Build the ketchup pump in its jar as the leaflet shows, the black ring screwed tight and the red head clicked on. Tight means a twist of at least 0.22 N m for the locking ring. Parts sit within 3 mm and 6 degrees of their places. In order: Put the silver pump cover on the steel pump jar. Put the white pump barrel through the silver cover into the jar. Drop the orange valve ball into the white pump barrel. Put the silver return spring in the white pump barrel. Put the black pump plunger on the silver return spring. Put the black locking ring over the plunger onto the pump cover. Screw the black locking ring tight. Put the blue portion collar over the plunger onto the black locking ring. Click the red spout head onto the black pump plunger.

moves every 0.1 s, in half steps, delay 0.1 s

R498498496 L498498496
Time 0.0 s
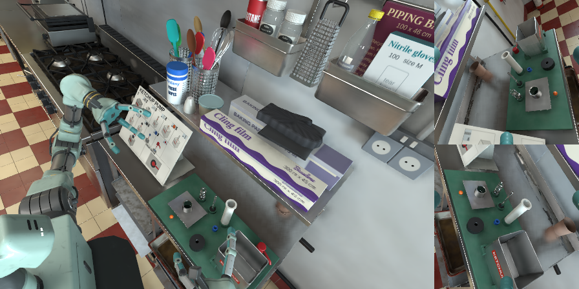C543 R520640299497547588600496505142t500418647i571541647m429541647e553663211 L455626385584534458452511413142t500582647i571459647m429459647e381671403

R498494496 L498492496
R498482496e500486500 L498482496e500484500
R500466497e500470500 L500464497e500466500
R500448497e500452500 L500446497e500448500
R500434497e502438501 L500432497e500434503
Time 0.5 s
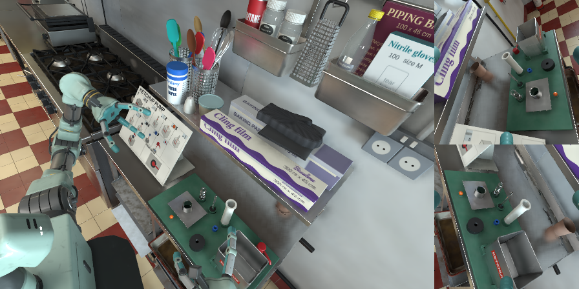C543 R520636299497547588600496505142t500418647i571541647m429541647e553659212 L455623385584534458452511413142t500582647i571459647m429459647e381666404

R498430496e503436502 L498430496e500432503
R498434496e500440503 L498434496e499438502
R498438496e500442500 L498438496e500440500
R500438497e500444500 L500438497e500440500
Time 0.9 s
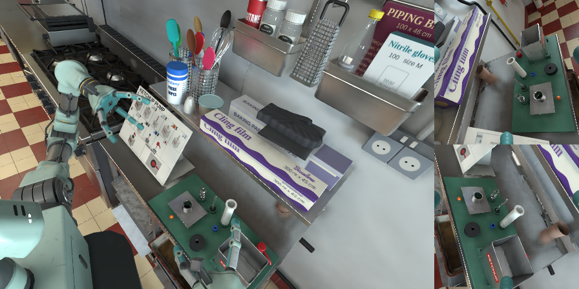C543 R520626299497547588600496505142t500418647i571541647m429541647e553648212 L455612385584534458452511413142t500582647i571459647m429459647e381656404

R500440497e500444500 L500440497e500442500
R500442497e500446500 L498442496e500444500
R498448496e498452499 L498448496e501450498
R498450496e497454498 L498450496e501452498
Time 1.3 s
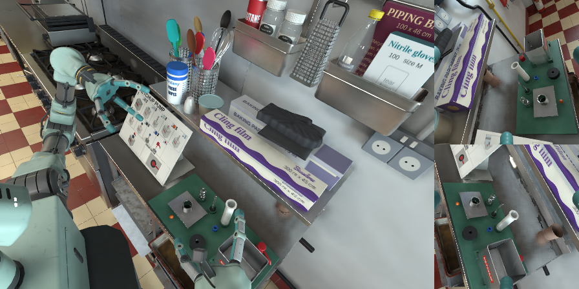C543 R520617299497547588600496505142t500418647i571541647m429541647e553639212 L455603385584534458452511413142t500582647i571459647m429459647e381647404

R498458496e495462496 L498456496e501458496
R498470496e495474496 L498468496
Re497488498
hold
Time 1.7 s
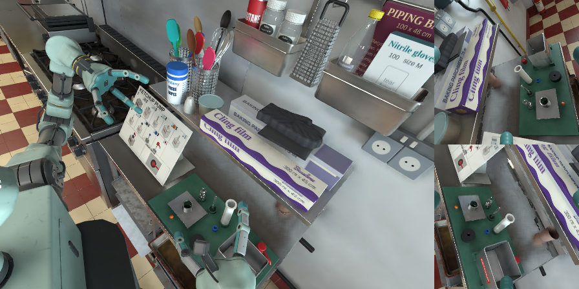C543 R520610299497547588600496505142t500418647i571541647m429541647e552634211 L455596385584534458452511413142t500582647i571459647m429459647e381641403

hold
L500496497
hold
hold
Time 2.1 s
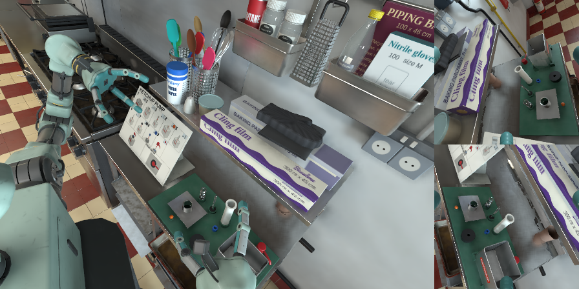C543 R520610299497547588600496505142t500418647i571541647m429541647e553634211 L455596385584534458452511413142t500582647i571459647m429459647e381641403

B500500502
B499503511
B497509526
B495514543
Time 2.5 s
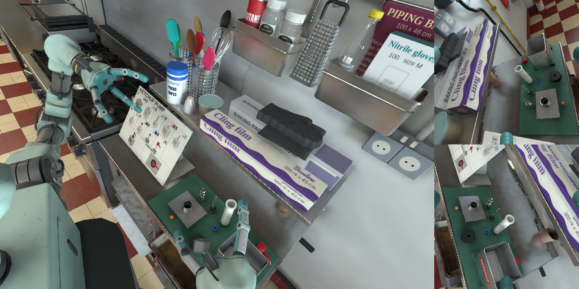C543 R520610301495547588600497507142t500418647i571541647m429541647e553634217 L453596386585534460454511412142t500582647i571459647m429459647e375641403

B494518556
B493520565
R493496504 B492521567
B492520564
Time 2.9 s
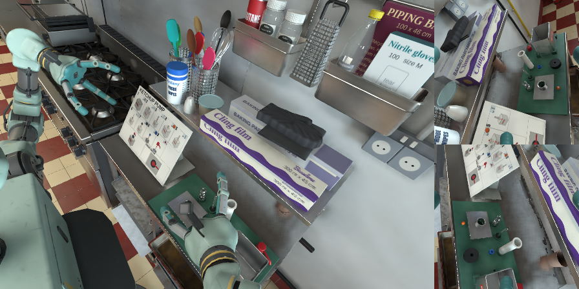C543 R506610322481547586597496524142t500418647i571541647m429541647e555634245 L426596394591534475470511405142t500582647i571459647m429459647e346641396

B494518556
B495513543
B497508526
hold
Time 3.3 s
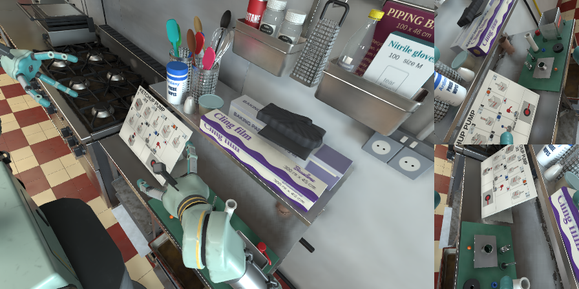C543 R492610337468547582592496538142t500418647i571541647m429541647e552634265 L401596397593534488484510402142t500582647i571459647m429459647e326641388

hold
hold
hold
hold
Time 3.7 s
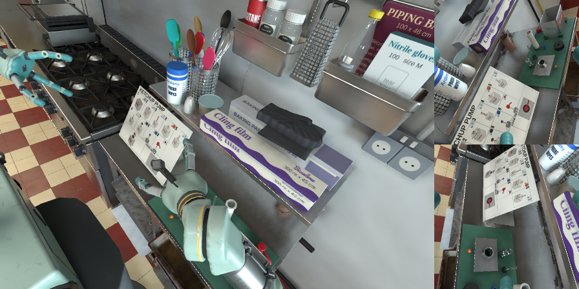C543 R493610337468547582592497538142t500418647i571541647m429541647e552634266 L402596396593534489485511402142t500582647i571459647m429459647e326641388

hold
hold
hold
hold
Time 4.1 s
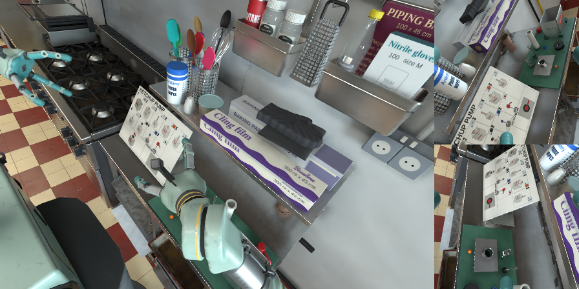C543 R491610338468547582592496538142t500418647i571541647m429541647e552634266 L401596397594534489485511402142t500582647i571459647m429459647e326641388

E499500
E486500
E458501
E425503
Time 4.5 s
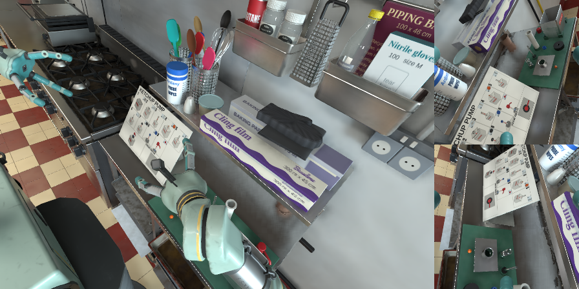C543 R492610338468547582592496538142t500418647i571541647m429541647e552634266 L401596396593534489485511402142t500582647i571459647m429459647e326641388

E398504
E389504
E400503
E430502
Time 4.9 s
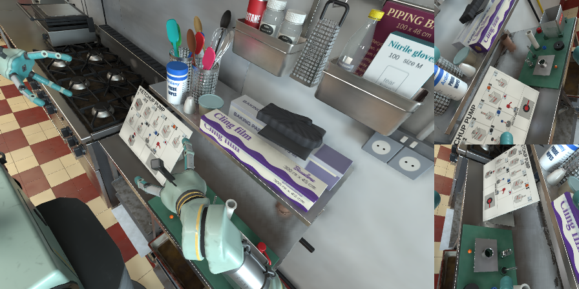C543 R492610338468547582592496538142t500418647i571541647m429541647e552634266 L401596396593534489485511402142t500582647i571459647m429459647e326641388

hold
hold
hold
hold
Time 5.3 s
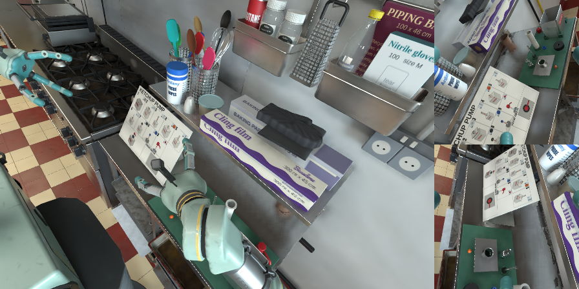C543 R492610338468547582592496538142t500418647i571541647m429541647e552634266 L401596396593534489485511402142t500582647i571459647m429459647e326641388

hold
hold
R496524509480510492500t500502500i499499500m501499500
R492552525459520485500t500510500i492495500m509495500
R491586544439532479500t500512500i490494500m510494500
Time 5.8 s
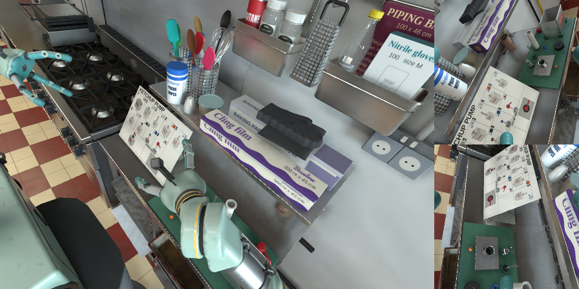C543 R491614339472555579594497535140t500422647i568539647m432539647e552629269 L401596396593534489485511402142t500582647i571459647m429459647e326641388

R493610553433542479500t500510500i491495500m509495500
R498626558439548481500t500507499i491495499m509495499e476442600
R504636554449552488500t500506500i491495500m509495500e468484593
R510642549463552496500t500505500i490495500m510495500e472516568
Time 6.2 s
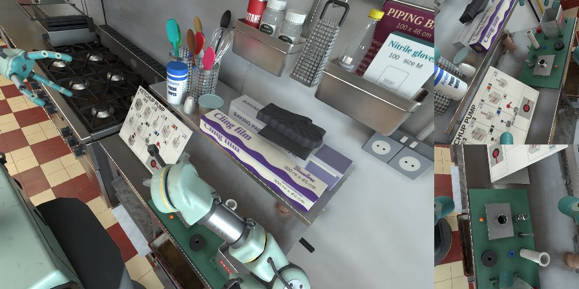C543 R491634348495581559599496513112t500434647i555532647m445532647e549618284 L401596397593534489485511402142t500582647i571459647m429459647e326641388

R516644545473552502500t500506500i490494500m510494500e480524544
R520646545482550508500t500507500i490494500m510494500e485526526
R522646546487548512500t500508500i490494500m510494500e489530517
R522648546488548514500t500508500i490494500m510495500e486542518
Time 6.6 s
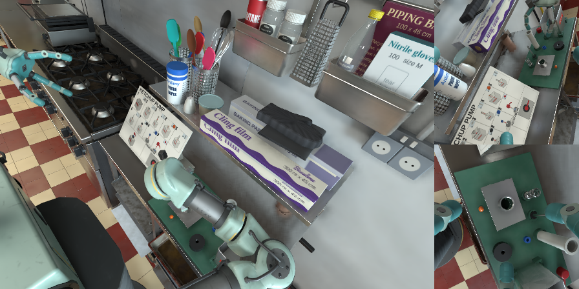C543 R494657356508588547599498486088t500443647i543525647m457525647e546622290 L401596396593534489485511402142t500582647i571459647m429459647e326641388

R524648547486546518500t500508500i496498500m504498500e484550517 L499498497
R524646547483546519500t500508500i496498500m504498500e480554522
R526644547481546520500t500509500e474560526
R525632545476542521500t500502500i494497499m506496499
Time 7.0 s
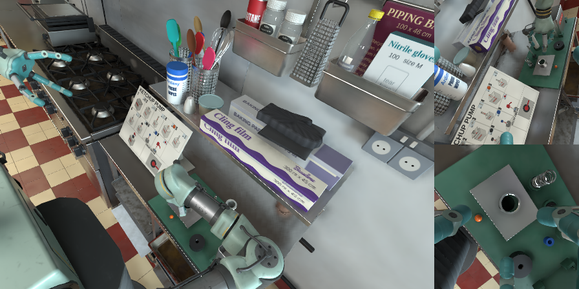C543 R498681364510593536592505460073t500453647i537522647m463522647e543630294 L401596397593534489485511402142t500582647i571459647m429459647e326641388

R523614540475536518500t500510498i484491496m516491496
R515576526482524512500t500502500i498499500m502499500
Rt500502500i505503501m495503501
R502512501
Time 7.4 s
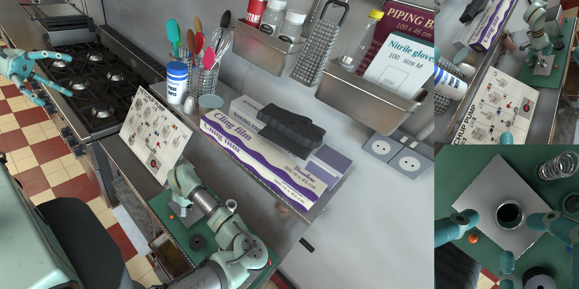C543 R501697369507597523584507445061t500458646i532518646m468518646e539637298 L401596397593534489485511402142t500582647i571459647m429459647e326641388

hold
hold
hold
hold
hold
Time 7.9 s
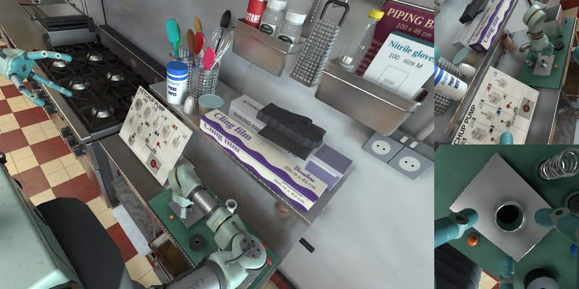C543 R501697369507597523583507445068t500458646i536521647m464521647e538638298 L401596396593534489485511402142t500582647i571459647m429459647e326641388

R500494496
R500494496
hold
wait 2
R504518506494506504500
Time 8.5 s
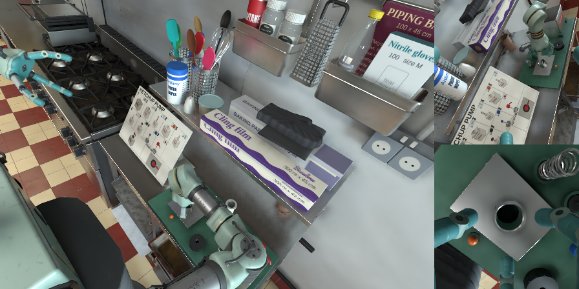C543 R501697369507597523583507445068t500458646i536521647m464521647e539637298 L401596396593534489485511402142t500582647i571459647m429459647e326641388

R509538515489512506500
R508552516486512507500
R507550514489510506500
R504534506
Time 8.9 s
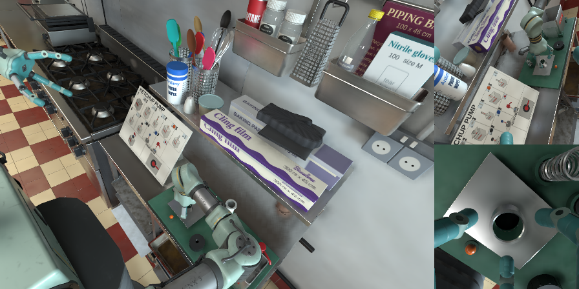C543 R503704371505598517580506440068t500458646i536521647m464521647e536641301 L401596397593534489485511402142t500582647i571459647m429459647e326641388

R502518501
hold
R502500496500500500500
hold
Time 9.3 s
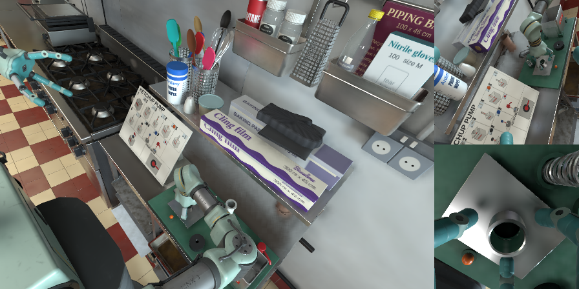C543 R503706372504599515579506439068t500458646i536521647m464521647e535642301 L401596396593534489485511402142t500582647i571459647m429459647e326641388

hold
R499496497t500508500i493496500m507496500
Rt500512500i490494500m510494500
Rt500512500i490494500m510494500
Rt500512500i489494500m510494500
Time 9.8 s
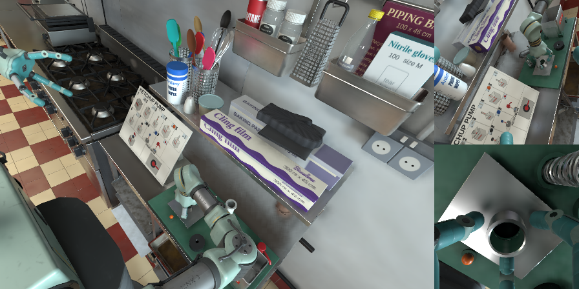C543 R503706372504599515579506439048t500469646i528516647m472516647e535642301 L401596397593534489485511402142t500582647i571459647m429459647e326641388

Rt500512500i489494500m511494500
Rt500506500i497498500m505497500
Rt500508496i488493494m512493494
Rt500517491i476486486m523486486
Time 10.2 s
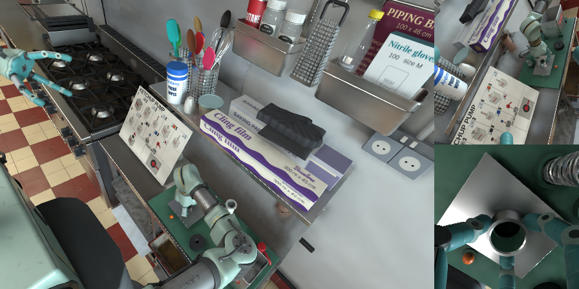C543 R503706372504599515579506439039t500473648i525515648m476514648e535642301 L401596396593534489485511402142t500582647i571459647m429459647e326641388

Rt500518491
Rt500516492i478488488m521489489
R500488496t500516493i478488489
R500472494501500498500
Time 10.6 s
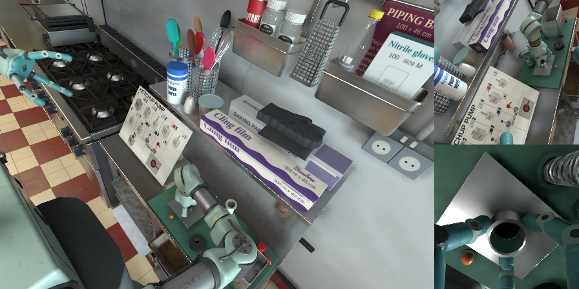C543 R503706372504599515579506439038t500474646i524513646m477513646e535642301 L401596397593534489485511402142t500582647i571459647m429459647e326641388

R506450481506500496500
R511428461515502491500
R523408438522502488500e551460439
R536396417526504485500t500518492i476487487m524487487
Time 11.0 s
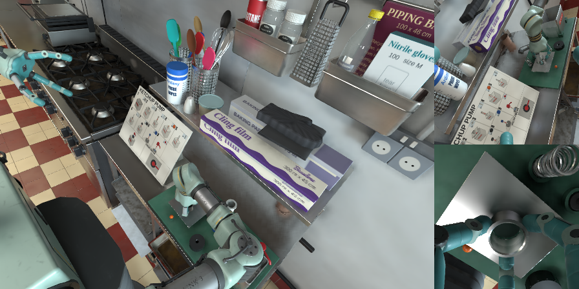C543 R504697368508597521579506439037t500474646i524513646m477513646e540637297 L401596397593534489485510402142t500582647i571459647m429459647e326641388

R548392403524504484500t500521491i473485485m526486485
R559390399519504486500t500523489i470484482m529484482
R565392399512504487500
R572394404502504490500
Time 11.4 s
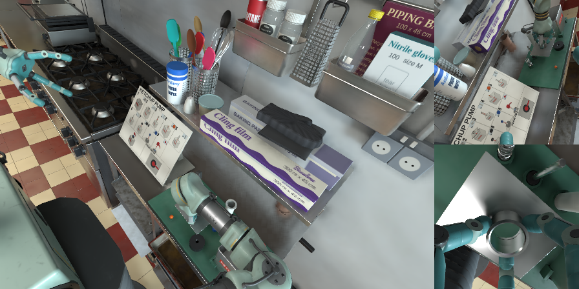C543 R513680353517593532578507438037t500474646i524514646m477513646e550627281 L401596396593534489485511402142t500582647i571459647m429459647e326641388

R573408411495502491500i471483482
R574424420491500496500
R578444420487498499500
R590460414485498505500
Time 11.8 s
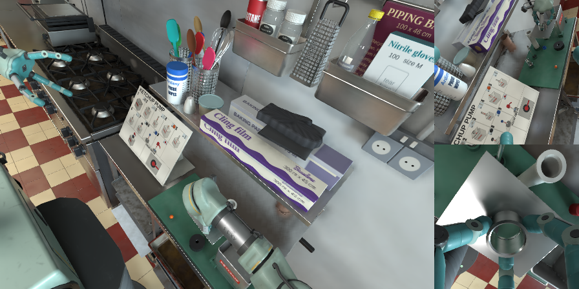C543 R526667340520594529578503438037t500474646i524514646m477513646e555616265 L401596396593534489485511402142t500582647i571459647m429459647e326641388

R603476406481498509500
R615492400475498518500
R612512407473498524500
R597534423472498525500
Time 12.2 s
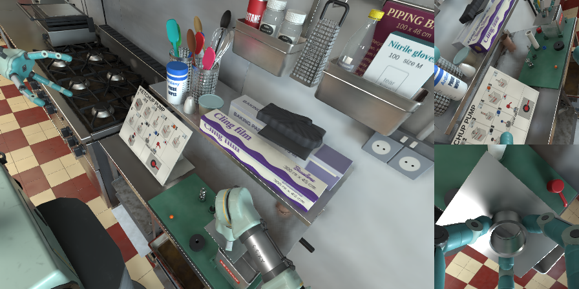C543 R543665324512598517579501438037t500474646i524514646m477513646e556613247 L401596396593534489485511402142t500582647i571459647m429459647e326641388

R570540445478498521500
R539534468
R517518485493500506500m530485482
R502506494
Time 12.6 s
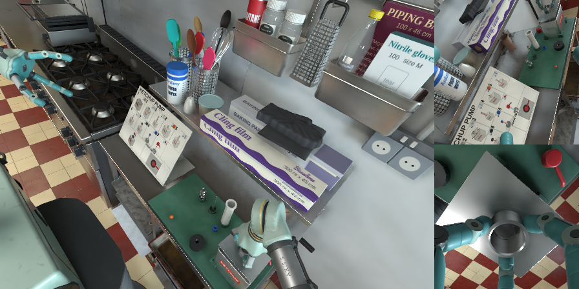C543 R551672318503600508579503439037t500474646i524514646m477513646e555614243 L402596396593534489485511402142t500582647i571459647m429459647e326641388

hold
hold
hold
hold
R499502497505500498500
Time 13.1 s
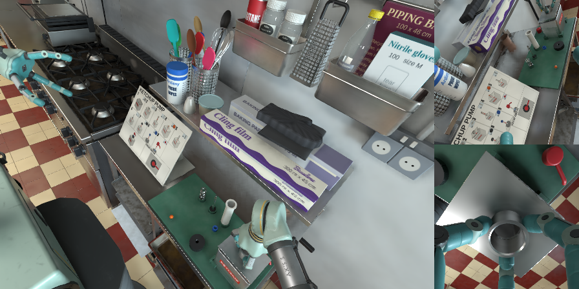C543 R551672317502600507579502439037t500474646i524513646m477513646e555614243 L401596396593534489485511402142t500582647i571459647m429459647e326641388

R498506495510498497500
R498510495510498497500
R498512495
R499512497
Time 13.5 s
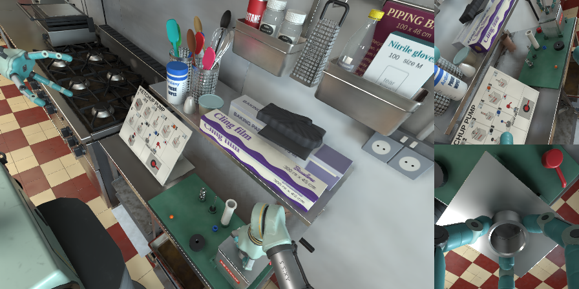C543 R551674317503599511580504440037t500474646i524513646m477513646e555616240 L401596396593534489485511402142t500582647i571459647m429459647e326641388

R499512497
R499508497
hold
hold
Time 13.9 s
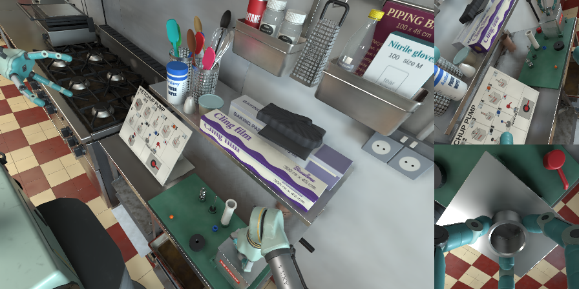C543 R551676317504599512580504440037t500474646i524513646m477513646e555617240 L401596396593534489485511402142t500582647i571459647m429459647e326641388

R499498497
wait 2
R499500497t500511496i484491493m516492493
Rt500499500i499500500m501500500
Rt500499500i501501500m499501500
Rt500498500i502501500m498501500
Rt500497500i502501500m497501500
Rt500492500i506503500m493504500
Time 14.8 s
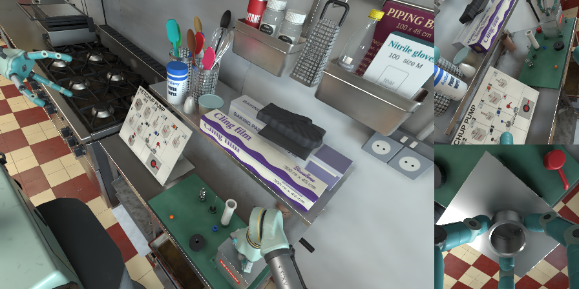C543 R551676317504599512580504440043t500472646i527515647m475515647e555617240 L401596396593534489485511402142t500582647i571459647m429459647e326641388

Rt500489500i508505500m491505500
hold
hold
hold
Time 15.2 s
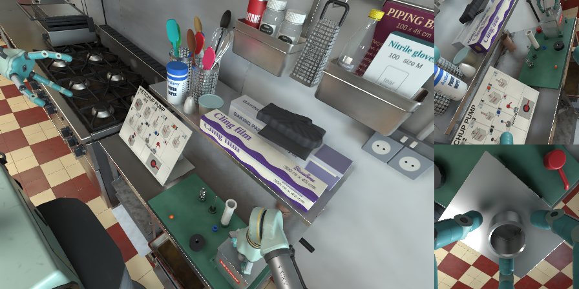C543 R551676317504599512580504440062t500461646i534519647m466519647e555617240 L401596396593534489485511402142t500582647i571459647m429459647e326641388

R498484499503506499500
R495464502503514499500t500500501
R488448508505530498500
R481444514508550497500
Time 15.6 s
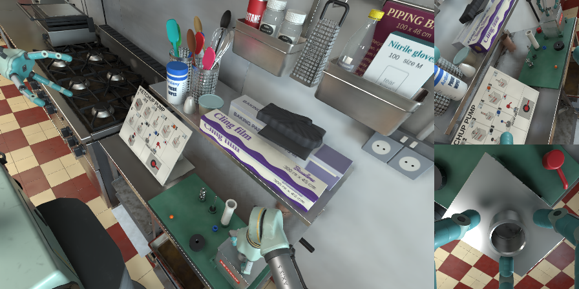C543 R551673318505599512577504436064t500460647i535520647m465520647e555616240 L401596396593534489485511402142t500582647i571459647m429459647e326641388

R477452525512568498500
R476462533516584498500
R478472543519594501500
R480482548522600505500e502528548
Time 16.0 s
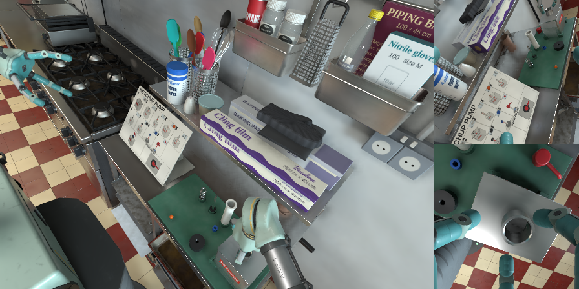C543 R548666322511598516548509413064t500460647i535520647m465520647e556615245 L401596396593534489485511402142t500582647i571459647m429459647e326641388

R483490551524602510500
R486496550523602512500
R488500551523604514500
R488504549521602517500
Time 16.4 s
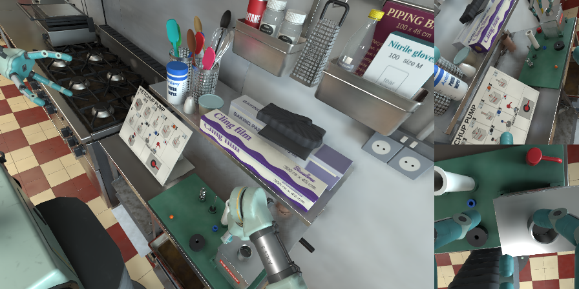C543 R545665331517597520494521402064t500460647i535520647m465520647e555620254 L401596396593534489485511402142t500582647i571459647m429459647e326641388

R490504552520602519500
R490506550519602521500
R492508551517602522500e492514562
R492510551516602524500e492506557
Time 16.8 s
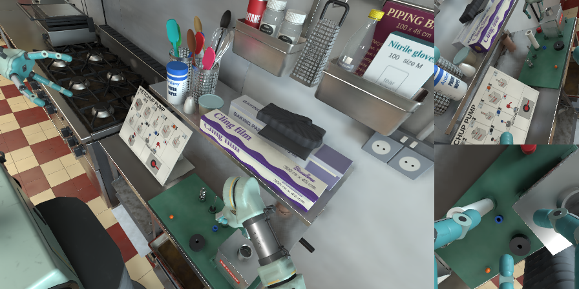C543 R544665339518596520441527424064t500460647i535520647m465520647e554625263 L401596396593534489485511402142t500582647i571459647m429459647e326641388

R494510552513602527500e492496557
R494508552508602527500e488500562
R497510550505598526500e485500563
R496516546501592524500e483502562
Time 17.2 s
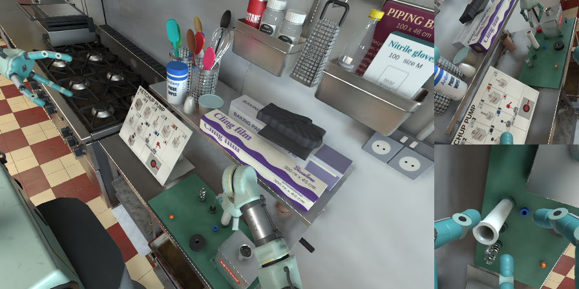C543 R543667348514597517406519470064t500460647i535520647m465520647e552624273 L401596396593534489485511402142t500582647i571459647m429459647e326641388

R498512536499574519500e485500552
R498508521499546513500
hold
hold
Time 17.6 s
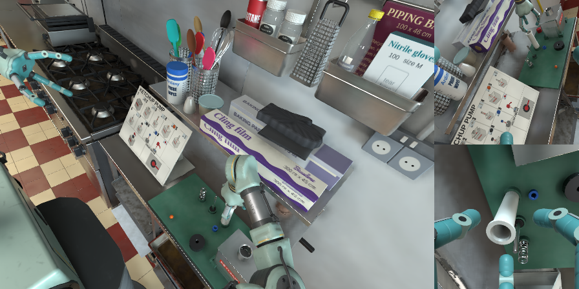C543 R542670354510599512401509508064t500460647i535520647m465520647e551625279 L401596397593534489485511402142t500582647i571459647m429459647e326641388

hold
hold
R502506512498524506500t500503500i497498500m503499500
R503518525495548513500t500506499i493496499m507497499e485500541
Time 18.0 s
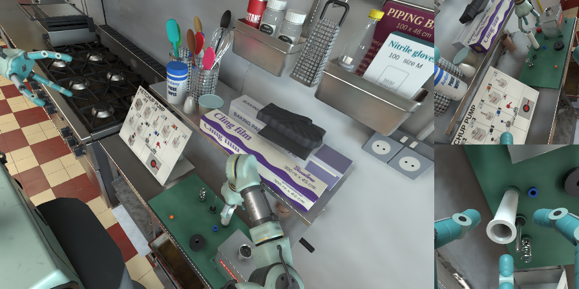C543 R542670354510599512401509509063t500460647i535520647m465520647e550625280 L401596396593534489485511402142t500582647i571459647m429459647e326641388

R503534534491560516500t500502500i498499500m502499500
R504544532490554513500
R502536520492536510500
hold
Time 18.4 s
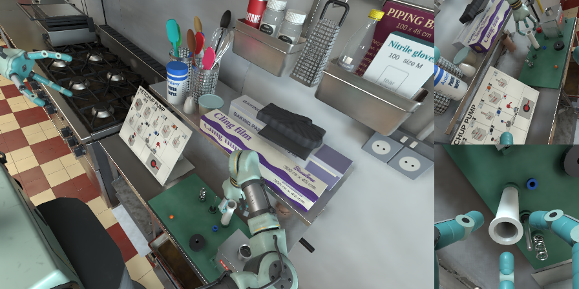C543 R543675359504600505407502538057t500464647i532518647m468518646e547626287 L401596397593534489485511402142t500582647i571459647m429459647e326641388

hold
hold
hold
hold
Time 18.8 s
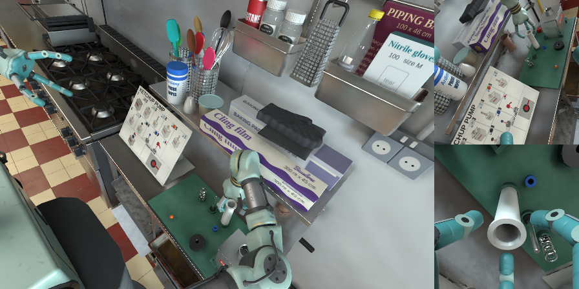C543 R543677360503600503409501542058t500463647i532519647m468518647e547627288 L401596396593534489485511402142t500582647i571459647m429459647e326641388

Rt500509500i493496500m507496500
Rt500513500i490494500m510494500
Rt500513500i489494500m510494500
Rt500511500i489494500m511494500
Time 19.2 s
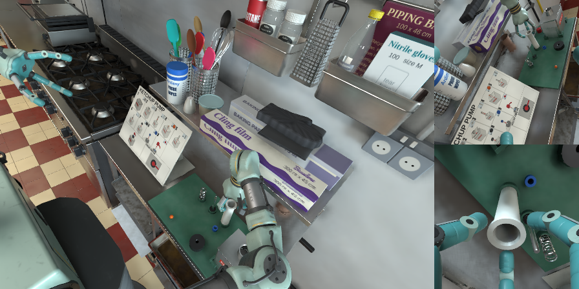C543 R543677360503600503409501542041t500473647i525515647m475515647e547627288 L401596397593534489485511402142t500582647i571459647m429459647e326641388

Rt500503498i496498498m504498498
Rt500509495i489493494m511493494
Rt500514493i482489490m518489490
Rt500516493i481488490m519489490
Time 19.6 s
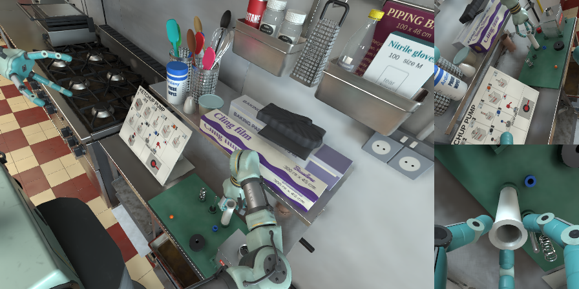C543 R543677360503600503409501542037t500475647i524514647m476514646e547627288 L401596396593534489485511402142t500582647i571459647m429459647e326641388

R500490496501500498500
R495478491504500495500
R492462488507500494500
R491454485509500493500
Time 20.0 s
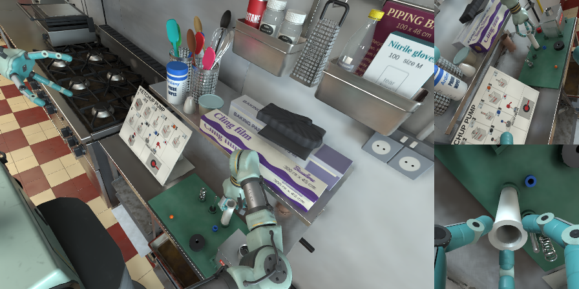C543 R542676360504600504409502542036t500475647i523513646m477514646e547626287 L401596397593534489485511402142t500582647i571459647m429459647e326641388

R494436472514494486500
R501416451522486479500
R510394428525478471500
R518382408524470469500
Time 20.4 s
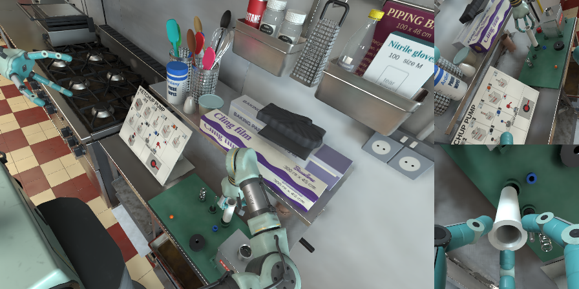C543 R542665355512598513408506539036t500475647i524513646m477514646e551621278 L401596397593534489485511402142t500582647i571459647m429459647e326641388

R525374398516464472500i481491491m517488491
R529374393504460480500
R530380389490458492500
R533386384475458507500
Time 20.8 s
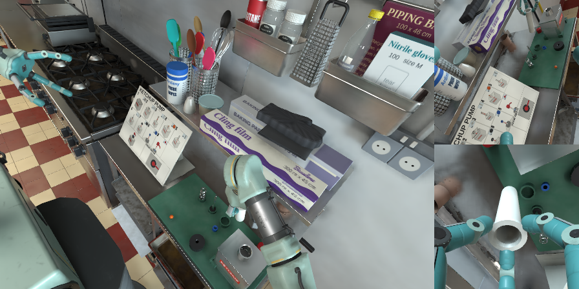C543 R546646340523594525404518521036t500475646i523513646m477514646e555609260 L401596396593534489485511402142t500582647i571459647m429459647e326641388

R530412385463460522500
R527448392458464533500
R519482417463472532500i483488491
R510500448476484522500
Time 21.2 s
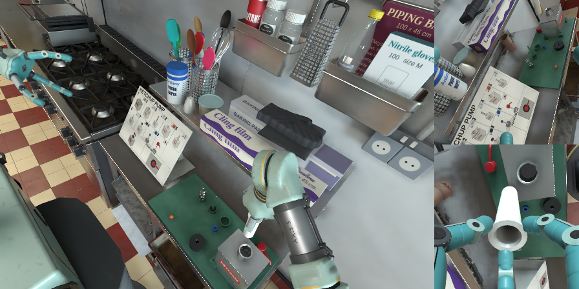C543 R551633322508599510400509497036t500475646i522515646m476512646e554597250 L401596396593534489485511402142t500582647i571459647m429459647e326641388

R504506476
hold
R500500496
Ri483487491m519491491
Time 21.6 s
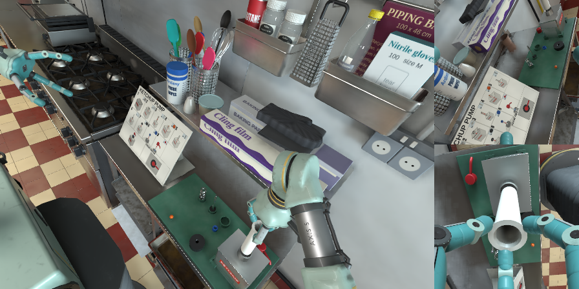C543 R552634318501600502400501492036t500475647i522514646m476512646e554597249 L401596396593534489485511402142t500582647i571459647m429459647e326641388

hold
hold
R502504496
R502512496503500499500
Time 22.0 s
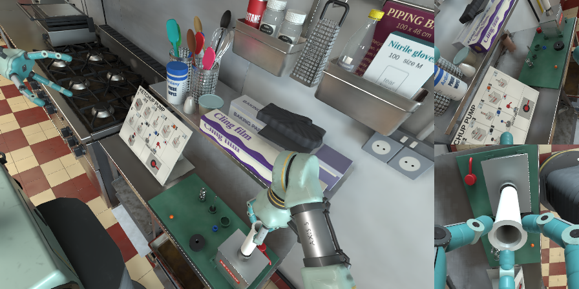C543 R552634318501600502400501492036t500475647i524512646m478514646e554597249 L401596396593534489485511402142t500582647i571459647m429459647e326641388

R502520496m517488491
R500528496
R500548496
R499570497
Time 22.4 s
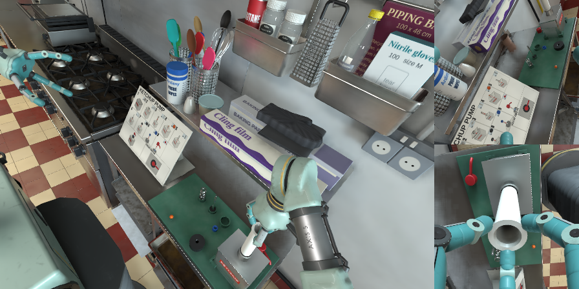C543 R552638318501600503400502492036t500475647i524512646m477514646e555600248 L401596396593534489485511402142t500582647i571459647m429459647e326641388

R499590497i481490492m517487492
R499600497
R499606497
R499606497
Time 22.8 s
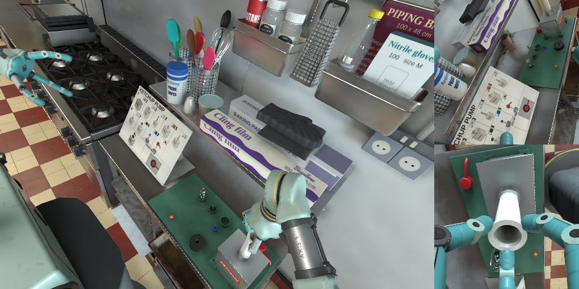C543 R552652318501600503400502492036t500475647i523513646m477514646e556609247 L401596396593534489485511402142t500582647i571459647m429459647e326641388

R499598497
R499586497
R499564497
R499542497
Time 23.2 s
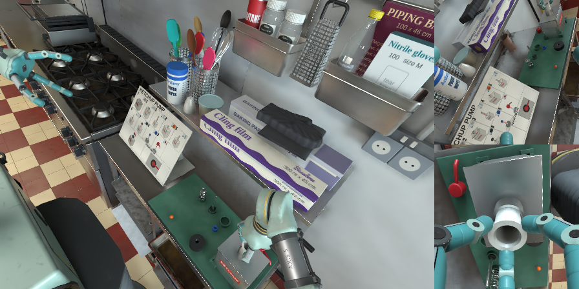C543 R552668318501600503400501492036t500475647i523513646m476513646e556618246 L401596396593534489485511402142t500582647i571459647m429459647e326641388

R499522497
hold
hold
hold
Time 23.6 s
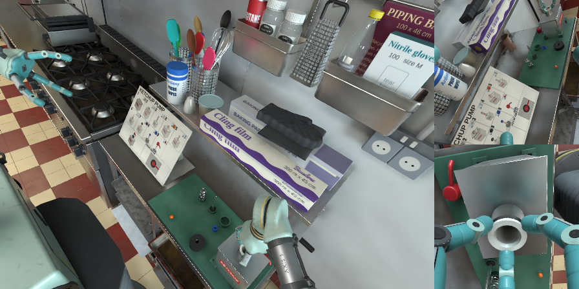C543 R552672318501600503400502492036t500475647i523513646m476513646e555619245 L401596396593534489485511402142t500582647i571459647m429459647e326641388

hold
Rt500512495i487492494m514490494
Rt500504498i495497498m505497498
Rt500499500i501500500m499500500
Rt500498500i502501500m498501500
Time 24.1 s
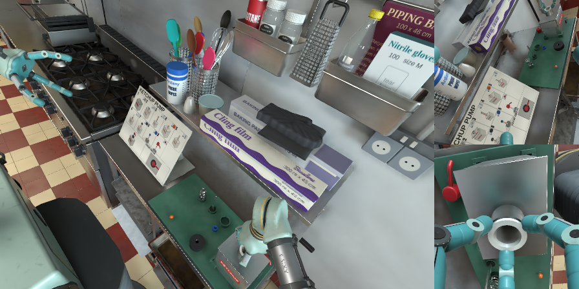C543 R552672318501600503400502492037t500474647i523513646m476514646e555619246 L401596396593534489485511402142t500582647i571459647m429459647e326641388

Rt500497500i502501500m497502500
Rt500496500i503502500m497502500
Rt500490500i508505500m492504500
Ri509506500m494504500
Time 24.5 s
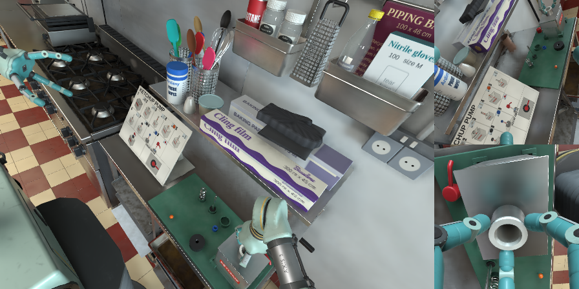C543 R552672318501600503400502492046t500470647i527515646m473516647e555619246 L401596396593534489485511402142t500582647i571459647m429459647e326641388

Ri505503500
hold
R497494497
R491478501503500497500
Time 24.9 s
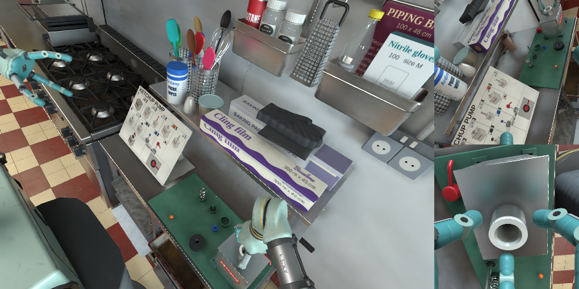C543 R552672318501600503400502492060t500462647i534519646m467519647e555619245 L401596396593534489485511402142t500582647i571459647m429459647e326641388

R479462504507500492500
R452462517516498483500
R425474530524498478500
R403498542530498475500
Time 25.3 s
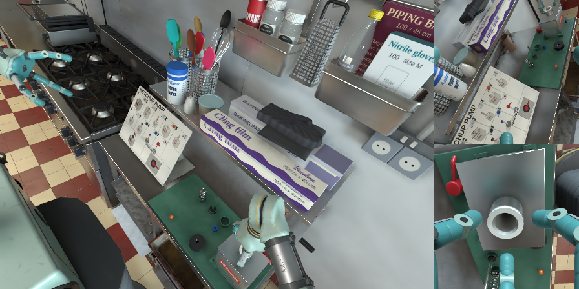C543 R548668319507599508401508492060t500462647i534519646m467519647e556618246 L401596396593534489485511402142t500582647i571459647m429459647e326641388

R393518551531498478500
R390540558528498484500
R390556563523498490500
R388570567519498497500
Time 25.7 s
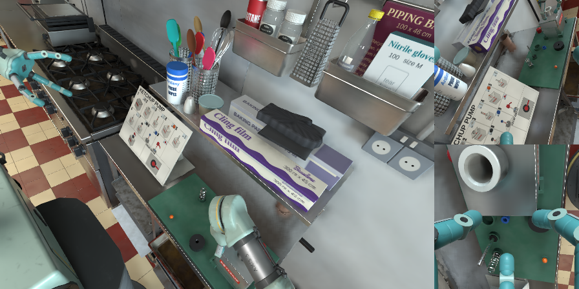C543 R531671328519595524402521493060t500462647i534519646m467519647e555625256 L401596396593534489485511402142t500582647i571459647m429459647e326641388

R387580570513498501500e477564608
R388586573507496505500e469548617
R391588576501496509500e462532625
R394588580490496513500e453528630
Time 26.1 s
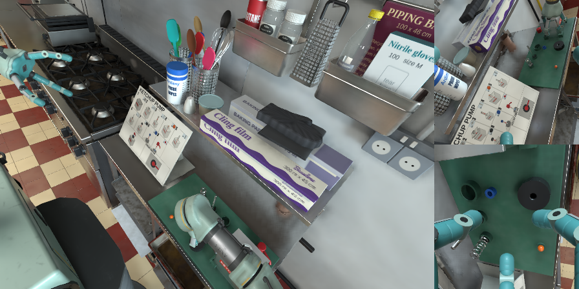C543 R514684341518594530402521493060t500462647i534519646m467519647e550633274 L401596396593534489485511402142t500582647i571459647m429459647e326641388

R398588581482496517500e441538629
R405584578473496519500
R420572569469498518500
R445548544475498514500
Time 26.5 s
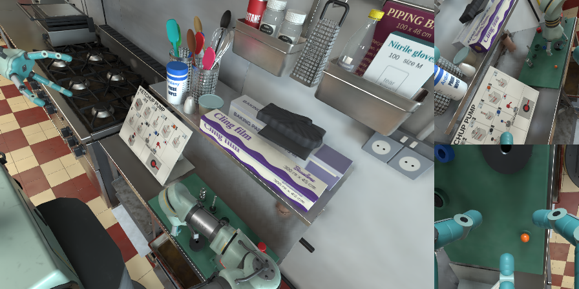C543 R497699354509598520401511490060t500462647i534519646m467519647e540639294 L401596397593534489485511402142t500582647i571459647m429459647e326641388

hold
R490506504
hold
hold
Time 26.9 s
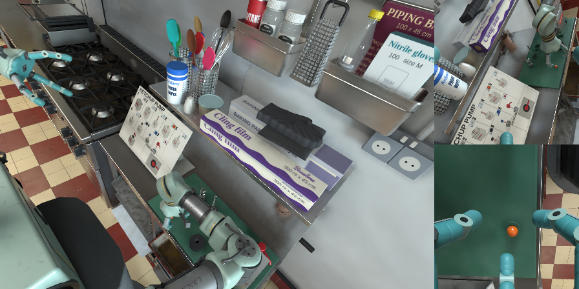C543 R492703358505599511401506488060t500462647i534519646m467519647e537641299 L401596397593534489485511402142t500582647i571459647m429459647e326641388

hold
R488514513492500503500t500509500i493496500m507496500
R479530524484500508500t500512500i490494500m510494500
R476542527481500509500t500511500i490494500m510494500
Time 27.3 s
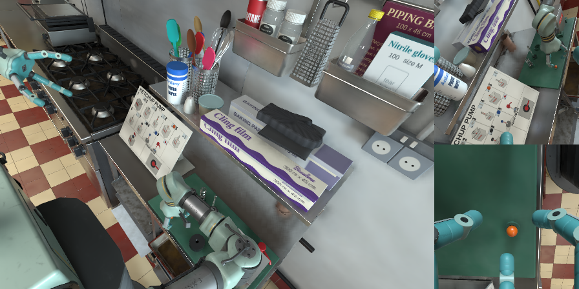C543 R491704359504599510401505488052t500467647i530518646m470517647e535642301 L401596396593534489485511402142t500582647i571459647m429459647e326641388

R481544520484500508500i496498500m504497500
R489530511490500504500t500502500i496498500m503498500
R495516502t500504499i496498499m505497499
R499504497t500499500i498499500m501499500
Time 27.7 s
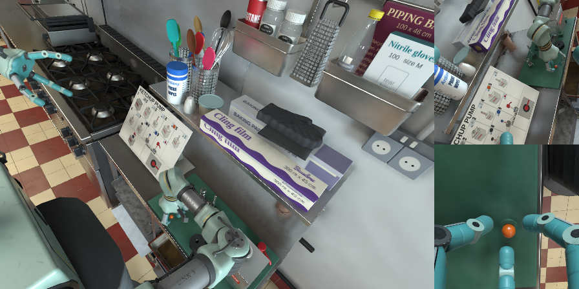C543 R488711362500600500401500488035t500475647i523513646m478513647e530645305 L401596397593534489485510402142t500582647i571459647m429459647e326641388

Rt500499500
hold
hold
Rt500505500i497498500m504498500
hold
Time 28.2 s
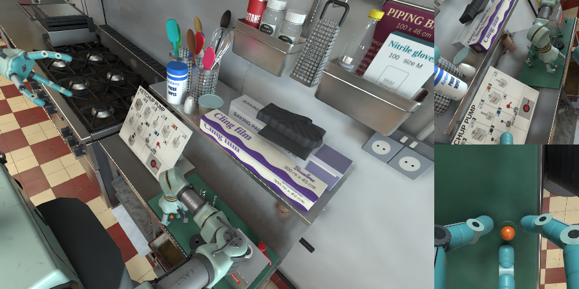C543 R488712362500600500401500488034t500475647i522513646m478512647e530645306 L401596396593534489485511402142t500582647i571459647m429459647e326641388

Rt500505500i496498500m505498500
Rt500505500i496498500m505498500
Rt500505500i496498500m504497500
Rt500505500i496498500m504497500
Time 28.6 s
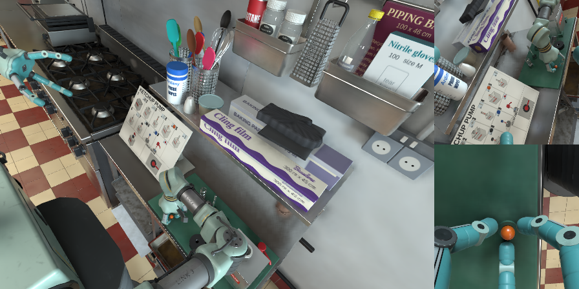C543 R488712362500600500401500488021t500482647i517510646m484510647e530645305 L401596396593534489485511402142t500582647i571459647m429459647e326641388

Rt500505500i496498500m504497500
Rt500505500i496498500m505497500
Ri496497500
Rt500503498i496497498m505497497
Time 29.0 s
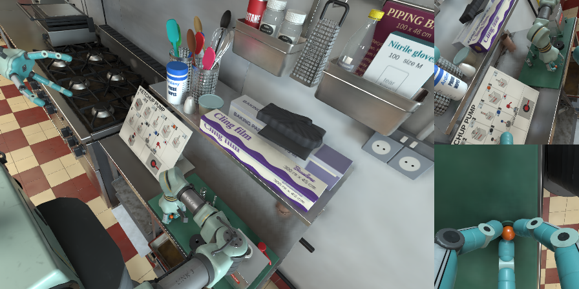C543 R488712362500600500401500488013t500487647i514508647m488507648e530645306 L401596396593534489485511402142t500582647i571459647m429459647e326641388

Rt500507495i490494494m511494493
Rt500512493i484491490m516491489
R502488494503500499500i484491490
R506470490506500496500t500512494
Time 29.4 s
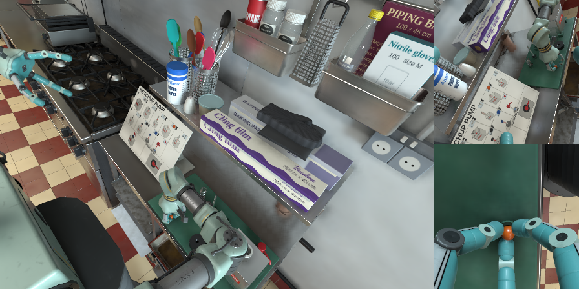C543 R488712362500600500401500488010t500488646i513507646m489506646e530645305 L401596396593534489485511402142t500582647i571459647m429459647e326641388

R524446473518500492500
R550426447532500485500
R574414425543500481500
R593406411541500478500
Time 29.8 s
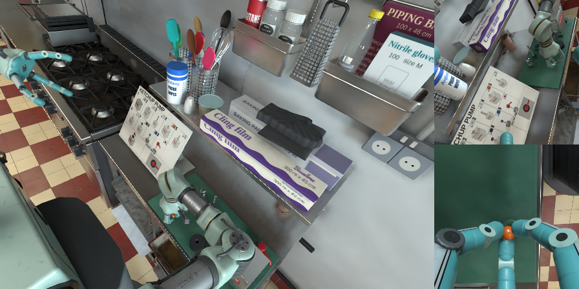C543 R493704358505599511401506488010t500488646i513507646m489506646e539640296 L401596397593534489485510402142t500582647i571459647m429459647e326641388

R601404405534502480500
R607402408522502483500
R610402411512502487500
R613402414502502490500
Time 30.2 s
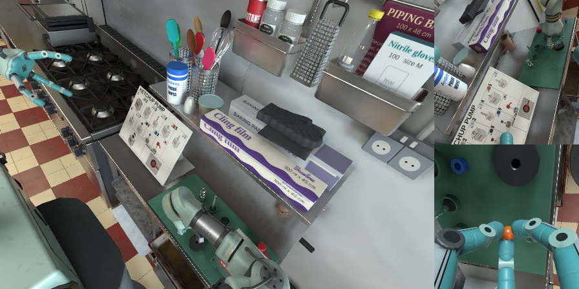C543 R510688344516594529402519491010t500488646i513507646m489506646e551630274 L401596396593534489485511402142t500582647i571459647m429459647e326641388

R617404416492502494500
R620406418482502501500
R624414419475500509500
R626426424468500519500
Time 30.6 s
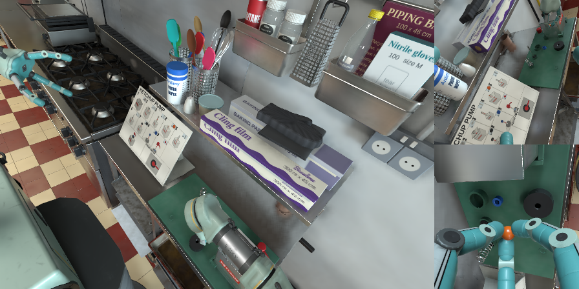C543 R529673331518595525403521491010t500488646i513507646m489506646e556617255 L401596396594534489485511402142t500582647i571459647m429459647e326641388

R619446432466500525500
R608472443464500529500
R583494456470498525500
R550506473481498516500
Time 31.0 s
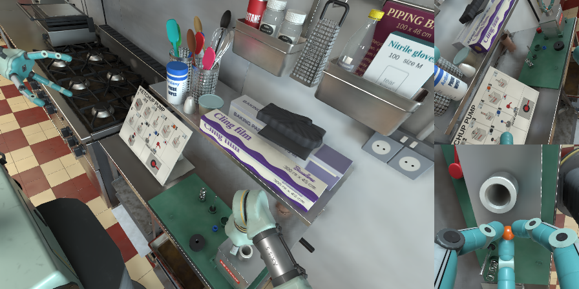C543 R547666320505600506401506489010t500488646i513507646m489506646e556611247 L401596396593534489485511402142t500582647i571459647m429459647e326641388

R521508487
R505504493497500503500
hold
hold
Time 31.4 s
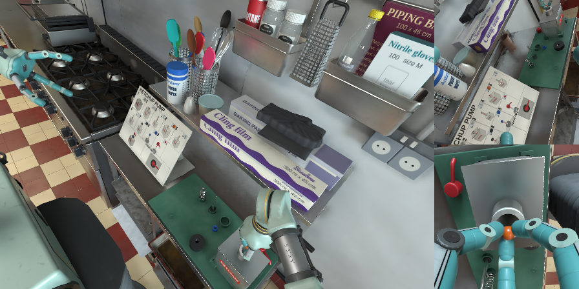C543 R552667318500600500401500488010t500488646i513507646m489506646e556610247 L401596396593534489485511402142t500582647i571459647m429459647e326641388

hold
R501498498501500498500
hold
hold
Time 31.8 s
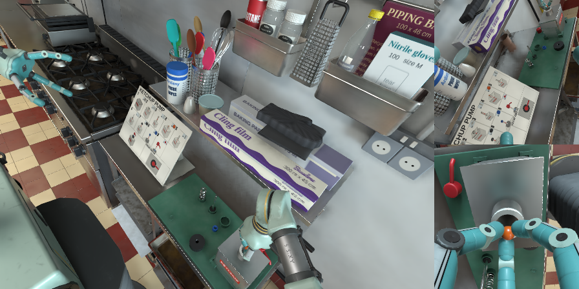C543 R552667318500600500401500488010t500488646i513507646m489506646e556610247 L401596396593534489485511402142t500582647i571459647m429459647e326641388

R499502497
R499506497
hold
hold
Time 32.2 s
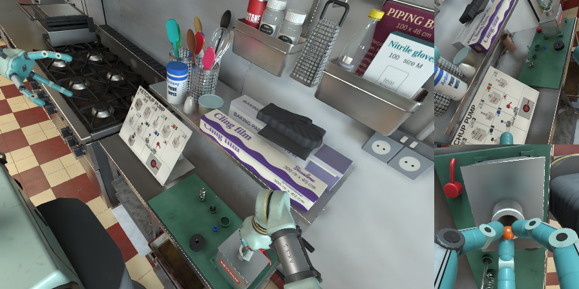C543 R552668318500600500401500488010t500488646i513507646m489506646e556611247 L401596396593534489485511402142t500582647i571459647m429459647e326641388

R499500497
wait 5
R497498497
hold
hold
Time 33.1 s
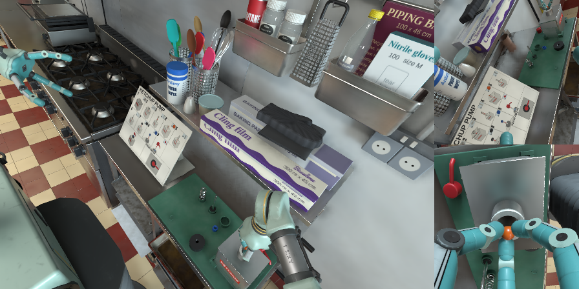C543 R551668318500600500401500488010t500488646i513507646m489506646e556611247 L401596396593534489485511402142t500582647i571459647m429459647e326641388

hold
Rt500509496i488493493m511494494
Rt500503499i496497498m504498498
Rt500499500i501500500m499500500
Rt500498500i502501500m498501500
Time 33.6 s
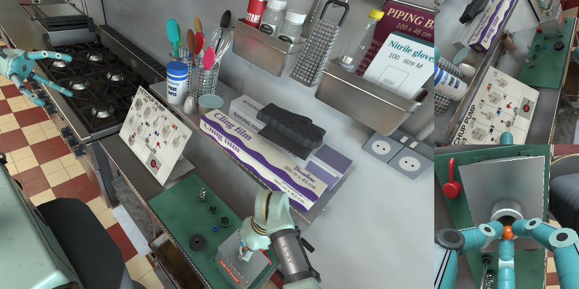C543 R551668318500600500401500488012t500487646i514508646m488506646e556611247 L401596396593534489485511402142t500582647i571459647m429459647e326641388

Rt500497500i503502500m497502500
Rt500496500i503502500m497502500
Rt500488500i510506500m490506500
Rt500485500i511507500m487508500
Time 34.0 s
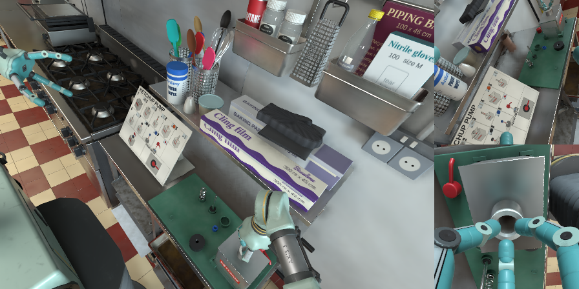C543 R551668318500600500401500488023t500481646i518510646m484509646e556611247 L401596396593534489485511402142t500582647i571459647m429459647e326641388

Ri509505500
Rt500494500
hold
hold
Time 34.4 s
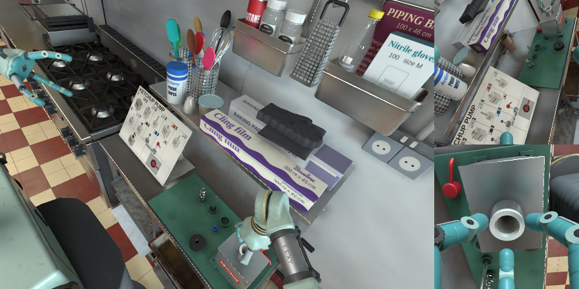C543 R551668318500600500401500488046t500469646i527515646m473515646e556611247 L401596396593534489485511402142t500582647i571459647m429459647e326641388

R498496499
R486480514510500491500
R471466534520500482500
R452474565533500472500
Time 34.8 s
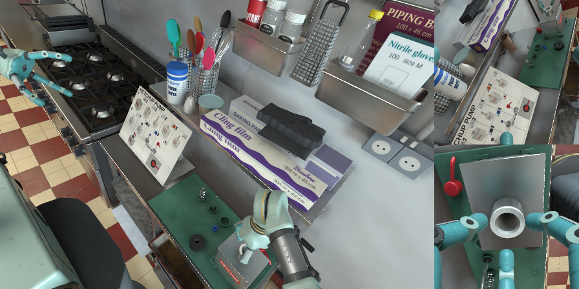C543 R550666320504600504401504488046t500469646i527516646m473516646e556611247 L401596396593534489485511402142t500582647i571459647m429459647e326641388

R435494590540500467500
R425520614541498469500e498532579
R425536631538496475500e492542603
R427546641530494484500e487546622
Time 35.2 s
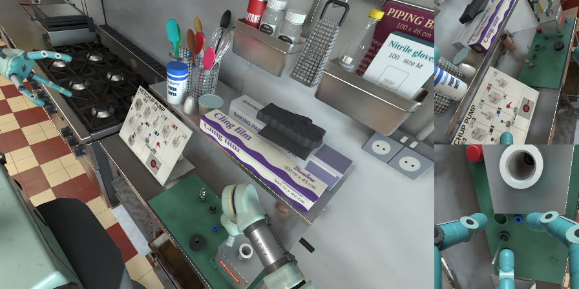C543 R540668337521595525403524490046t500469646i527516646m473516646e555614258 L401596396593534489485511402142t500582647i571459647m429459647e326641388

R430550644522494494500e477546631
R434554646510496502500e464552641
R437552643501496507500e451548646
R442548636493498512500e442536642
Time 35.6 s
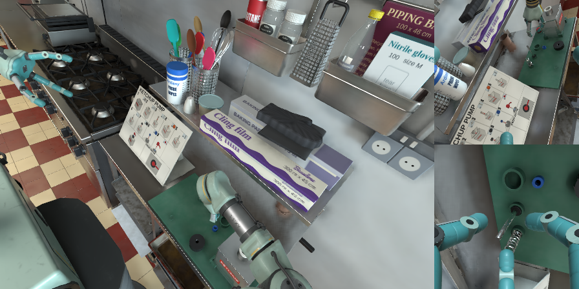C543 R529676361521592533404526490046t500469646i527516646m473516646e551622280 L401596397593534489485510402142t500582647i571459647m429459647e326641388

R448554621485498515500
R456560601477500519500
R464560583475502520500
R476544553479502515500
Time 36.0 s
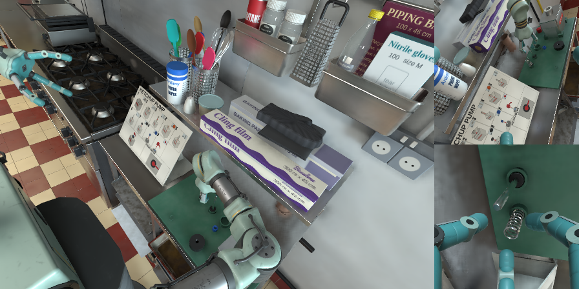C543 R521686380512597522402515487046t500469646i527516646m473516646e540626300 L401596397593534489485511402142t500582647i571459647m429459647e326641388

hold
hold
hold
hold
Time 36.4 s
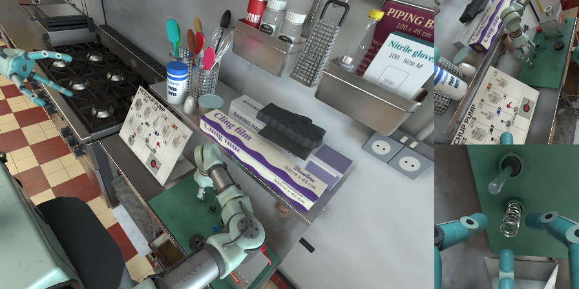C543 R520689383509598516401511487046t500469646i527516646m473516646e536627306 L401596396593534489485511402142t500582647i571459647m429459647e326641388

hold
R494514508493502506500
R491532518485504509500
R489546521483504510500
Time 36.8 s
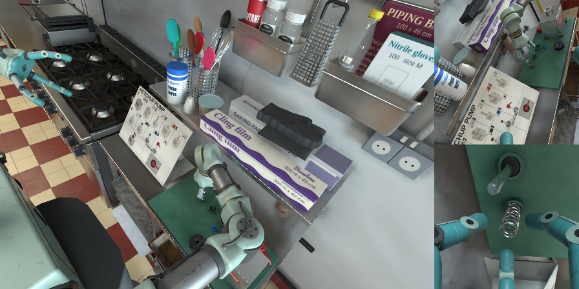C543 R519691384506599513401508488046t500469646i527516646m473516646e534628308 L401596396593534489485511402142t500582647i571459647m429459647e326641388

R491546516485504509500
R495534507
hold
hold
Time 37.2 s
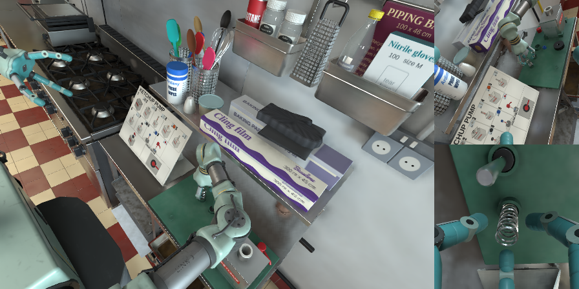C543 R518698386503600507401503489046t500469646i527516646m473516646e529631313 L401596397593534489485510402142t500582647i571459647m429459647e326641388

hold
hold
hold
Rt500508500i493496500m507496500
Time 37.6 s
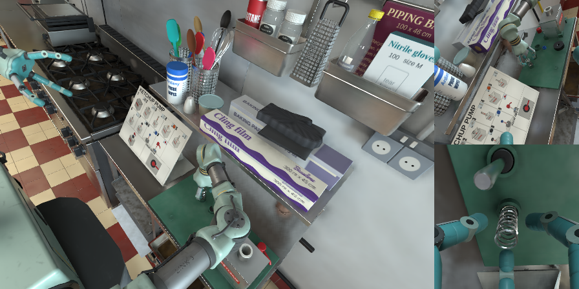C543 R518698386503600507401503489046t500469646i527516646m473516646e529631313 L401596396593534489485511402142t500582647i571459647m429459647e326641388

Rt500512500i490494500m510494500
Rt500512500i490494500m510494500
Rt500508500i493496500m508496500
Rt500506497i492495496m508495496
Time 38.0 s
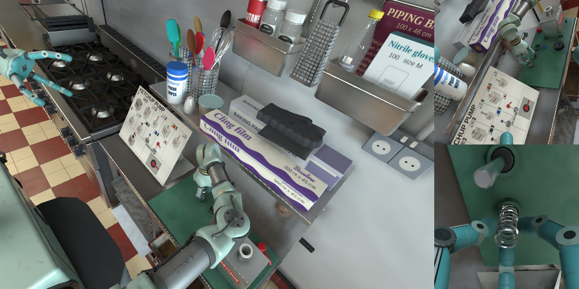C543 R518698386503600507401503489023t500482647i517510647m483510647e529631313 L401596396593534489485511402142t500582647i571459647m429459647e326641388

Rt500514493i482490490m518490490
Rt500522488i473484481m527484481
Rt500522487i472485480m527484480
R499490497m526484481
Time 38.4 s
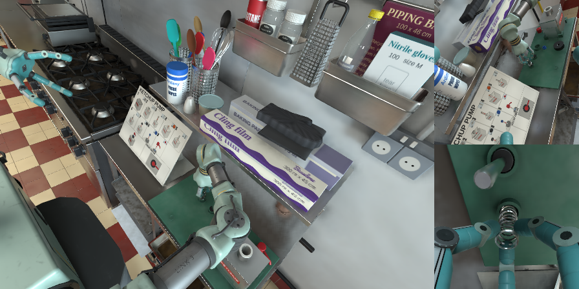C543 R518698386503600507401503489018t500484645i515508645m485509645e529631313 L401596396593534489485511402142t500582647i571459647m429459647e326641388

R499476497t500521488
R497458490503500499500
R498442478509500495500
R497432455516500492500
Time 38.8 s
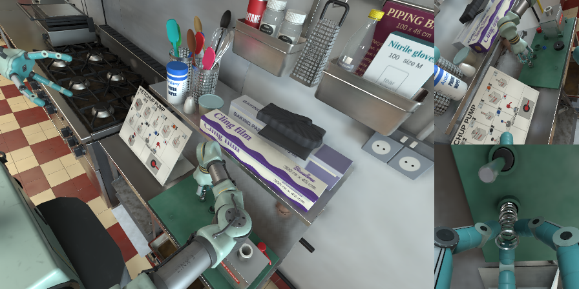C543 R518693386503600508401504489018t500484645i515509645m485509645e531628311 L401596397593534489485511402142t500582647i571459647m429459647e326641388

R496426431525500486500
R497426408530500484500
R504426389530500484500
R513426378528500484500
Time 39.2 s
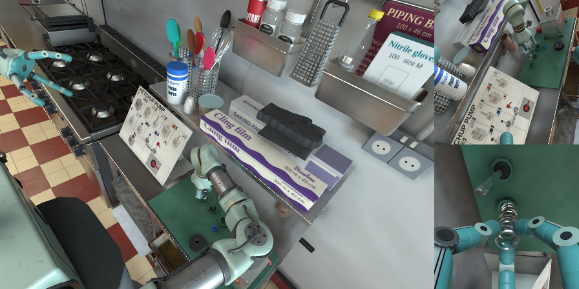C543 R518682374512597523401514491018t500484645i515509645m485509645e543624297 L401596396593534489485511402142t500582647i571459647m429459647e326641388

R531424372521500485500
R547422370514500486500
R564418371506500490500
R574418373499502493500
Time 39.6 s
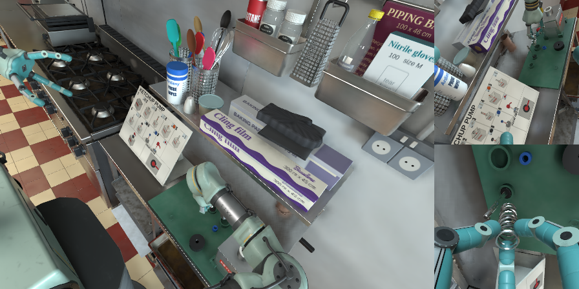C543 R525669354519592533403523493018t500484645i515509645m485509645e552617276 L401596396594534489485511402142t500582647i571459647m429459647e326641388

R582416374490502498500
R585416377481502503500
R589422379473500513500
R589432383465500522500
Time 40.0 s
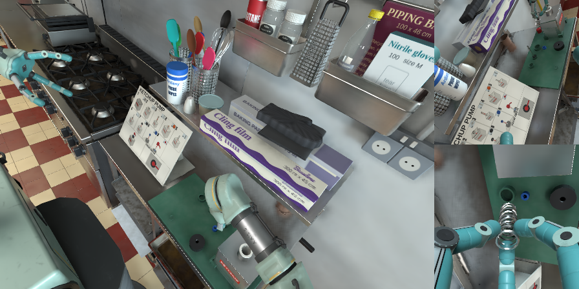C543 R538656334519595526403522492018t500484645i515509645m485509645e556608255 L401596396593534489485511402142t500582647i571459647m429459647e326641388

R584458396462500530500
R573486411463500532500
R550506441473500524500
R527512466
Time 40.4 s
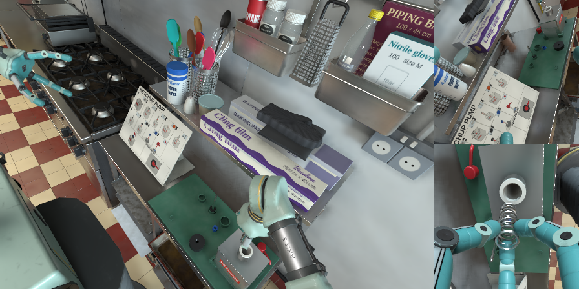C543 R550652319504600506401504489018t500484645i515509645m485509645e555603246 L401596396593534489485511402142t500582647i571459647m429459647e326641388

R510508487493500506500
R500502494497500501500
hold
R499498497
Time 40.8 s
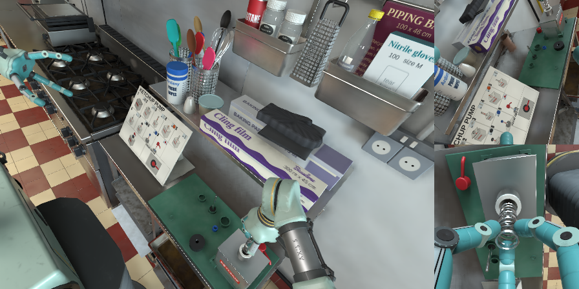C543 R551654318501600503401502489018t500484645i515509645m485509645e555603245 L401596396593534489485511402142t500582647i571459647m429459647e326641388

hold
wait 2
R502504496502500501500
R502510496503500503500
R502516496
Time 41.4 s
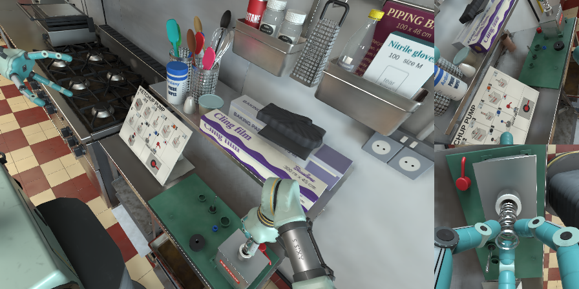C543 R552654318501600503401502489018t500484645i515509645m485509645e555603245 L401596396593534489485511402142t500582647i571459647m429459647e326641388

R500524496
R500536496
R499546497
R499554497m526483481
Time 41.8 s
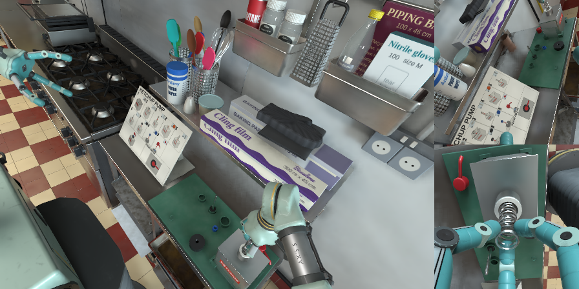C543 R552659317500600504401500489018t500484645i515509645m485509645e555607245 L401596396593534489485511402142t500582647i571459647m429459647e326641388

R499554497
R499546497
R499534497
R499518497
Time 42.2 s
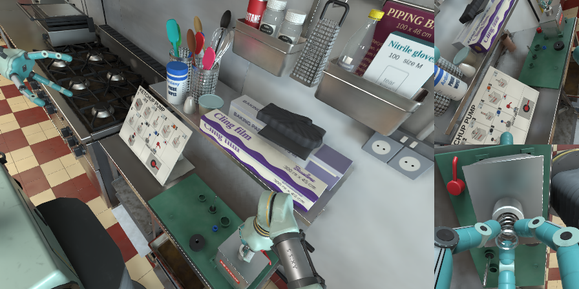C543 R552667318500600504401500489018t500484645i515509645m485509645e556611244 L401596396593534489485511402142t500582647i571459647m429459647e326641388

R499508497
hold
hold
hold
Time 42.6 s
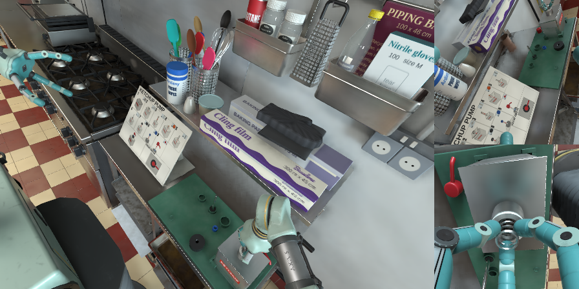C543 R552669318500600504401500489018t500484645i515509645m485509645e556612244 L401596396593534489485511402142t500582647i571459647m429459647e326641388

Rt500511495i485491492m514490492
Rt500501500i499500500m501500500
Rt500499500i501501500m499501500
Rt500498500i502501500m498501500
Rt500497499i503501499m498501499
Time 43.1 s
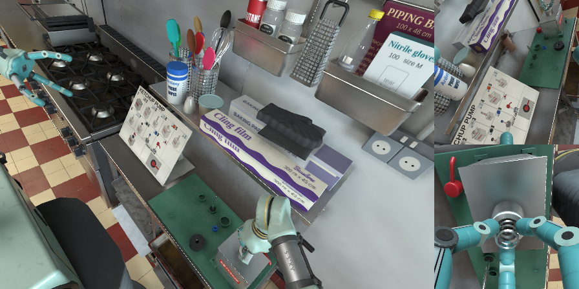C543 R552669318500600504401500489023t500482646i517510646m483510646e556612244 L401596396593534489485511402142t500582647i571459647m429459647e326641388

Rt500491500i507504500m493504500
Rt500491500
Rt500493501i505503501m494503501
hold
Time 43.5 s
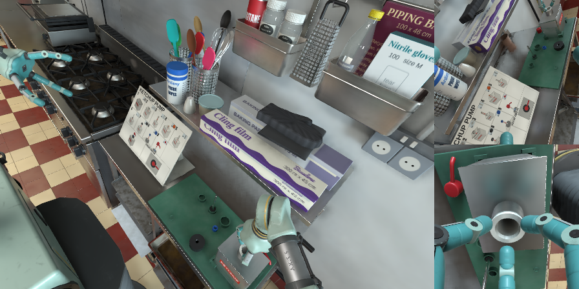C543 R552669318500600504401500489038t500472646i523513646m477514646e556612244 L401596396593534489485511402142t500582647i571459647m429459647e326641388

hold
R493488501504500495500i501501500
R482470512508500490500
R465464533518502482500
R443478561528502473500
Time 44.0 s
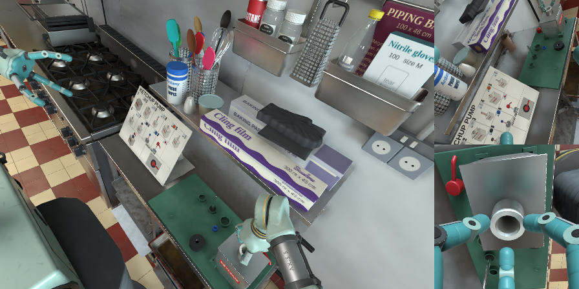C543 R551667319503600507401504489041t500471646i525514646m475514646e556611245 L401596396593534489485511402142t500582647i571459647m429459647e326641388

R428508587533502468500
R421536608533500472500
R423558620527498481500
R429574625519496491500
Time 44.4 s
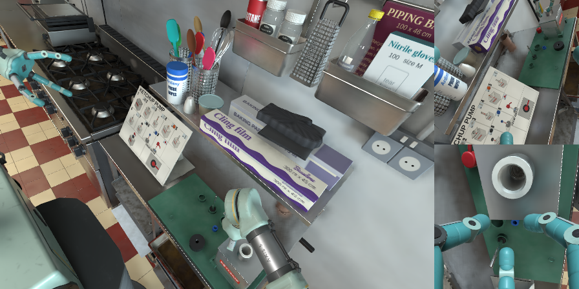C543 R540668333519595523403521492041t500471646i525515646m475514646e556616257 L401596396593534489485511402142t500582647i571459647m429459647e326641388

R440578620507494499500
R453576610497494507500
R465558585494496508500
R480536550495498507500
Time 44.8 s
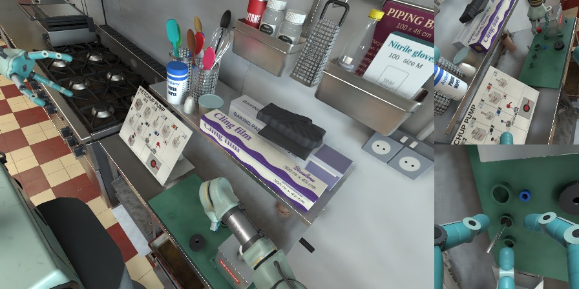C543 R531681353519595527403522490041t500471646i525515646m475514646e551624276 L401596397593534489485511402142t500582647i571459647m429459647e326641388

hold
hold
hold
hold
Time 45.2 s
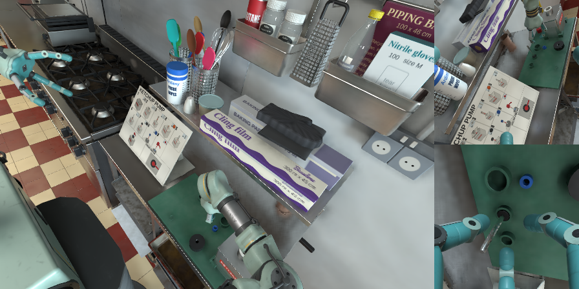C543 R529684358517595525403520489041t500471646i525515646m475514646e550626279 L401596396593534489485511402142t500582647i571459647m429459647e326641388

hold
hold
hold
hold
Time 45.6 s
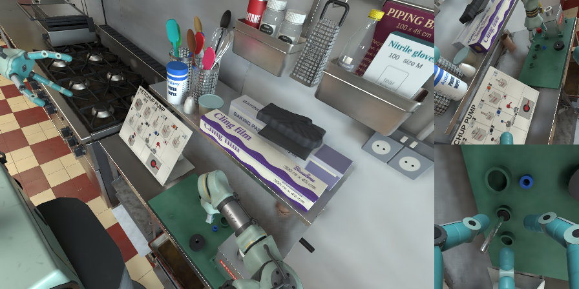C543 R529684358517595525403520489041t500471646i525515646m475514646e550626279 L401596397593534489485511402142t500582647i571459647m429459647e326641388

R502496496
hold
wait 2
R496514524491500507500t500503500i498498500m502499500
R496532552482500512500t500505499i494496498m507496498
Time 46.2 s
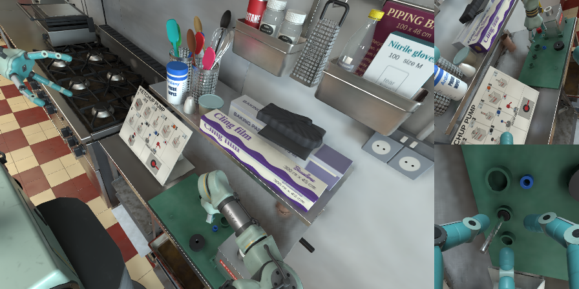C543 R529684358516595525403520489041t500471646i525515646m475514646e550626280 L401596396593534489485511402142t500582647i571459647m429459647e326641388

R498544573475502518500t500502500i498499500m502499500
R504546575475504520500t500506498i492496497m508495497
R508546564478504517500t500499501i501501501m498501501
R510544549481504514500
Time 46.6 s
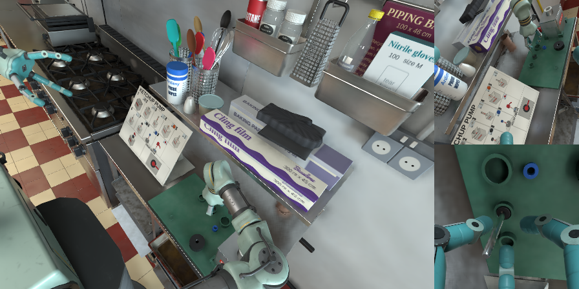C543 R529691369507599512401509489028t500477645i519511645m481511645e543628295 L401596397593534489485511402142t500582647i571459647m429459647e326641388

R508532529488502508500t500497501
hold
hold
hold
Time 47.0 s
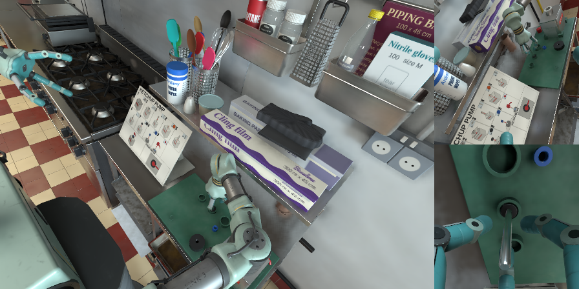C543 R530696374503600505401503489035t500474647i522513646m478513646e539630301 L401596397593534489485511402142t500582647i571459647m429459647e326641388

hold
hold
Rt500505500i496498500m504498500
hold
Rt500505500i496498500m504498500
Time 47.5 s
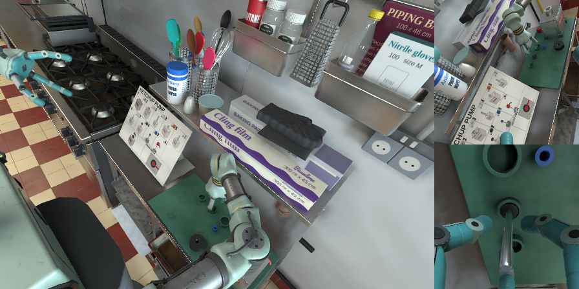C543 R530696374503600505401503489031t500477647i521512646m479512647e539630301 L401596397593534489485511402142t500582647i571459647m429459647e326641388

Rt500505500i496497500m504498500
Rt500505500i496497500m504498500
Rt500505500i496497500m504497500
Rt500505500i496498500m504497500
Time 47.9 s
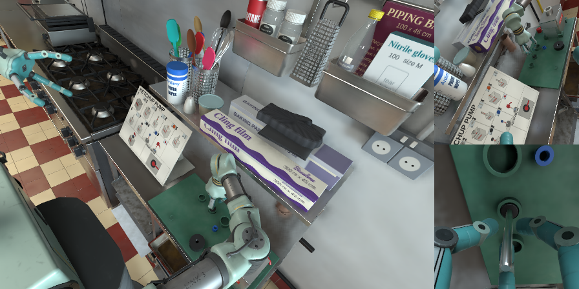C543 R530696374503600505401503489020t500483647i516509646m484509647e539630301 L401596396593534489485511402142t500582647i571459647m429459647e326641388

Rt500505500i496498500m504497500
Rt500505500i496498500m505498500
Rt500505500i496498500m505498500
Rt500505500i496497500m505497500
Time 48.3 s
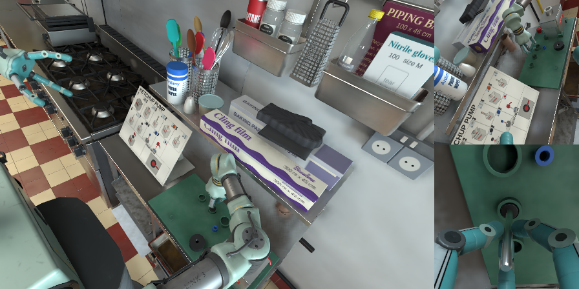C543 R530696374503600505401503489009t500489647i512507647m489507647e539630301 L401596396593534489485511402142t500582647i571459647m429459647e326641388

Rt500501499i499499499m502499499
Rt500509494i488493492m512493492
Rt500518489i477487483m523487483
Rt500523485i471484477m528484476
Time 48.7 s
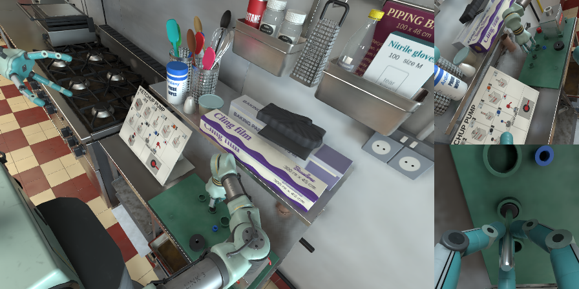C543 R530696374503600505401503489005t500491646i510506646m491505646e539630301 L401596396593534489485511402142t500582647i571459647m429459647e326641388

Rm528484477
R499490497
R501478498m527485478
R502458490505500498500
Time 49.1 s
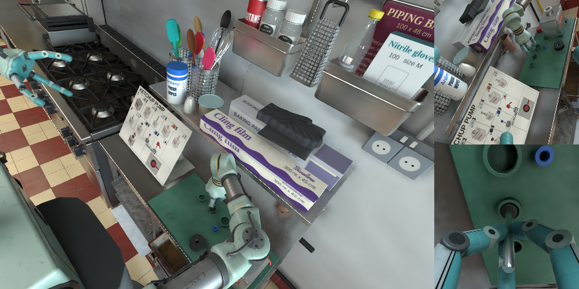C543 R530696374503600505401503489003t500492645i510506646m491505646e539629301 L401596396593534489485511402142t500582647i571459647m429459647e326641388

R504442476512500492500
R510424450524500484500
R515412422533500477500
R522404399537500474500
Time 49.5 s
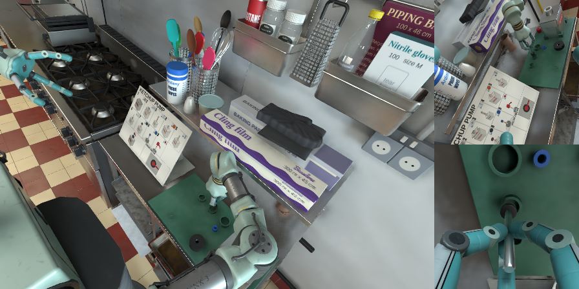C543 R531687370508599513401510490003t500493645i510506646m491505646e546624291 L401596397593534489485510402142t500582647i571459647m429459647e326641388

R527398386532500474500
R530396380524502479500
R533396382512502486500
R537398383502502494500
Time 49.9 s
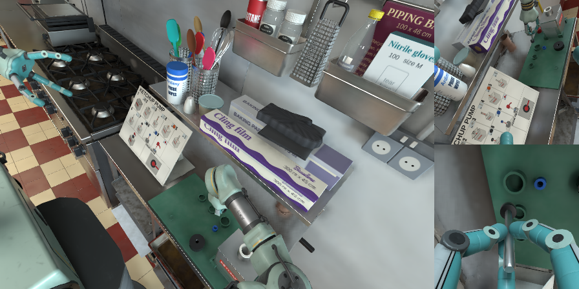C543 R536671353521593530403524493003t500493645i510506646m491505646e554616269 L401596396593534489485511402142t500582647i571459647m429459647e326641388

R543402384491500501500
R550408384481500509500i472484477m528486478
R555416382470500520500
R557436387464500531500
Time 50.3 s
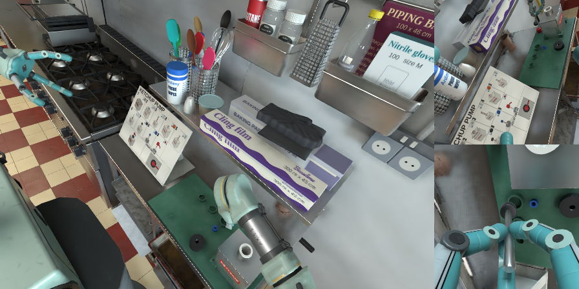C543 R543656335521594525403524493003t500493645i510506646m492505646e556606252 L401596396593534489485511402142t500582647i571459647m429459647e326641388

R552468400461500536500
R543496422467500534500
R526510452478500523500
R512510477
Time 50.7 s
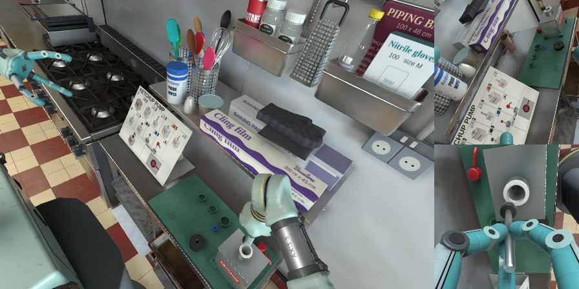C543 R551651319504600506401504490003t500493645i510506646m492505646e555602246 L401596396593534489485511402142t500582647i571459647m429459647e326641388

hold
R500500496498500499500
hold
hold
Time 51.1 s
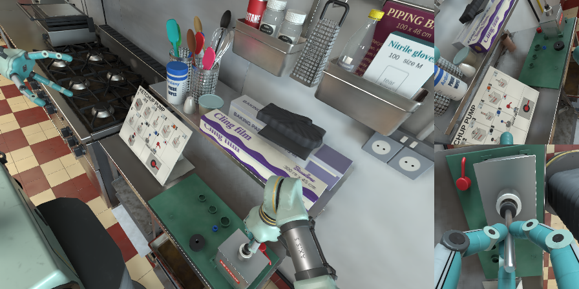C543 R552652318501600503401501490003t500493645i510506646m492505646e555602246 L401596396593534489485511402142t500582647i571459647m429459647e326641388

R499498497
hold
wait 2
R497498497t501520487i471483476m528487478
hold
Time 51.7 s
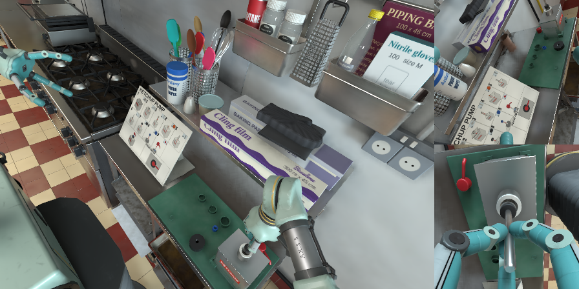C543 R552653318501600503401502490003t500493645i510506646m492505646e555602246 L401596396593534489485511402142t500582647i571459647m429459647e326641388

hold
R499498497
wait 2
R501504498498500504500
R502514501498500506500
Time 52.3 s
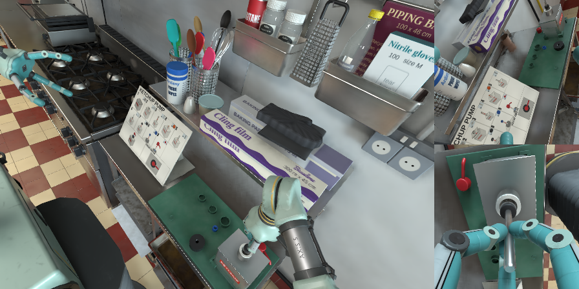C543 R552653318501600503401501490003t500493645i510506646m492505646e555602246 L401596396593534489485511402142t500582647i571459647m429459647e326641388

R502524501
R502534501
R501550498
R500564496
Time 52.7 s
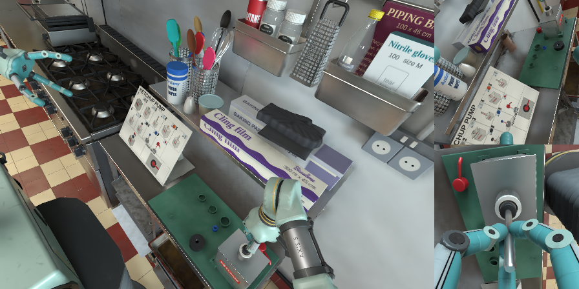C543 R552657318499600501401499490003t500493645i510506646m492505646e555605247 L401596396593534489485511402142t500582647i571459647m429459647e326641388

R500560496
R500544496
R499524497
hold
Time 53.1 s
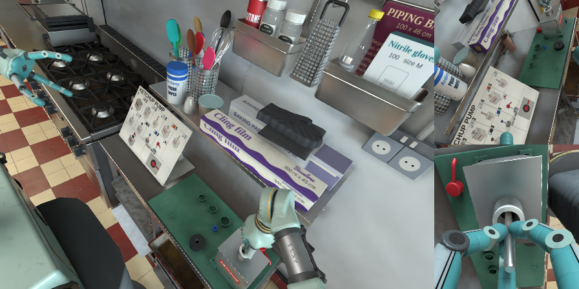C543 R552666318499600501401499490003t500493645i510505646m492505646e556610246 L401596396593534489485511402142t500582647i571459647m429459647e326641388

hold
Rt501520487i470484476
hold
hold
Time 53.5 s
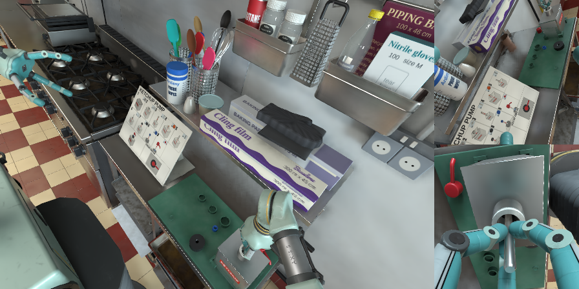C543 R552667318499600501401499490003t500493645i510506646m492505646e556610246 L401596396593534489485511402142t500582647i571459647m429459647e326641388

Rt501510494i484491490m515493491
Rt500499500i500499500m501500500
Rt500499500i501501500m499501500
Rt500498500i502501500m498501500
Rt500497499i502502499m497502499
Rt500491500i506504500m493504500
Rt500482501i514508500m486508500
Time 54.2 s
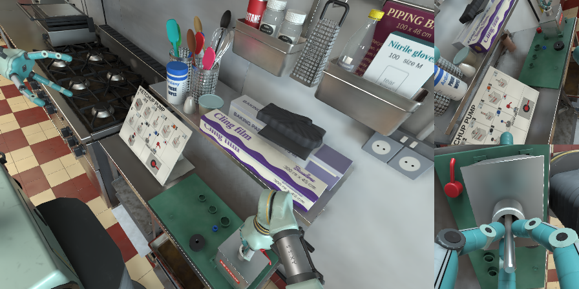C543 R552667318499600501401499490013t500487645i514508646m487508646e556610246 L401596396593534489485511402142t500582647i571459647m429459647e326641388

Rt500477501i520511501m480511501
Rt500474501i523513501m477513501
Rt500481500m482510500
Rt500489500m489506500
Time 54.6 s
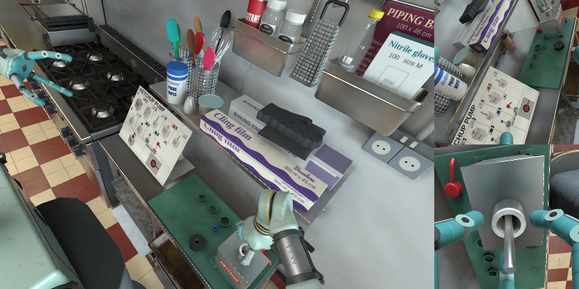C543 R552667318499600501401499490069t500457647i537521647m464521647e556610246 L401596396593534489485511402142t500582647i571459647m429459647e326641388

hold
hold
hold
R491492501503492497500
R475482509508480490500
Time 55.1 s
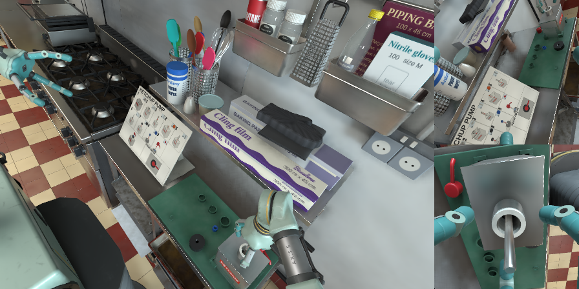C543 R552667318499600502401499489077t500453647i541523647m460523647e556610246 L401596396593534489485511402142t500582647i571459647m429459647e326641388

R447486517515462480500
R418504525518444471500
R392528525518430466500e502506522
R377550521516424467500
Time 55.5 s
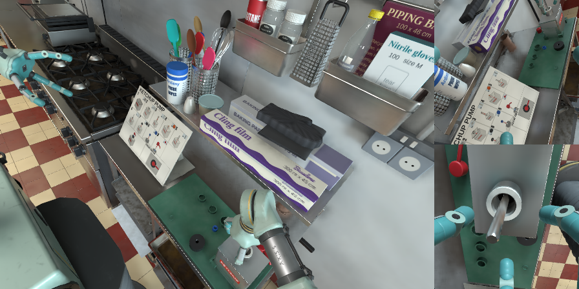C543 R542667322511599511408514464077t500453647i541523647m459523647e556610248 L401596396593534489485511402142t500582647i571459647m429459647e326641388

R377564516510422471500
R381574516503422477500
R393580523495420481500
R405588532487414484500
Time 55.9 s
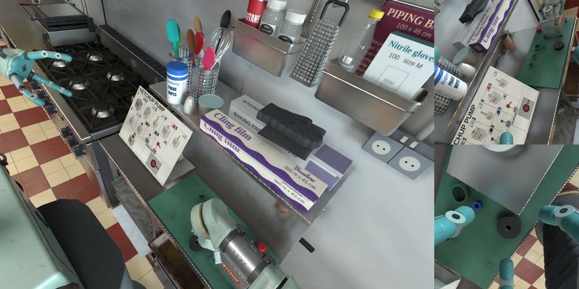C543 R523678326518596521435528430077t500453647i541523647m459523647e555614259 L401596396593534489485511402142t500582647i571459647m429459647e325641389

R421592541480410490500
R440590547474406494500
R465586544470408499500
R491580537470412505500
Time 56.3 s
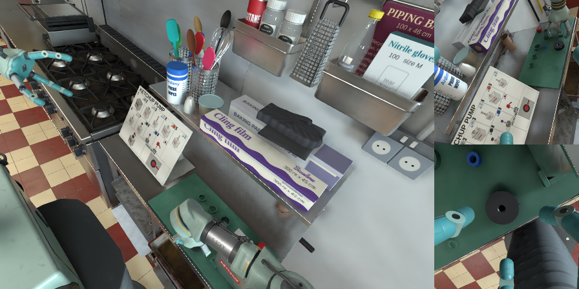C543 R512693333514598516479519404077t500453647i541523647m459523647e552619275 L401596397593534489485511402142t500582647i571459647m429459647e325641389

R505562526474430506500
R507538514
R505516504494480504500
hold
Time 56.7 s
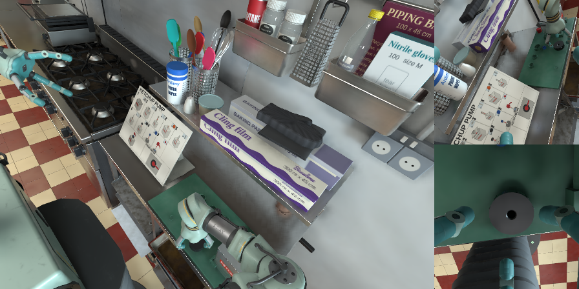C543 R512702336507599508509507401077t500453647i541523647m459523647e551621280 L401596397593534489485511402142t500582647i571459647m429459647e325641389

R501498498
R501496498500500500500
hold
hold
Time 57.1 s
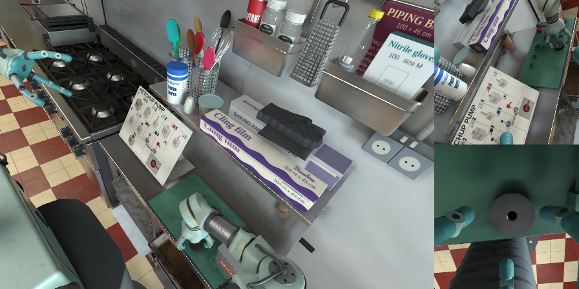C543 R512702336506599508509507401077t500453647i541523647m459523647e551621280 L401596396593534489485511402142t500582647i571459647m429459647e325641389

hold
hold
R509516499494486504500
R516534502488474508500
R519550501485470511500
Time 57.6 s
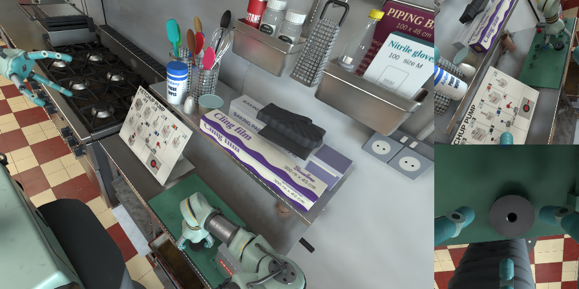C543 R513704337505600505515504401077t500453647i541523647m459523647e551621280 L401596396593534489485511402142t500582647i571459647m429459647e325641389

R517550501487474510500
R512536498
hold
hold
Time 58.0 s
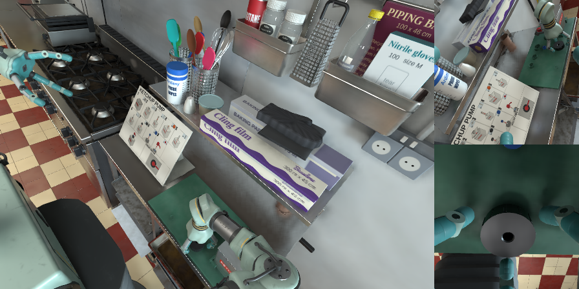C543 R515710337500600500526500403077t500453647i541523647m459523647e550625282 L401596397593534489485511402142t500582647i571459647m429459647e325641389

hold
hold
hold
Rt500508500i492496500m507496500
Rt500512500i489494500m510494500
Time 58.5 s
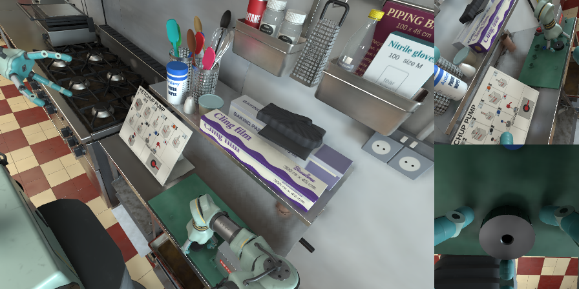C543 R515711337500600500526500403077t500454647i541523647m460523647e550625282 L401596396593534489485511402142t500582647i571459647m429459647e325641389

Rt500512500i489494500m511494500
R499498497t500512500i489493500m511494500
Rt500512500i488493500m511494500
Rt500505498i492496497m507496497
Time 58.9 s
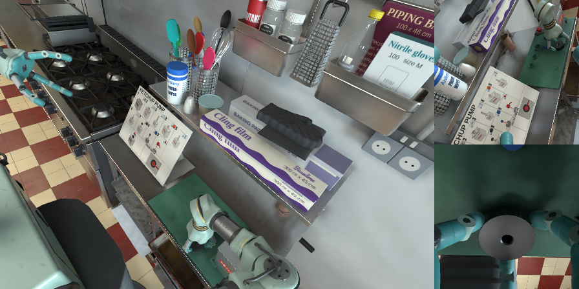C543 R515711337500600500526500403053t500466647i530517648m469518648e550625282 L401596396593534489485511402142t500582647i571459647m429459647e325641389

Rt500514494i480489491m519488492
Rt500523489i470482483m530482484
R500482496505494498500t500526489i469482482m532482483
R500452494512482492500i470482483
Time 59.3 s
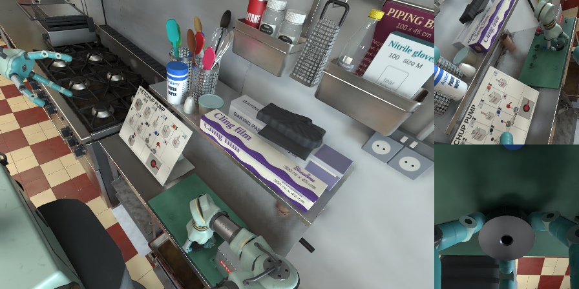C543 R515711337500600500526500403051t500467646i528517647m470517647e550625282 L401596396593534489485511402142t500582647i571459647m429459647e325641389

R503416488521464481500t500524490
R509382482528444468500
R518360473529426462500
R532348464520416461500
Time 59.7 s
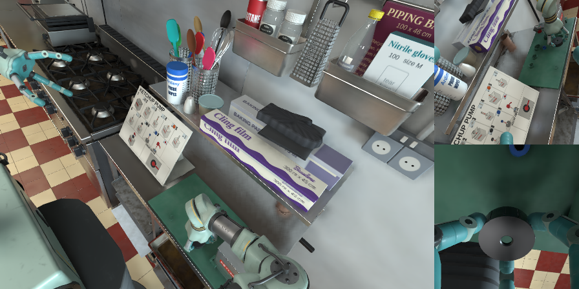C543 R516698336510599512546506411050t500467646i528516647m470517647e552612276 L401596396593534489485511402142t500582647i571459647m429459647e325641389

R546346456509414463500
R558350453497414466500
R568358450485416474500e483372394
R575368449477418482500e474384394
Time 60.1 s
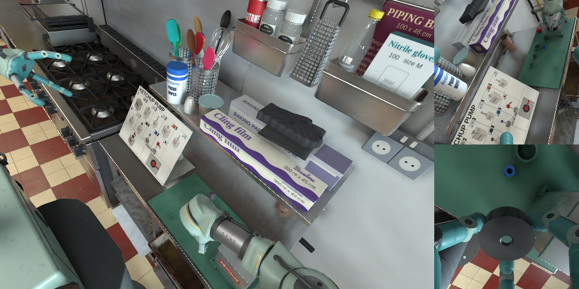C543 R524673330521595525582497443050t500467646i528517647m470517647e552591260 L401596396593534489485511402142t500582647i571459647m429459647e325641389

R581378451470422490500
R585396455466428499500
R588412460462432508500
R592440466462436519500e490480483
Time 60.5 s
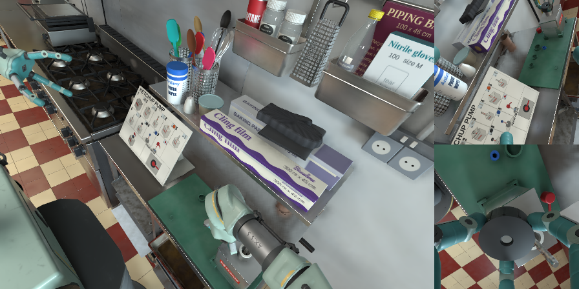C543 R537655322517597517598486483050t500467646i528516647m470517647e548578247 L401596396594534489485511402142t500582647i571459647m429459647e325641389

R592466471463440526500e501502509
R571490479473454524500e509520519
R542504487e509522519
R516506493493488506500e508518512
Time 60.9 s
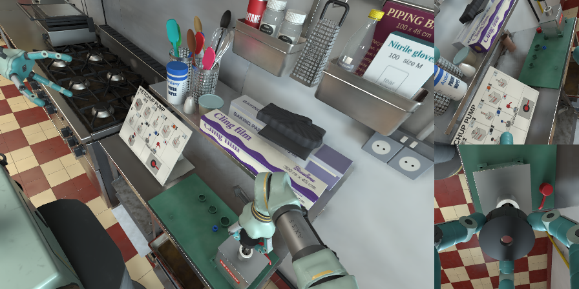C543 R551650318501600502599498514050t500467646i528516647m470517647e548579248 L401596397593534489485511402142t500582647i571459647m429459647e325641389

R502502494497496501500
R498498495
hold
hold
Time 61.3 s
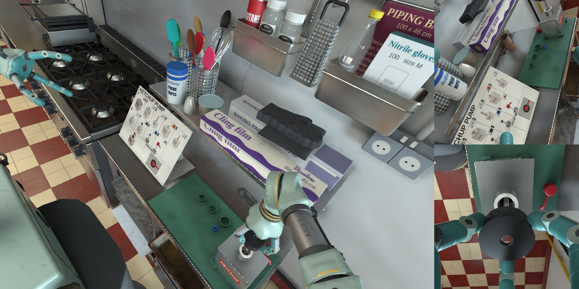C543 R551650318500600500598500518050t500467646i528516647m470517647e549580248 L401596396593534489485511402142t500582647i571459647m429459647e325641389

Ri470483484m531481484
hold
hold
R499504497
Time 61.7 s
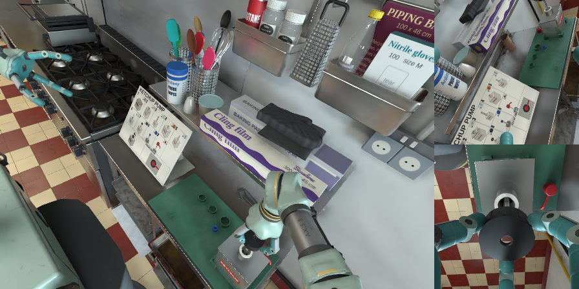C543 R552651318500600500598500518050t500467646i528517647m470517647e549580248 L401596396593534489485511402142t500582647i571459647m429459647e325641389

R499512497498500499500
R499524497
R499534497
R501550498
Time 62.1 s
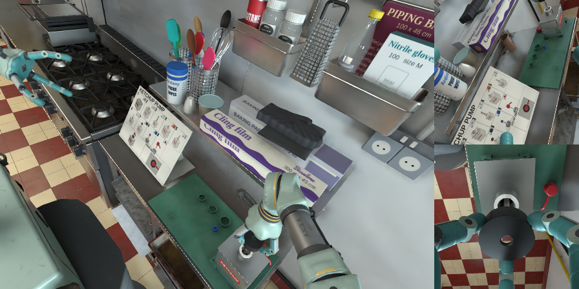C543 R551653318500600499598500518050t500467646i528517647m470517647e549581249 L401596396593534489485511402142t500582647i571459647m429459647e325641389

R501568498
R501576498
R500578496
R500564496
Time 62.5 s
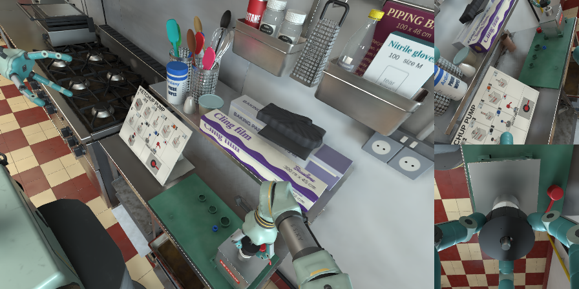C543 R552664318500600499598500518050t500467646i528517647m470517647e552587250 L401596396593534489485511402142t500582647i571459647m429459647e325641389

R500548496
R499528497
hold
hold
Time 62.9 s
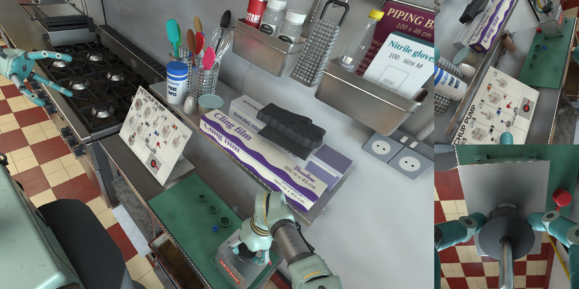C543 R552671318500600499598500518050t500467646i528516646m470517647e553591251 L401596396593534489485511402142t500582647i571459647m429459647e325641389

hold
hold
R501504498500548500500
R501504498500598500500
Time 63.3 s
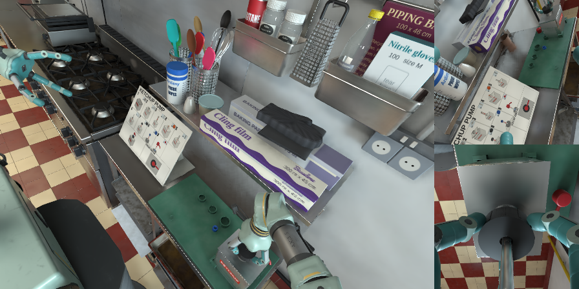C543 R552671318500600499599500517050t500467646i528516646m470517647e553591251 L401596396593534489485511402142t500582647i571459647m429459647e325641389

R502504496500638500500
R502504496500654500500e503512497
R502504496500658500500
R500504496500660500500
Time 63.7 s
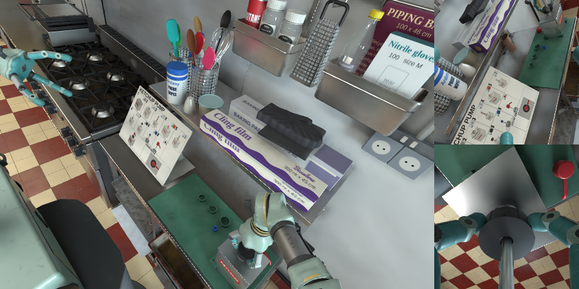C543 R552671318500600499586500449050t500467646i528517646m470517647e553593251 L401596396593534489485511402142t500582647i571459647m429459647e325641389

R500504496500660500500
R500504496500660500500
R500504496500660500500
R498504495500660500500
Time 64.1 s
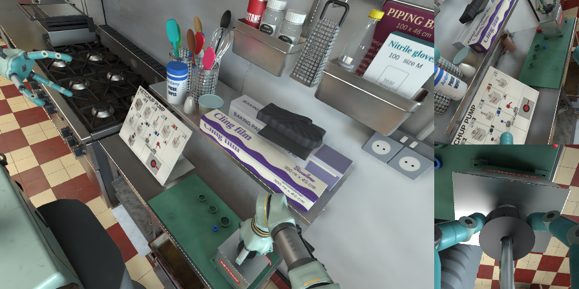C543 R552672318499600500516500401050t500468646i528517646m470517647e554596249 L401596396593534489485511402142t500582647i571459647m429459647e325641389

R498504495500662500500e503516497
R498504495500662500500
R498502495500660500500
R497504497500660500500
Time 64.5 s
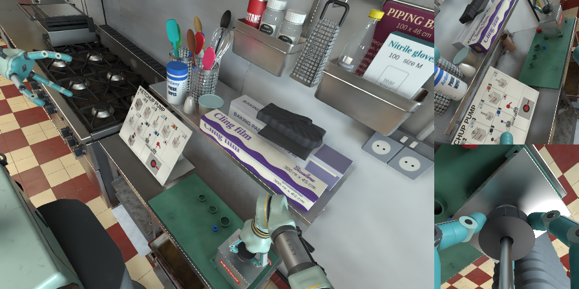C543 R552672318500600501434500425050t500467646i528516646m470517647e554598248 L401596396593534489485511402142t500582647i571459647m429459647e325641389

R497504497500660500500
R497504497500660500500
R496504498499660502500
R496504498499660502500e502516505
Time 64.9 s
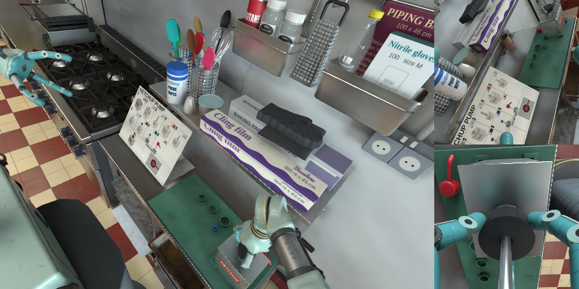C543 R552672317500600501400500503050t500467646i529516646m470517646e555602247 L401596396593534489485511402142t500582647i571459647m429459647e325641389

R496504498500662500500
R496502498500662500500
R496502498500660500500
R498502499500652500500
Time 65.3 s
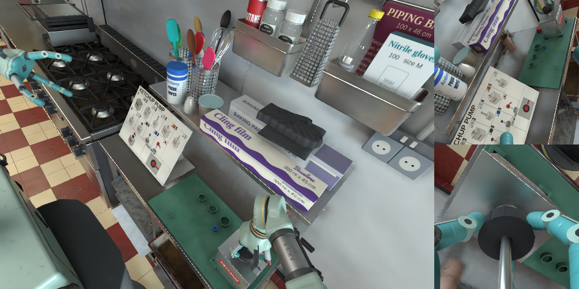C543 R552672317501600501439500579050t500467646i528516646m470517646e555604247 L401596396593534489485511402142t500582647i571459647m429459647e325641389

R498502499500612500500
hold
hold
hold
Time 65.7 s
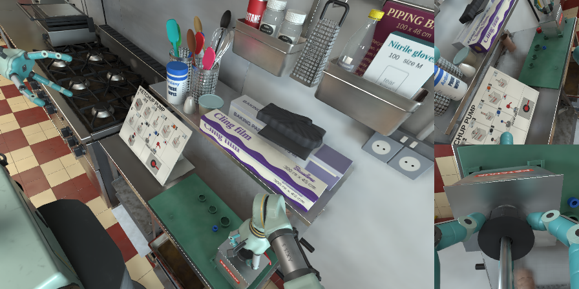C543 R551672318501600500492500600050t500467646i528516646m470517646e555606247 L401596396593534489485511402142t500582647i571459647m429459647e325641389

R499502497502504501500
Ri471484485m530481483
hold
hold
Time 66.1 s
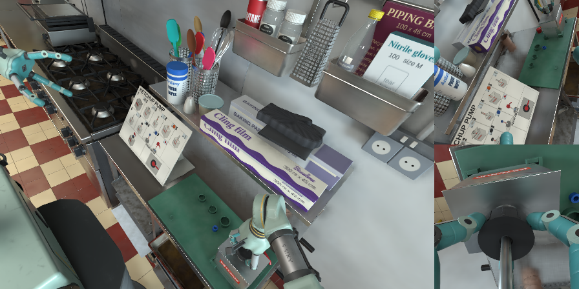C543 R551672318501600501494499600050t500467646i528516646m470517646e555606247 L401596396593534489485511402142t500582647i571459647m429459647e325641389

Rt500513496i484491495m517490494
Rt500501500i499500500m500500501
Rt500499500i501501500m499501500
Rt500498500i502501500m498501500
Rt500497500i503502500m498502500
Rt500492500i508505500m494504500
Rt500492500
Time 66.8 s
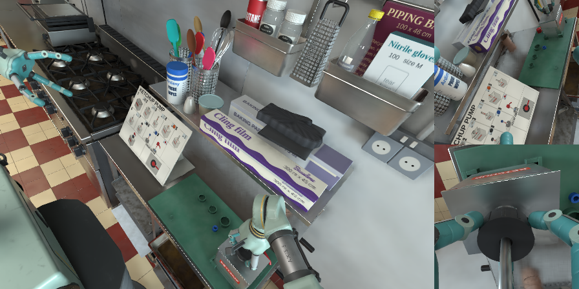C543 R551672318501600501495499600058t500463646i531518647m467519647e555607247 L401596396593534489485511402142t500582647i571459647m429459647e325641389

Rt500495500i505503500
Rm499501500
hold
R499498497500476500500
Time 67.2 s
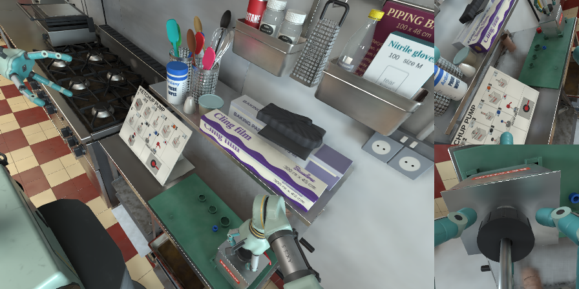C543 R551672318501600501495499600071t500456646i537521647m462522647e555607247 L401596396593534489485511402142t500582647i571459647m429459647e325641389

R501498498497432501500
R501496498497388501500
R501496498497364501500
R499496497500354500500e497474507
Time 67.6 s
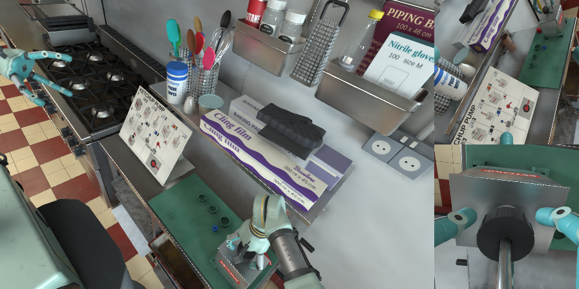C543 R551672318500600500449500586071t500456646i537521647m462522647e555605248 L401596396593534489485511402142t500582647i571459647m429459647e325641389

R500496496500352500500
R500496496500350500500
R502496496499350502500
R501496498499350502500
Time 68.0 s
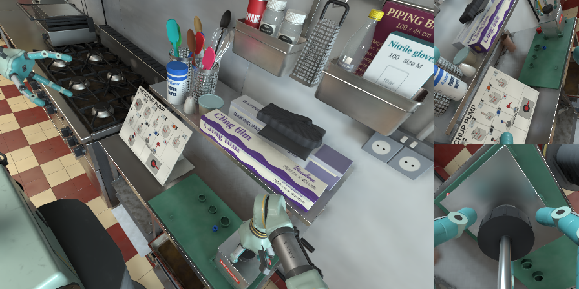C543 R551672318500600500402500521071t500456646i537521647m462522647e555601248 L401596396593534489485511402142t500582647i571459647m429459647e325641389

R501496498500350500500
R499496497500350500500
R499498497500350500500
R499498497500350500500e497480507
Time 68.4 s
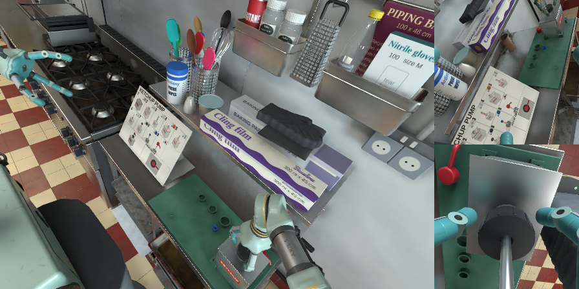C543 R552672318500600500418500442071t500456646i537521647m462522647e554599248 L401596396593534489485511402142t500582647i571459647m429459647e325641389

R499498497500350500500
R499498497502350501500
R499498497502350501500
R500498496500350500500
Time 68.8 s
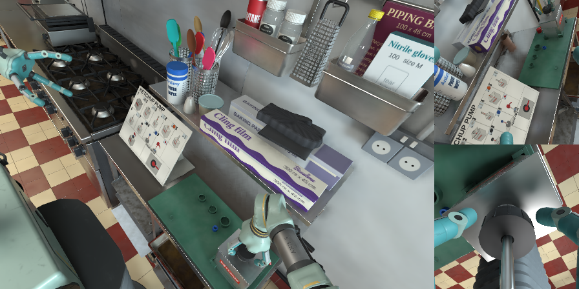C543 R552672318500600500488500401071t500456646i537521647m462522647e554596249 L401596396593534489485511402142t500582647i571459647m429459647e325641389

R500498496500350500500
R501498498500350500500
R499498497500350500500e495482511
R499498497500350500500
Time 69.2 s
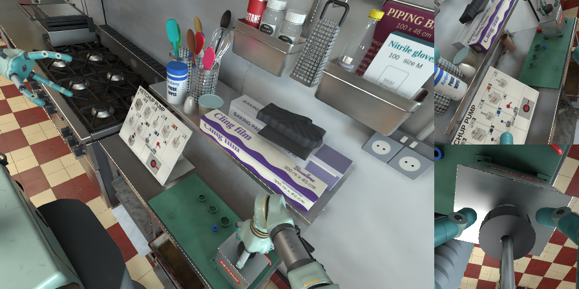C543 R552672318500600500565500424071t500456646i537521647m462522647e553594250 L401596396593534489485511402142t500582647i571459647m429459647e325641389

R499496497502350501500
R500498496500350500500
R501496498502350501500
R502498496500376500500
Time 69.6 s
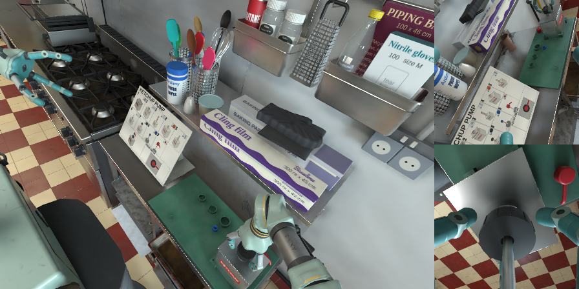C543 R552672318500600500600500497071t500456646i537521647m462522647e553591250 L401596396593534489485511402142t500582647i571459647m429459647e325641389

R499498497500420500500
R499498497500460500500
R499498497
hold
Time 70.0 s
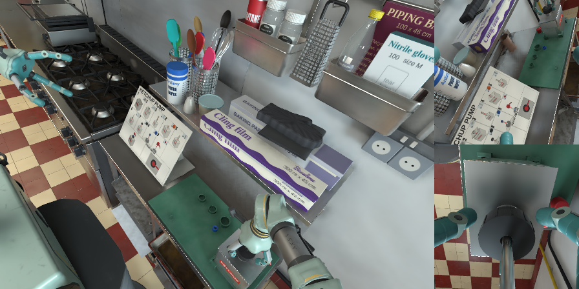C543 R552672318500600500595500532071t500456646i537521647m462522647e553591250 L401596396593534489485511402142t500582647i571459647m429459647e325641389

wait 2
Rt500504500i496498500m504498500
Rt500512500i490494500m510494500
Rt500512500i490494500m511494500
Rt500512500i489494500m511494500
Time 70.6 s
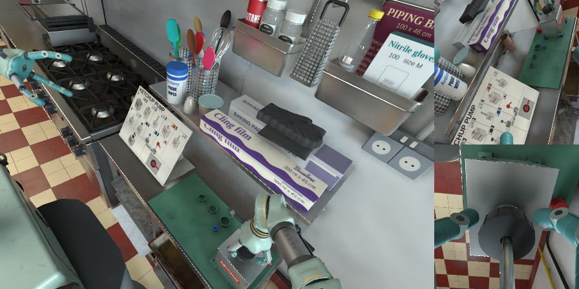C543 R552672318500600500595500532057t500464647i532518647m468518647e553591250 L401596396593534489485511402142t500582647i571459647m429459647e325641389

Rt500501499i497499499m503498499
Rt500506497i491495496m509494496
Rt500511495i485491493m516491493
Rt500513496i483490493m518490493
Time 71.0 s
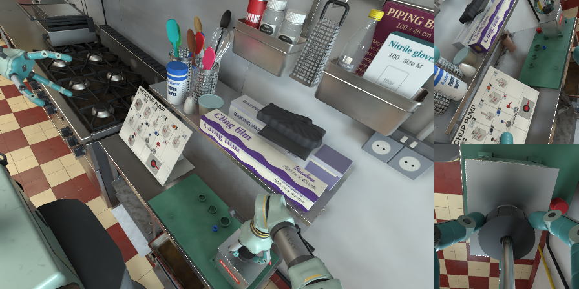C543 R552672318500600500595500532052t500466646i530517646m470517647e553591250 L401596396593534489485511402142t500582647i571459647m429459647e325641389

R499498497500508500500i483491494
R499498497500548500500
R499500497500592500500
R499500497500628500500e502506501
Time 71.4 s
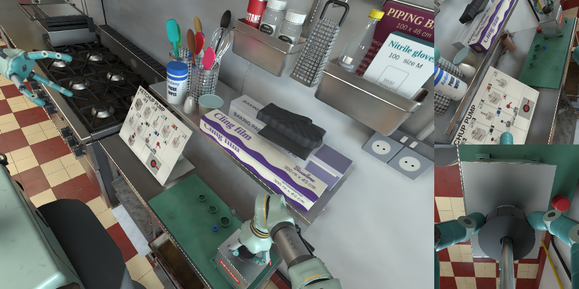C543 R552672318500600500599500512052t500467646i530516646m470517646e553591250 L401596396593534489485511402142t500582647i571459647m429459647e325641389

R499500497500644500500
R499500497500650500500
R499500497500652500500
R499500497500652500500
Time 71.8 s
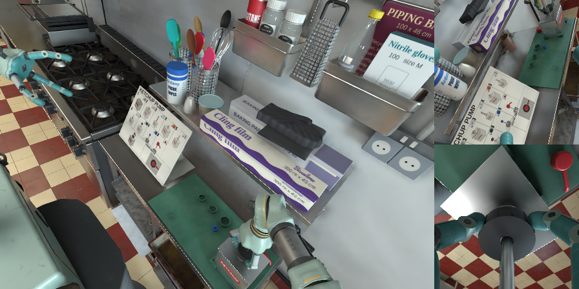C543 R552672318500600500578500437051t500467646i530516646m470517646e553593250 L401596396593534489485511402142t500582647i571459647m429459647e325641389

R499500497500652500500
R499500497500652500500
R499500497500652500500
R499500497500654500500e502512505
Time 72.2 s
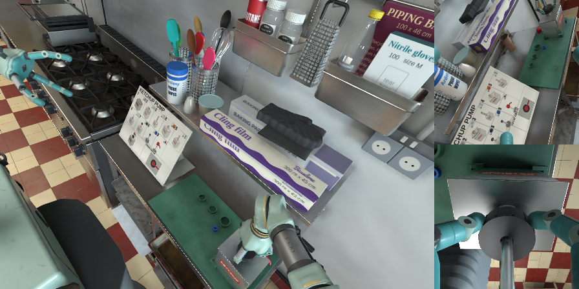C543 R552672318500600500505500400051t500467646i530516646m471517646e554596249 L401596396593534489485511402142t500582647i571459647m429459647e325641389

R499500497500654500500
R499500497500654500500
R499500497500652500500
R499500497500652500500i482493494m516489494
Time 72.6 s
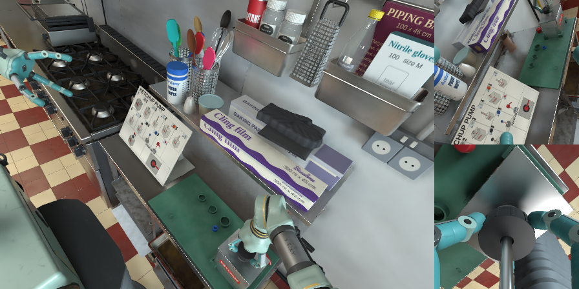C543 R552672318500600500428500430051t500467646i530516646m471517646e554598248 L401596396593534489485511402142t500582647i571459647m429459647e325641389

R501500498500652500500
R499500497500652500500
R499500497500652500500
R499500497500652500500e502514505
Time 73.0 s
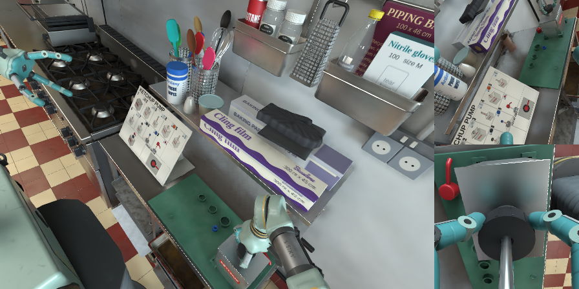C543 R552672318500600500400500507051t500467646i529517646m470517646e555601248 L401596396593534489485511402142t500582647i571459647m429459647e325641389

R499500497500652500500
R501500498500654500500
R499500497500654500500
R501500498500654500500
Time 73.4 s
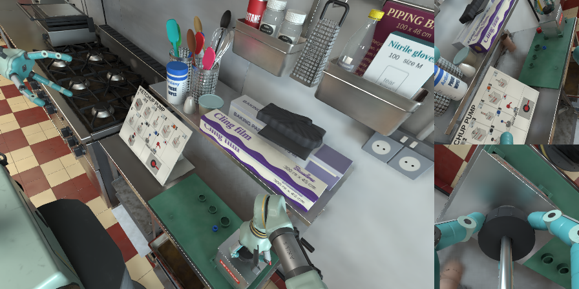C543 R552673318500600500439500579051t500467646i529517646m470516646e555604248 L401596396593534489485511402142t500582647i571459647m429459647e325641389

R499500497500644500500i483492494m517491494
R501500498500606500500
hold
hold
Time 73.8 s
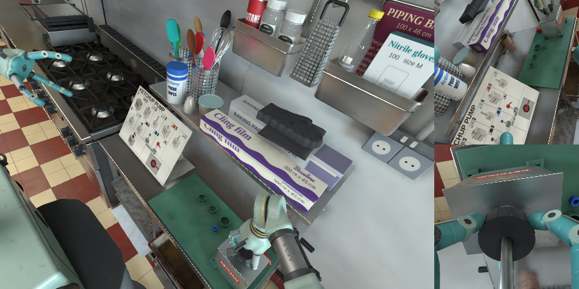C543 R552673318500600499499501600051t500467646i530517646m470517646e555607248 L401596396593534489485511402142t500582647i571459647m429459647e325641389

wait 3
Rt500506499i491496498m509495498
Rt500501500i499500500m501500500
Rt500499500i501501500m499501500
Rt500498500i502501500m498501500
Rt500496500i503502500m497502500
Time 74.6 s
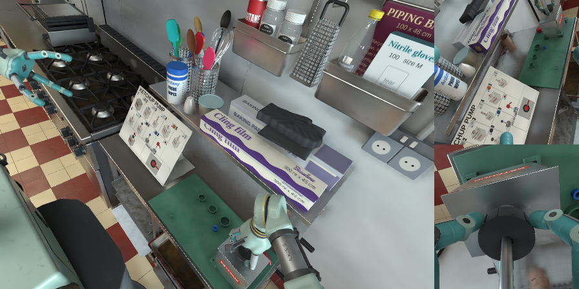C543 R552673318500600499502501600056t500464646i532518646m469518647e555607248 L401596396593534489485511402142t500582647i571459647m429459647e325641389

Rt500492500i506504500m494504500
hold
Rt500496500
hold
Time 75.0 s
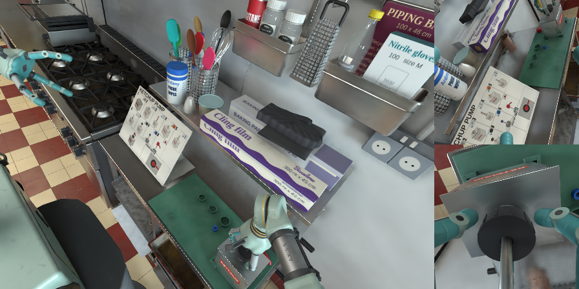C543 R552673318500600499502501600069t500457646i537521646m463521647e555607248 L401596396593534489485511402142t500582647i571459647m429459647e325641389

hold
R499496497502476501500
R499496497502432501500
R499496497500390500500
R499496497500362500500e498476506
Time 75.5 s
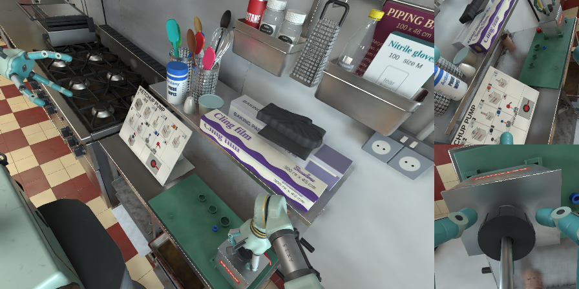C543 R552673318500600500482500598070t500457646i537521646m463521647e555606247 L401596396593534489485511402142t500582647i571459647m429459647e325641389

R499496497500352500500
R499496497500350500500
R499496497500350500500
R499498497500348500500
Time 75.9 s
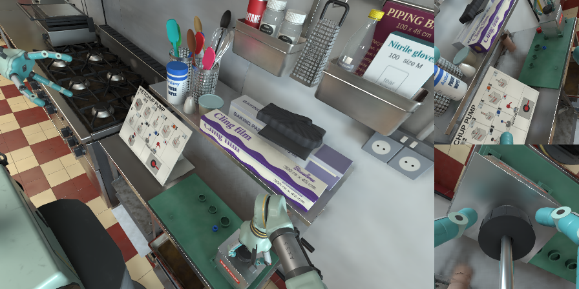C543 R552672318500600500417500556070t500457646i537521646m463522647e555603248 L401596396593534489485511402142t500582647i571459647m429459647e325641389

R499498497500348500500
R499498497500348500500e497478507
R499498497500348500500
R499496497500348500500
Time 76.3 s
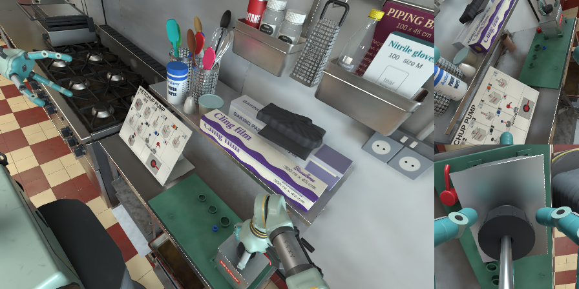C543 R552672318500600500403500475070t500457646i537521646m463522647e554599249 L401596396593534489485511402142t500582647i571459647m429459647e325641389

R499498497500348500500
R501498498500348500500
R500498496500350500500
R502496496500350500500
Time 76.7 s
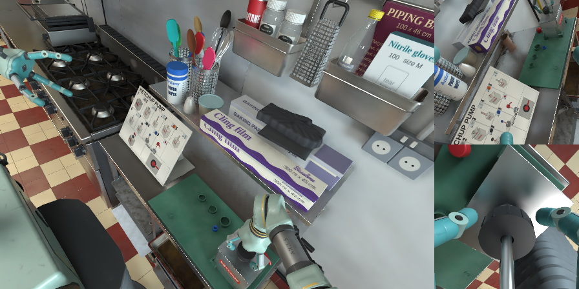C543 R552673318501600500454500411070t500457646i537521646m463522647e554597249 L401596396593534489485511402142t500582647i571459647m429459647e325641389

R500498496500348500500e495478507
R499498497499348502500
R499498497502348501500
R499498497499348502500
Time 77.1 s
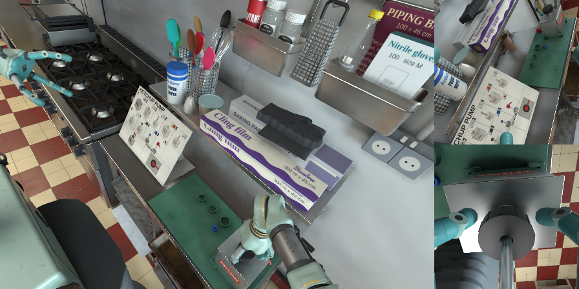C543 R552672318500600500535500406070t500457646i537521646m463522647e553594250 L401596396593534489485511402142t500582647i571459647m429459647e325641389

R501498498502348501500
R499498497500348500500
R501498498500350500500
R499496497500348500500
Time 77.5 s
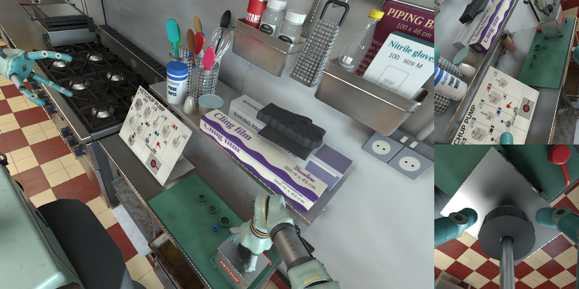C543 R552673318500600500593500464070t500457646i537521646m463522647e553592250 L401596396593534489485511402142t500582647i571459647m429459647e325641389

R500498496500374500500
R500498496500418500500
hold
hold
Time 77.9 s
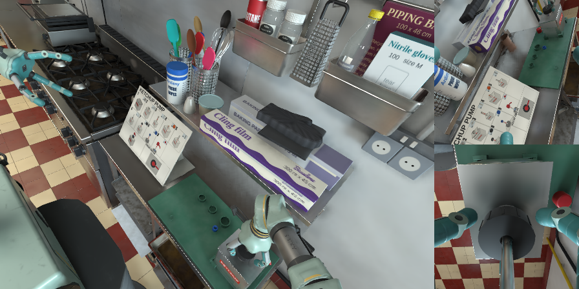C543 R552672318500600500596500527070t500457646i537521646m463522647e553591250 L401596396593534489485511402142t500582647i571459647m429459647e325641389

hold
hold
Rt500504500i496498500m504498500
Rt500512500i490494500m510494500
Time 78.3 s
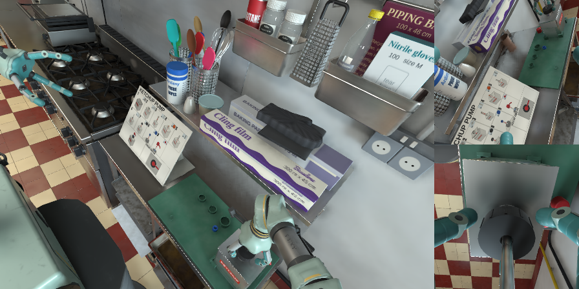C543 R552672318500600500596500530068t500458646i537521646m463521647e553591250 L401596396593534489485511402142t500582647i571459647m429459647e325641389

Rt500512500i490494500m510494500
Rt500512500i490494500m510494500
Rt500501500i499499500m501499500
Rt500506498i492495497m507496497
Rt500511496i486491494m514492494
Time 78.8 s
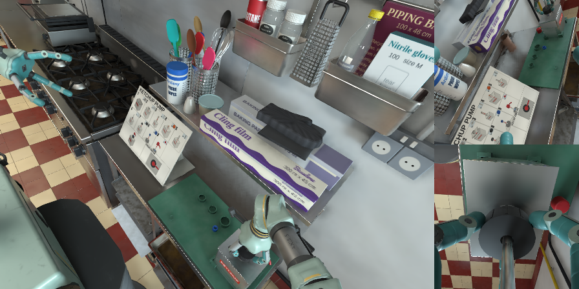C543 R552672318500600500596500529054t500465647i531518647m470518647e553591250 L401596396593534489485511402142t500582647i571459647m429459647e325641389

Rt500514495i482490493m518490493
R499498497500506500500t500514495m517490494
R499498497500546500500
R499500497500592500500e501504503
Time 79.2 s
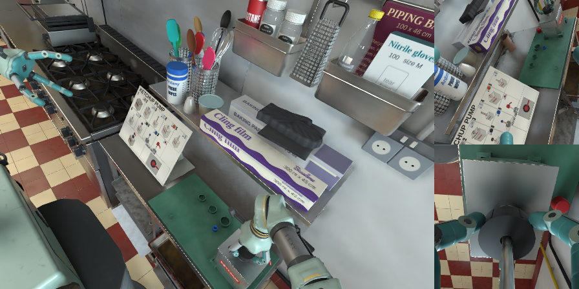C543 R552673318500600500596500528052t500466646i530517646m471517646e553591250 L401596396593534489485511402142t500582647i571459647m429459647e325641389

R501500498500628500500i483490494m516490494
R501500498500644500500
R501500498500650500500
R499500497500652500500
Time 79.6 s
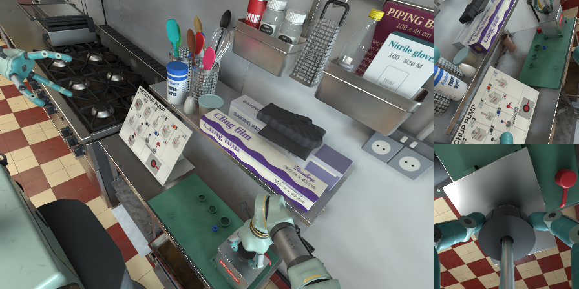C543 R552673318500600500593500462052t500467646i530517646m471517646e553593250 L401596396593534489485511402142t500582647i571459647m429459647e325641389

R499500497501652498500
R499500497501652498500
R499500497500652500500e503510499
R500500496500652500500
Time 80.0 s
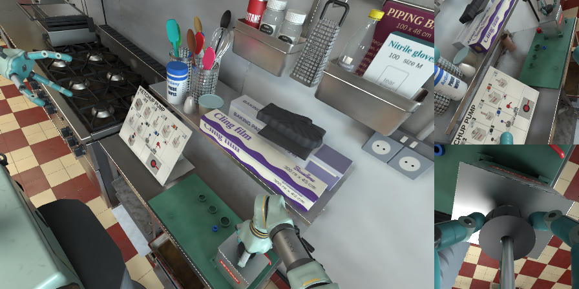C543 R552673318500600500534500406052t500467646i530518646m471517646e554595249 L401596396593534489485511402142t500582647i571459647m429459647e325641389

R500500496500654500500
R499500497500654500500
R499500497500654500500
R500500496500652500500
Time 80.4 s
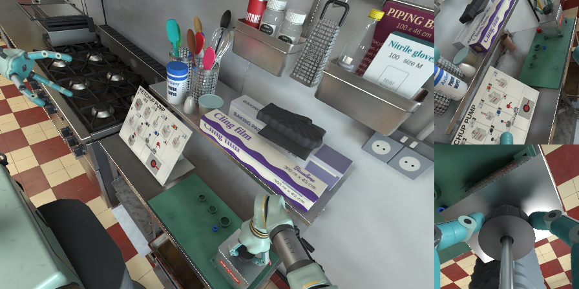C543 R552673318500600500452500412052t500466646i530517646m471517646e554597249 L401596396593534489485511402142t500582647i571459647m429459647e325641389

R500500496500652500500
R500500496500652500500
R499500497500652500500i484489494e503518503
R499500497500652500500
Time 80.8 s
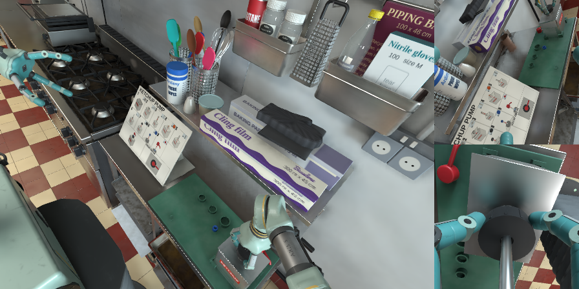C543 R552673318500600500403500477052t500466646i530517646m471517646e555601248 L401596396593534489485511402142t500582647i571459647m429459647e325641389

R499500497500652500500
R499500497500654500500
R499500497500654500500
R499500497500652500500e502516501
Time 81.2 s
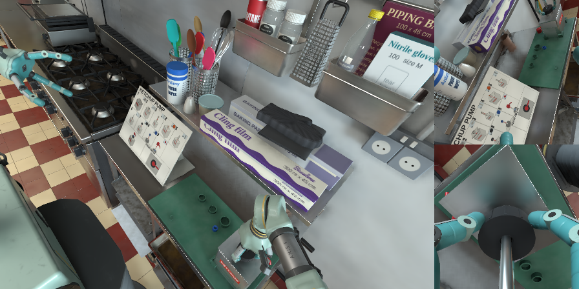C543 R552673318500600500418500558052t500466646i530517646m471517646e555604248 L401596396593534489485511402142t500582647i571459647m429459647e325641389

R499500497500652500500
R499500497500644500500
R499500497500606500500
R499498497500560500500
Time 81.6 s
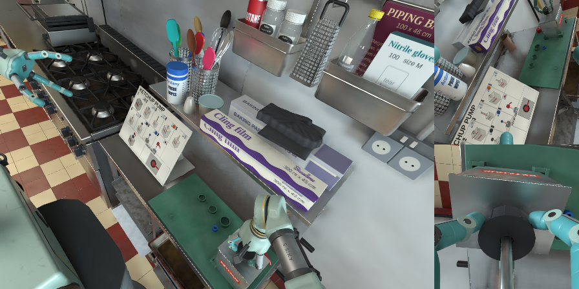C543 R552673318500600500486500599052t500466646i530517646m471517646e555607248 L401596396593534489485511402142t500582647i571459647m429459647e325641389

hold
R499498497500508500500
hold
hold
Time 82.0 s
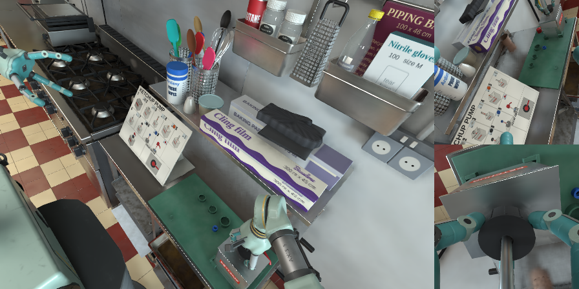C543 R552673318500600500504500600052t500466646i530517646m471517646e555607248 L401596396593534489485511402142t500582647i571459647m429459647e325641389

hold
Rt500507498i491495497m508495497
Rt500499500i499500500m501500500
Rt500499500i501501500m499501500
Rt500498500i502501500m498501500
Rt500497500i503502500m497502500
Rt500492500i507504500m493504500
Ri505503500
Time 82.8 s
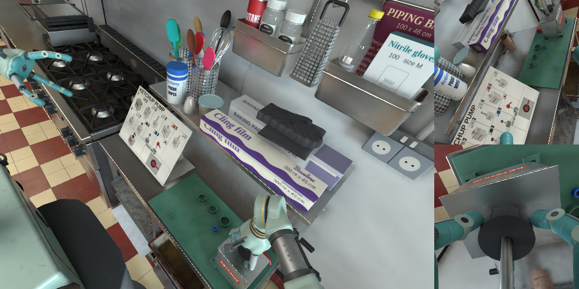C543 R552673318500600500504500600062t500461647i534519647m467519646e555607248 L401596396593534489485511402142t500582647i571459647m429459647e325641389

Rt500496500
Ri501501500
hold
R499498497500474500500
R499498497500430500500
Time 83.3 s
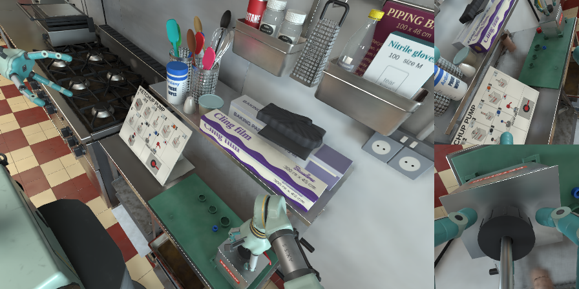C543 R552673318500600500504500600070t500457646i537521647m463522646e555607248 L401596396593534489485511402142t500582647i571459647m429459647e325641389

R499498497500388500500
R499496497500362500500
R500496496500352500500
R501496498502348501500e497474507
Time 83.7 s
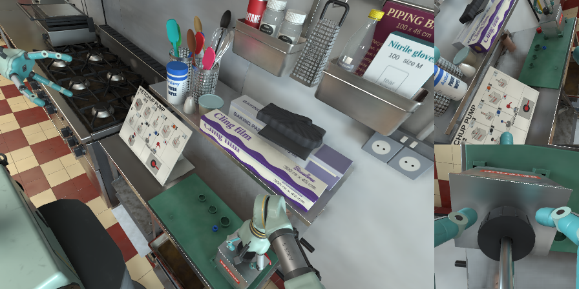C543 R552673318500600499448500585070t500457646i537521647m463522646e555605248 L401596396593534489485511402142t500582647i571459647m429459647e325641389

R499496497500348500500
R501496498500348500500
R499498497500348500500
R500498496500348500500
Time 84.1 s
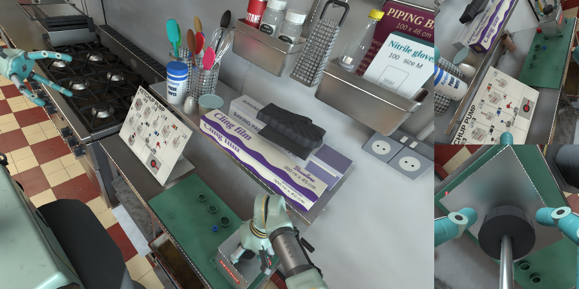C543 R552673318500600500402500518070t500457646i537521647m463522646e555601248 L401596396593534489485511402142t500582647i571459647m429459647e325641389

R499498497500348500500
R499498497500348500500
R499498497500348500500
R499498497500348500500
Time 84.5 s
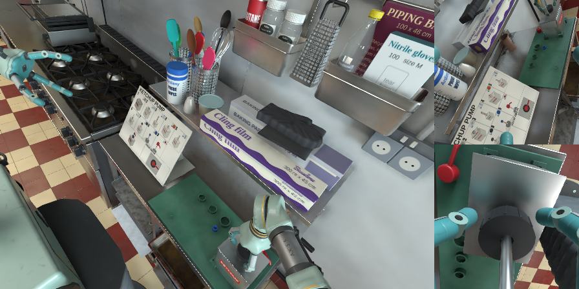C543 R552673318500600500421500439070t500457646i537521647m463522646e554598249 L401596396593534489485511402142t500582647i571459647m429459647e325641389

R500498496500348500500e496480509
R502498496500348500500
R502496496500348500500
R499498497500346500500
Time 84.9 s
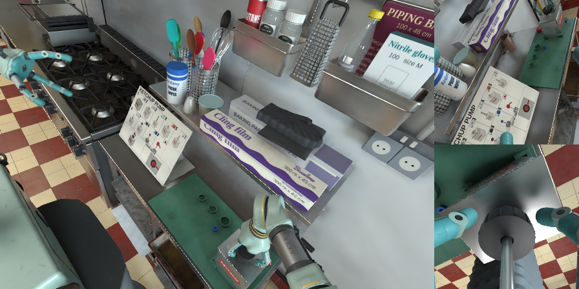C543 R552673318501600500493500400070t500457646i537521647m463522646e554595249 L401596396593534489485511402142t500582647i571459647m429459647e325641389

R499498497500346500500
R499498497499346502500
R499498497499348502500
R501496498500348500500
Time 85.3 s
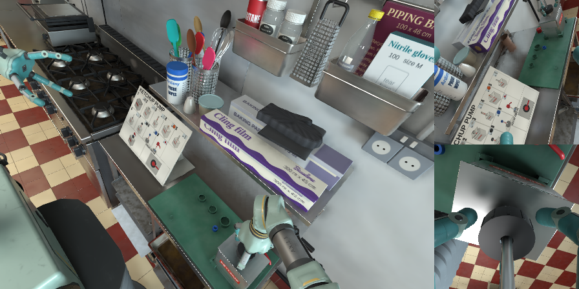C543 R552673318500600500571500429070t500457646i537521647m463522646e553593250 L401596396593534489485511402142t500582647i571459647m429459647e325641389

R499498497502348501500
R499498497502348501500e495484507
R500498496500372500500
R502498496500418500500
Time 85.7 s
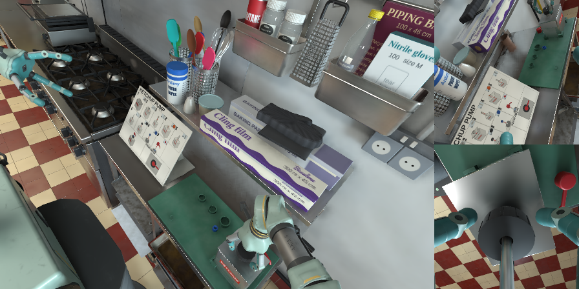C543 R552673318500600500600500505070t500457646i537521647m463522646e553591250 L401596396593534489485511402142t500582647i571459647m429459647e325642389

hold
hold
R499496497500496500500
hold
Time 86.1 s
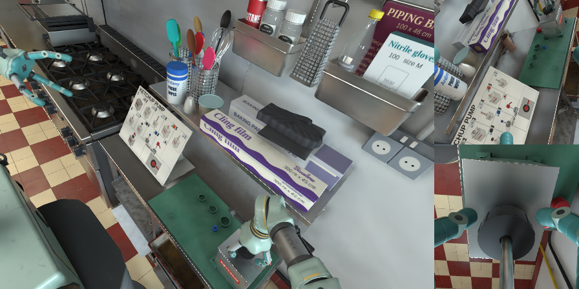C543 R552673318500600500595500530070t500457646i537521647m463522646e552591251 L401596396593534489485511402142t500582647i571459647m429459647e325641389

hold
R499498497t500504500i496498500m503498500
Rt500512500i490494500m510494500
Rt500512500i490494500
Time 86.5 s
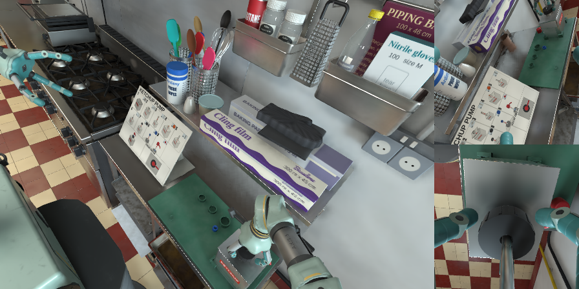C543 R552673318500600500595500531062t500462647i534519647m466520646e552590251 L401596396593534489485511402142t500582647i571459647m429459647e325641389

Rt500512500i489494500m510494500
Rt500501500i499499500m501499500
Rt500506498i493496497m507496498
Rt500511496i486491494m513492495
Rt500515495i482489493m517490493
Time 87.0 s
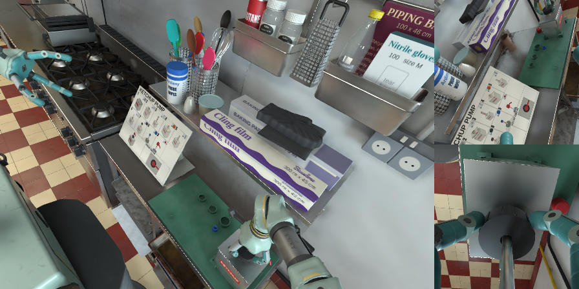C543 R552673318500600500595500531053t500466647i530517647m470518647e552591251 L401596396593534489485511402142t500582647i571459647m429459647e325641389

R499498497500508500500
R499500497500546500500
R499500497500592500500
R501500498500628500500
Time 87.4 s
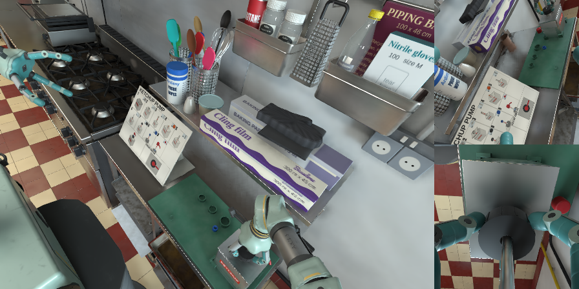C543 R552673318500600500598500519051t500466647i529517646m471517646e553591251 L401596396593534489485511402142t500582647i571459647m429459647e325641389

R501500498500644500500
R499500497500650500500
R499500497501652498500
R499500497500652500500e503512503
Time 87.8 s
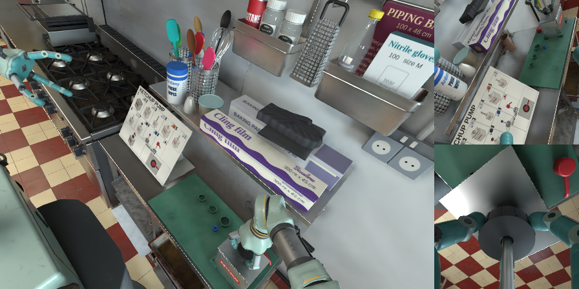C543 R552673318500600500583500445051t500466647i529517646m471517646e553594250 L401596396593534489485511402142t500582647i571459647m429459647e325641389

R499500497500652500500
R501500498500654500500
R499500497500654500500
R499500497500652500500
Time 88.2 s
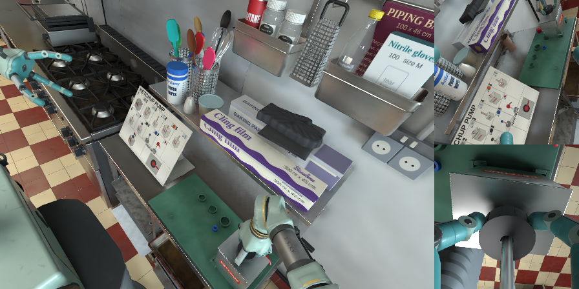C543 R552673318500600500514500401051t500466647i529517646m471518646e554596249 L401596396593534489485511402142t500582647i571459647m429459647e325641389

R499500497500652500500
R499500497500652500500
R500500496500652500500e503516503
R499500497500652500500
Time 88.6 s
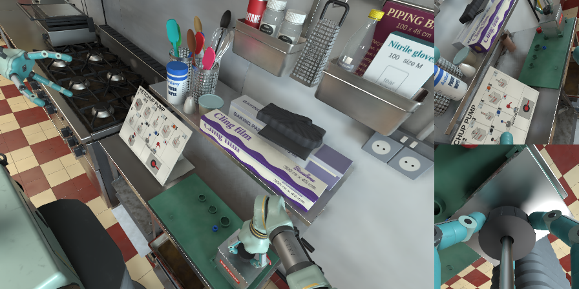C543 R552673318500600500435500424051t500466647i530517646m471518646e554599249 L401596396593534489485511402142t500582647i571459647m429459647e325641389

R499500497500654500500
R499500497500654500500
R499500497500654500500i483490494m515490495
R499500497500652500500e502516505
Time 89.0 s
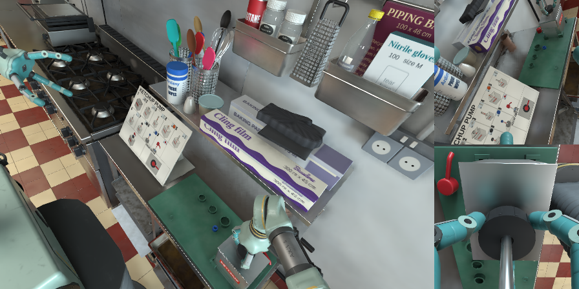C543 R552673318500600500400500498051t500466647i530517646m471517646e555602248 L401596396593534489485511402142t500582647i571459647m429459647e325641389

R499500497500652500500
R499500497500652500500
R499500497500652500500
R499500497500652500500
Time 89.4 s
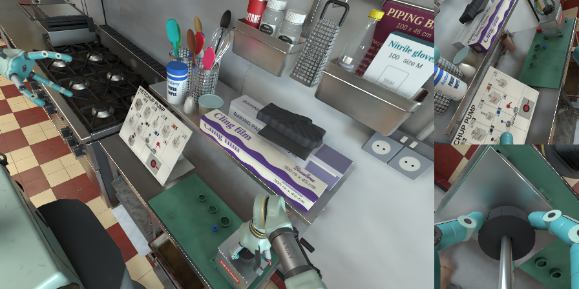C543 R552673318500600499432501573051t500466647i530517646m471517646e555604248 L401596396593534489485511402142t500582647i571459647m429459647e325641389

R499500497500646500500
R499500497500608500500i481494494m512486495
Ri479499494m508481495
Ri477504494m505476494
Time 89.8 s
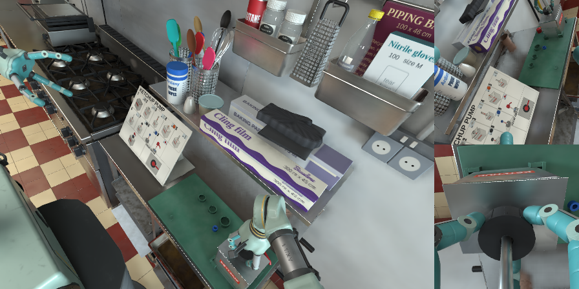C543 R552674318500600499496501600051t500466647i533508646m477525646e555608248 L401596396593534489485511402142t500582647i571459647m429459647e325641389

Ri476506494m504474494
Ri476508494
hold
hold
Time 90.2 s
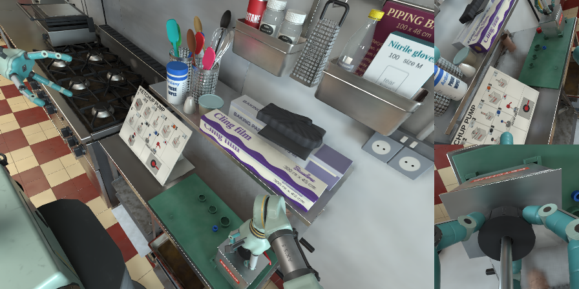C543 R551674318500600499500501600051t500466647i532509646m476524645e555608248 L401596396593534489485511402142t500582647i571459647m429459647e325641389

hold
Rt500508498i488500498m506489498
R502498496502508501500t500501500i499500500m501499500
Rt500499500i501501500m499500500
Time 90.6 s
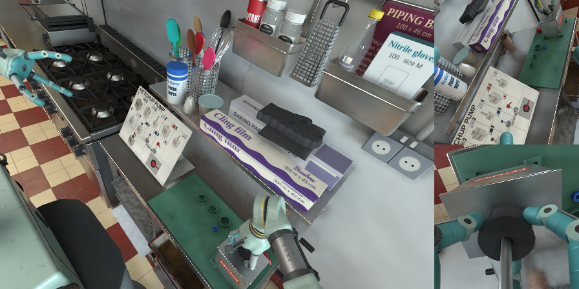C543 R551674318500600499500501600052t500466647i533508646m477525646e555608248 L401596396593534489485511402142t500582647i571459647m429459647e325641389

Rt500497500i501502500m497500500
Rt500496500i502503500m495500500
Rt500493500i504507500m492501500
Rt500494500i505510500m490499501
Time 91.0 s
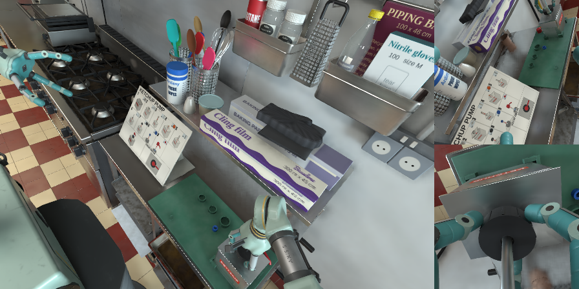C543 R552674318499600500503500600059t500462647i536510646m473526646e555608247 L401596396593534489485511402142t500582647i571459647m429459647e325641389

Ri502509501m492497501
Rm494496501
Ri499503500
R496490498501498498500
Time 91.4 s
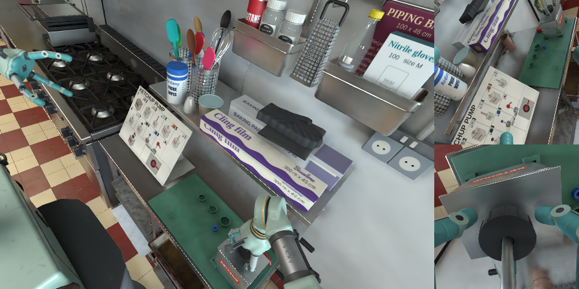C543 R552674318499600500503500600070t500457647i539520647m464523647e555608247 L401596396593534489485511402142t500582647i571459647m429459647e325641389

R494474500502494496500
R484458502503484493500
R469450507506472490500e497466503
R449454514509454484500
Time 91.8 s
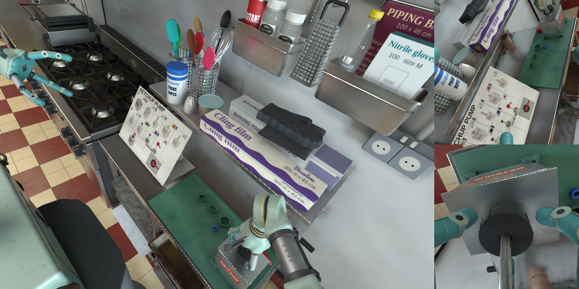C543 R551670318502600501499499600070t500457647i538521646m463522647e555605247 L401596396593534489485511402142t500582647i571459647m429459647e325641389

R432464524511434479500
R422478533509420473500
R420494543507408473500
R426508548502404473500
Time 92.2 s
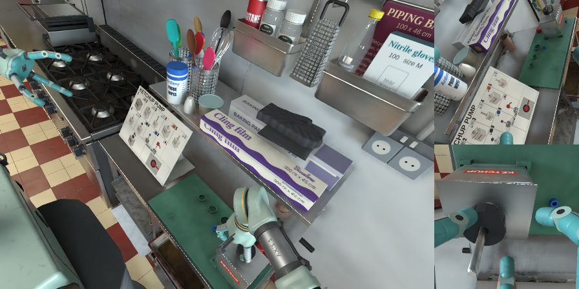C543 R540665323512599509463496593070t500457647i538521646m463522647e555600252 L401596396593534489485511402142t500582647i571459647m429459647e325641389

R436524550500400474500e494490567
R450534549497400475500e492494566
R461544547493398475500e495500560
R471548544490398477500e493504560
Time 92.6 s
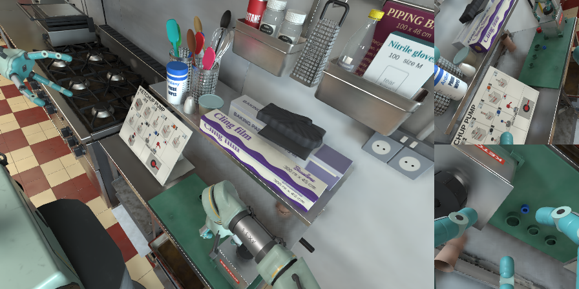C543 R531669331520597517420506560070t500457647i538521646m463522647e554599262 L401596397593534489485511402142t500582647i571459647m429459647e325641389

R478554543488398478500e491506559
R484556543485400479500
R486560544483400478500
R489560543481400479500
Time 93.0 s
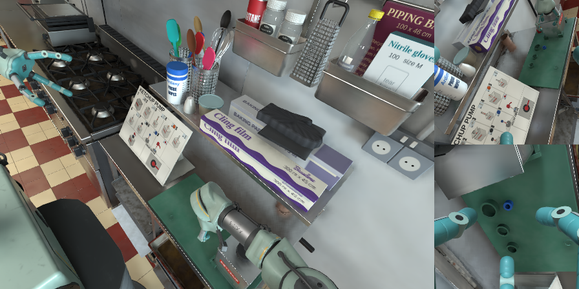C543 R527677339520595522402519507070t500457647i538521646m463522647e552600271 L401596396593534489485511402142t500582647i571459647m429459647e325641389

R491560542480400481500
R494560541477398482500e484506560
R499560539476398486500e479502563
R503558534475398488500e477502562
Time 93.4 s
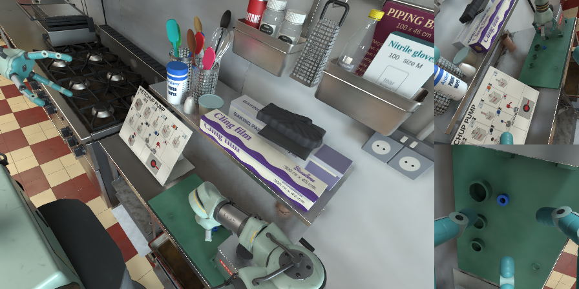C543 R526688346518596521417527451070t500457647i538521646m463522647e549601281 L401596396593534489485511402142t500582647i571459647m429459647e325641389

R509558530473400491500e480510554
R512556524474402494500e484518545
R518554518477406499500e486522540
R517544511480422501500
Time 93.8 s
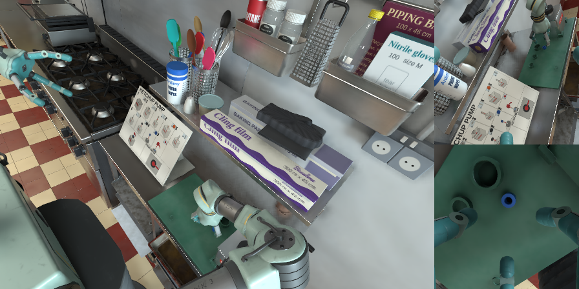C543 R527697351513598515457519412070t500457647i538521646m463522647e546603289 L401596397593534489485511402142t500582647i571459647m429459647e325641389

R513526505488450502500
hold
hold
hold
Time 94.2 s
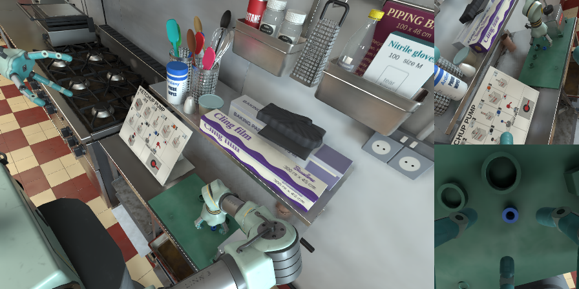C543 R529702353509599511483513402070t500457647i538521646m463522647e546604291 L401596396593534489485511402142t500582647i571459647m429459647e325641389

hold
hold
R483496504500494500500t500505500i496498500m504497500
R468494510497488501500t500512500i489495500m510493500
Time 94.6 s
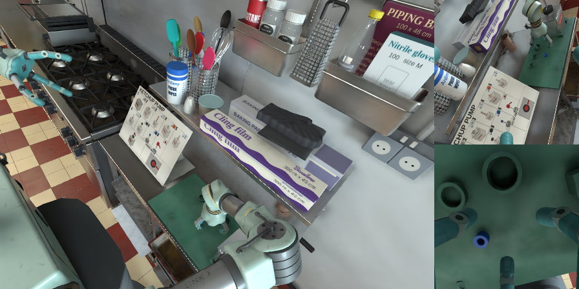C543 R529702353509599511483513402070t500457647i538521646m463522647e546604291 L401596396593534489485511402142t500582647i571459647m429459647e325641389

R450496521494482504500t500513500i489494500m510493500
R449498524493480506500t500513500i490494500m511494500
R462500519493484506500t500506500i496497500m505497500
R479500509t500504500i496498500m505497500
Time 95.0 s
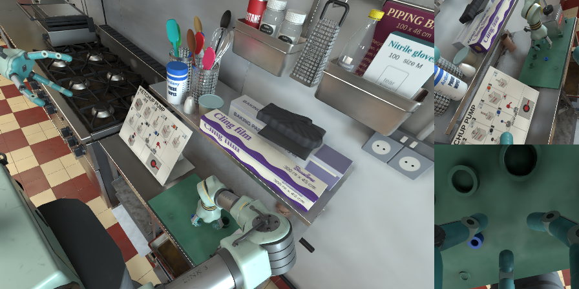C543 R521702356506599509493510401042t500472647i526515647m474515647e542605297 L401596396593534489485511402142t500582647i571459647m429459647e325641389

Rt500502499m503499499
Rt500507498i493496498m508496497
Rt500502499i498499499m502499499
Rt500504499i494497498m506496498
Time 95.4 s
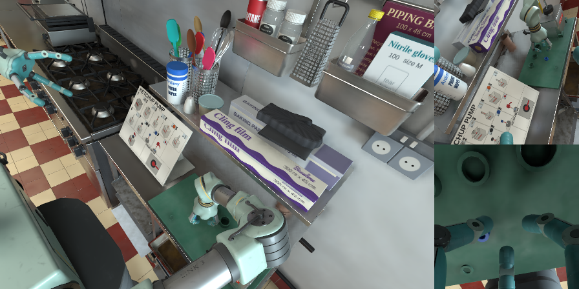C543 R520702357504600508495508400030t500478646i521512646m480512645e542605298 L401596396593534489485511402142t500582647i571459647m429459647e325641389

Rt500497501i501500501m498501501
R496498498
R485494505503498499500
R471490512503496499500m498501501
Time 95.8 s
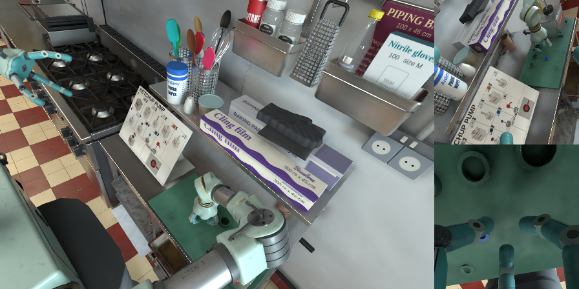C543 R519702357504600508495508400032t500476646i521512646m479512646e542605298 L401596396593534489485511402142t500582647i571459647m429459647e325641389

R460492518500494500500
R456494523497494501500
R466498519497496503500
hold
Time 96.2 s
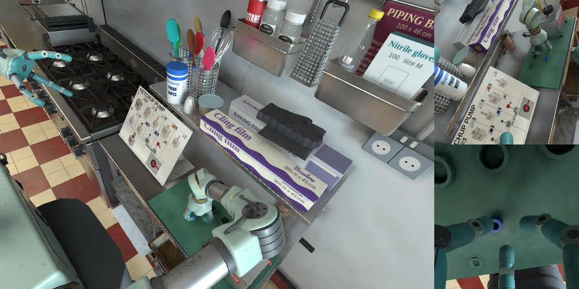C543 R513701361504600508498508400033t500475646i521512646m479512647e539605303 L401596396593534489485511402142t500582647i571459647m429459647e325641389

hold
hold
hold
hold
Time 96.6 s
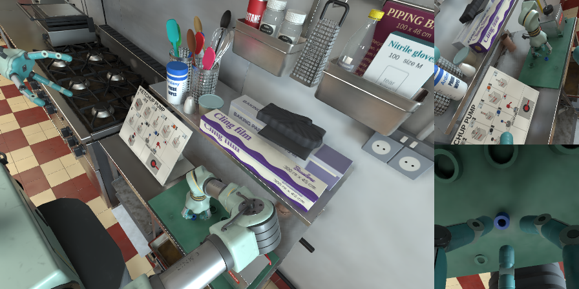C543 R512702361503600507498507400033t500475646i521512646m479512647e538605304 L401596396593534489485511402142t500582647i571459647m429459647e325641389

hold
R494518504498500499500
R490538509497498501500
R489552511496498500500
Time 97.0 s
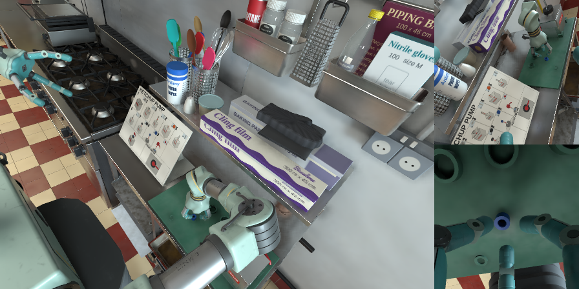C543 R512704362503600506499506400033t500475646i521512646m479512647e537607305 L401596396593534489485511402142t500582647i571459647m429459647e325641389

R493550508
R497534503
hold
hold
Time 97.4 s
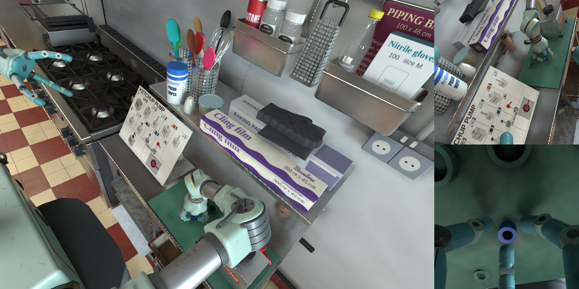C543 R511711364503600505499505400033t500475646i521512646m479512647e536612308 L401596397593534489485511402142t500582647i571459647m429459647e325641389

hold
hold
hold
R499498497t500508500i493496500m507496500
Rt500504500i498499500m502499500
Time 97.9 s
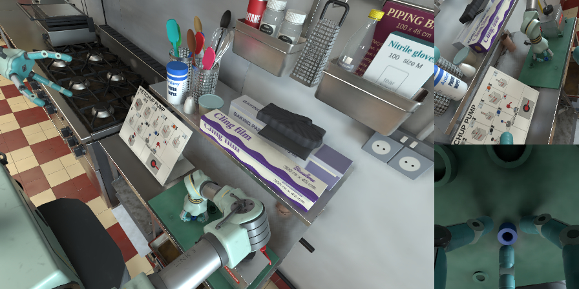C543 R511711363503600505499505400030t500477647i520511647m480512647e536613308 L401596396593534489485511402142t500582647i571459647m429459647e325641389

Rt500505498i494497497m506496497
Rt500505500i496498500m505497500
Rt500504501i497499501m503498501
Rt500503501i501501501m498501501
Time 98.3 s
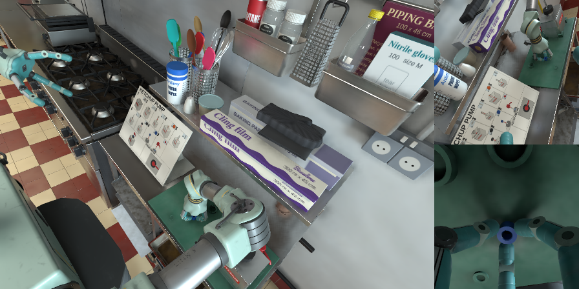C543 R510711363503600505499505400019t500483647i516509647m484509647e536613308 L401596396593534489485511402142t500582647i571459647m429459647e325641389

Rt500500499i498499498m503498498
Rt500503497i493496496m508496495
Rt500506496i490494495m511494494
hold
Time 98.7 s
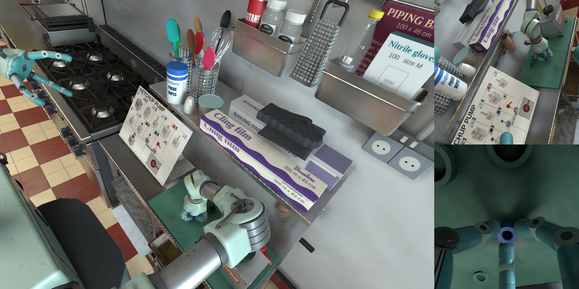C543 R511711364503600505499505400017t500484646i515508645m486508645e536613308 L401596396593534489485511402142t500582647i571459647m429459647e325641389

R501484492504498500500m509495496
R507462483510496496500
R521434465520490489500
R534408443529482477500
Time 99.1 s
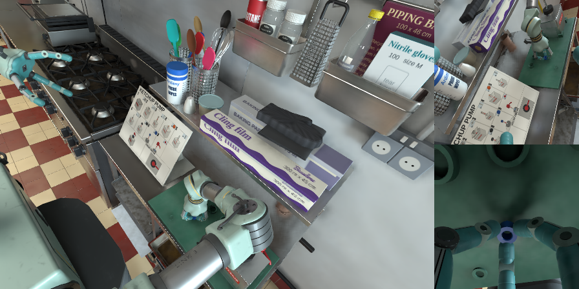C543 R512707362505599510501509400017t500484645i515508645m486508645e538609305 L401596397593534489485511402142t500582647i571459647m429459647e325641389

R546392424533476472500e541394406
R553382414529472471500e542400387
R558380411521470474500e538416375
R562380413510470476500e539436363
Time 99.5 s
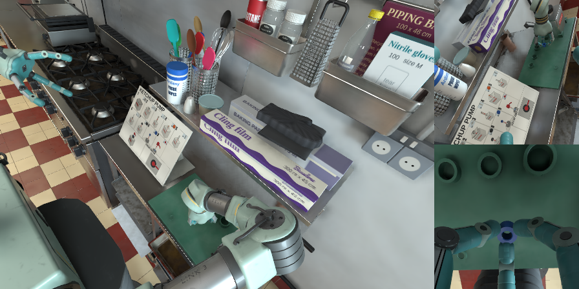C543 R520689350517595527518524405017t500484645i515508645m486508645e545593287 L401596396593534489485511402142t500582647i571459647m429459647e325641389

R566378417501470481500e526436362
R569378420492470484500e519448363
R571380421485468489500
R573380422477468497500e499454376
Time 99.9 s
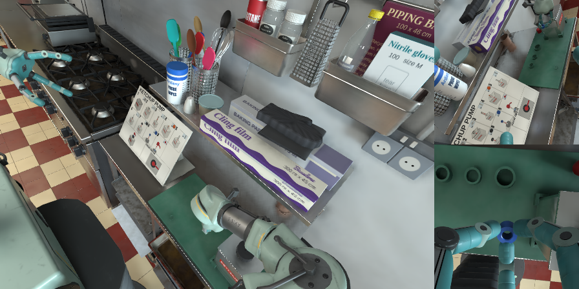C543 R532670338522593529536520409017t500484645i515508645m486508645e549583265 L401596396593534489485511402142t500582647i571459647m429459647e325641389

R578384422472468506500e492462393
R582392421465470518500e487466415
R581414425462472525500e491480442
R576446432464476531500e500502470
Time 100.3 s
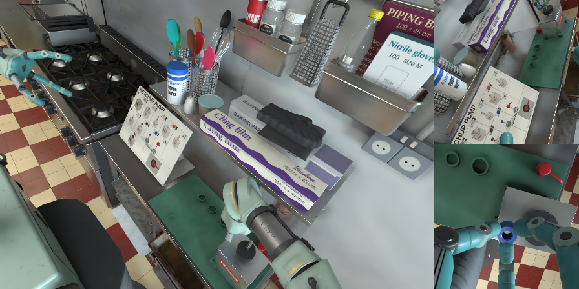C543 R545653325512598515550507414017t500484645i515508645m486508645e548578248 L401596396594534489485511402142t500582647i571459647m429459647e325642389

R559476446472482527500e506514492
R536498465482488518500
R516504483
hold
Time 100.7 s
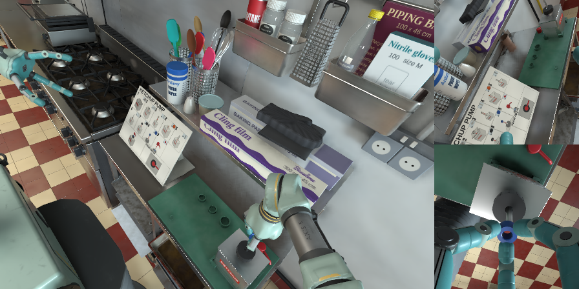C543 R552650318499600503556503418017t500484645i515508645m486508645e549579246 L401596396593534489485511402142t500582647i571459647m429459647e325641389

hold
hold
hold
hold
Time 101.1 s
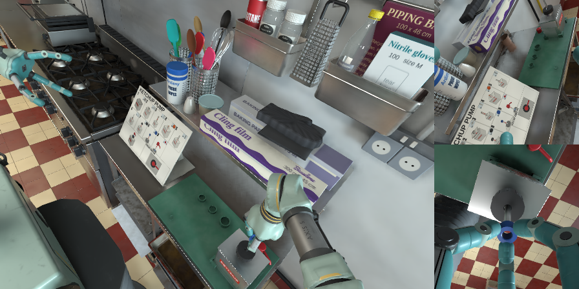C543 R552651318499600503557503418017t500484645i515508645m486508645e549579247 L401596396593534489485511402142t500582647i571459647m429459647e325641389

R502506496505500498500
R502512494510500497500
R502518494510500497500
R500524494
R500540496
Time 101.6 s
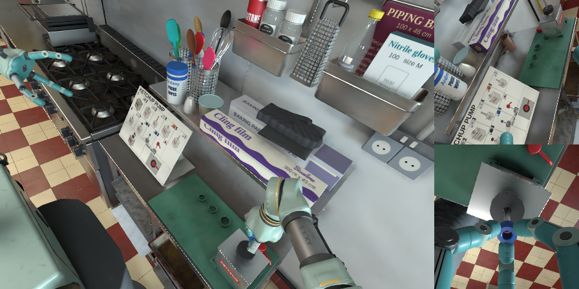C543 R552653318500600507557505418017t500484645i515508645m486508645e549582244 L401596396593534489485511402142t500582647i571459647m429459647e325641389

R500556496
R500572496m507497497
R501568498
R501554498
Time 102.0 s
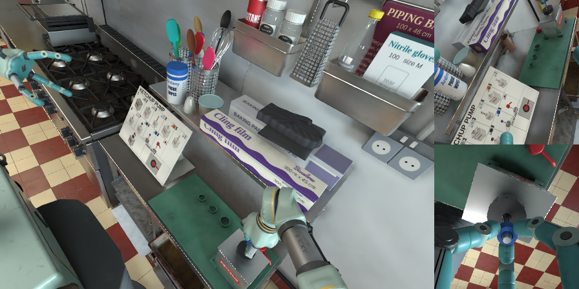C543 R552661318501600507557505418017t500484645i515508645m486508645e551587245 L401596396593534489485511402142t500582647i571459647m429459647e325641389

R500538496
R500520496
hold
hold
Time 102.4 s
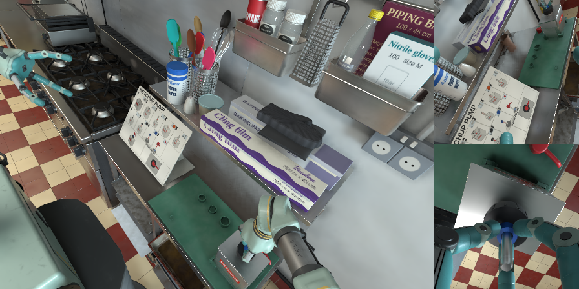C543 R552668318501600507557506418017t500484645i515508645m486508645e552589245 L401596396593534489485511402142t500582647i571459647m429459647e325641389

hold
hold
Rt500503499i496497498m504498498
Rt500499500i499500500m501500500
Rt500498500i501501500m499501500
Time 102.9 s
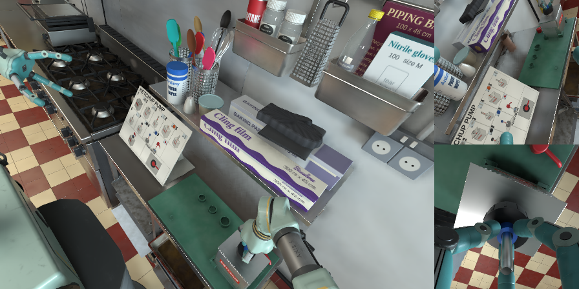C543 R552668318501600507557506418017t500483646i515508645m485508646e552589245 L401596396593534489485511402142t500582647i571459647m429459647e325641389

Rt500497500i502501500m498501500
Rt500497500i503502500m497502500
Rt500492500i507504500m493504500
Rt500487501i512507501m488507501
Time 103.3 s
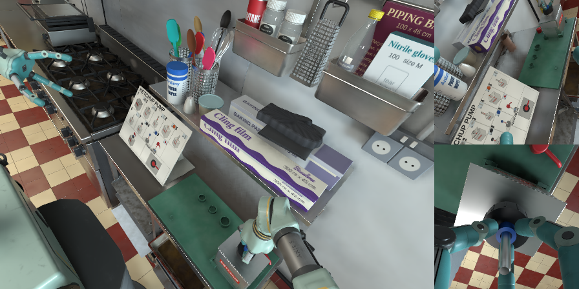C543 R552668318501600507557506418024t500480646i517510646m483510646e552589245 L401596396593534489485511402142t500582647i571459647m429459647e325641389

Rt500488501
hold
Ri503502500m496503500
Rm496503500
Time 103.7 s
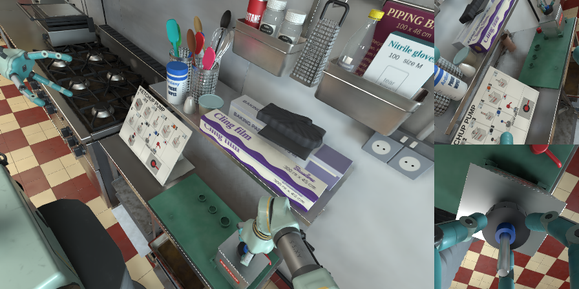C543 R552668318501600507557506418049t500467647i528516647m473515646e552589245 L401596396593534489485511402142t500582647i571459647m429459647e325641389

hold
R504490500502498496500m499500500
R512474503503492493500m501499500
R529464510507478483500
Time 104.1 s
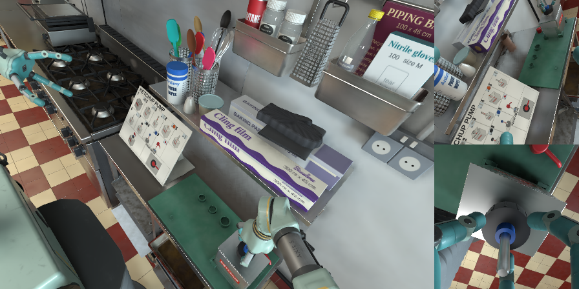C543 R553667318501600507557505418052t500466647i529517646m470518646e552589245 L401596396593534489485511402142t500582647i571459647m429459647e325641389

R551468519510462471500e499496497
R571490531511446461500e503508503
R587520542509430452500e508522518
R590548550505426452500
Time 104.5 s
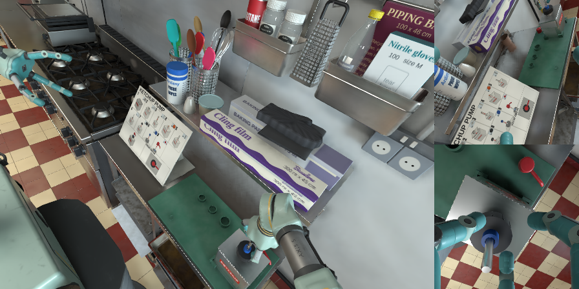C543 R561664322514598514574499432051t500466647i529517646m471517646e552589245 L401596396593534489485511402142t500582647i571459647m429459647e325641389

R580568552500434459500
R566576549497450471500e514558549
R548576541497470481500e513562547
R537580537498488495500
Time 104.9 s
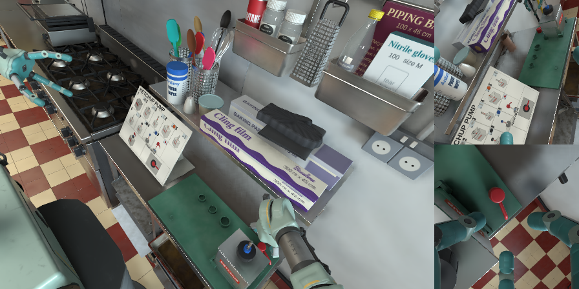C543 R574674331528593521590481461051t500466647i529517646m471517646e554596252 L401596396593534489485511402142t500582647i571459647m429459647e325641389

R531590536500504504500
R522604531499518517500
R511614522498532527500
R502598512497532529500
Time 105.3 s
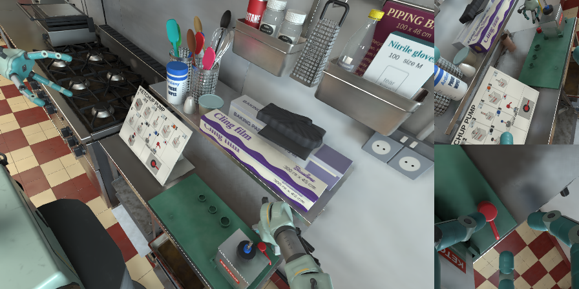C543 R579689336525595520590484460051t500466647i529517646m471517646e555607262 L401596396593534489485511402142t500582647i571459647m429459647e325641389

R498564504496524520500
hold
R497506497
hold
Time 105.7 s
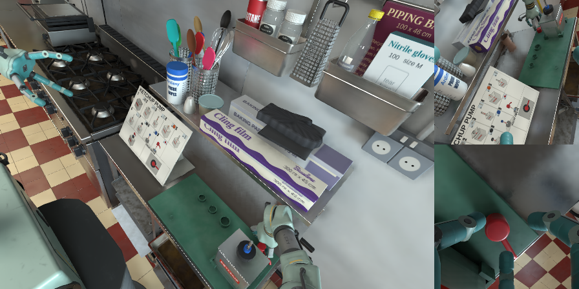C543 R579700338517597515585493449051t500466647i529517646m471517646e554613266 L401596397593534489485511402142t500582647i571459647m429459647e325641389

hold
R494518493500506506500
R490538492498512510500
R489554489497514514500
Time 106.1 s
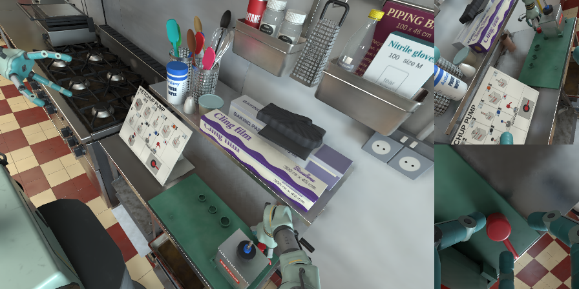C543 R578701337516598514585494447051t500466647i529517646m471517646e554614266 L401596396593534489485511402142t500582647i571459647m429459647e325642389

R491552490495512513500
R492536493
hold
hold
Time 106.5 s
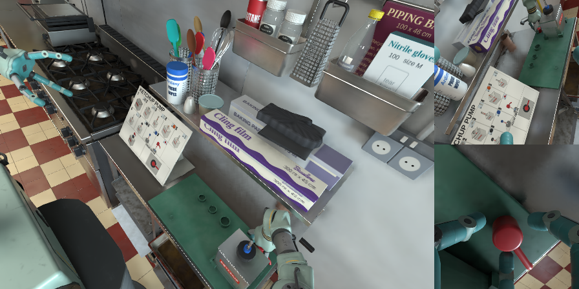C543 R577709336510599511582498442051t500466647i529517646m471517646e554619269 L401596396593534489485511402142t500582647i571459647m429459647e325642389

hold
hold
hold
Rt500509500i493496500m507496500
Rt500512500i490494500m510494500
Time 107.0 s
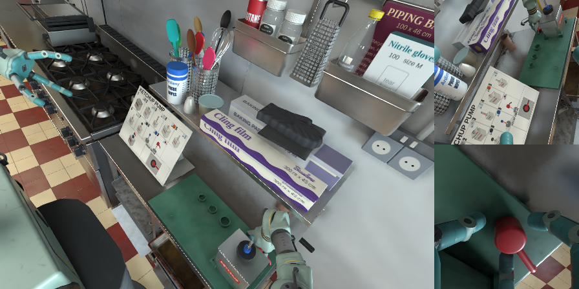C543 R577710336510599511581498442051t500467647i529517646m471517646e554619269 L401596396593534489485511402142t500582647i571459647m429459647e325642389

Rt500512500i490494500m510494500
Rt500506500i490494500m510494500
Rt500505500i500501500m500501500
Rt500505498i493497497m507497497
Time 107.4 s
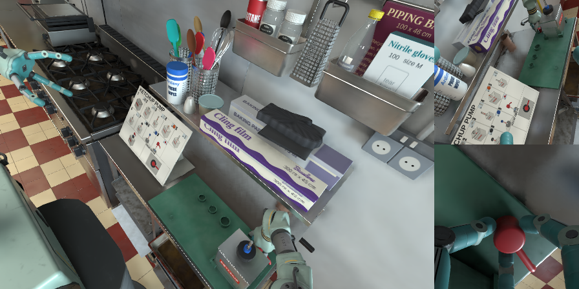C543 R577709336510599511581498442030t500479647i521511648m479511648e554619269 L401596396593534489485511402142t500582647i571459647m429459647e325641389

Rt500514493i481490489m519490489
Rt500521488i471483481m529483481
R503486499501498498500t500523487i469482479m531482479
R507466505503494493500t500522488m531483480
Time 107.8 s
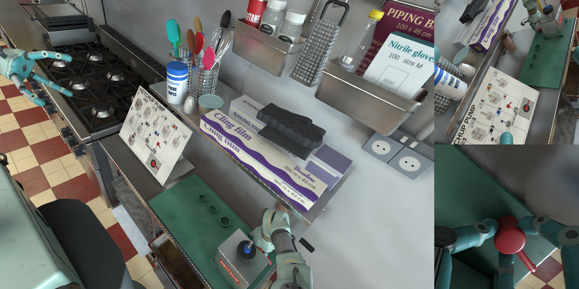C543 R577710336510599511581498442026t500482646i520511646m480511646e554619269 L401596396593534489485511402142t500582647i571459647m429459647e325642389

R508438507506486485500i470483480
R506416511510476476500
R498394506510468470500
R484376498508462464500
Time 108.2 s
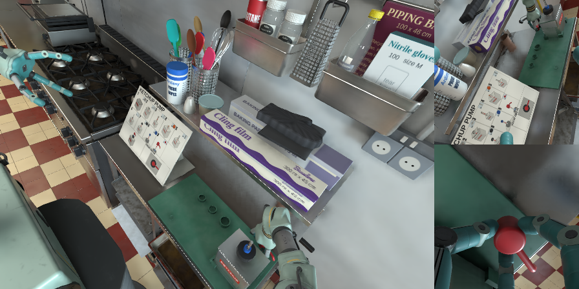C543 R578700338518597515586492449026t500482646i520511646m480511646e555612265 L401596396593534489485511402142t500582647i571459647m429459647e325642389

R473374487505464467500
R465384479504472476500
R461398473502480486500
R457400467500488494500e490436457
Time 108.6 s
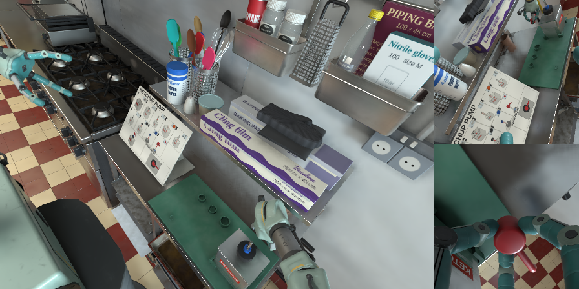C543 R574681337530592523591479465026t500482646i520511646m480511646e554600256 L401596396593534489485511402142t500582647i571459647m429459647e325642389

R449394460497494501500
R440384452494498508500i469484481m531484480
R434376445491500518500
R430374439484502528500
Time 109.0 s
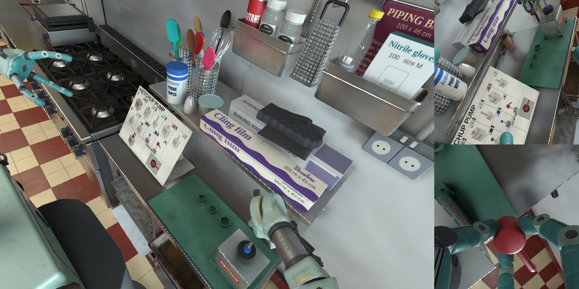C543 R566664331529593523593479469026t500482646i520511646m480511646e552588248 L401596396593534489485511402142t500582647i571459647m429459647e325641389

R429394436478502538500
R430430439474502543500
R443466450476502538500
R464492468483502525500
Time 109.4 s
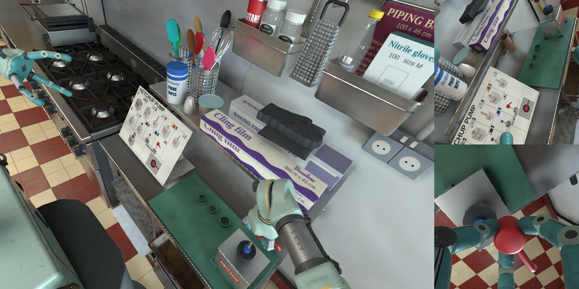C543 R555649321511599512595493470026t500482646i520511646m480511646e549581243 L401596396593534489485511402142t500582647i571459647m429459647e325641389

R483502484
hold
hold
hold
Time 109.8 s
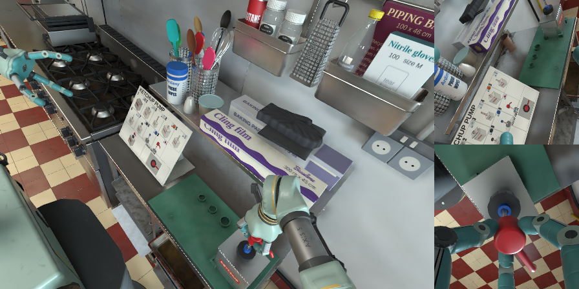C543 R551649318503600507595499469026t500482646i520511646m480511646e549581244 L401596397593534489485511402142t500582647i571459647m429459647e325641389

hold
Rt500521488i469485480m532485480
R499500497
R499504497503498497500
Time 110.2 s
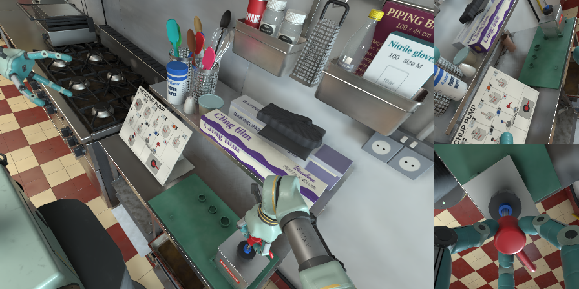C543 R551649318503600506595499469026t500482645i520511646m480511646e549581244 L401596396593534489485511402142t500582647i571459647m429459647e325641389

R497510497504496495500
R496514494
R498516495
R498516495501500498500
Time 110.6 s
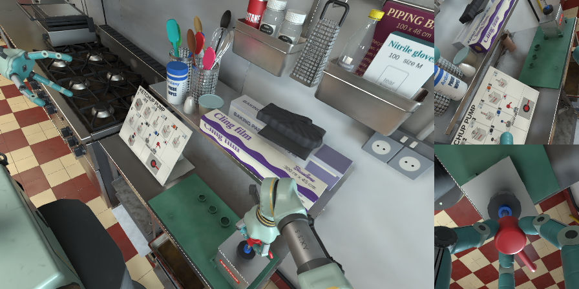C543 R551651318505600508596497471026t500482645i520511646m480511646e549582243 L401596396593534489485511402142t500582647i571459647m429459647e325641389

R499516497
R499516497
R499518497
R502520496
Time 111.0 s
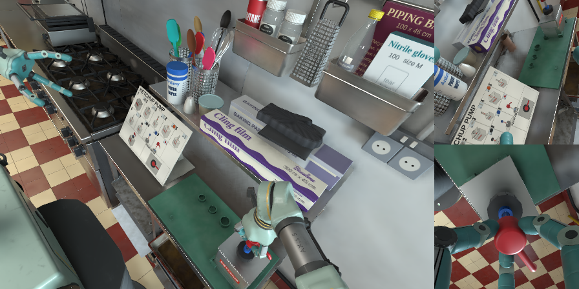C543 R551653318506599508595497470026t500483645i520511646m480511646e550583243 L401596396593534489485511402142t500582647i571459647m429459647e325641389

R502524496
Rt500520489i468486481
hold
R502506494
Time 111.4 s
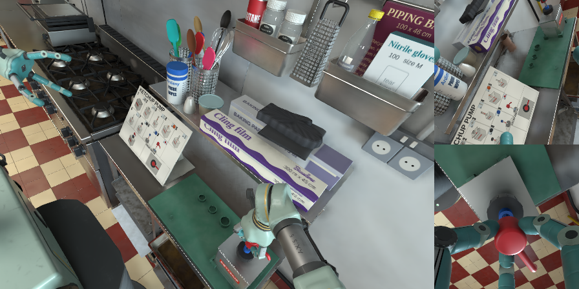C543 R551655318506599509595496470026t500483645i520512646m480512646e550584243 L401596396594534489485511402142t500582647i571459647m429459647e325641389

R502500494
R502498496
hold
hold
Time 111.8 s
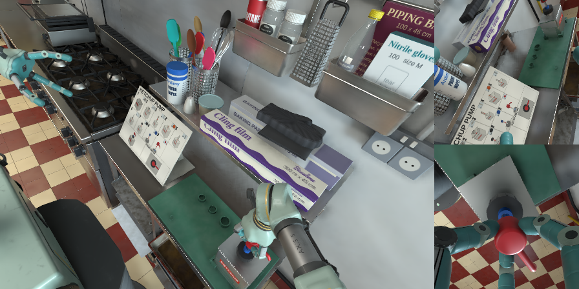C543 R551655318506599508595497470026t500483645i520512646m480512646e550584243 L401596397593534489485511402142t500582647i571459647m429459647e325641389

hold
Rt500515493i475489487m525489486
R500500496t500505498i491496497m509496497
Rt500499500i501500500m499500500
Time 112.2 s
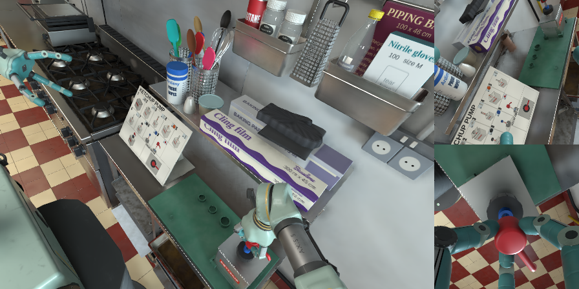C543 R551654318506599508595497470028t500482646i521512647m479512647e550584243 L401596396593534489485511402142t500582647i571459647m429459647e325641389

Rt500498500i501501500m499501500
Rt500497500i502501500m498501500
Rt500496500i503502500m497502500
Rt500485501i511506500m489506500
Rt500479501i515509500m485509500
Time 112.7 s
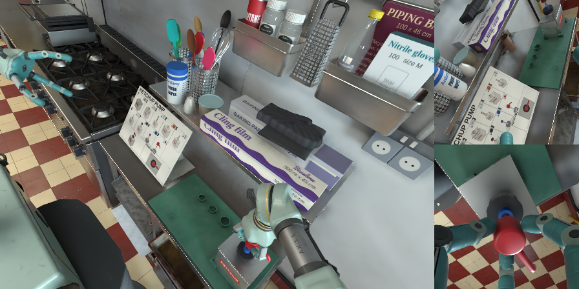C543 R551655318506600508595497470040t500474646i526515647m474515647e550584243 L401596396593534489485511402142t500582647i571459647m429459647e325641389

Ri512507500m488507500
Rm494504500
Rt500497500
hold
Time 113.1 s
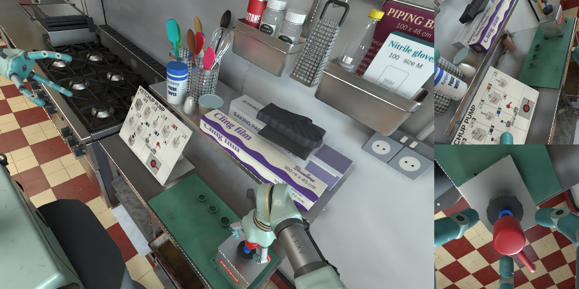C543 R551655318506599508595497470069t500458647i537522647m463521647e550584243 L401596396593534489485511402142t500582647i571459647m429459647e325641389

R499494497
R499478497
R499458497
R496442494503500499500
R491432490504500495500
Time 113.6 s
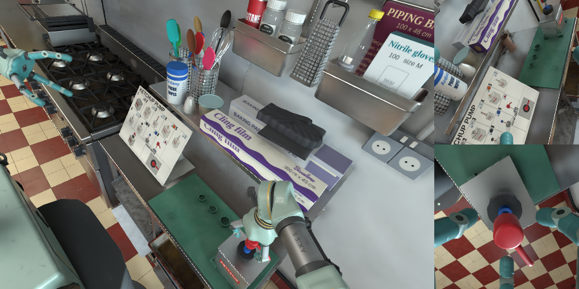C543 R551650318506599508595497470069t500457647i537522647m463521647e549582242 L401596396593534489485511402142t500582647i571459647m429459647e325641389

R483424484508500486500e480460475
R474416479512500477500
R468412474516500472500
R466416473516500472500
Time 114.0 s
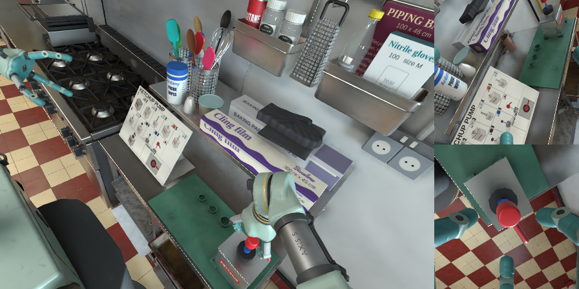C543 R548637315516598514595489470069t500457647i537522647m463521647e546576237 L401596396593534489485511402142t500582647i571459647m429459647e325641389

R474438479512502481500
hold
R496486494502500496500
R502496496
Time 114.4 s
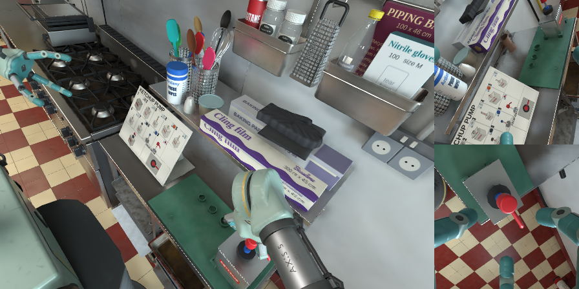C543 R545630313524595519593483469069t500457647i537522647m463521647e543573233 L401596396593534489485511402142t500582647i571459647m429459647e325641389

hold
hold
hold
hold
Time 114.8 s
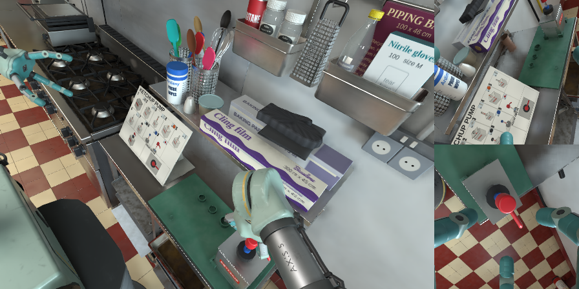C543 R545630313524595519593482469069t500457647i537522647m463521647e543573232 L401596396593534489485511402142t500582647i571459647m429459647e325641389

R498496495
hold
hold
hold
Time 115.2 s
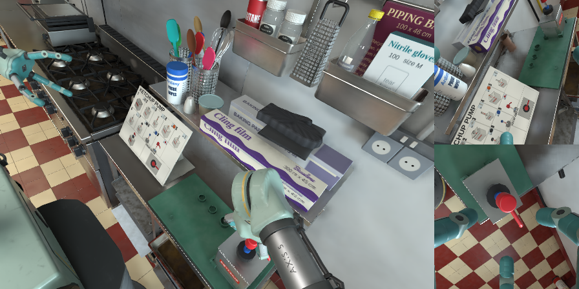C543 R545630313524595519593482469069t500457647i537522647m463521647e543572232 L401596396593534489485511402142t500582647i571459647m429459647e325641389

hold
hold
hold
hold
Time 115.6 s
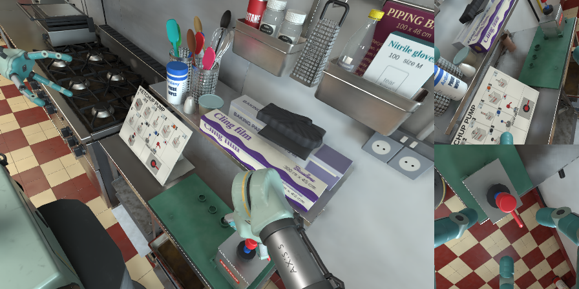C543 R545630313524595519593482469069t500457647i537522647m463521647e543572232 L401596396593534489485511402142t500582647i571459647m429459647e325641389

hold
hold
hold
hold
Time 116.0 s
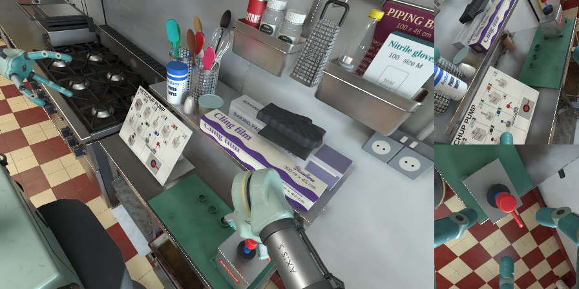C543 R545630313524595519593482469069t500457647i537522647m463521647e543572232 L401596396593534489485511402142t500582647i571459647m429459647e325641389

done
